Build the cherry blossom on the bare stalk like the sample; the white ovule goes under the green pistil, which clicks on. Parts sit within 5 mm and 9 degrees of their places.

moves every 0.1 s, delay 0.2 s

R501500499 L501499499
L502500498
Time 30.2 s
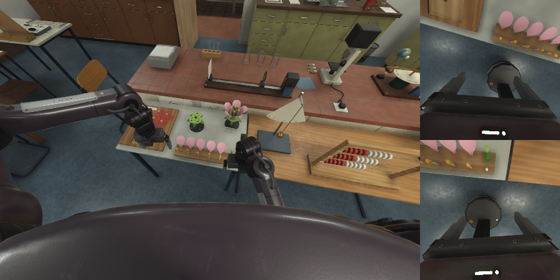C559 R531662308500600500600500499110e555623222 L437650331500600500600500499110e386553286 E501558

L505505496501501501500
R501499499 L511512493502503502500e504510504
L517519488504505502500e506518504
L524525483505507502500e507523504
L530528478506507501500e509528503
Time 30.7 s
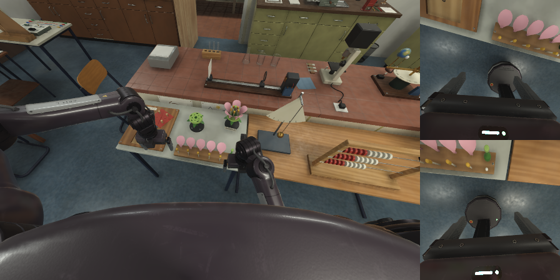C559 R531662308500600500600500499110e555623222 L441655328498600503600502495110e387557287 E501558

L534528474507507500500e510531501
L538526471508506499500e511533499
L539522469507505498500e510534496
L537516469507504497500e509532493
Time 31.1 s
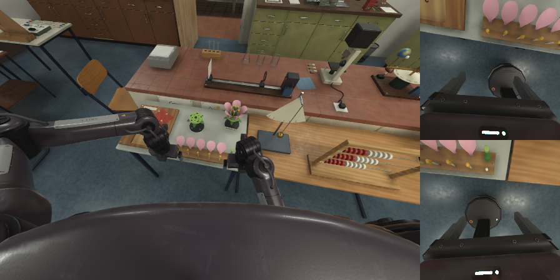C559 R531662308500600500600500499110e555623222 L453666320498599511599504486110e391570287 E501558

L533510471506502497500e508528492
L527506475505500497500e507523492
L520503481504500497500e505517492
L512502489e503510496
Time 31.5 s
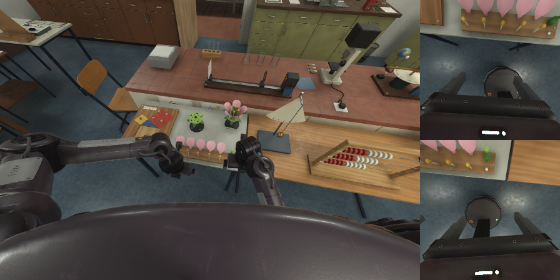C559 R531662308500600500600500499110e555623222 L468673307502598521598501482110e395583285 E501558

L505500495e501504498
hold
hold
hold
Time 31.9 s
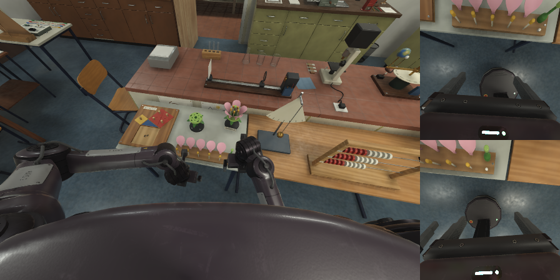C559 R531662308500600500600500499110e555623222 L472674303504597523598500482110e396586283 E501558

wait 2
L501499498
hold
L501499498
hold
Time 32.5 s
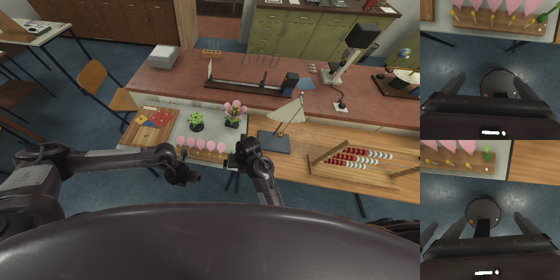C559 R531662308500600500600500499110e555623222 L472674303504597523598500482110e396586283 E501558

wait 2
B502501495
B505504485
B510507473
B514509462
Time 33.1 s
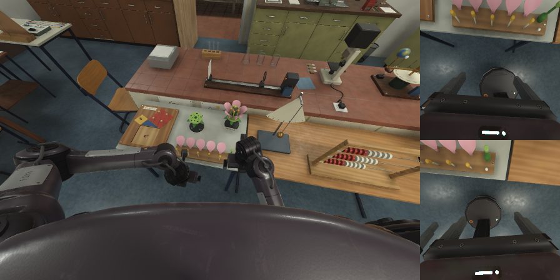C559 R531662308500600500600500499110e554623223 L472674303504597523598500482110e396586285 E501558

B518512451
B522514442
B525515435
B526516429
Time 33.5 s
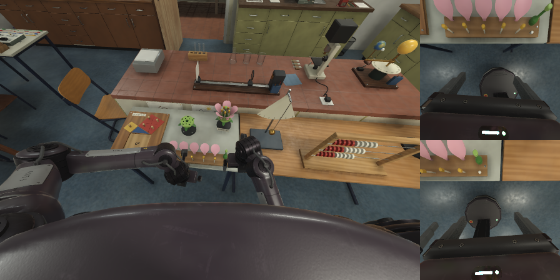C559 R531662308500600500600500499110e554623223 L472674303504597523598500482110e396586287 E501558

B527517425
B528517424
B528517425
B527517427
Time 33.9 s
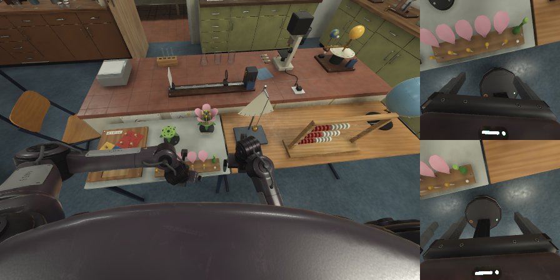C559 R531662308500600500600500499110e555623222 L472674303505597523598500482110e396586283 E501558

B526516431
L501499499501500500500 B523514438
B520512446
B516510455
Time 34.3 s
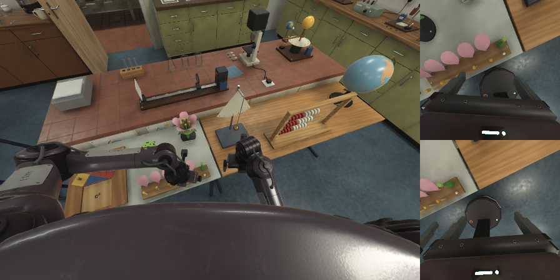C559 R531662308500600500600500499110e554623222 L472674303505597523598500482110e397586286 E501558

B512508466
B508506478
B504503490
hold
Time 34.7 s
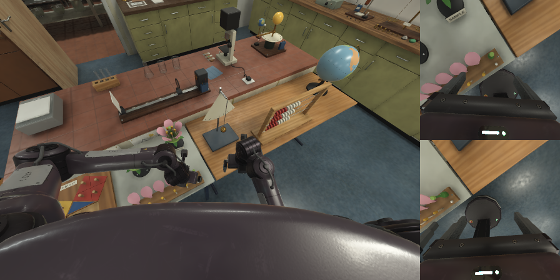C559 R531662307500600500600500499110e555623221 L472674302505597524598500482110e395586283 E501558

hold
hold
hold
L501500500
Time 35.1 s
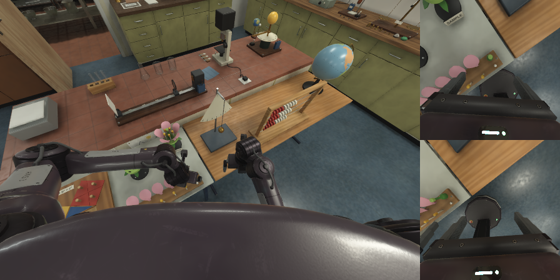C559 R531662308500600500600500499110e555623222 L472674303505597524598500482110e395586283 E501558

hold
hold
hold
E501500
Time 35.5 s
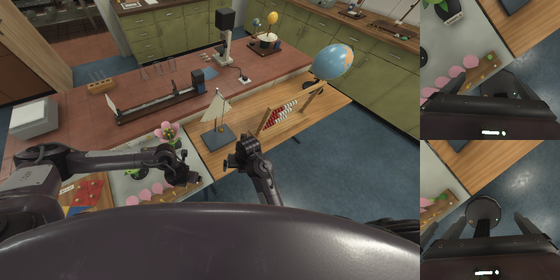C559 R531662308500600500600500499110e555623222 L472674303505597524598500482110e396586283 E501558

E515495
E542485
E573475
E592468
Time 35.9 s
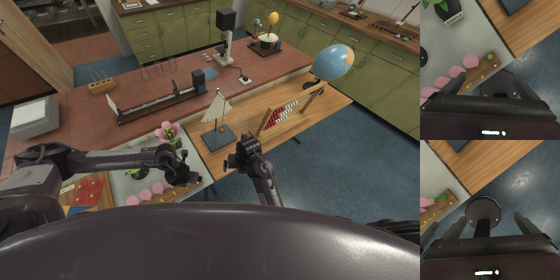C558 R535662305500600500600500493110e554623218 L477674304506597524597500476110e399586289 E504557

E591468
E568476
hold
hold
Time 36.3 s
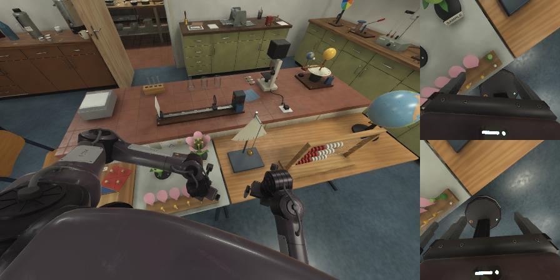C551 R557665287500600500592500460110e546625199 L502676306513597520583500445110e423588317 E524550

hold
hold
hold
hold
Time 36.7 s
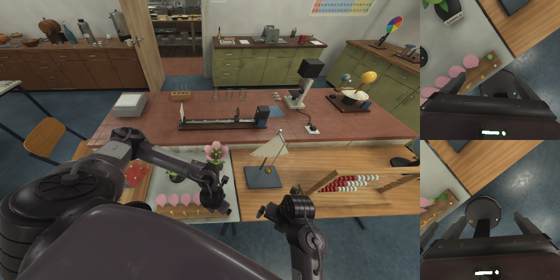C550 R562665281500600500588500452110e543626194 L508677305515597519578500438110e431589323 E529549

L500498499
L501490499
L503486499
L506508498
L509536497
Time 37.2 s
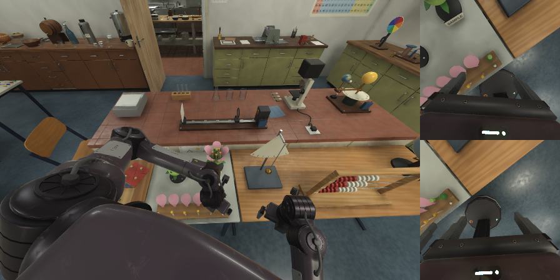C549 R562665281500600500588500452110e543626194 L509674305516597519578500437110e432589324 E529549

L509549497500499500500e512515494
L509550498500499500460e516514494
L509550498500500500460e518516493
L508548497500500500460e519516492
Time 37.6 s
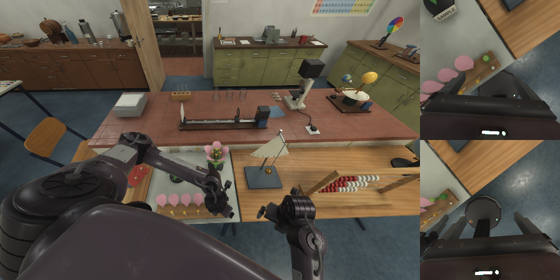C550 R562665281500600500588500452110e543626194 L513692304515597519579500438110e437595321 E529549

L506539497e517514492
L504528498501500499460e512510494
L501516499501500499460
L500505499500500500460
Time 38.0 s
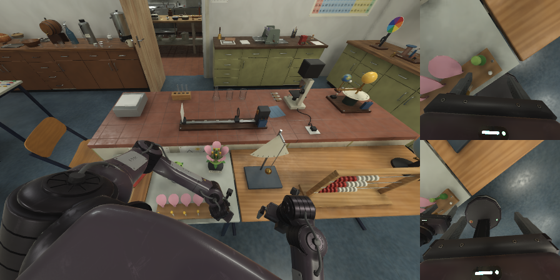C549 R562665281500600500588500452110e543626194 L516710303515597519579500439070e444601318 E529549

L499500500500500500460
L499499499500500500469
hold
hold
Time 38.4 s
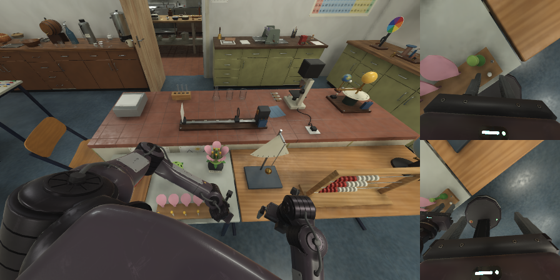C549 R562665281500600500588500452110e543626195 L516711303515597519579500439026e444601317 E529549

hold
hold
hold
L500500500
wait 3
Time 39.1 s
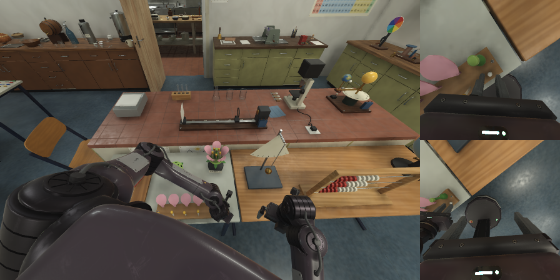C549 R562665281500600500588500452110e543626195 L516711304515597519579500439024e444601317 E529549

L501507500
L502513502
L502515502
L502513502
L501508501
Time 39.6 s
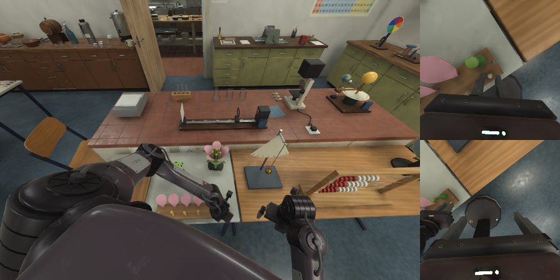C549 R562665281500600500588500452110e543626195 L516716305515597519579500439024e447603316 E529549

hold
L500499499
L500499499500500500476
hold
hold
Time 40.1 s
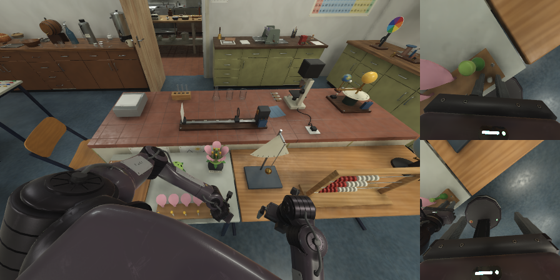C549 R562665281500600500588500452110e543626195 L517718305515597519579500439024e447604315 E529549

hold
hold
hold
L499497499
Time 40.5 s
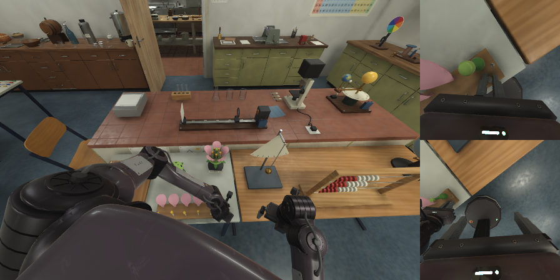C549 R562665281500600500588500452110e543626195 L517718305515597519579500439011e447604315 E529549

L500485499
L500471500e491488509
L498458500e487483512
L496451502e482482512
L488452509500500500500e476481511
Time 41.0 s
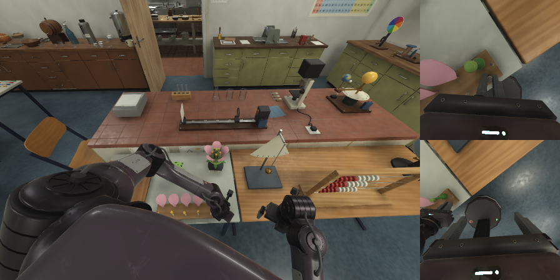C550 R562665281500600500588500452110e543626194 L517706305515597519579500439011e443600319 E529549

L478458518e470477510
L468472526e465474507
L462486531e463474502
L459495533e462475498
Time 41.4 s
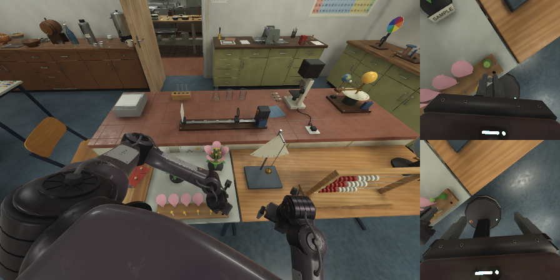C549 R562665281500600500588500452110e543626195 L510690311515597519579500438011e430589323 E529549

L459498534e465477495
L459499534e468478493
L459500533
L460500534
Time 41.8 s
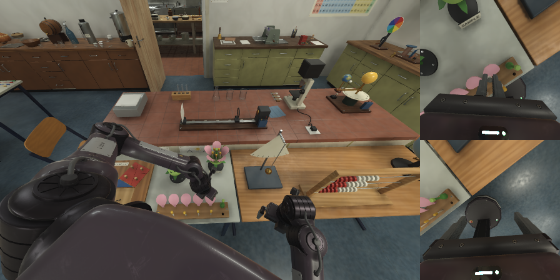C550 R562665281500600500588500452110e543626194 L492688326515597519579500438011e415579320 E529549

L460499534
L459499534
L459499533
L460499533
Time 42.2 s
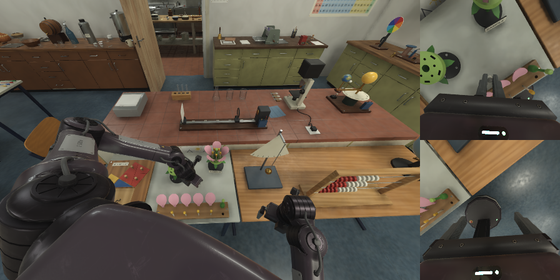C550 R562665281500600500588500452110e543626194 L474688341515597519579500438011e404572316 E529549

L460499533
L460499533
L462500531e498494500
L470504525
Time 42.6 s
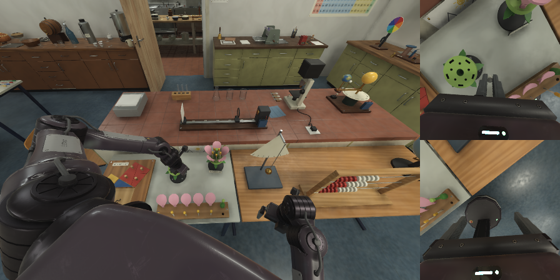C550 R562665281500600500588500452110e543626194 L457688356515597519579499438011e400568312 E529549

L480508517
L490506507
hold
hold
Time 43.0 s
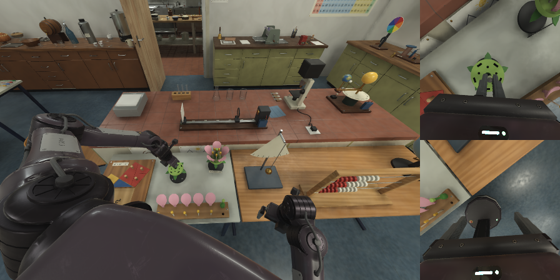C550 R563665281500600500588500452110e543626194 L445690366515597519579500438011e400568313 E529549

hold
hold
hold
L501499498
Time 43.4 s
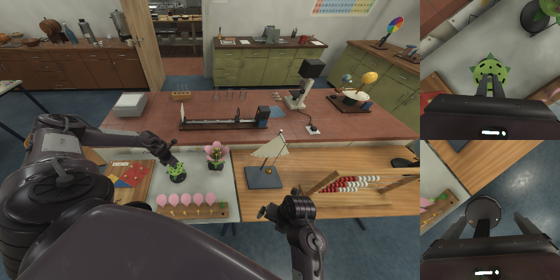C550 R563665281500600500588500452110e543626194 L444690366515597519579500439011e400568313 E529549

hold
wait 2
L501501498
L501503498
L501505498
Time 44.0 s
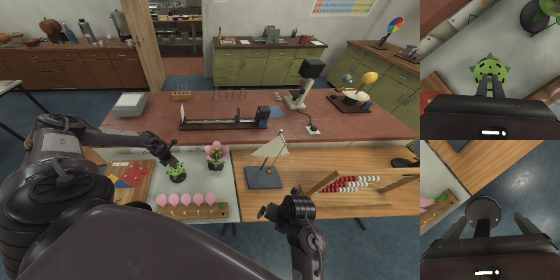C550 R563665281500600500588500452110e543626194 L445691366515597519579500439011e400568313 E529549

L501505499
L501506499
L501506499
L500507499
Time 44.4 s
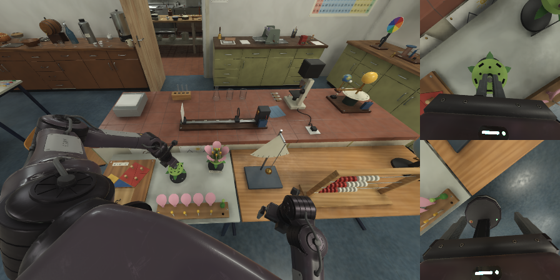C550 R563665281500600500588500452110e543626194 L445693366515597519579500439011e402570314 E529549

L500507499
L501504498
hold
hold
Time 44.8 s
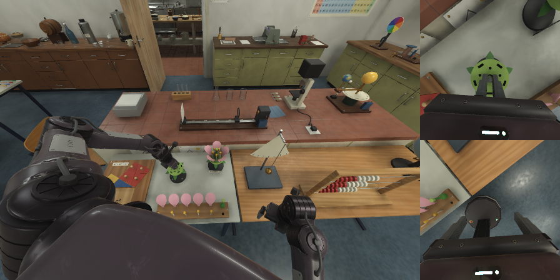C550 R563665281500600500588500452110e543626194 L445696366515597519579500438011e403571314 E529549

L500498499501500500513
hold
hold
hold
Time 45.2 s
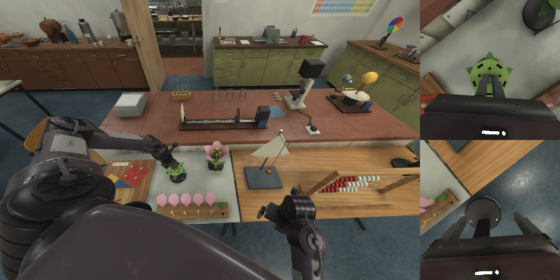C550 R563665281500600500588500452110e543626194 L445696366515597520579500439011e403571314 E529549

hold
hold
L501497498
L502486497
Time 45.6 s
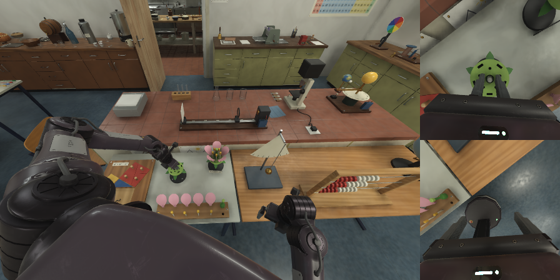C550 R563665281500600500588500452110e543626194 L445696366515597520579500438024e403571314 E529549

L507475494499500501500
L521479484498500502500
L536490473497500502503
L543497469497500503500
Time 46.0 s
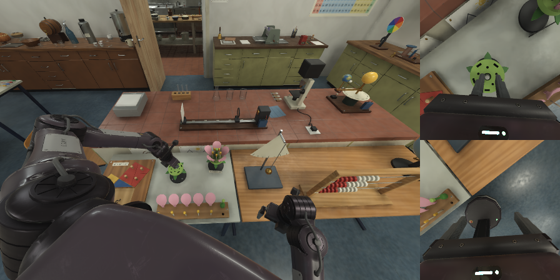C550 R563665281500600500588500452110e544626194 L452689361514598517579500439024e401568313 E529549

L544500468497500503500e519510513
L544501468497500503500e522509515
L543500468497500503503
L543500468496500502503
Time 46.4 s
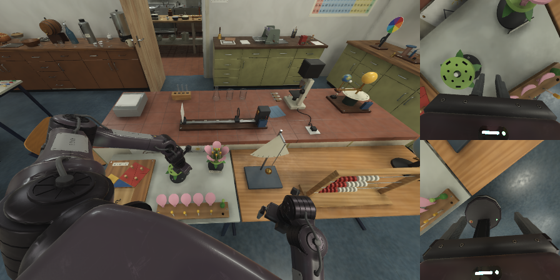C550 R562665281500600500588500452110e543626194 L470689348509599513579501439024e407572318 E529549

L542500468496500502500
L543499468497500503500
L543500468497500503500e539516512
L544500468497500503500
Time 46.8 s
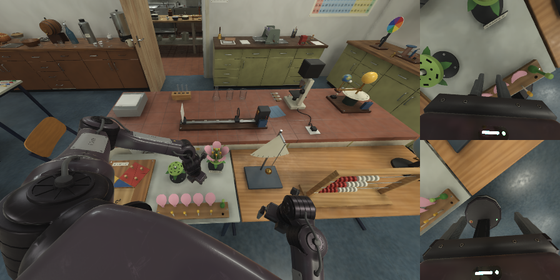C550 R562665281500600500588500452110e543626194 L487689336506599508579500439027e420579323 E529549

L543500469496500503500
L543500468496500502500
L540500470497500502500
L532504475498500502500e539511499
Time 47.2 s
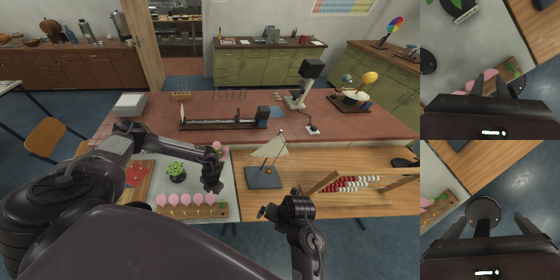C550 R562665281500600500588500452110e543626194 L505690322502600503579500439027e438586326 E529549

L522508482498500501500
L511506491
hold
hold
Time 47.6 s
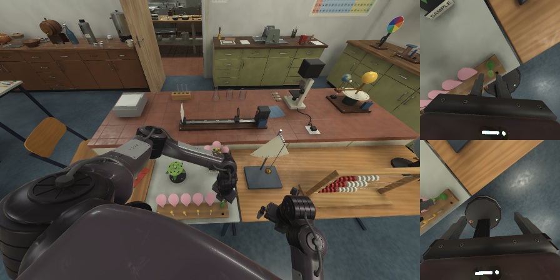C549 R562665281500600500588500452110e542626194 L516692315500600500579500439027e449590325 E529549

hold
hold
hold
L500500499
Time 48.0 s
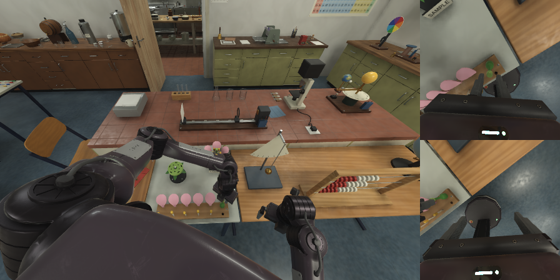C550 R562665281500600500588500452110e543626194 L516692315500600500579500439027e450590325 E529549

hold
hold
hold
L499507500500501501500
L499514501
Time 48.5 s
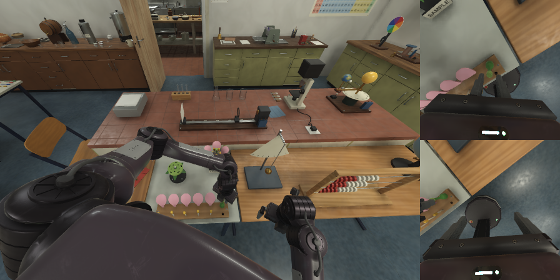C550 R562665281500600500588500452110e543626194 L516692315500600500579500439027e449590325 E529549

L500516500
L500514500
L499508499
hold
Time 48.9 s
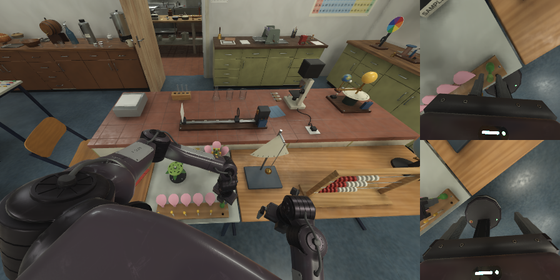C550 R562665281500600500588500452110e543626194 L516699315499600500578500438027e451593324 E529549

hold
L500500500501500500473
hold
hold
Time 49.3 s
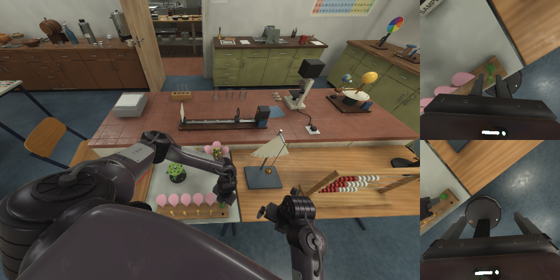C550 R562665281500600500588500452110e543626194 L516700315499600501578501438027e451593323 E529549

hold
hold
hold
hold
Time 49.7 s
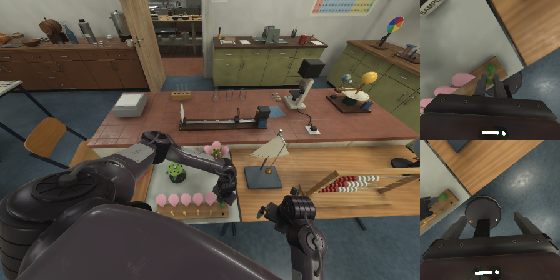C550 R562665281500600500588500452110e543626194 L516700315499600501578501438014e451593323 E529549

L500499499
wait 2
L500485499
L500470499
L499458499e493483510
L496452501e491480511
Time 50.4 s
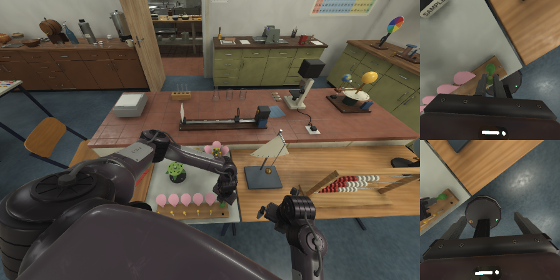C550 R562665281500600500588500452110e543626194 L516691315500600501578501438014e450591325 E529549

L488453507499500500500e483478510
L478459514e473478508
L468472521499499499500e464480503
L462484526499500499500e460482499
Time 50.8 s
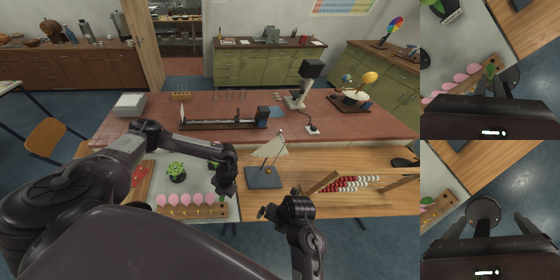C550 R562665281500600500588500452110e543626194 L509672320501600500579500438014e441582329 E529549

L458493528499500499500
L458498528499500498500
L458500528499500498500
L458499528499500499500
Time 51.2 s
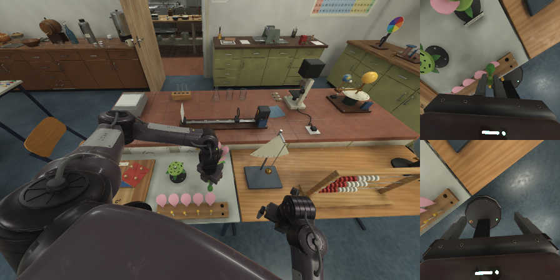C550 R562665281500600500588500452110e543626194 L494670331502600498579497438014e423575326 E529549

L459499528499500499500
L459499529499500499500
L459499529499500499500
L458499528499500499500e483487491
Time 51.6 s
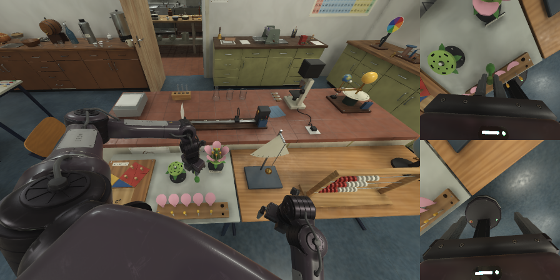C550 R562665281500600500588500452110e543626194 L473670346505600496578494438014e410570321 E529549

L458499528499500499500
L459498528500500499500
L460499528500500499500
L461500526499500499500
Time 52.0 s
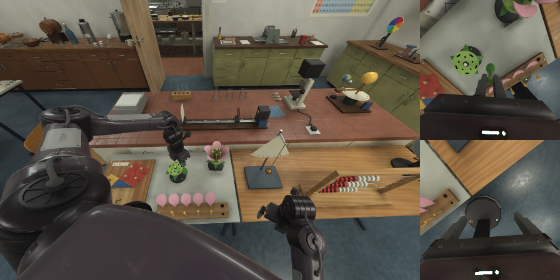C550 R562665281500600500588500452110e543626194 L457670357507600495578492438014e404565317 E529549

L469504520
L480509513500500499500
L492512505
L499512499
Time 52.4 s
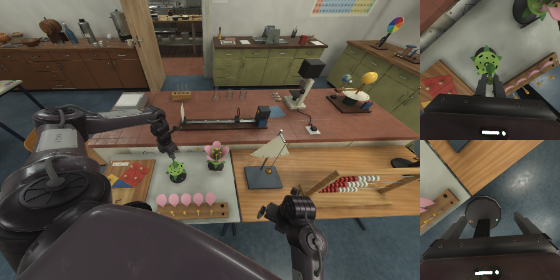C550 R563665281500600500588500452110e544626194 L443672367508599493578489438014e404565316 E529549

L502506498
L500501498
hold
hold
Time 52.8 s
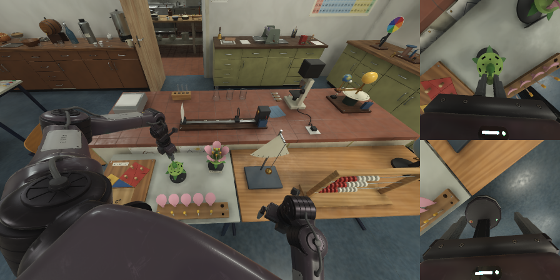C550 R562665281500600500588500452110e543626194 L442675367508599494578489438014e404567317 E529549

hold
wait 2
L502498498
hold
hold
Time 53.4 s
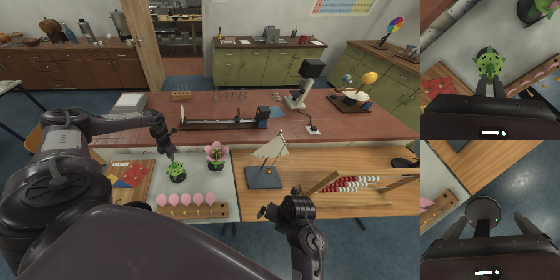C550 R563665281500600500588500452110e543626194 L443675367509599494578489438014e404567317 E529549

hold
L499503498500499500500
L499507497
L499505498
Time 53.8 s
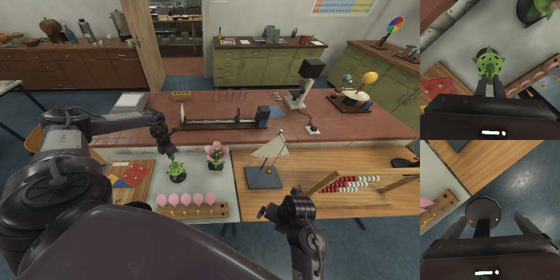C550 R562665281500600500588500452110e543626194 L442677367509599493579489439014e404567317 E529549

L498501500500500500500
L498500501
L498500500501500502500
L500500499503500504500
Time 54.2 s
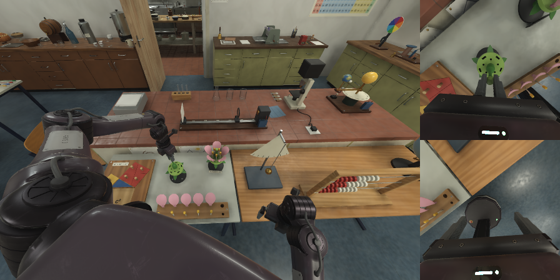C550 R562665281500600500588500452110e543626194 L442678367509599493578488439014e405568317 E529549

L502501497505500506500
L504501495505500507500
L505501494505500506500
L504500495503500504500
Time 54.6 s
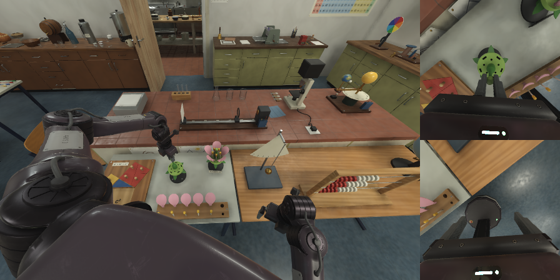C550 R562665281500600500588500452110e543626194 L443678366502600498579497439015e405568317 E529549

hold
L501500498
hold
hold
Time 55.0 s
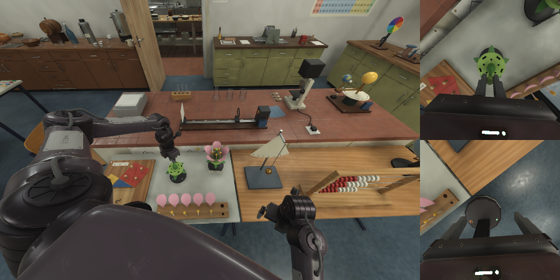C550 R562665281500600500588500452110e543626194 L444678365499600501579502439014e405568317 E529549

L501504498
L501508498
L500511498
L499514498
L499516498
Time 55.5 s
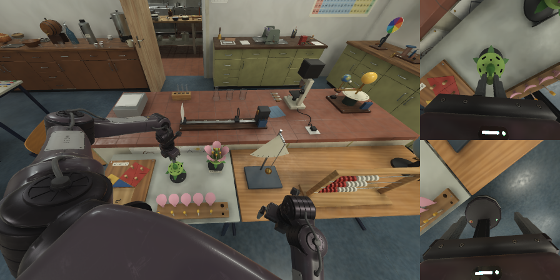C549 R562665282500600500588500452110e543626196 L444679367499600501579502439014e405569319 E529549

hold
L498511498
L498506497
L498502497
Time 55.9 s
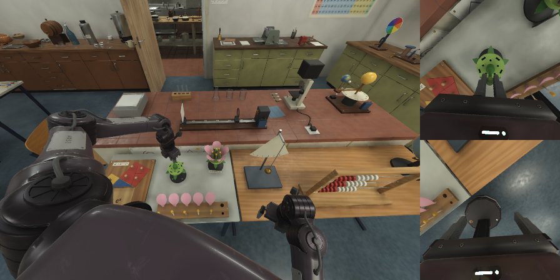C549 R562665282500600500588500452110e543626196 L444679367499600501579501439014e406569319 E529549

L498499497
L498498498
hold
hold
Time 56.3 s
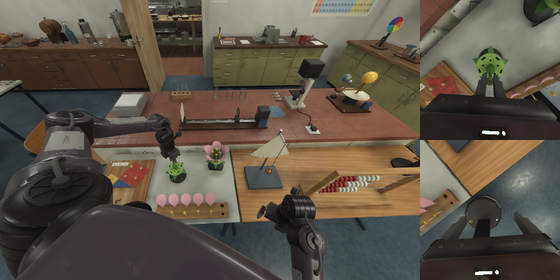C550 R562665281500600500588500452110e543626194 L444679365499600501579501439014e405568317 E529549

L499498498
hold
hold
L499497498
hold
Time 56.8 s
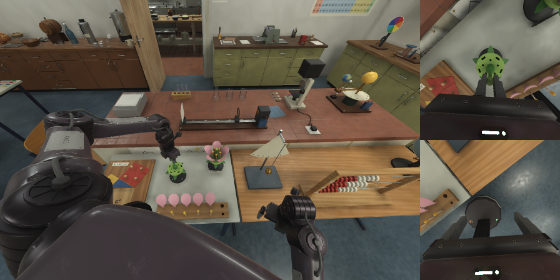C550 R562665281500600500588500452110e543626194 L444679365499600501579501438014e405568317 E529549

hold
L499497498500499500512
hold
hold
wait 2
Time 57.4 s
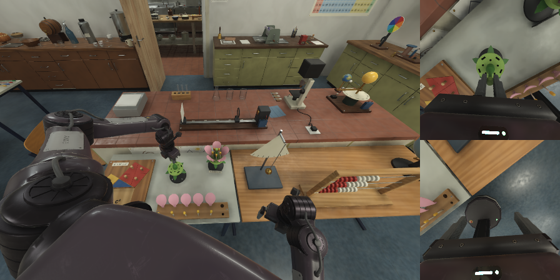C550 R562665281500600500588500452110e543626194 L444679365499600501579501439016e405568317 E529549

hold
L501491499
L502478498500501500500e496488500
L509476489500503500500e495488499
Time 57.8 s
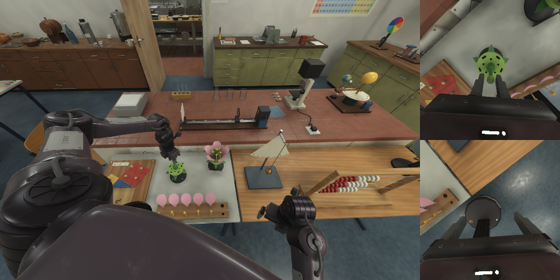C550 R563665281500600500588500452110e543626194 L444678365499600501579501439026e404568317 E529549

L523486474500505500500
L531500463500507500496
L535510461500509500500
L535515462499509500500
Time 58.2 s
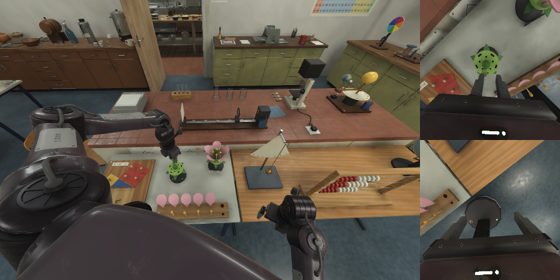C550 R563665281500600500588500452110e543626194 L452672356499600501575501434026e403565316 E529549

L534517462499509500500
L534517462500509500500
L535516461500508499500
L535516460500508499500
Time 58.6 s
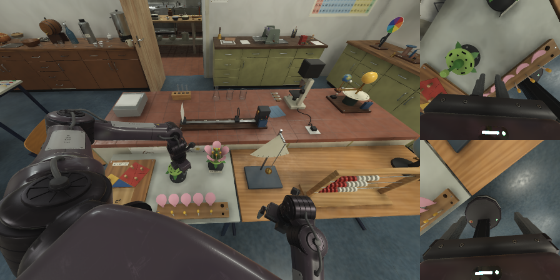C550 R562665281500600500588500452110e543626194 L465678342499600500566501425022e408571319 E529549

L534516461500509500500e526518509
L534516462500509500500e530518509
L535516461500508500500
L534516461500508500500
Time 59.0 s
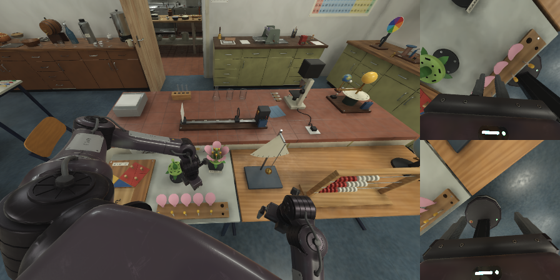C550 R562665281500600500588500452110e543626194 L481686325499600500556500417022e419579323 E529549

L534515462500508500500
L529516467500507500500
L521517475500506499500
L512513485
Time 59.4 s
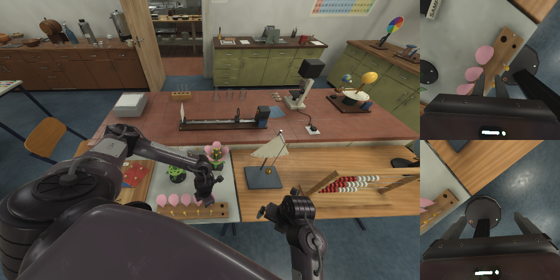C550 R562665281500600500588500452110e543626194 L495693309499600500545500411022e433590323 E529549

L505506494500501500500
hold
L500499500
hold
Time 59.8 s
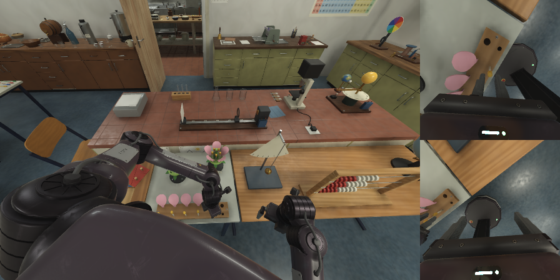C549 R562665281500600500588500452110e543626194 L500698304499600500541500409022e436593322 E529549

hold
hold
L499500500
hold
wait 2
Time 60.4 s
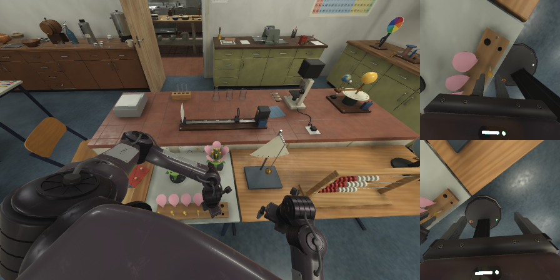C549 R562665281500600500588500452110e543626194 L500698304500600500541500409022e436593322 E529549

L501507498e505501501
L502514498500501500500
L501516498
L500514498
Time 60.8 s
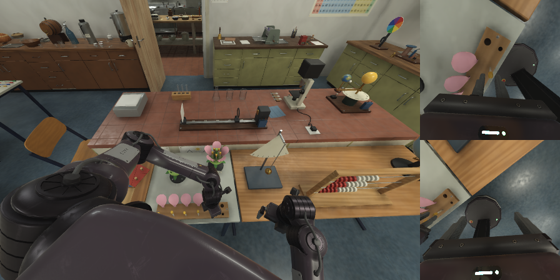C550 R562665281500600500588500452110e543626194 L500701304500600500541500409022e438593322 E529549

L500508499
hold
L500500499
L500500498500500500478
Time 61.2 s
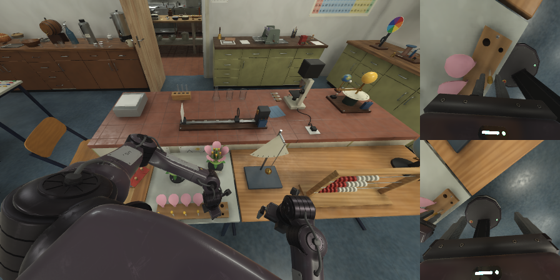C550 R562665281500600500588500452110e543626194 L500705304500600500541500409022e439595321 E529549

hold
hold
hold
hold
hold
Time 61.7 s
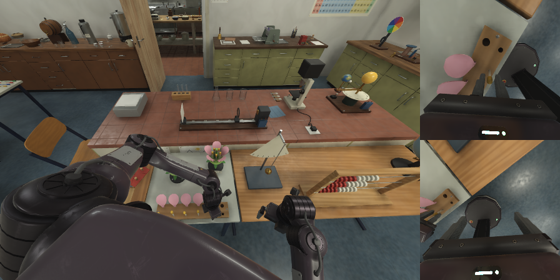C550 R562665281500600500588500452110e543626194 L500705304500600500541500409012e439595321 E529549

L500497499
L500484499
L500469500
L499456501e491482510
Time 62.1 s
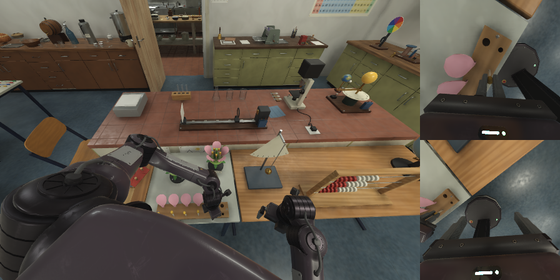C550 R562665281500600500588500452110e543626194 L500704304500600500541500409011e438594322 E529549

L497450503e490478511
L491451511e484476509
L483457521e477474506
L475471532e470475502
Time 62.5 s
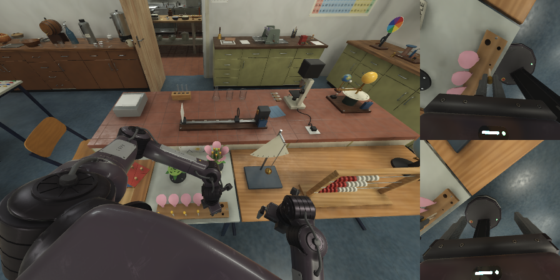C550 R562665281500600500588500452110e543626194 L499685305500600500540500409011e432585325 E529549

L470485539e468478497
L467494542e469482493
L467498542e473482493
L468499542e478485493
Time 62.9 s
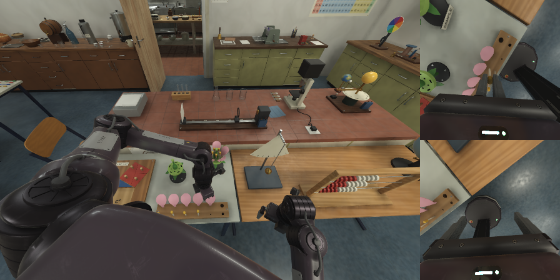C550 R562665281500600500588500452110e543626194 L488674320500600500541500409011e419575324 E529549

L468499543
L468499543
L468499542
L467499542
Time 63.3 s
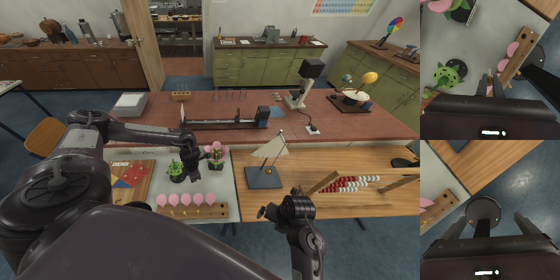C550 R562665281500600500588500452110e543626194 L474674339500600499541500409011e410570321 E529549

L467499542
L468499542
L469500540
L476504531
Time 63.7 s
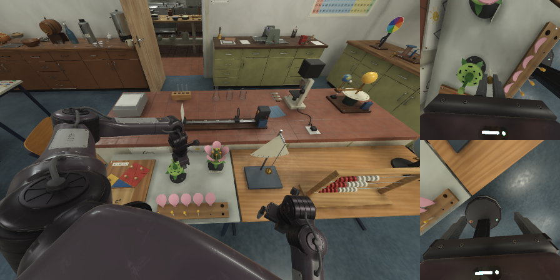C550 R562665281500600500588500452110e543626194 L459674358500600499541499409011e408568320 E529549

L484508520
L492506509
hold
hold
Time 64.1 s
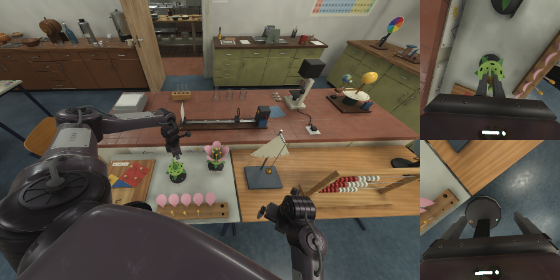C550 R562665281500600500588500452110e543626194 L450677371500600499541500409011e410569321 E529549

hold
hold
hold
L499503498
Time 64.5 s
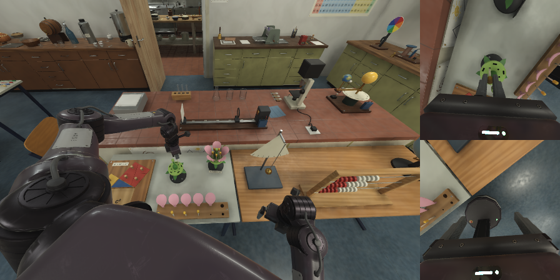C550 R562665281500600500588500452110e543626194 L449677371500600500541500409011e410569321 E529549

L498506497
L498508496e503500502
L499507498
L501506499
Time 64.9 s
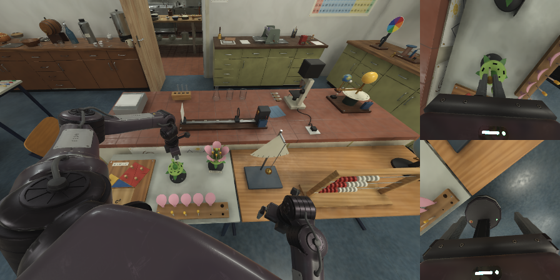C550 R562665281500600500588500452110e543626194 L449679370500600500541500409011e411569321 E529549

L501507499
L501508498
L500507498
hold
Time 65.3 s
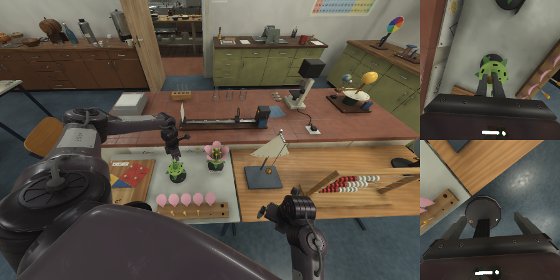C550 R562665281500600500588500452110e543626194 L449683370500600500541500409011e412570322 E529549

L500500499
hold
hold
L501499498500499500511
hold
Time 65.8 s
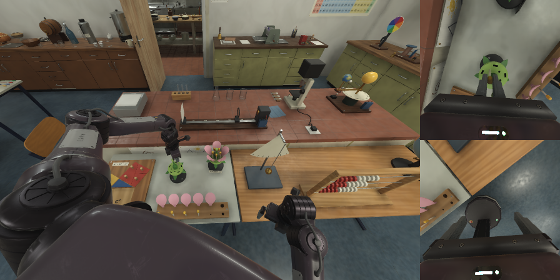C550 R562665281500600500588500452110e543626194 L449684370500600500541500409011e412571322 E529549

hold
hold
hold
L500499499
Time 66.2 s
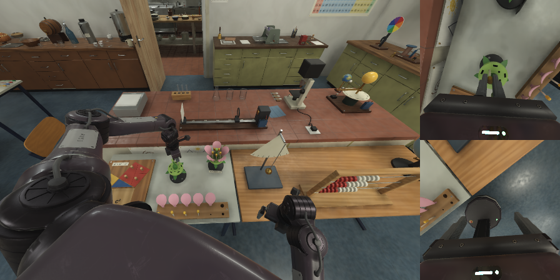C550 R562665281500600500588500452110e543626194 L449684370500600500541500409022e412571322 E529549

L500492499
L501479498
L505472490500503500500
L511473476500508500500
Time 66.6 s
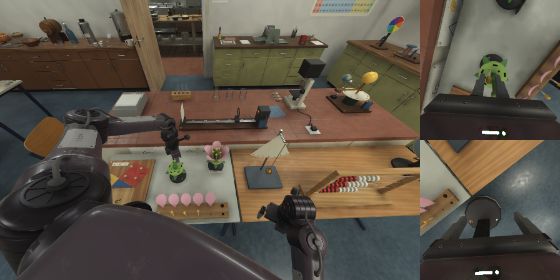C550 R562665281500600500588500452110e543626194 L449678370500600500541500409022e411569321 E529549

L516484466501512500500
L519501459500514500500
L521513456500515500500
L522516457500515500500
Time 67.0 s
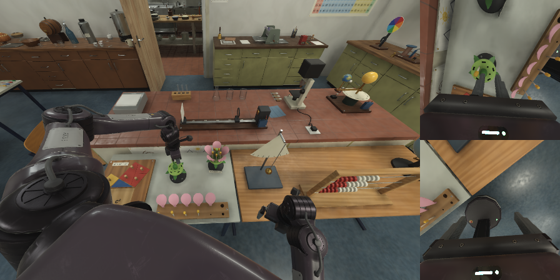C549 R562665281500600500588500452110e543626194 L456675355500600500523500403022e405566318 E529549

L522516457500515500500
L522515456500516500500
L521515455500516500500e511509505
L521515456500515500500
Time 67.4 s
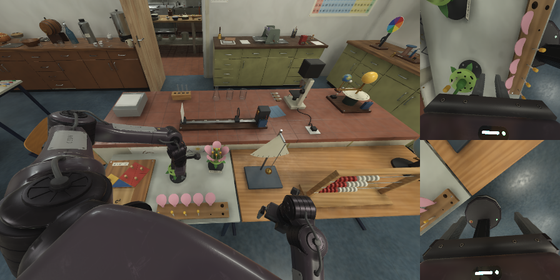C550 R562665281500600500588500452110e543626194 L466682336500600500499500400022e406570318 E529549

L522515457500515500500
L521516456499515500500
L521516457500515499500
L521516457500515499500
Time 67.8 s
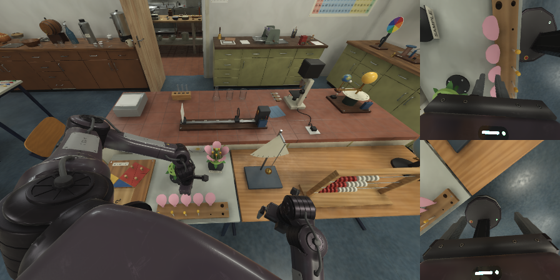C550 R562665281500600500588500452110e543626194 L474689320500600500479500402022e413576320 E529549

L518515463500513500500
L513516473500509500500
L508513484500505500500
Le508503502
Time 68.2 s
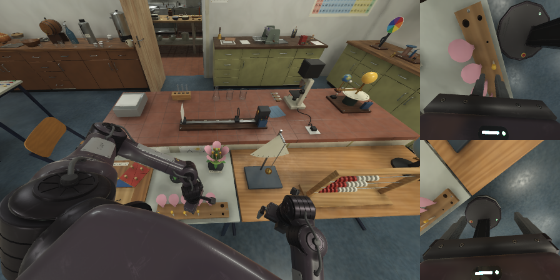C549 R562665281500600500588500452110e543626195 L481696305500600500461500408022e420584321 E529549

L500500498
hold
hold
L500507500
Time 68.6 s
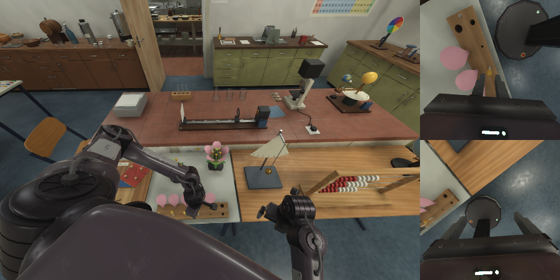C550 R562665281500600500588500452110e543626194 L482698303500600500460500408022e422585321 E529549

L500515500
L500517499
L499515499
L500508499
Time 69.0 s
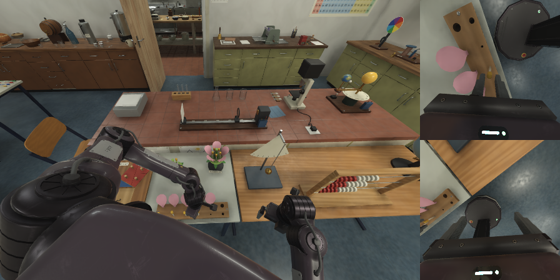C550 R562665281500600500588500452110e543626194 L482703303500600500460500409022e423587321 E529549

hold
hold
L500500499501500500478
L500500499
hold
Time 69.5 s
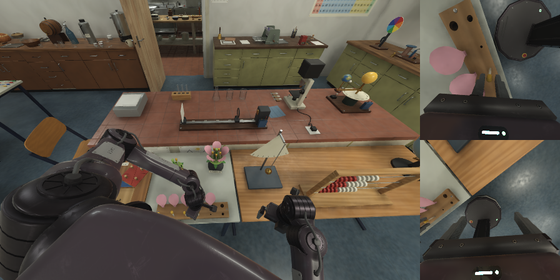C550 R562665281500600500588500452110e543626194 L482705303500600500460500408022e424589321 E529549

hold
hold
hold
hold
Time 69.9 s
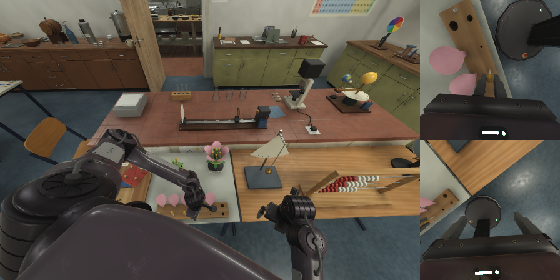C550 R562665281500600500588500452110e543626194 L482705303500600500460500409012e424589320 E529549

hold
L500491499
L500477499
L500463499
L499453500e489478506
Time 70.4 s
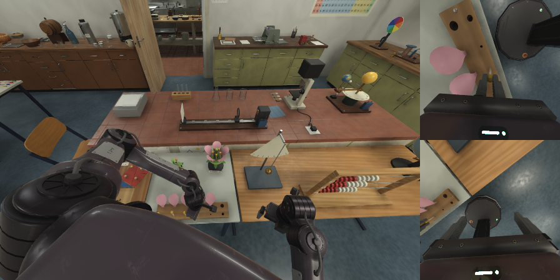C550 R562665281500600500588500452110e543626194 L482701303500600500460500409012e422587321 E529549

L494450505
L487453514
L478463523
L469477531
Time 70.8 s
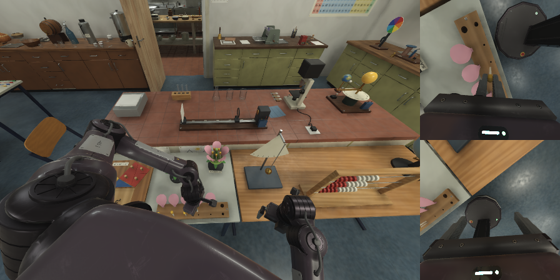C549 R562665281500600500588500452110e543626195 L479680307501600501460501409012e414576322 E529549

L465489537
L464496539
L464498539
L464499538
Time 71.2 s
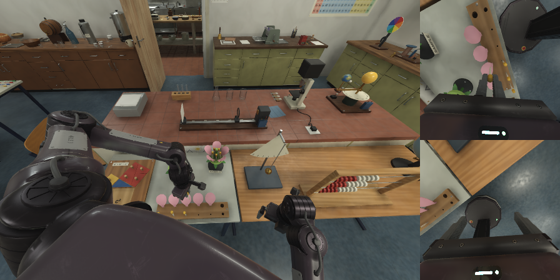C549 R562665281500600500588500452110e543626195 L467674320500600500460500409012e401566315 E529549

L464499538
L464499538
L463499538
L464499538
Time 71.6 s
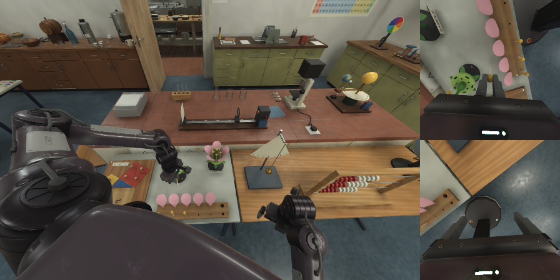C550 R562665281500600500588500452110e543626194 L451674337500600500460500409012e395561309 E529549

L465499539
L469499541e507500508
L484498543
L506498543500500501500
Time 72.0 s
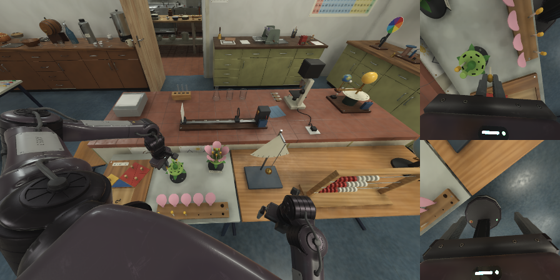C550 R563665281500600500588500452110e544626194 L433674357501600500460500409012e396561310 E529549

L521502530
L524507511
L517507499
L507503495
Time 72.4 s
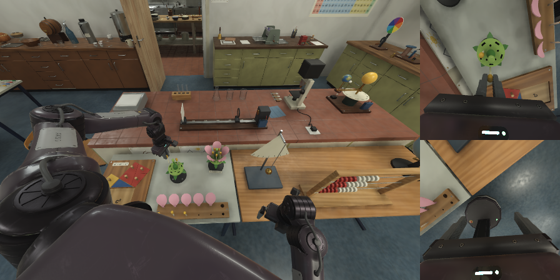C550 R563665281500600500588500452110e543626194 L439676370500600499460499409012e405565318 E529549

hold
hold
hold
L501503501
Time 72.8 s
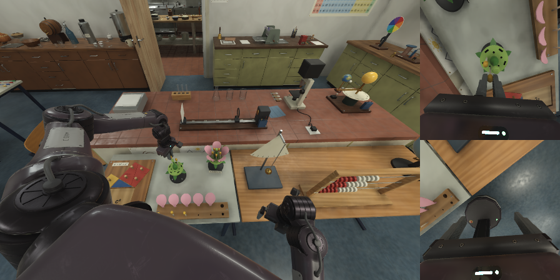C550 R562665281500600500588500452110e544626194 L440677370500600500460500408012e406566319 E529549

L500507501
L499508500
L499507499
L499507498
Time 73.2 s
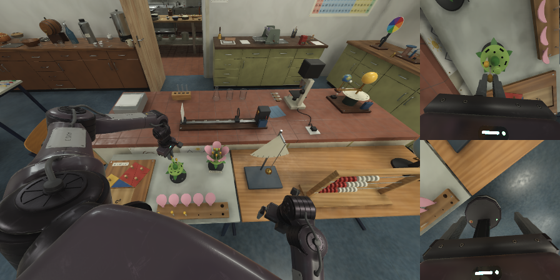C550 R562665281500600500588500452110e543626194 L440679370500600500460500409012e407567319 E529549

L500507498
L501507499
L501507499
hold
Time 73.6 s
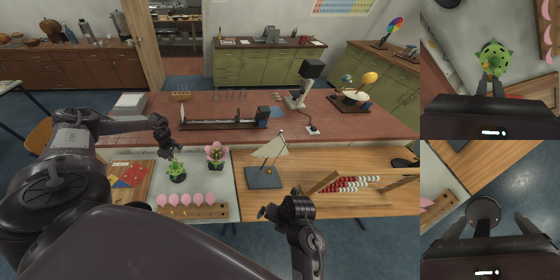C550 R562665281500600500588500452110e543626194 L440683370500600500460500409012e409569320 E529549

hold
L500499499
hold
L500499499501500500511
hold
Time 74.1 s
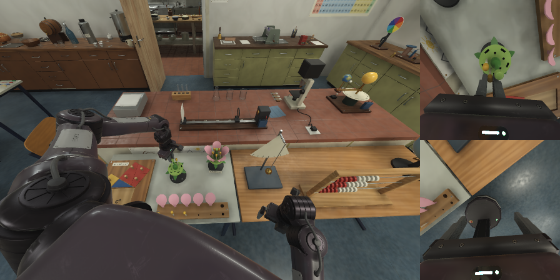C550 R562665281500600500588500452110e543626194 L440684370500600500460500409012e409569320 E529549

L500499499500500500500
hold
hold
hold
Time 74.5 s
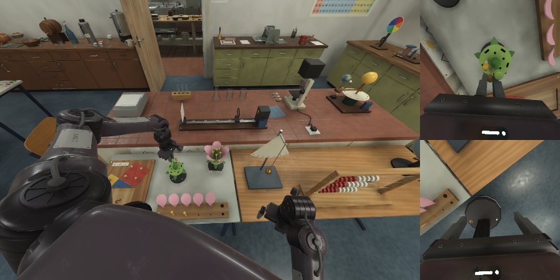C550 R562665281500600500588500452110e543626194 L440684370500600500460500409023e409569320 E529549

L501496498
L501483498
L501469497
L503459489500497500500
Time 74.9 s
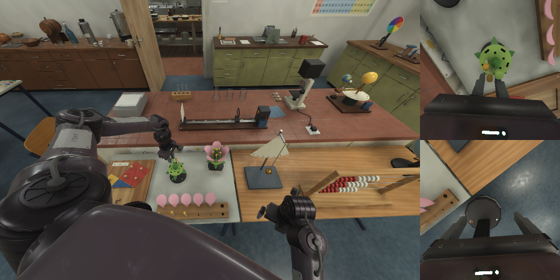C550 R562665281500600500588500452110e543626194 L440682370500600500459500409023e408568319 E529549

L508457478500495500500
L513469465500491500500
L518485454500488500500
L520499449500487500500
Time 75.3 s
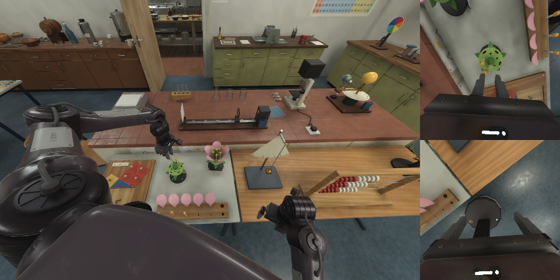C550 R563665281500600500588500452110e543626194 L443666362500600500467500406023e399561313 E529549

L520507449499487500500
L519515450499487500500
L518521452500488500500e503504503
L518527454500488500500
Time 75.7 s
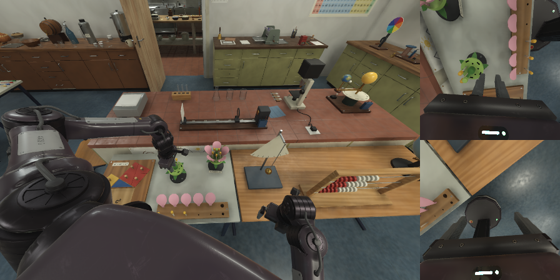C549 R563665281500600500588500452110e543626195 L452668341500600500486500401023e396561310 E529549

L517529457500489499500
L516531456500489499500
L516531457500489500500
L516530458500489500500
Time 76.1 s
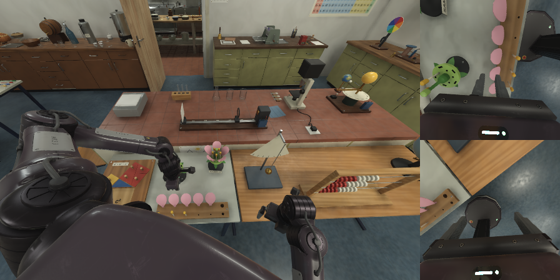C550 R562665281500600500588500452110e543626194 L460683319500600500506500400023e399566313 E529549

L516530459500490500500
L512527468500492500500
L508523478500495500500
L504513489
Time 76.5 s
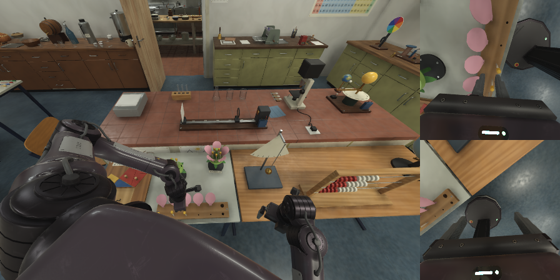C549 R562665281500600500588500452110e543626195 L465694305500600500519500402023e407577316 E529549

L501504496500499499500
hold
hold
L500506499
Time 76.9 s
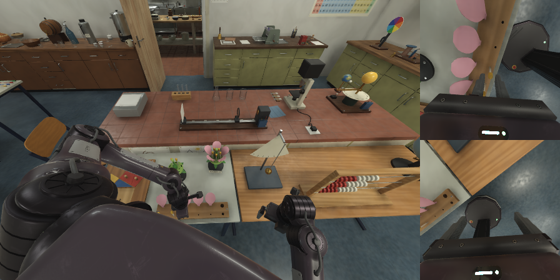C550 R562665282500600500588500452110e543626195 L466698302500600500521500402023e408580315 E529549

L500513498
L499516498500501501500
L500514499
L500508499
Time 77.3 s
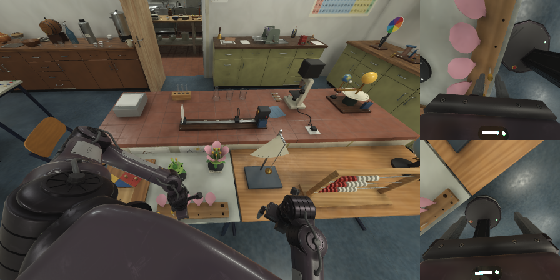C549 R562665282500600500588500452110e543626195 L466703302500600500521500402023e410582316 E529549

hold
hold
L500499498500500500478
hold
L501499499
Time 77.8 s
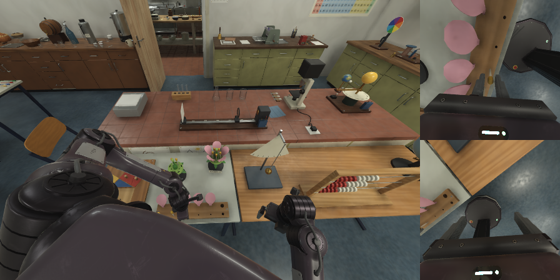C549 R562665282500600500588500452110e543626195 L466705302500600500520500402023e411584316 E529549

hold
hold
hold
L500497499
L500486499
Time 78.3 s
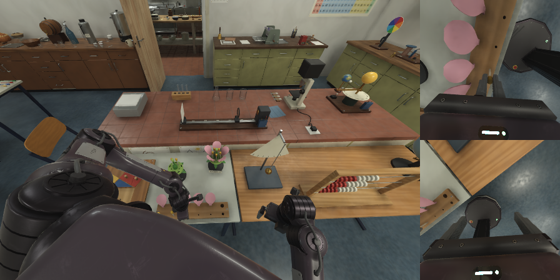C549 R562665281500600500588500452110e543626195 L466705302499600500520500402011e411584316 E529549

L500472499e491484502
L500460499e488478501
L500453501
L499452509
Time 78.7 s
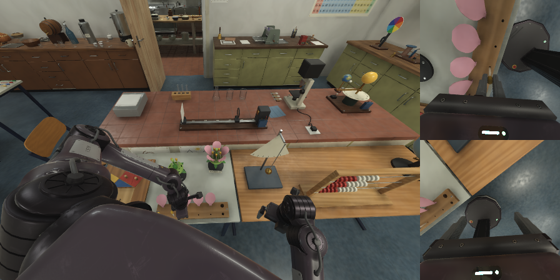C550 R562665281500600500588500452110e543626194 L466694302500600500520500402011e407578316 E529549

L497456519
L495468532
L494480542
L494490548
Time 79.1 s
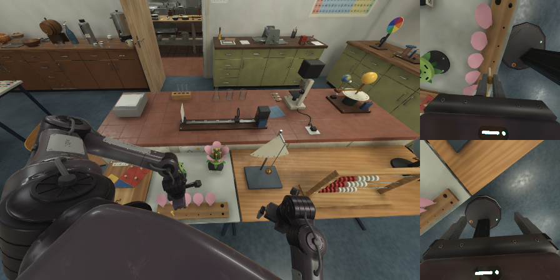C549 R562665282500600500588500452110e543626195 L464675314500600500520500402011e401568314 E529549

L493497550
L493499550
L493499549
L493499548
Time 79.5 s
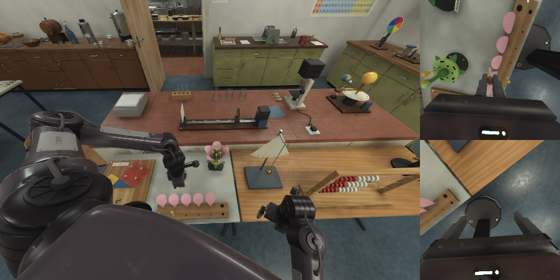C550 R562665281500600500588500452110e543626194 L461674336500600499520499402011e401566314 E529549

L493499548e513501511
L489499548e513499511
L486499544
L484504528
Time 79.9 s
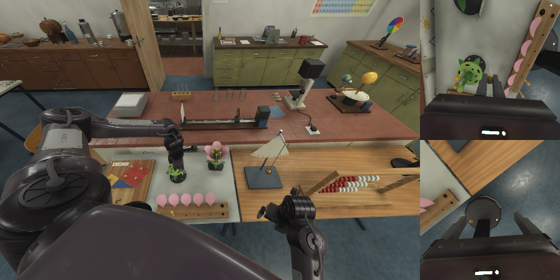C550 R562665281500600500588500452110e543626194 L458674355500600499520500402011e406566319 E529549

L485508514
L491506503
L497501499
hold
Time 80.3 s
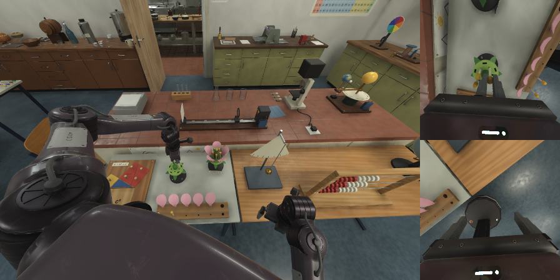C550 R562665281500600500588500452110e543626194 L452677363500600500520500402011e408567319 E529549

hold
hold
hold
L499503498500499500500
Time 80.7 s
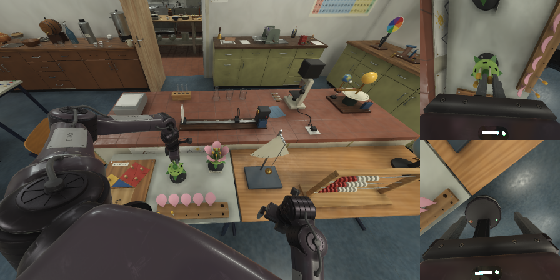C550 R562665281500600500588500452110e543626194 L451677363500600500520500402011e407567319 E529549

L497507498
L497508498
L500507498
L501507499
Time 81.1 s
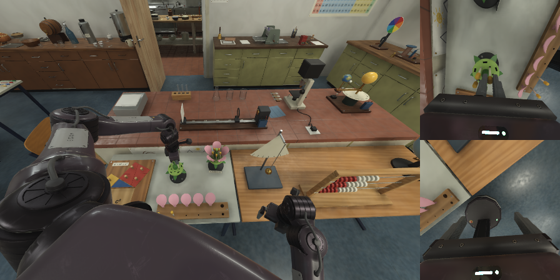C550 R562665281500600500588500452110e543626194 L451680363500600500521500402011e408568319 E529549

L500508499
L500508498
L500506498
L500503499
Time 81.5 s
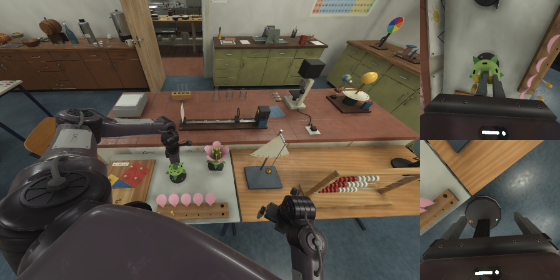C550 R562665281500600500588500452110e543626194 L450683363500600500521500402011e409570320 E529549

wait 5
L500499498
hold
hold
hold
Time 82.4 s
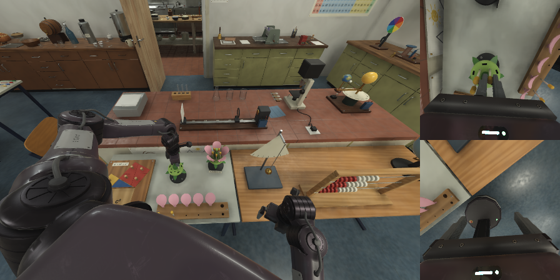C550 R562665281500600500588500452110e543626194 L450684363500600500521500402011e409570320 E529549

L501499498500500500511
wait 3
L500499499
L500499499
L500492499
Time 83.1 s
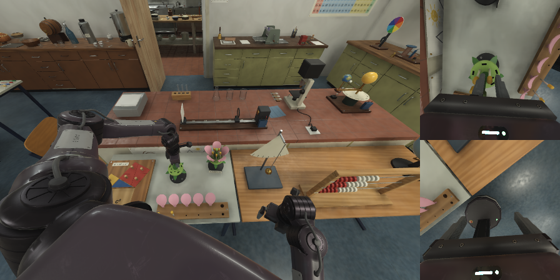C550 R562665281500600500588500452110e543626194 L451684363500600500521500402022e409570320 E529549

L500479498
L500467494501498500500
L500459487501496500500
L500462475500494500500
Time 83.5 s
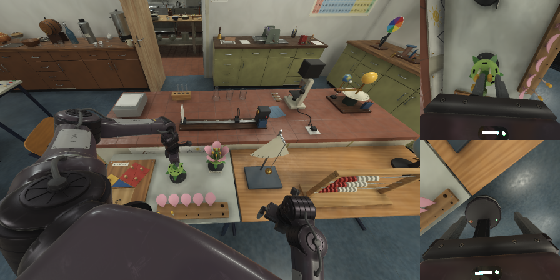C550 R562665281500600500588500452110e543626194 L450676362500600500522500403022e406567318 E529549

L499473463500490500500
L499488454499487500500
L499501451499486500500
L499512452500487500500
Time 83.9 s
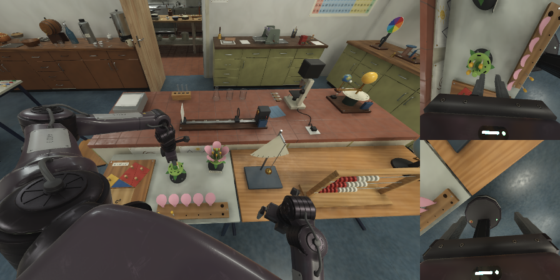C550 R562665281500600500588500452110e543626194 L450665351500600501534501406022e396561311 E529549

L499520454500487500500
L499525457500488500500
L499528459500488500500
L499530460500489499500
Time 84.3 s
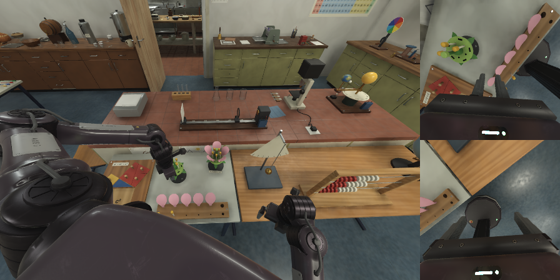C549 R563665281500600500588500452110e543626195 L450671331500600500552501415022e393561307 E529549

L499531460500489499500
L499531461500489500500e505511505
L499530461500490500500e508514506
L499527469500491500500
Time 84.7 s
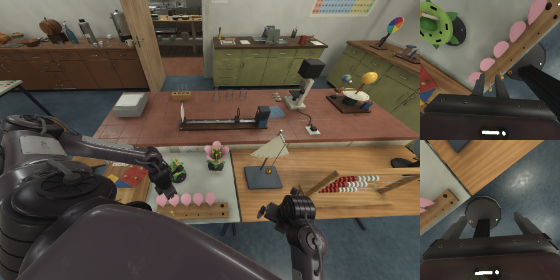C549 R563665281500600500588500452110e543626195 L449685313500600500566500425022e394565307 E529549

L499525477500494500500
L500517487500497500500
L500507494
hold
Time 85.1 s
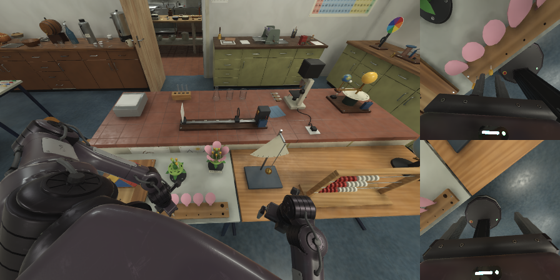C549 R563665282500600500588500452110e543626195 L449697301500600500574500433022e397571309 E529549

hold
L501507499500500499500
L501514501
L500516500
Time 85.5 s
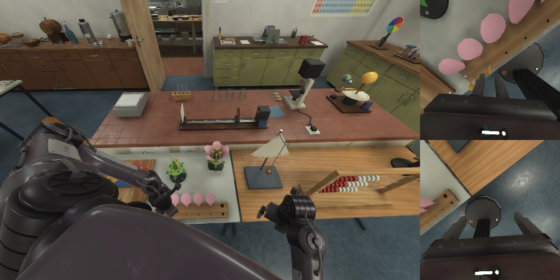C549 R562665282500600500588500452110e543626195 L449698301500600500575500433022e398572309 E529549

L500514500
L500508499
hold
hold
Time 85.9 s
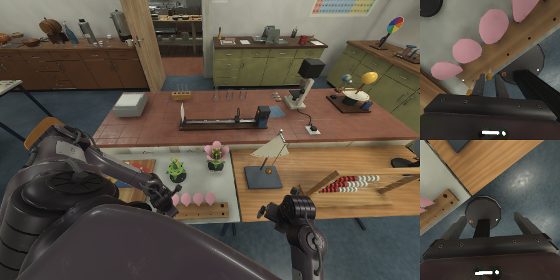C550 R562665282500600500588500452110e543626195 L449705301501600500575499433022e400576310 E529549

L501499499500500500478
hold
hold
hold
hold
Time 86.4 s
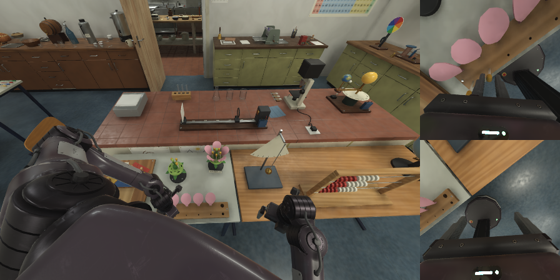C549 R562665282500600500588500452110e543626195 L449705301501600500575499433012e400576310 E529549

hold
L500497499
L500484499
L500468499
L500455500
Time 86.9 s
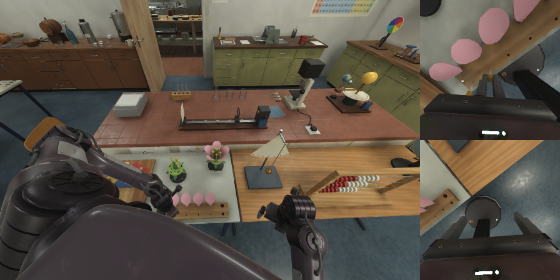C550 R562665281500600500588500452110e543626195 L449702301501600500575499433012e399574309 E529549

L499449504
L497450514
L496457527
L494472541
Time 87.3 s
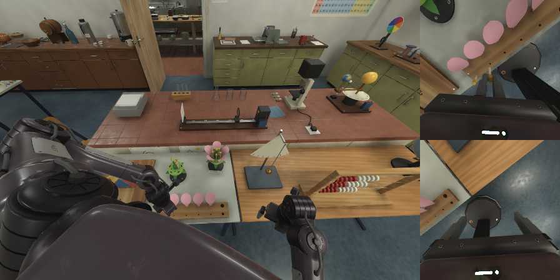C549 R563665282500600500588500452110e543626195 L448684303501600500575499433012e391561304 E529549

L492486550
L491494554
L492498555
L492499554
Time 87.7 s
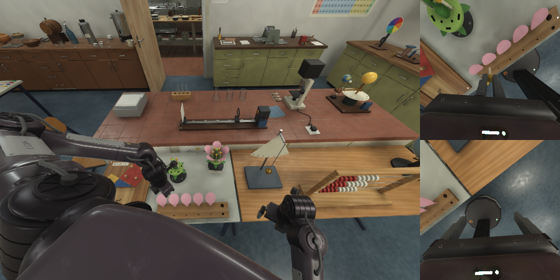C549 R563665282500600500588500452110e543626195 L445674322501600499575499433012e390558303 E529549

L492499553
L492499553e516507518
L492500551e518507519
L494504541e518507518
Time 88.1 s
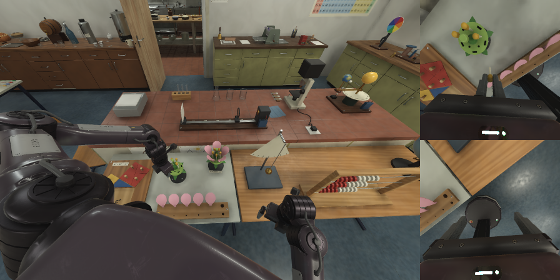C550 R563665281500600500588500452110e543626194 L441674347501600499575499433012e395562309 E529549

L496508527e514508512
L498505513e509506507
L499501502
hold
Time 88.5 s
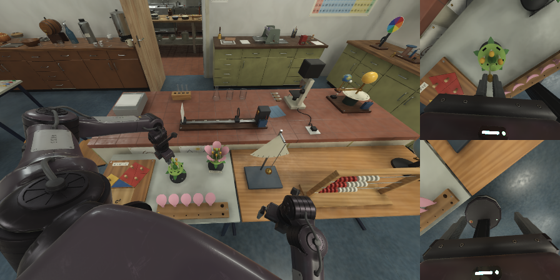C550 R562665281500600500588500452110e543626194 L439676362501600499575499433012e401564314 E529549

hold
L499503498501500501500
L499507497
L500508497
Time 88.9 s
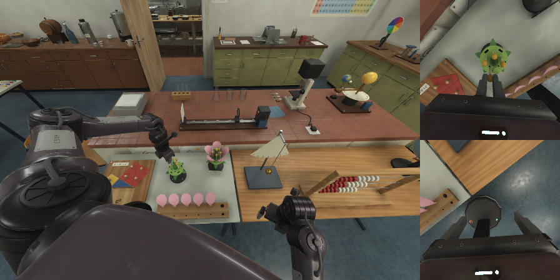C550 R563665281500600500588500452110e543626194 L439677363500600500575500433012e401565315 E529549

L500507498
L500507498
L501507498
L501507499
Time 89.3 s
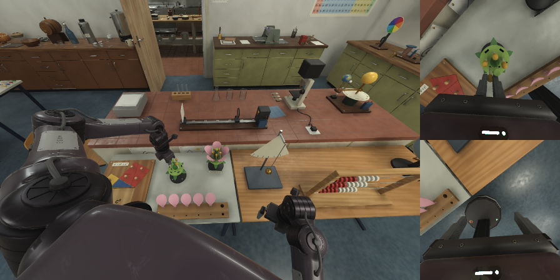C550 R563665281500600500588500452110e543626194 L438681362500600500575500433012e402566315 E529549

L500507499
hold
hold
hold
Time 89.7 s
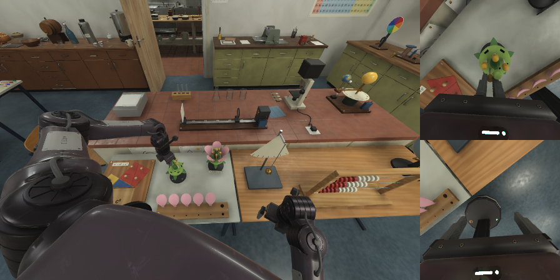C550 R562665281500600500588500452110e543626194 L438684362500600500574500433012e403568316 E529549

hold
L500499499500500500511
hold
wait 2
L501497498
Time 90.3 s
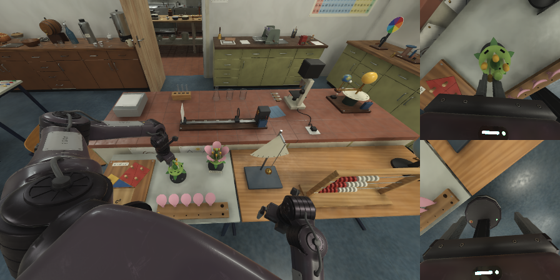C550 R562665281500600500588500452110e543626194 L438684362500600500574500433022e403568316 E529549

L501484497
L500472493501499500500
L497479473500497500500
L495492453500494500500
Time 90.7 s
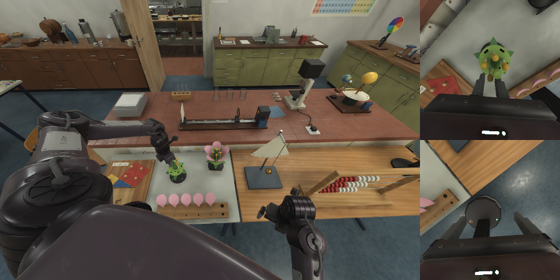C550 R563665281500600500588500452110e543626194 L438680362500600501575500433023e400565313 E529549

L494502444500493500500
L494506444500493500500
L495512445500493500500
L495517447500493500500
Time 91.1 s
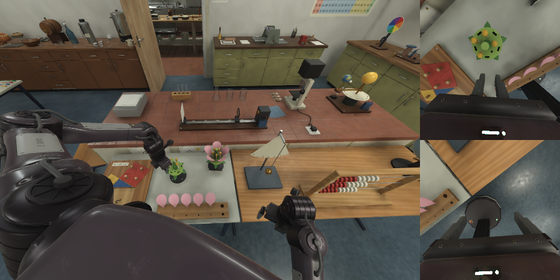C549 R563665281500600500588500452110e544626194 L436677343500600501580501440023e391560305 E529549

L495521449500494500500
L495523450500494500500
L494524450500494500500
L495524452500494499500
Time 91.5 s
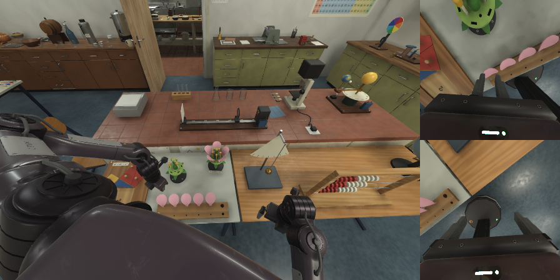C550 R563665282500600500588500452110e543626195 L433687318499600501586501450023e389559301 E529549

L496523462500495499500
L498520474500497500500
L499511487
L500503495
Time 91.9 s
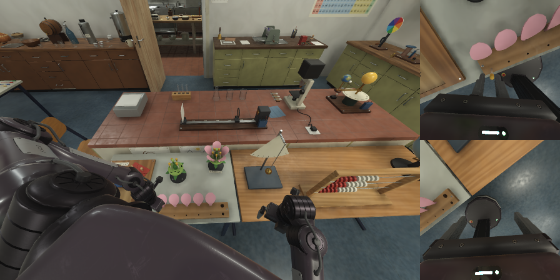C549 R563665282500600500588500452110e544626195 L432697302500600501590501456023e390564302 E529549

hold
hold
L500507499
L500514498499499499500e508509509
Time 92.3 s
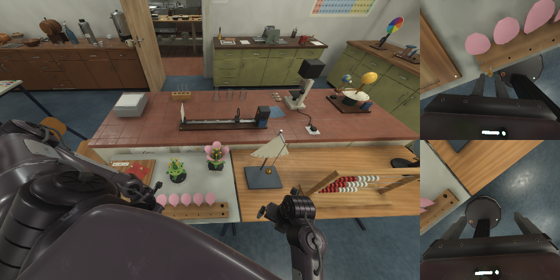C550 R563665282500600500588500452110e543626195 L432698300500600501590501456023e390564302 E529549

L500516498e509511509
L501513500
L500508498
hold
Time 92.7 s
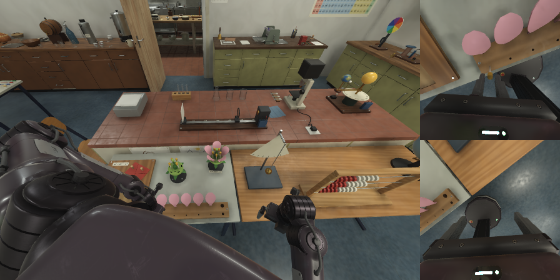C550 R563665282500600500588500452110e544626195 L432705300501600499590499457023e393569305 E529549

hold
L500499499501500500478
L500499499
hold
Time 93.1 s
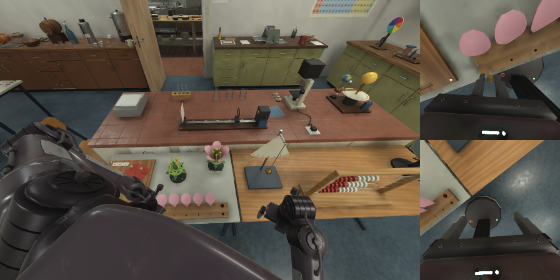C549 R563665282500600500588500452110e543626195 L431705300501600500590499457023e394569305 E529549

hold
hold
hold
hold
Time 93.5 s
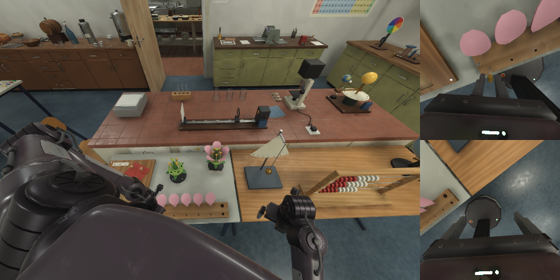C549 R563665282500600500588500452110e543626195 L431705300501600500590500457012e393569305 E529549

hold
L501497499
L501484499
L500469499
L500457500
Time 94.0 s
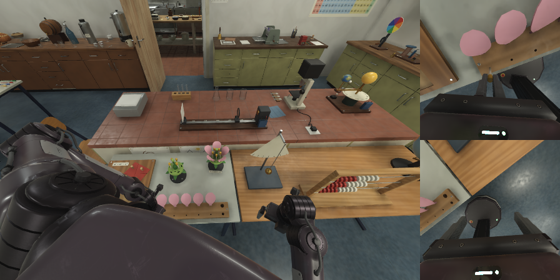C550 R563665282500600500588500452110e544626195 L432704300500600500590500457012e392567304 E529549

L501450502
L504451513
L506457525
L508470538
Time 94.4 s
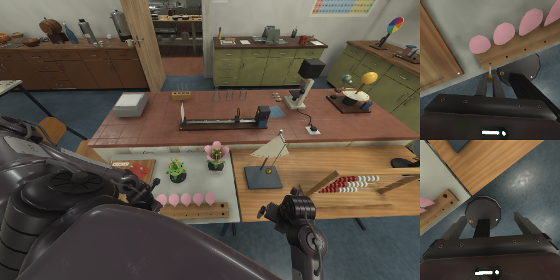C549 R563665282500600500588500452110e544626195 L432685302501600500590500457012e385553296 E529549

L511484547499500501500
L512494552
L513498553
L512499552
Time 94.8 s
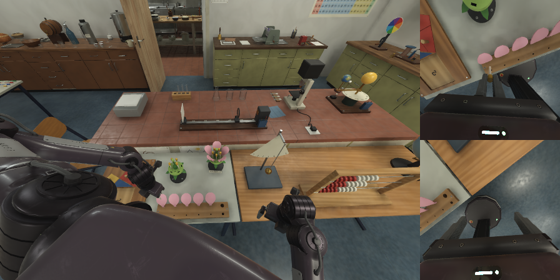C549 R563665282500600500588500452110e544626195 L436674323500600500590500457012e387554298 E529549

L512499551
L512499550
L512500548e523513525
L510504539
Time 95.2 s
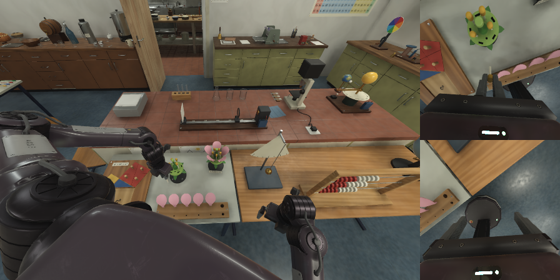C550 R563665281500600500588500452110e543626194 L441674343500600499590500457012e394562308 E529549

L507507527
L503506511
hold
L499499498
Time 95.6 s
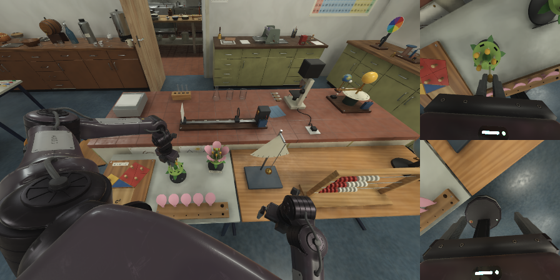C550 R562665281500600500588500452110e543626194 L444677358500600499590500457012e401565314 E529549

hold
L500500498
L501503497
L500506496501501500500
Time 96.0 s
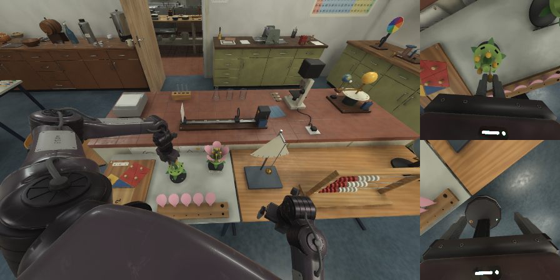C550 R563665281500600500588500452110e543626194 L444677359500600500590500457012e401565315 E529549

L500507496
L500507497
L500507498
L500507499
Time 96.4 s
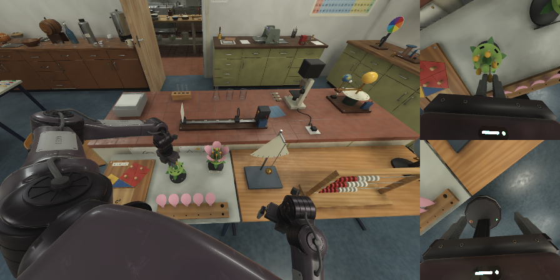C550 R562665281500600500588500452110e543626194 L444680357500600500590500456012e401566315 E529549

L501507500
L500507499
L500504498
hold
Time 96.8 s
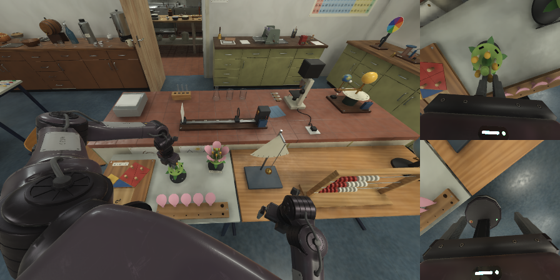C550 R562665281500600500588500452110e543626194 L444684358500600500590500456012e403568315 E529549

hold
L500499499500500500511
hold
hold
hold
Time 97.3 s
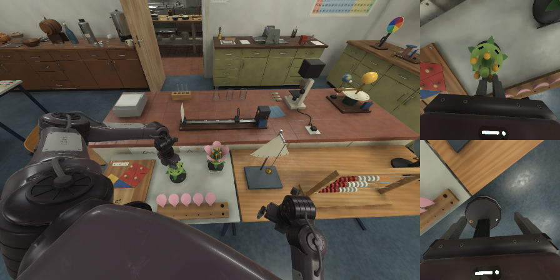C550 R562665281500600500588500452110e543626194 L444684358500600500590500456012e403568315 E529549

hold
hold
L501496498
L502483497
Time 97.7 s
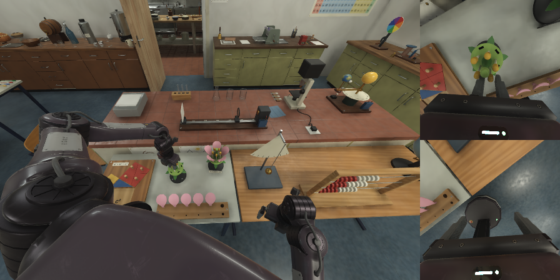C550 R562665281500600500588500452110e543626194 L444684358500600500590500456023e403568315 E529549

L506473495500498500500
L521481486500494500500
L538497477500491500536
L545510473500489500500
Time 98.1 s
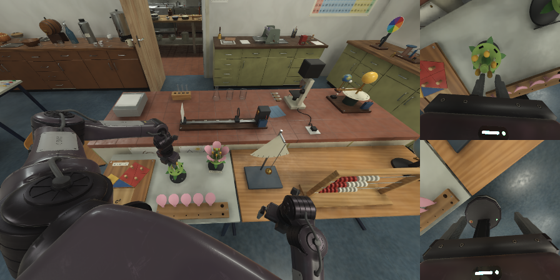C550 R563665281500600500588500452110e544626194 L448677355501600501592500460023e401566314 E529549

L547516473500488500500e524517514
L546519472500488500500e527518514
L545518472500489500500
L544518472500489500500
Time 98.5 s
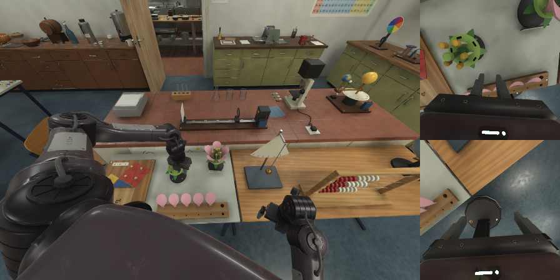C550 R562665281500600500588500452110e543626194 L466682345500600500597500474041e410573320 E529549

L545518472500488500500
L545518472500488500500
L543518474500489500500e536523504
L534518479501492500500e531519502
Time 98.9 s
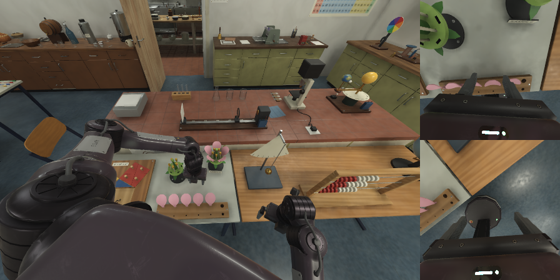C550 R562665281500600500588500452110e543626194 L485691333500600500600500492059e424584323 E529549

L524517486501494499500
L512510492500497499500
L503503497
hold
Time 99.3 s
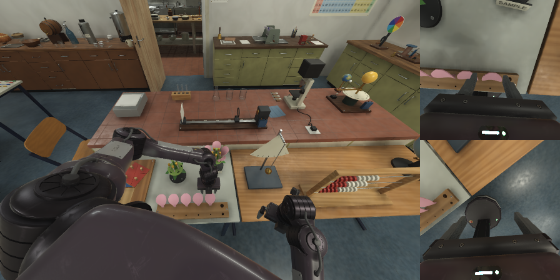C550 R562665281500600500588500452110e543626194 L498698326500600500600500503059e433591323 E529549

hold
hold
hold
hold
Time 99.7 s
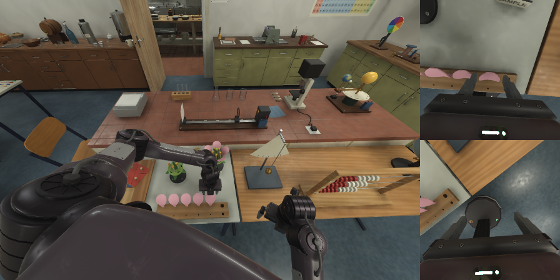C550 R562665281500600500588500452110e543626194 L499699326500600500600500503059e434591323 E529549

L500499500
hold
hold
hold
L500507499
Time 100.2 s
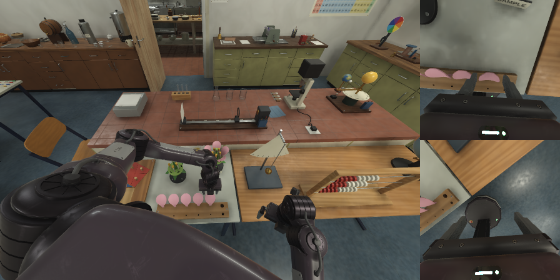C550 R562665281500600500588500452110e543626194 L499698326500600500600500503059e434591323 E529549

L500515499500499501497
L499517498
L500514498
L500508499
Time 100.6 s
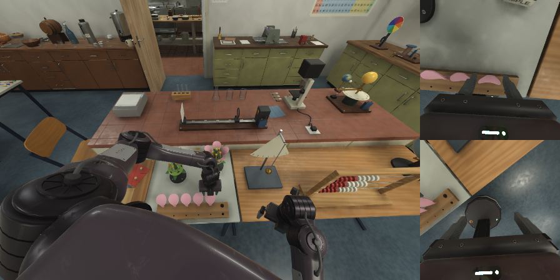C550 R562665281500600500588500452110e543626194 L498704326499600500600501504059e436593322 E529549

L500502499500500500497
hold
L500499499500500500497
hold
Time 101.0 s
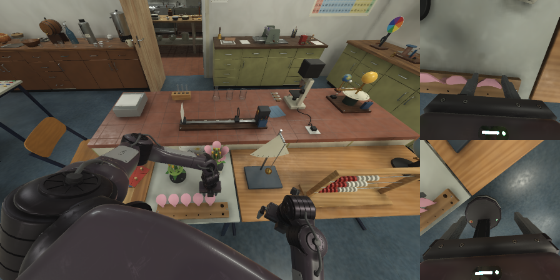C550 R562665281500600500588500452110e543626194 L498706326499600500600501504053e437594321 E529549

L500497499
L501484499500500500497
L500468499
L499455500e488480509
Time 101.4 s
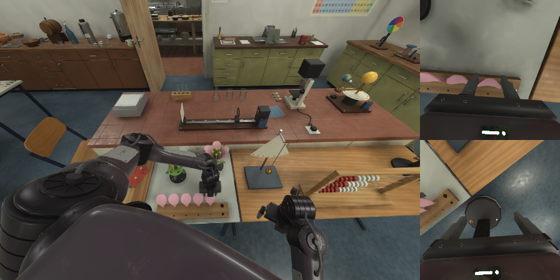C550 R562665281500600500588500452110e543626194 L498703326499600500600501504050e436593322 E529549

L497449503500500500497e487477509
L492451513e484477507
L484458523e482477505
L477471534501500500497e481479502
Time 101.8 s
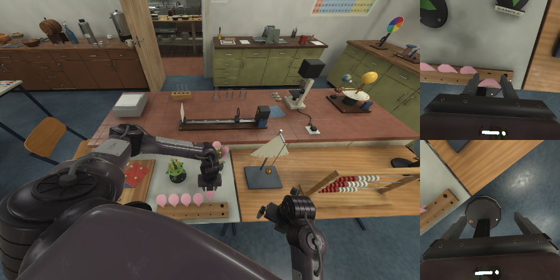C549 R562665281500600500588500452110e543626194 L497683329500600500600500504047e429584325 E529549

L472485541
L469494545
L469498545501500501500
L470499545501500501497
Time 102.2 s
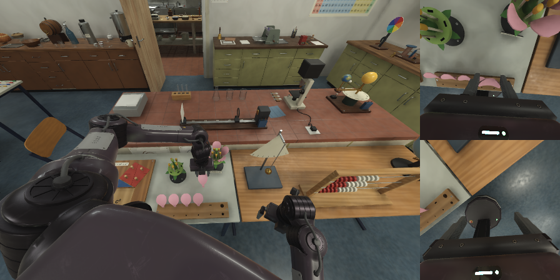C550 R562665281500600500588500452110e543626194 L485675346500600501600500504046e421577325 E529549

L470499545501500500500
L470498545502500500500
L469498544e504494504
L467498542e506494505
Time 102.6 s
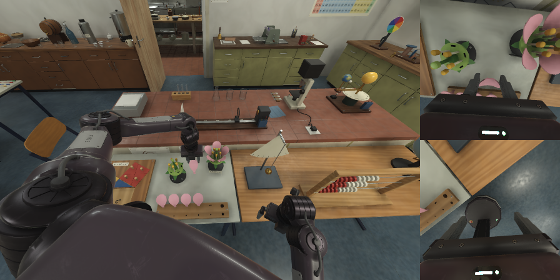C550 R562665281500600500588500452110e543626194 L472675366500600502600500504045e418574324 E529549

L464498539501500500500
L457499530
L454499519502500500500
L462503506
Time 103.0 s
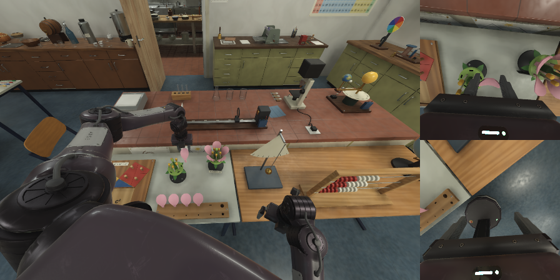C550 R562665281500600500588500452110e543626194 L455675383500600503600500504045e419572325 E529549

L475507497
L489506495
hold
hold
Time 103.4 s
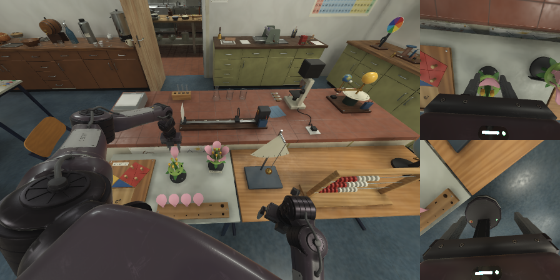C550 R563665281500600500588500452110e544626194 L443677385500600504600500504045e415572323 E529549

L501499498
hold
L500502495
L500506493
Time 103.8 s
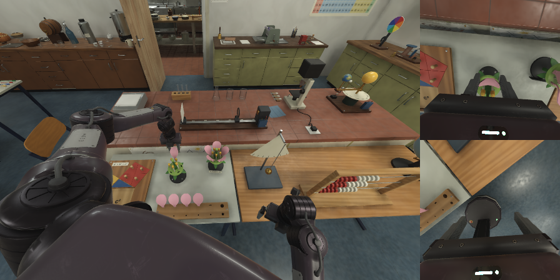C550 R562665281500600500588500452110e543626194 L443677385500600504600500504045e415572323 E529549

L501507494
L501507497
L501507499
L501507498
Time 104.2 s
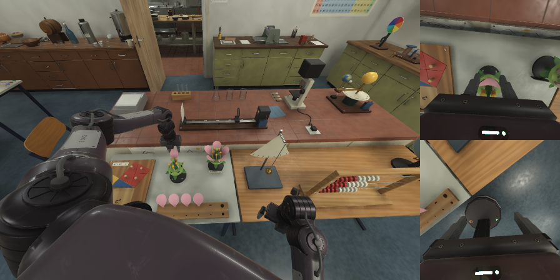C550 R562665281500600500588500452110e543626194 L444681383500600505600500504045e415573323 E529549

L500507498
L500506498
L500503499
hold
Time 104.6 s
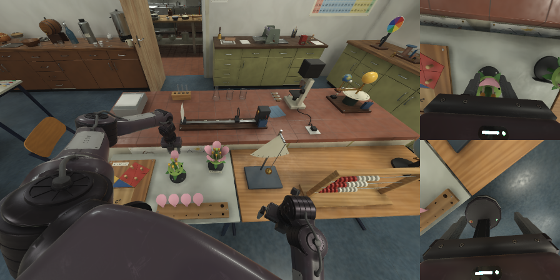C550 R562665281500600500588500452110e543626194 L443684383500600504600500504045e417575323 E529549

hold
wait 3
L500498498
hold
hold
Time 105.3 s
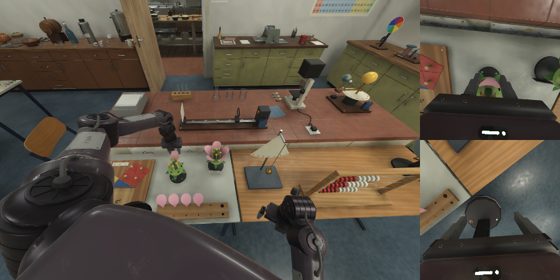C550 R562665281500600500588500452110e543626194 L443684383500600504600500504045e417575323 E529549

L501499498
hold
L501499498500500500520
hold
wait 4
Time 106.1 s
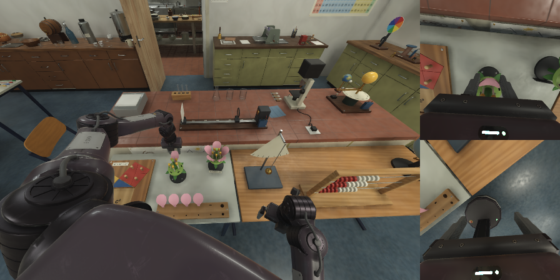C550 R562665281500600500588500452110e543626194 L443684383500600504600500504063e417575323 E529549

L500496498
L501485498
L502474496
L508467487e486483497
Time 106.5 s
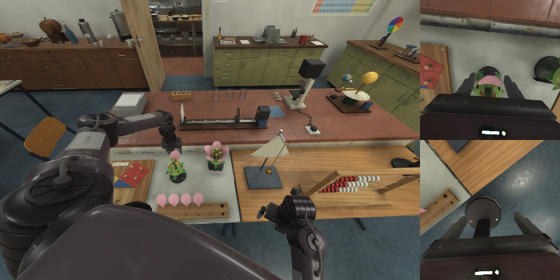C550 R562665281500600500588500452110e543626194 L444682383500600504600500504065e415574322 E529549

L515467476499500500497
L521478466
L525492459
L527503457499500500500
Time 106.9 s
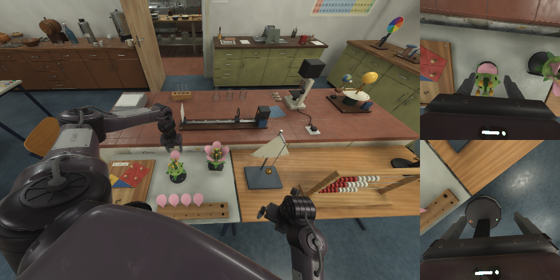C550 R562665281500600500588500452110e543626194 L450670374500600504600500504065e408568320 E529549

L528508458499500500497
L527514459499500500500
L525519460498500500500
L524522462e512512505
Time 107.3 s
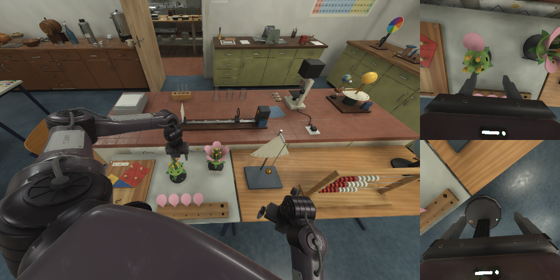C550 R562665281500600500588500452110e543626194 L460673359500600503600500504059e407570318 E529549

L524524463
L524525463
L523526463499500500500
L523526464
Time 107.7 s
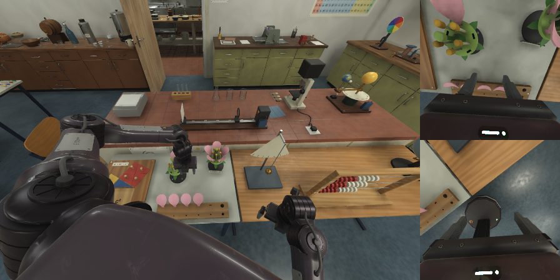C550 R562665281500600500588500452110e543626194 L470683342499600502600501504059e411576319 E529549

L522526466
L516523473
L510519483
L505511492
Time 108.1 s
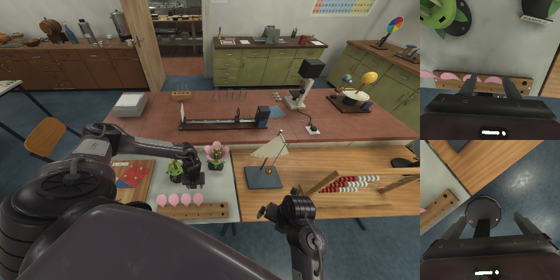C550 R562665281500600500588500452110e543626194 L480695328499600501600501504059e418585320 E529549

hold
hold
hold
hold
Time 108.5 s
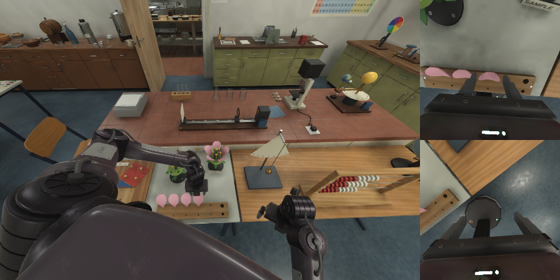C550 R562665281500600500588500452110e543626194 L482699325499600501600501504059e420587319 E529549

L500499499499500500500
L500503499
L501511500500501499500e506502502
L501516500500501499497
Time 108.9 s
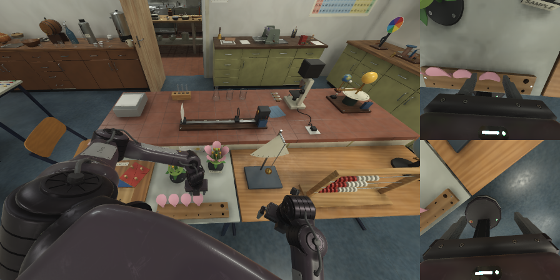C550 R562665281500600500588500452110e543626194 L482700325500600500600500504059e420587319 E529549

L501515500
L500511498
L500505499
hold
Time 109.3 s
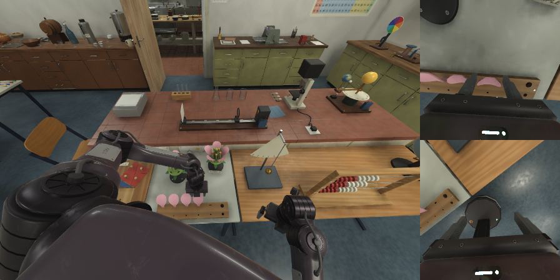C550 R562665281500600500588500452110e543626194 L482706325500600499600500503059e422589319 E529549

L501499498500500500497
hold
L500499499500500500497
hold
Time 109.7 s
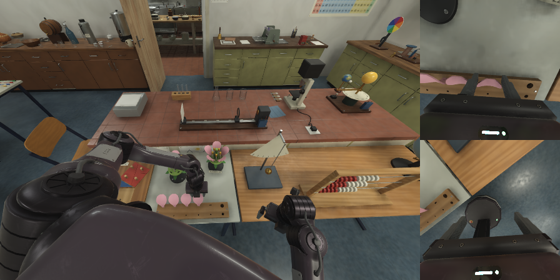C550 R562665281500600500588500452110e543626194 L482706325500600499600500503053e423590319 E529549

hold
L501490499500500500497
L501476499
L500461500
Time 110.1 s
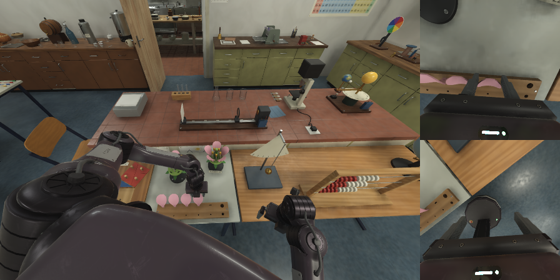C550 R562665281500600500588500452110e543626194 L482705325500600499600500503050e422589319 E529549

L498451501500501500497
L496449509501507500500
L492453520501517500500e489474505
L487464533501526501497
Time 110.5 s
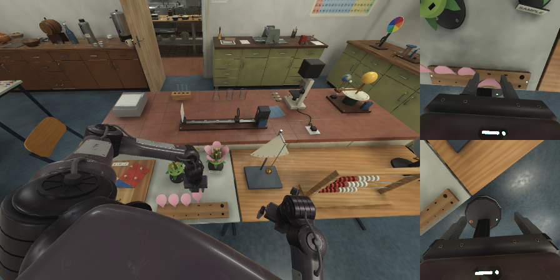C550 R562665281500600500588500452110e543626194 L481685327501600500600499499048e415580320 E529549

L483479543501534500500
L481491548501538500500
L480497551501540500500
L480499550501540499500
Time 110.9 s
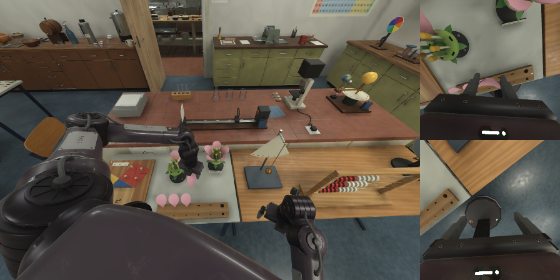C550 R562665281500600500588500452110e543626194 L474675345501600501588499453046e411572321 E529549

L481499550501540499497
L483501543502536499500e512494509
L488506532501527499500
L493507519501516500500
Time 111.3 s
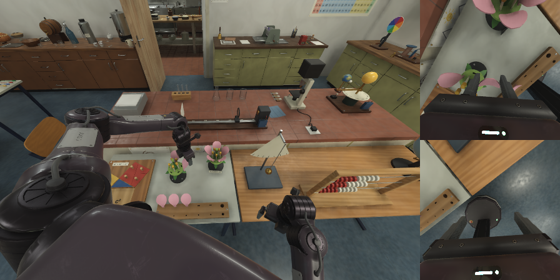C550 R562665281500600500588500452110e543626194 L466676367504600501548499412045e415569323 E529549

L497503506501507500500
hold
L500499498
hold
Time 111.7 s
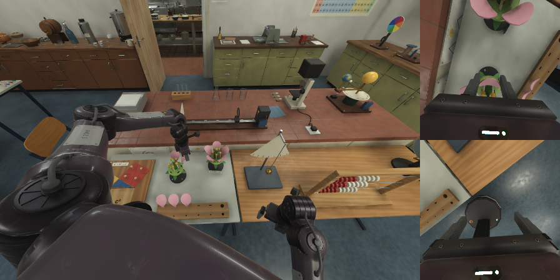C550 R562665281500600500588500452110e543626194 L463678372504600501534499406045e417569325 E529549

hold
hold
hold
L501499498
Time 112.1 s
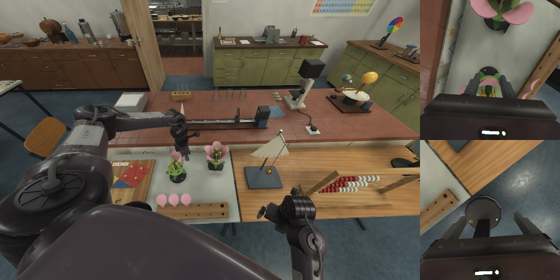C550 R562665281500600500588500452110e543626194 L463678372504600501534499406045e417569325 E529549

hold
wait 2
L497502497
L494505495
L495506496
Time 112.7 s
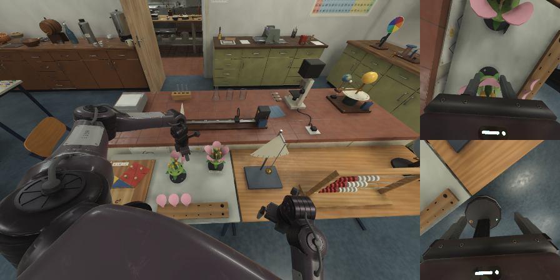C550 R562665281500600500588500452110e543626194 L463678372504600501534499406045e417570325 E529549

L498507498
L500507498
L501507498
L501507499
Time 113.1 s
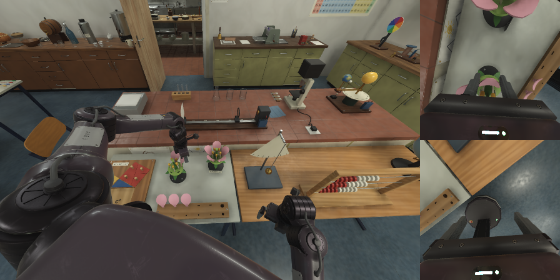C550 R562665281500600500588500452110e543626194 L462682371504600501534499406045e417571324 E529549

L500507499
L500504498
hold
hold
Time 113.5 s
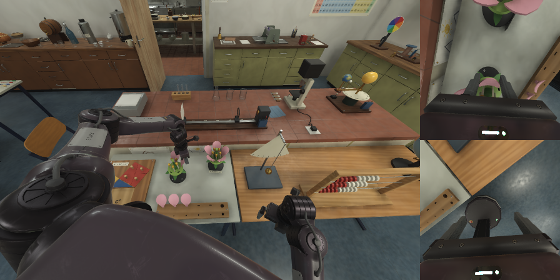C550 R562665281500600500588500452110e543626194 L462685371504600501534499406045e418572325 E529549

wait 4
L499499499
hold
hold
hold
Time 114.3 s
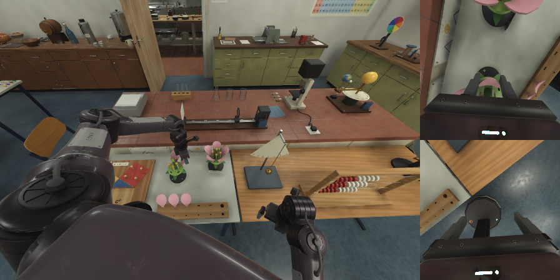C550 R562665281500600500588500452110e543626194 L462685371504600501534499406045e418572325 E529549

L500499499501500501520
hold
L501499498
hold
hold
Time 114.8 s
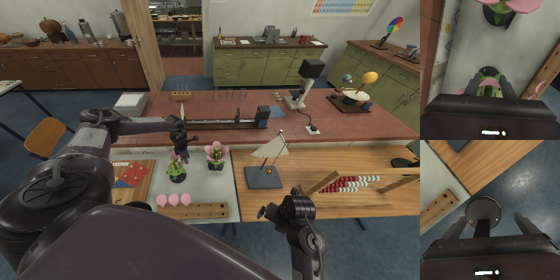C550 R562665281500600500588500452110e543626194 L461685371504600502534500406045e418572325 E529549

hold
hold
hold
L500491497500499500500
L500478495500497500500
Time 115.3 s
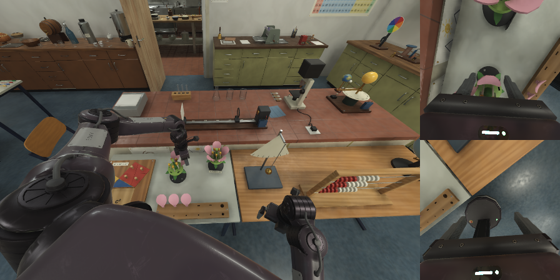C550 R562665281500600500588500452110e543626194 L462685371504600502534500406065e418572325 E529549

L501476483500488500500
L503487464500473501500
L503501450499463501497
L503509448499461501500
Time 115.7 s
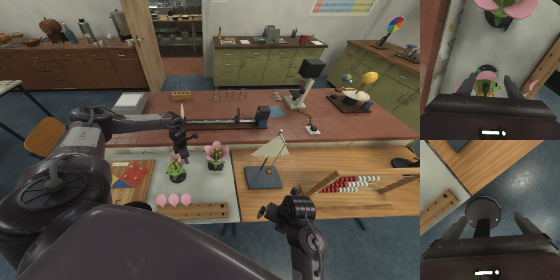C550 R562665281500600500588500452110e543626194 L462677363503600502553500415065e411569321 E529549

L503517450499462501500
L504523452499464500497e497508495
L503526454499465500500
L503528455499465500500
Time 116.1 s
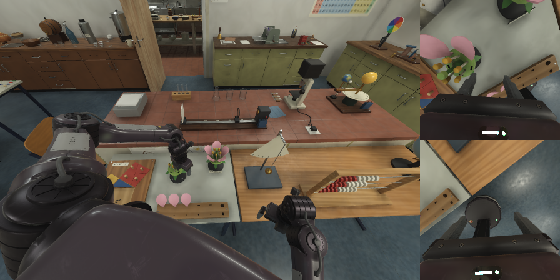C549 R562665281500600500588500452110e543626194 L463685342500600502591500458058e407572317 E529549

L503527461499471500500
L502524472499480500500
L501517484499488500500
L500508493
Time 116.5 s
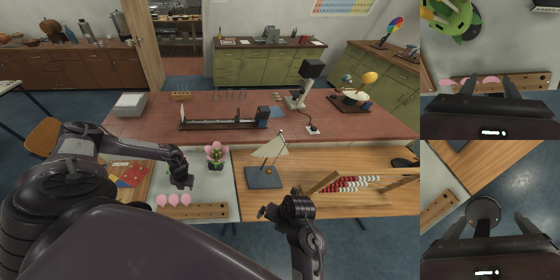C550 R562665281500600500588500452110e543626194 L465695327500600500600500496058e408579315 E529549

hold
hold
hold
L501506500501500499500
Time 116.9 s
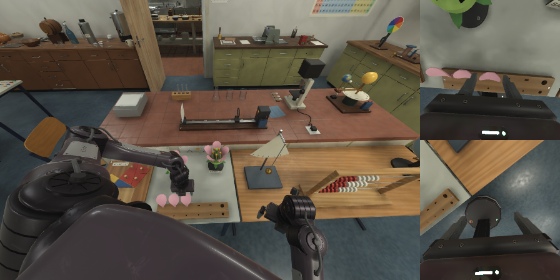C550 R562665281500600500588500452110e543626194 L464699324499600500600501504058e408580315 E529549

L502514501501500499497
L501517500
L501514499
L500507499
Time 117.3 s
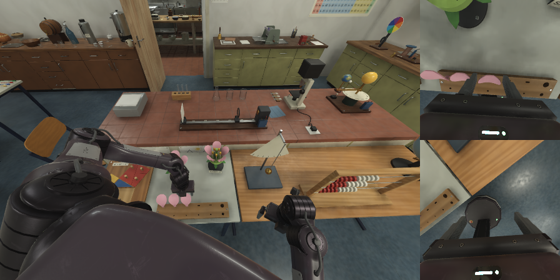C550 R562665281500600500588500452110e543626194 L465704325500600500600500503058e410583315 E529549

L500502498500500500497
hold
L500499499500500500497
hold
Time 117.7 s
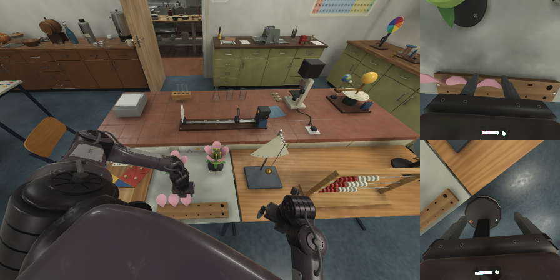C550 R562665281500600500588500452110e543626194 L465706325500600500600500504052e411584315 E529549

L501496499
L501484499501500500497
L500469499501501500500
L498456499500504500500
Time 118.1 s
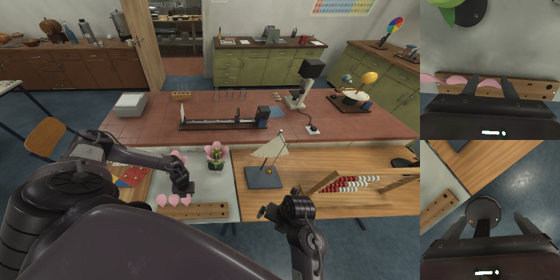C550 R562665281500600500588500452110e543626194 L465703325500600500600500503049e409583315 E529549

L497449501500509500497e484471500
L491455503500524501500
L486464505500540501500
L484475506500548500497
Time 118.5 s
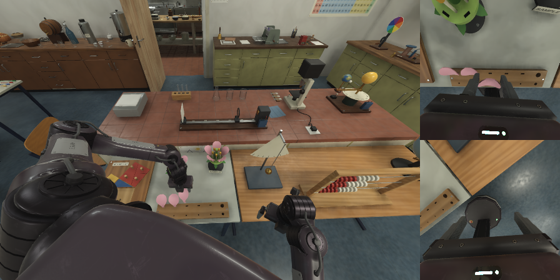C549 R562665281500600500588500452110e543626195 L462682326500600501597500477047e402571314 E529549

L483484508501550500500
L483491507501549500500
L484494507500549500500
L484496507500549500500
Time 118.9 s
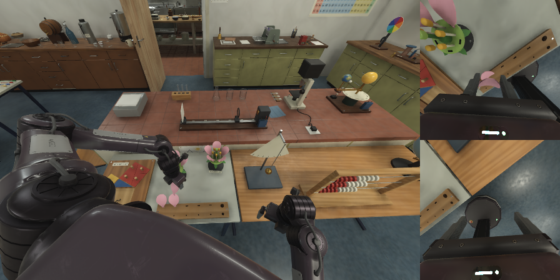C550 R562665281500600500588500452110e543626194 L455676329501600501563500422046e396564309 E529549

L484497507501549500497
L483498507501550500500
L483499507500550500500
L483499507500549500500
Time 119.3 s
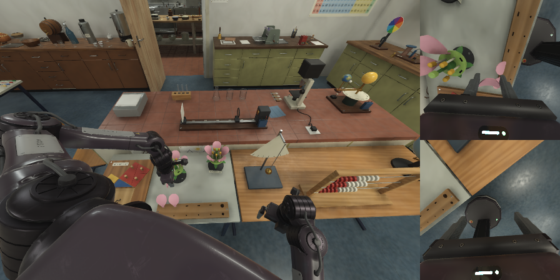C550 R563665281500600500588500452110e543626194 L447675333502600500484500401044e393561306 E529549

L484499507500549500500
L484499507501549500500
L483499507501550500500
L483499506500550500500
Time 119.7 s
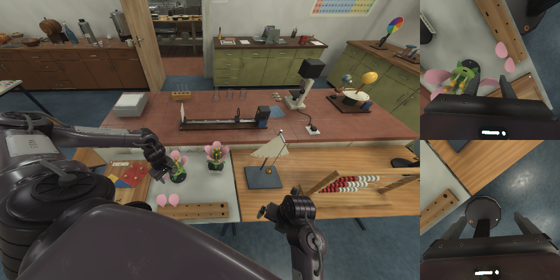C550 R563665281500600500588500452110e543626194 L441675337502600499428500431044e391559304 E529549

L483499507500550500500
L484499508500549500500
L484499509500549501500
L485499511500550501500
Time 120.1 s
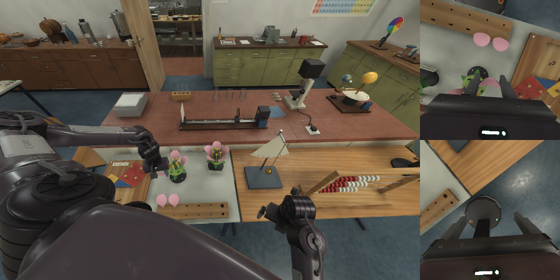C550 R563665281500600500588500452110e543626194 L433675340501600498400501499044e390558303 E529549

L486499513500550500500
L487498516500550500500
L488498519500549501500
L491499525500549501500e509503512
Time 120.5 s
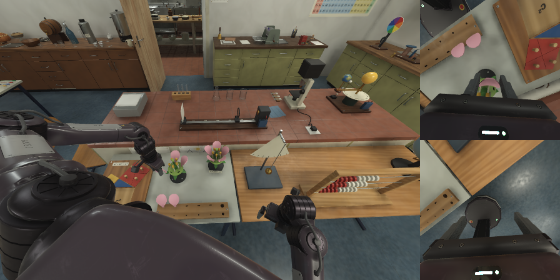C550 R563665281500600500588500452110e543626194 L427675347498600498426500568044e390558304 E529549

L493499531500550501500
L497498538501550501500
L499500537500547501500
L504503530500534500500
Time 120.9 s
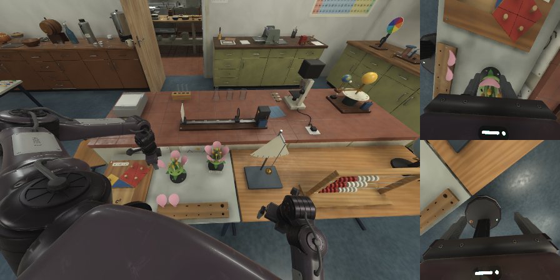C550 R563665281500600500588500452110e544626194 L423675360496600500492500600044e395561309 E529549

L506507519501519500500
L505506509501508500500
hold
hold
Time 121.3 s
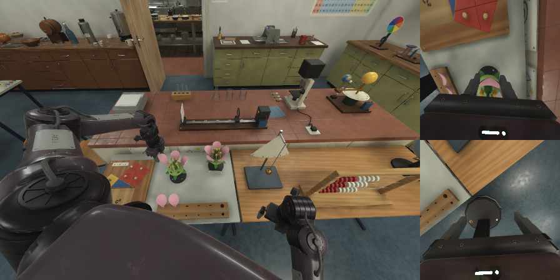C550 R563665281500600500588500452110e543626194 L425677370496600501527500596044e401564314 E529549

hold
L502502497500501501500
L504506496
L503507497
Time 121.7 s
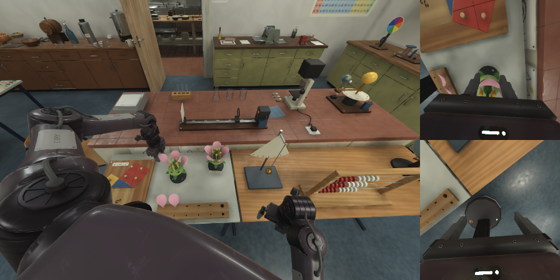C550 R563665281500600500588500452110e544626194 L426679370496600501528500596044e402565315 E529549

L501507498
L501507498
L501507499
L500507499
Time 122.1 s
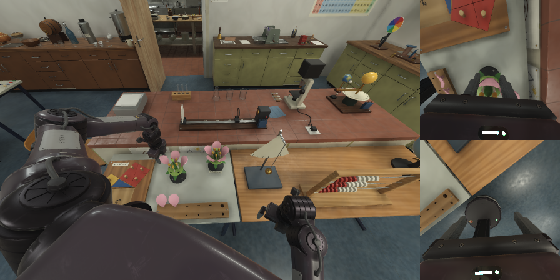C550 R563665281500600500588500452110e543626194 L426682370496600501528500596044e403566316 E529549

L500507498
hold
L500500499
hold
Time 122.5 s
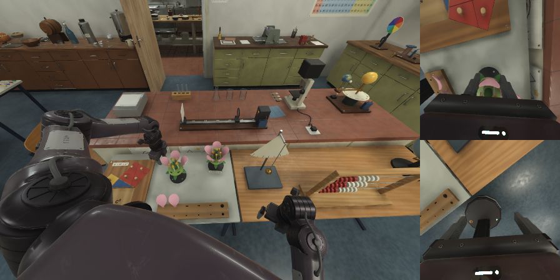C550 R563665281500600500588500452110e543626194 L426685370496600501528500596044e404568316 E529549

hold
L500499499500500500520
hold
hold
hold
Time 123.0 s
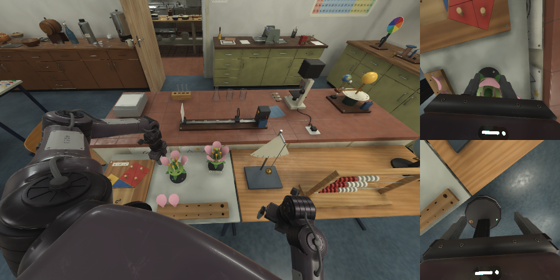C550 R563665281500600500588500452110e543626194 L426685370496600501528500596044e404568317 E529549

hold
L501498498
L501496498500499500500
L501486497500495500500
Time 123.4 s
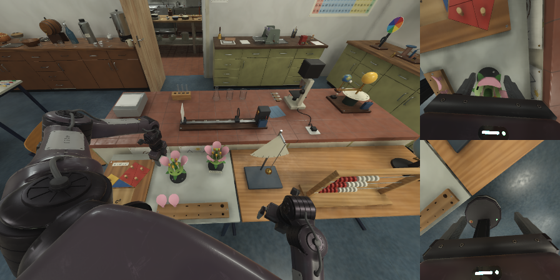C550 R563665281500600500588500452110e543626194 L426685370496600501528500596064e404568317 E529549

L502476495500488500500
L505479489500473500500
L507489484500459500500
L507496483500453500500
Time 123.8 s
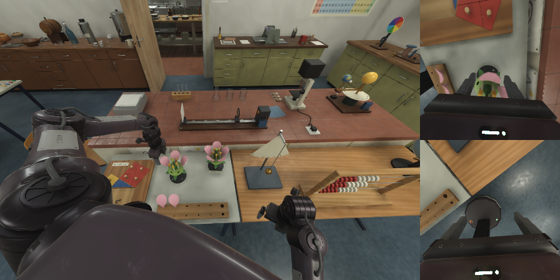C550 R563665281500600500588500452110e543626194 L427678368496600500506500600064e401565314 E529549

L508498483501452500500
L508499484501452499500e496497497
L508499483501452499500
L508499483501452499500
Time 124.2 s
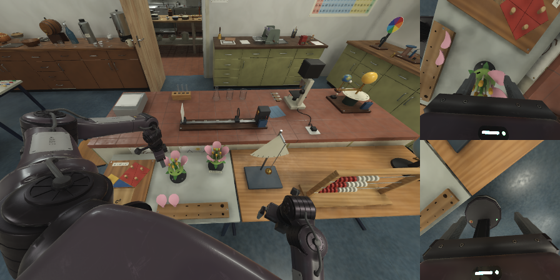C550 R563665281500600500588500452110e543626194 L430677360497600498432500573064e398564312 E529549

L507499483500452500497
L508499483500452500500
L508500483500452500500
L507500484501451500500
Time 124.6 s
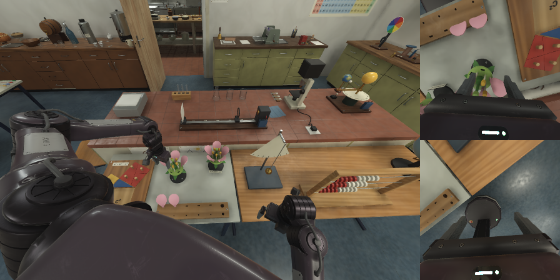C550 R563665281500600500588500452110e543626194 L433677354499600497402499519064e396563310 E529549

L508500484501451500500
L508501484501452500497
L507502484501452500500
L508504484501452500500
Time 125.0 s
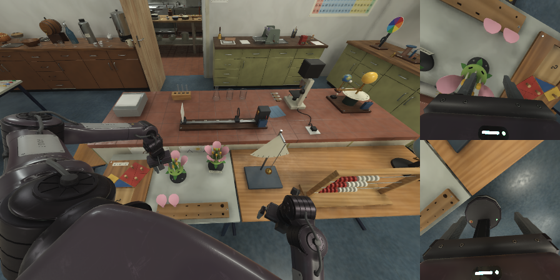C550 R563665281500600500588500452110e543626194 L437677348500600498415499448058e394563307 E529549

L508505483500452500500
L508505484500452500500
L507506485500451500500
L507508483500452500500
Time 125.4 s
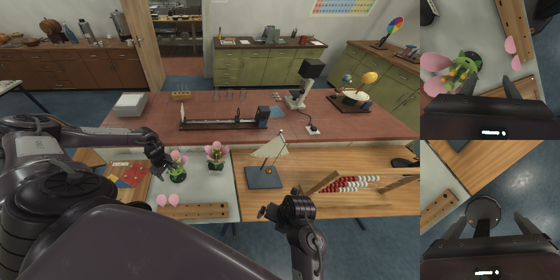C550 R563665281500600500588500452110e543626194 L440680340501600500480500402058e393563306 E529549

L507510483501452500500e503502503
L507512483500452500500e504506503
L507513485500451500500e504508503
L507515483500451500500
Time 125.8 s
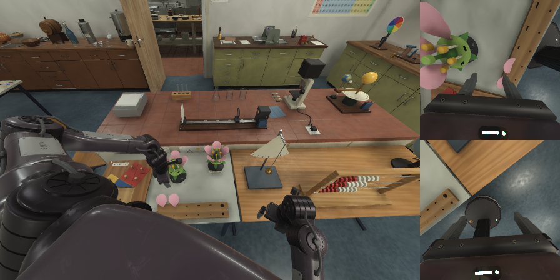C550 R563665281500600500588500452110e543626195 L443684335501600501542500409058e394565307 E529549

L508516484500452500500
L507517483500452500500
L507518484500454500500
L505519487500462500500
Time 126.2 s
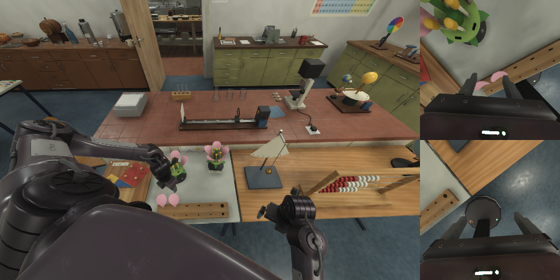C550 R563665281500600500588500452110e543626194 L446692328500600501592500461058e395569307 E529549

L504517491500473500500
L502510494500486500500
L501503497500495500500
hold
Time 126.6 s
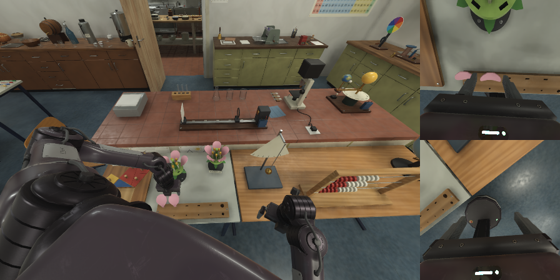C550 R562665281500600500588500452110e543626194 L447699324499600500600501503058e398575308 E529549

hold
L501506499
L502513500500500499497
L502516499
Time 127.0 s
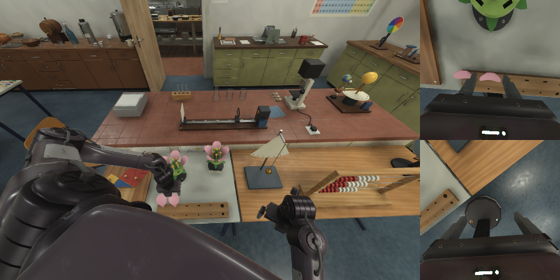C549 R563665281500600500588500452110e543626195 L448701324500600500600500503058e398576308 E529549

L501514499
L500508499500501500497
hold
L500499499500500500497
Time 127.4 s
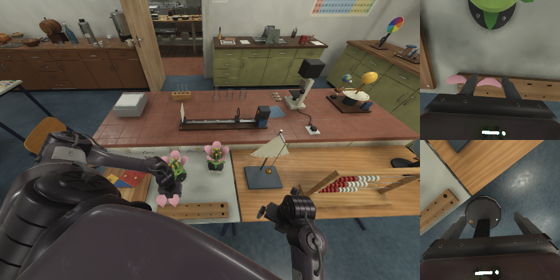C550 R562665281500600500588500452110e543626194 L448706324500600500600500503053e400579308 E529549

hold
hold
L501499499500500500497
hold
L501496499
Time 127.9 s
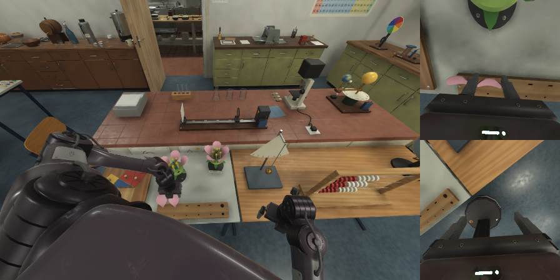C550 R562665281500600500588500452110e543626195 L448706324500600500600500503050e400579308 E529549

L500483499501500500497
L500469499
L500456500500504500500
L501449502500511500497
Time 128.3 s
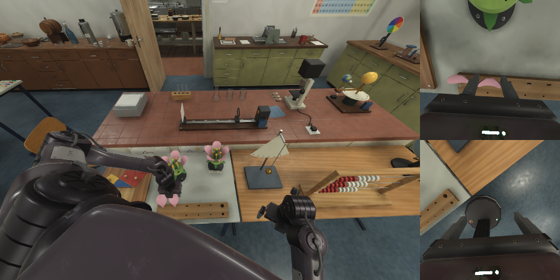C550 R562665281500600500588500452110e543626194 L448699324501600500600499503048e398575307 E529549

L504454508500526500500
L506465513500541501500
L506476516501548500500
L506485517501549500497
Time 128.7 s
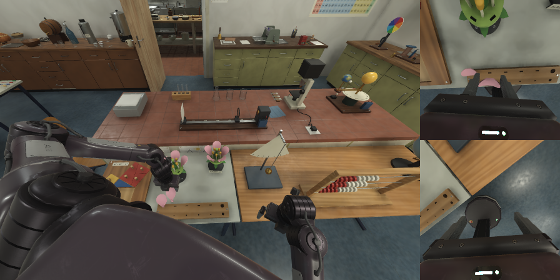C549 R563665282500600500588500452110e543626195 L449680328501600501594500466046e393566306 E529549

L506490516501550500500
L507493515501550499500e506500507
L507495515500550499500e508501509
L507496516500550500500
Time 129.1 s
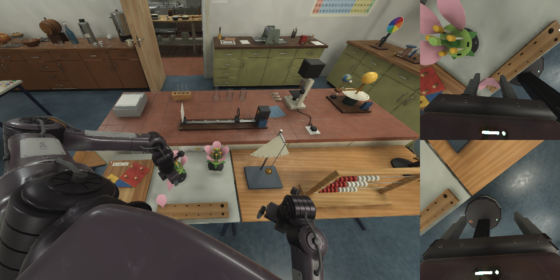C550 R562665281500600500588500452110e543626194 L452676335502600501554500416045e394565308 E529549

L507498515501550500500
L507499515501549499500
L506499515500548499500
L506500514500546499500
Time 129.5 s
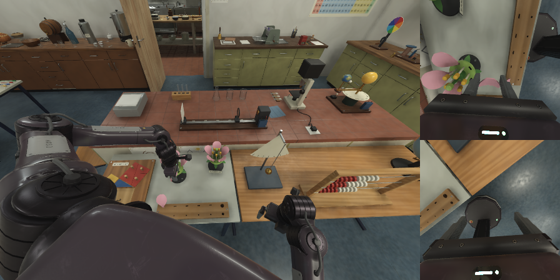C550 R562665281500600500588500452110e543626194 L455675343503600499472500404045e398567311 E529549

L505504511500538500500
L504508507500528500500
L502505504500516500500
hold
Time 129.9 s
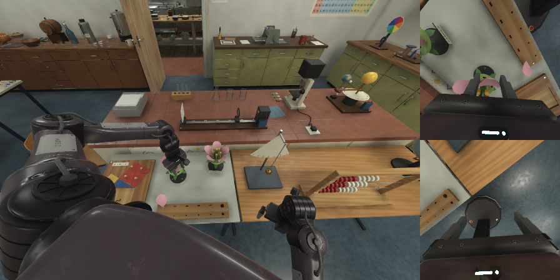C550 R562665281500600500588500452110e543626194 L457676348503600497427500431045e402569315 E529549

L500499498
hold
hold
hold
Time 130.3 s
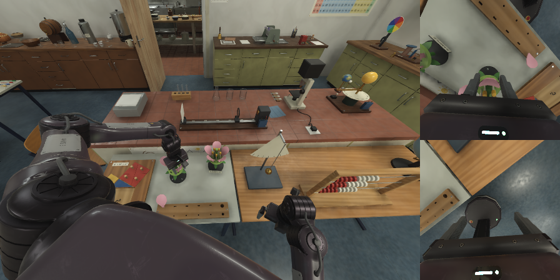C550 R562665281500600500588500452110e543626194 L457677349503600496421500438045e403570315 E529549

L499503502
L497507504
L498508502
L500507499
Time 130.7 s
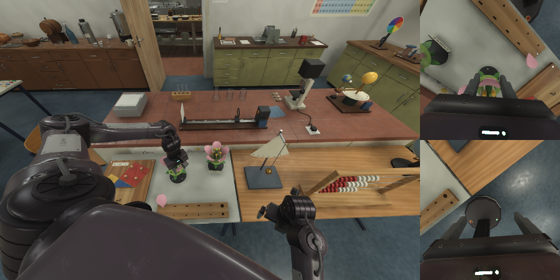C550 R562665281500600500588500452110e543626194 L456679350503600496421500438045e403570315 E529549

L500507498e504501503
L500507498
L501507499
L501507499
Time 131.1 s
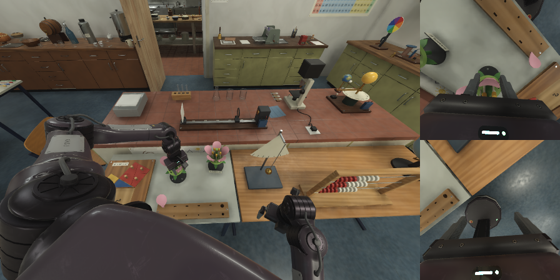C550 R562665281500600500588500452110e543626194 L456682350502600496421500438045e405571316 E529549

L500504499
hold
hold
hold
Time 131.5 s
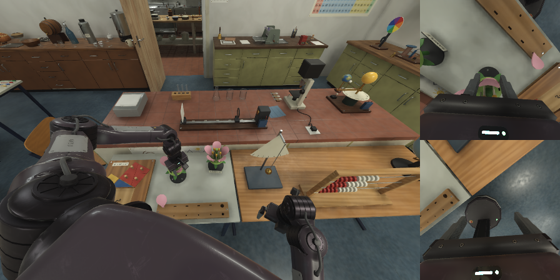C550 R562665281500600500588500452110e543626194 L456685350503600496421500438045e405572316 E529549

L500499499500500500519
hold
hold
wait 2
L501499498
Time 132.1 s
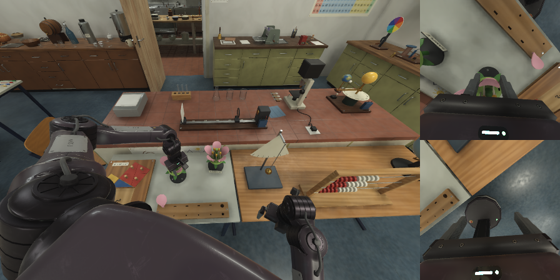C550 R562665281500600500588500452110e543626194 L456685350503600496421500438054e405572316 E529549

L501492498
L501480498
L497476495501491500500
L491484489501473500500
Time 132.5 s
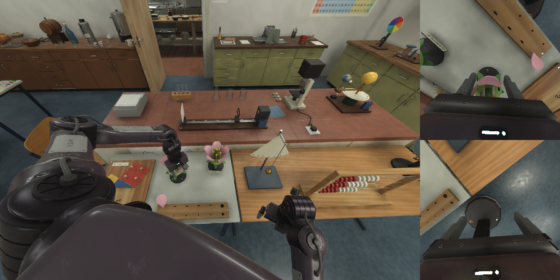C550 R562665281500600500588500452110e543626194 L456683350503600496421500438064e404571316 E529549

L486495484500460501500
L485500483500456501500
L485504483500456500500
L485506483500456500500
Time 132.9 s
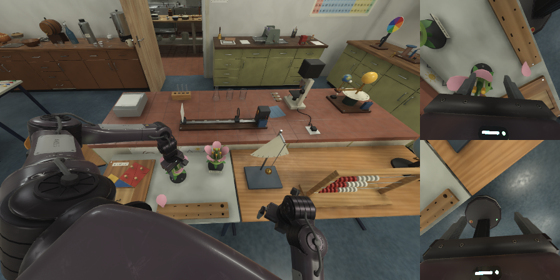C550 R562665281500600500588500452110e543626194 L452677346503600498455500411064e398567311 E529549

L485507483500455501497
L485509483500455501500
L485512482500456501500
L484514482500456501500
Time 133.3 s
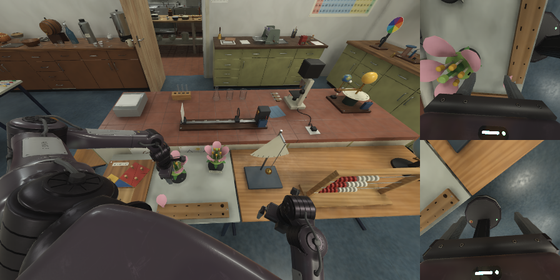C550 R563665281500600500588500452110e543626194 L444681338502600501529500404064e393565306 E529549

L485515482500456500500
L485517482499455500500
L485519483499455500500
L485519483499456500500
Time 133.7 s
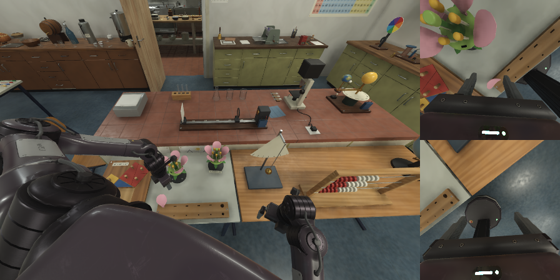C550 R563665281500600500588500452110e543626195 L437688330501600501583500444061e391564304 E529549

L487519485500462500497
L491519488500471500500e503505503
L494514492500482500500e504505504
L498505497500493500500e501502501
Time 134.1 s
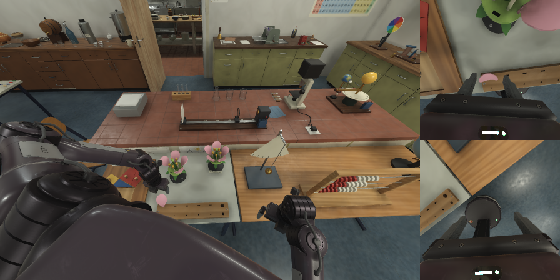C550 R563665281500600500588500452110e543626195 L432696325500600500600500492061e392567304 E529549

hold
hold
hold
hold
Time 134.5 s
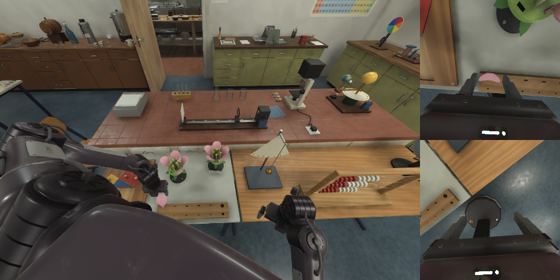C549 R563665281500600500588500452110e543626195 L431699324500600500600500503058e392567304 E529549

L501507499
L501515499500500501497
L501517498
L501514499
L500508498
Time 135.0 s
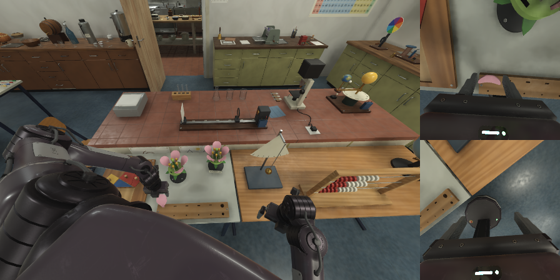C550 R563665281500600500588500452110e543626195 L431705324500600500600501503058e394571305 E529549

L500501498500500500497
hold
L501499499501500500497
hold
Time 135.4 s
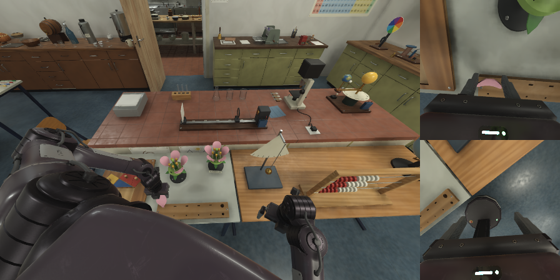C550 R563665281500600500588500452110e543626195 L431706323500600500600500503052e395573305 E529549

L500497499
L501485500500500500497
L501471500
L500458499500504500500
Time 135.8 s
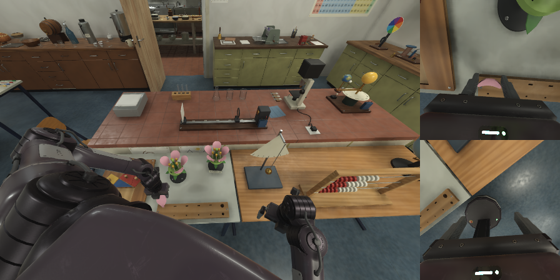C550 R563665281500600500588500452110e543626194 L431702324500600500600500503049e394571305 E529549

L500452500500510500497
L501458505500525500500
L502468508500539500500
L502478510500546500500
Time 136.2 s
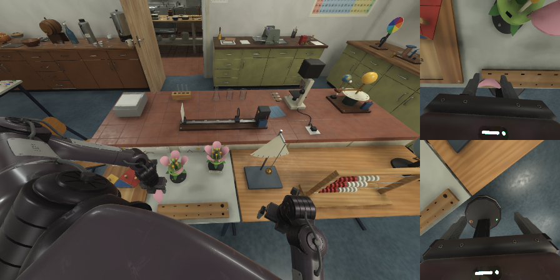C549 R563665282500600500588500452110e543626195 L431685325500600501599500484047e388559301 E529549

L502485510500547500497
L502490510500547500500
L501492509500547500500
L501493509500547500500
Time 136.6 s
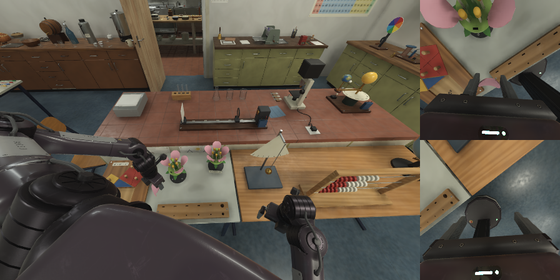C550 R563665281500600500588500452110e543626195 L432678330500600501558500418046e387555299 E529549

L502494509500547499500
L502495509500547499500
L502496509500547500500
L502497509500547500500
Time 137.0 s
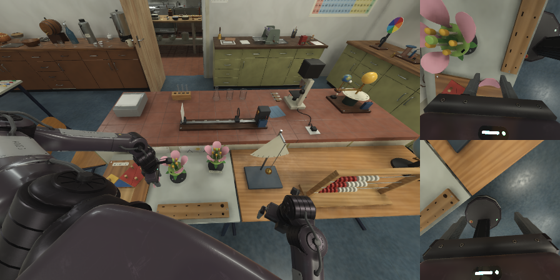C549 R563665281500600500588500452110e543626195 L432676335502600500490500400045e388556300 E529549

L501497510500547499500
L501498509500547499500
L501498509500548500500
L501498509500548500500
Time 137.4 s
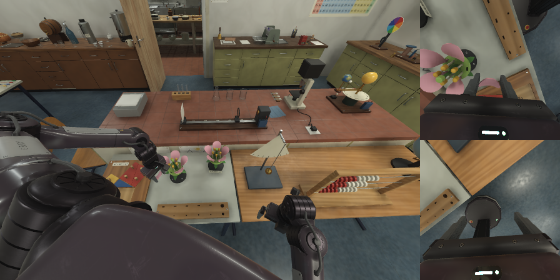C550 R563665281500600500588500452110e543626194 L433675339502600498434500425045e389558301 E529549

L501499509500547500500
L502499508500546500500
L501499509500546500500
L501500509499544500500e507505509
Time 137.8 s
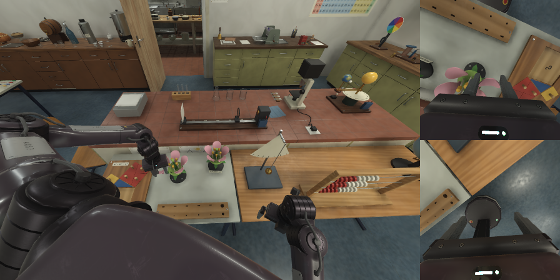C550 R563665281500600500588500452110e543626194 L433675343500600497401500487045e391561304 E529549

L501501508499540500500
L501504507500533500500
L500507503500525501500
L500504502500514501500
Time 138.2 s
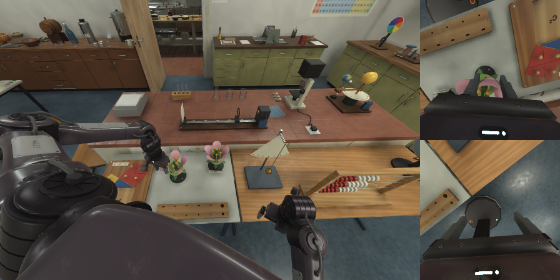C550 R563665281500600500588500452110e543626194 L433676347498600496411500545045e393562307 E529549

hold
L500499499
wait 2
L502503500501500499500
L503506501
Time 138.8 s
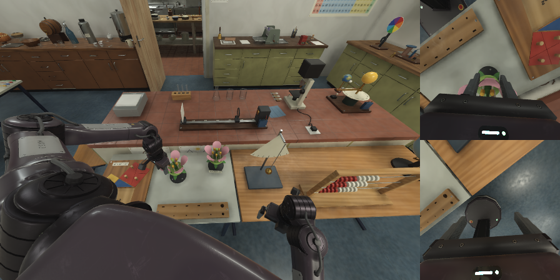C550 R563665281500600500588500452110e543626194 L433677348497600496417499555045e394564308 E529549

L502508500
L501508499
L501507499
L500507499
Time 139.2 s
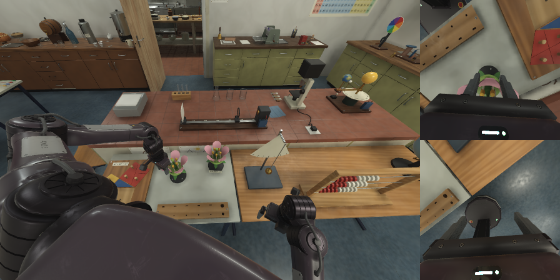C550 R563665281500600500588500452110e543626194 L434680349498600497417500556045e395565308 E529549

L500507498
L501507498
L501504499
L500500499500500500497
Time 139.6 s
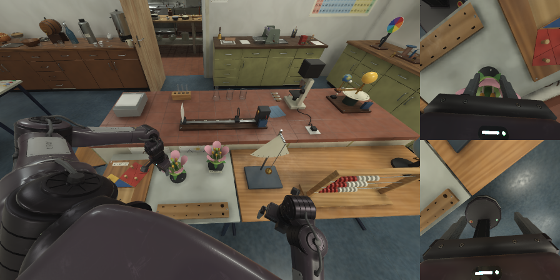C550 R563665281500600500588500452110e543626194 L434684349498600497417500556045e396567309 E529549

hold
hold
hold
hold
hold
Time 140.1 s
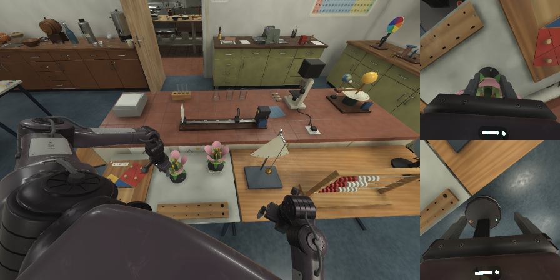C550 R563665281500600500588500452110e543626194 L434685349498600497417500556044e396567309 E529549

L500499499500500500520
hold
hold
L501499498
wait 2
L500492499
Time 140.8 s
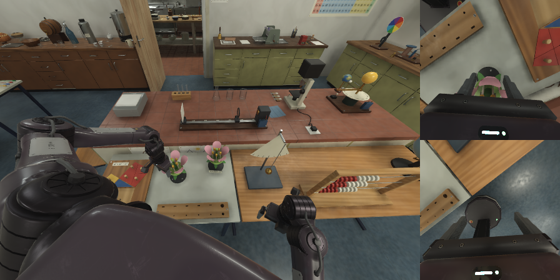C550 R563665281500600500588500452110e543626194 L434685349498600497417500556064e397567309 E529549

L500478499
L500467498500492500500
L499462496500476500500
L498466495499464500500
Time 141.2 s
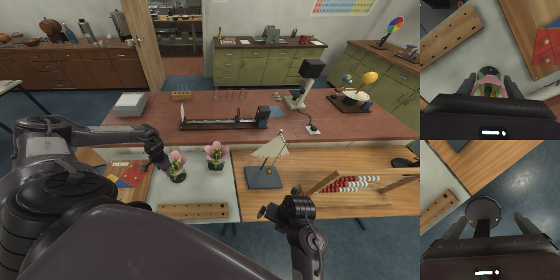C550 R563665281500600500588500452110e543626194 L434677349498600497414500552064e394563307 E529549

L497475495498457500500
L498483496498454500500
L498487496498453500500
L498488496498453499500
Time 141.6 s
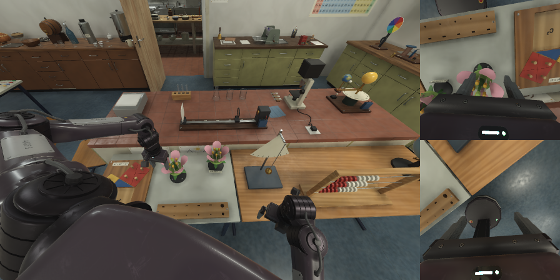C549 R563665281500600500588500452110e543626195 L433665347501600494400501493064e390558304 E529549

L498489495498454499500
L498490495499454499500
L498491495499453499500
L498492496499453498500
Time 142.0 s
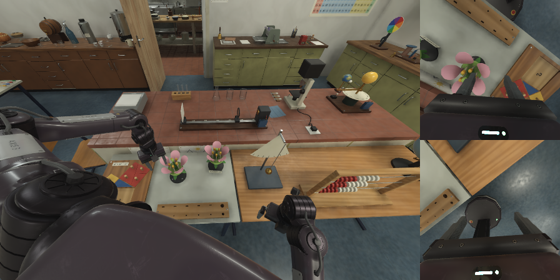C550 R563665281500600500588500452110e543626194 L432661346506600494423501436064e388554300 E529549

L498493497499453498500
L497493496499453498500
L497493496500453498500
L497494497500456499500
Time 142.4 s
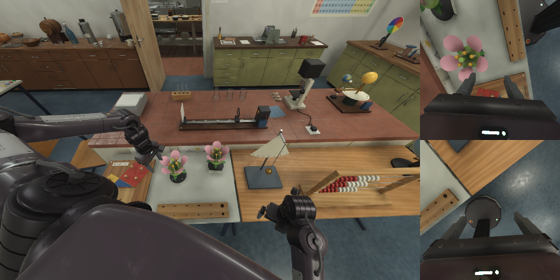C550 R563665281500600500588500452110e543626194 L431658345512599500493501400064e385548295 E529549

L497495497500461499500e495496490
L498495497500466498500
L498495499501470499500
L499497498500478499500
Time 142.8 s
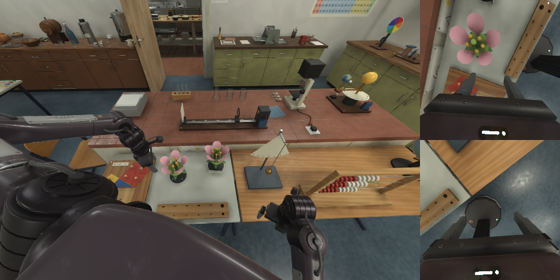C549 R563665281500600500588500452110e543626195 L429656344512599506545500411064e383545290 E529549

L499498498500489500500
L500499498
hold
hold
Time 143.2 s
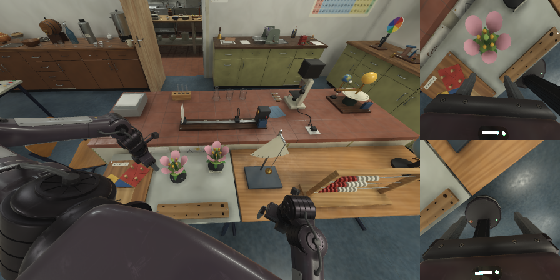C550 R563665282500600500588500452110e543626195 L429655344510599510568500426064e383545289 E529549

hold
hold
hold
hold
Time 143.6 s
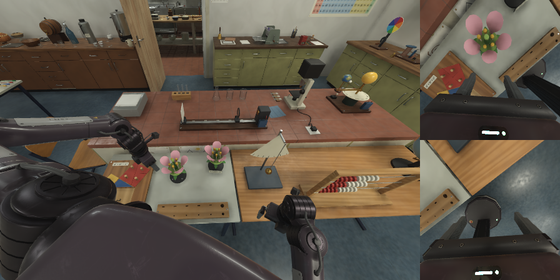C550 R563665281500600500588500452110e544626195 L429655344510599510567500426064e383545289 E529549

hold
hold
hold
hold
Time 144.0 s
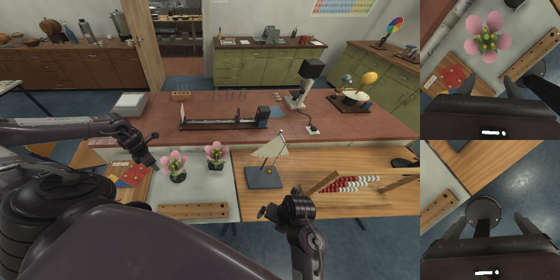C550 R563665281500600500588500452110e544626195 L429655344510599510567500426064e383545289 E529549

done
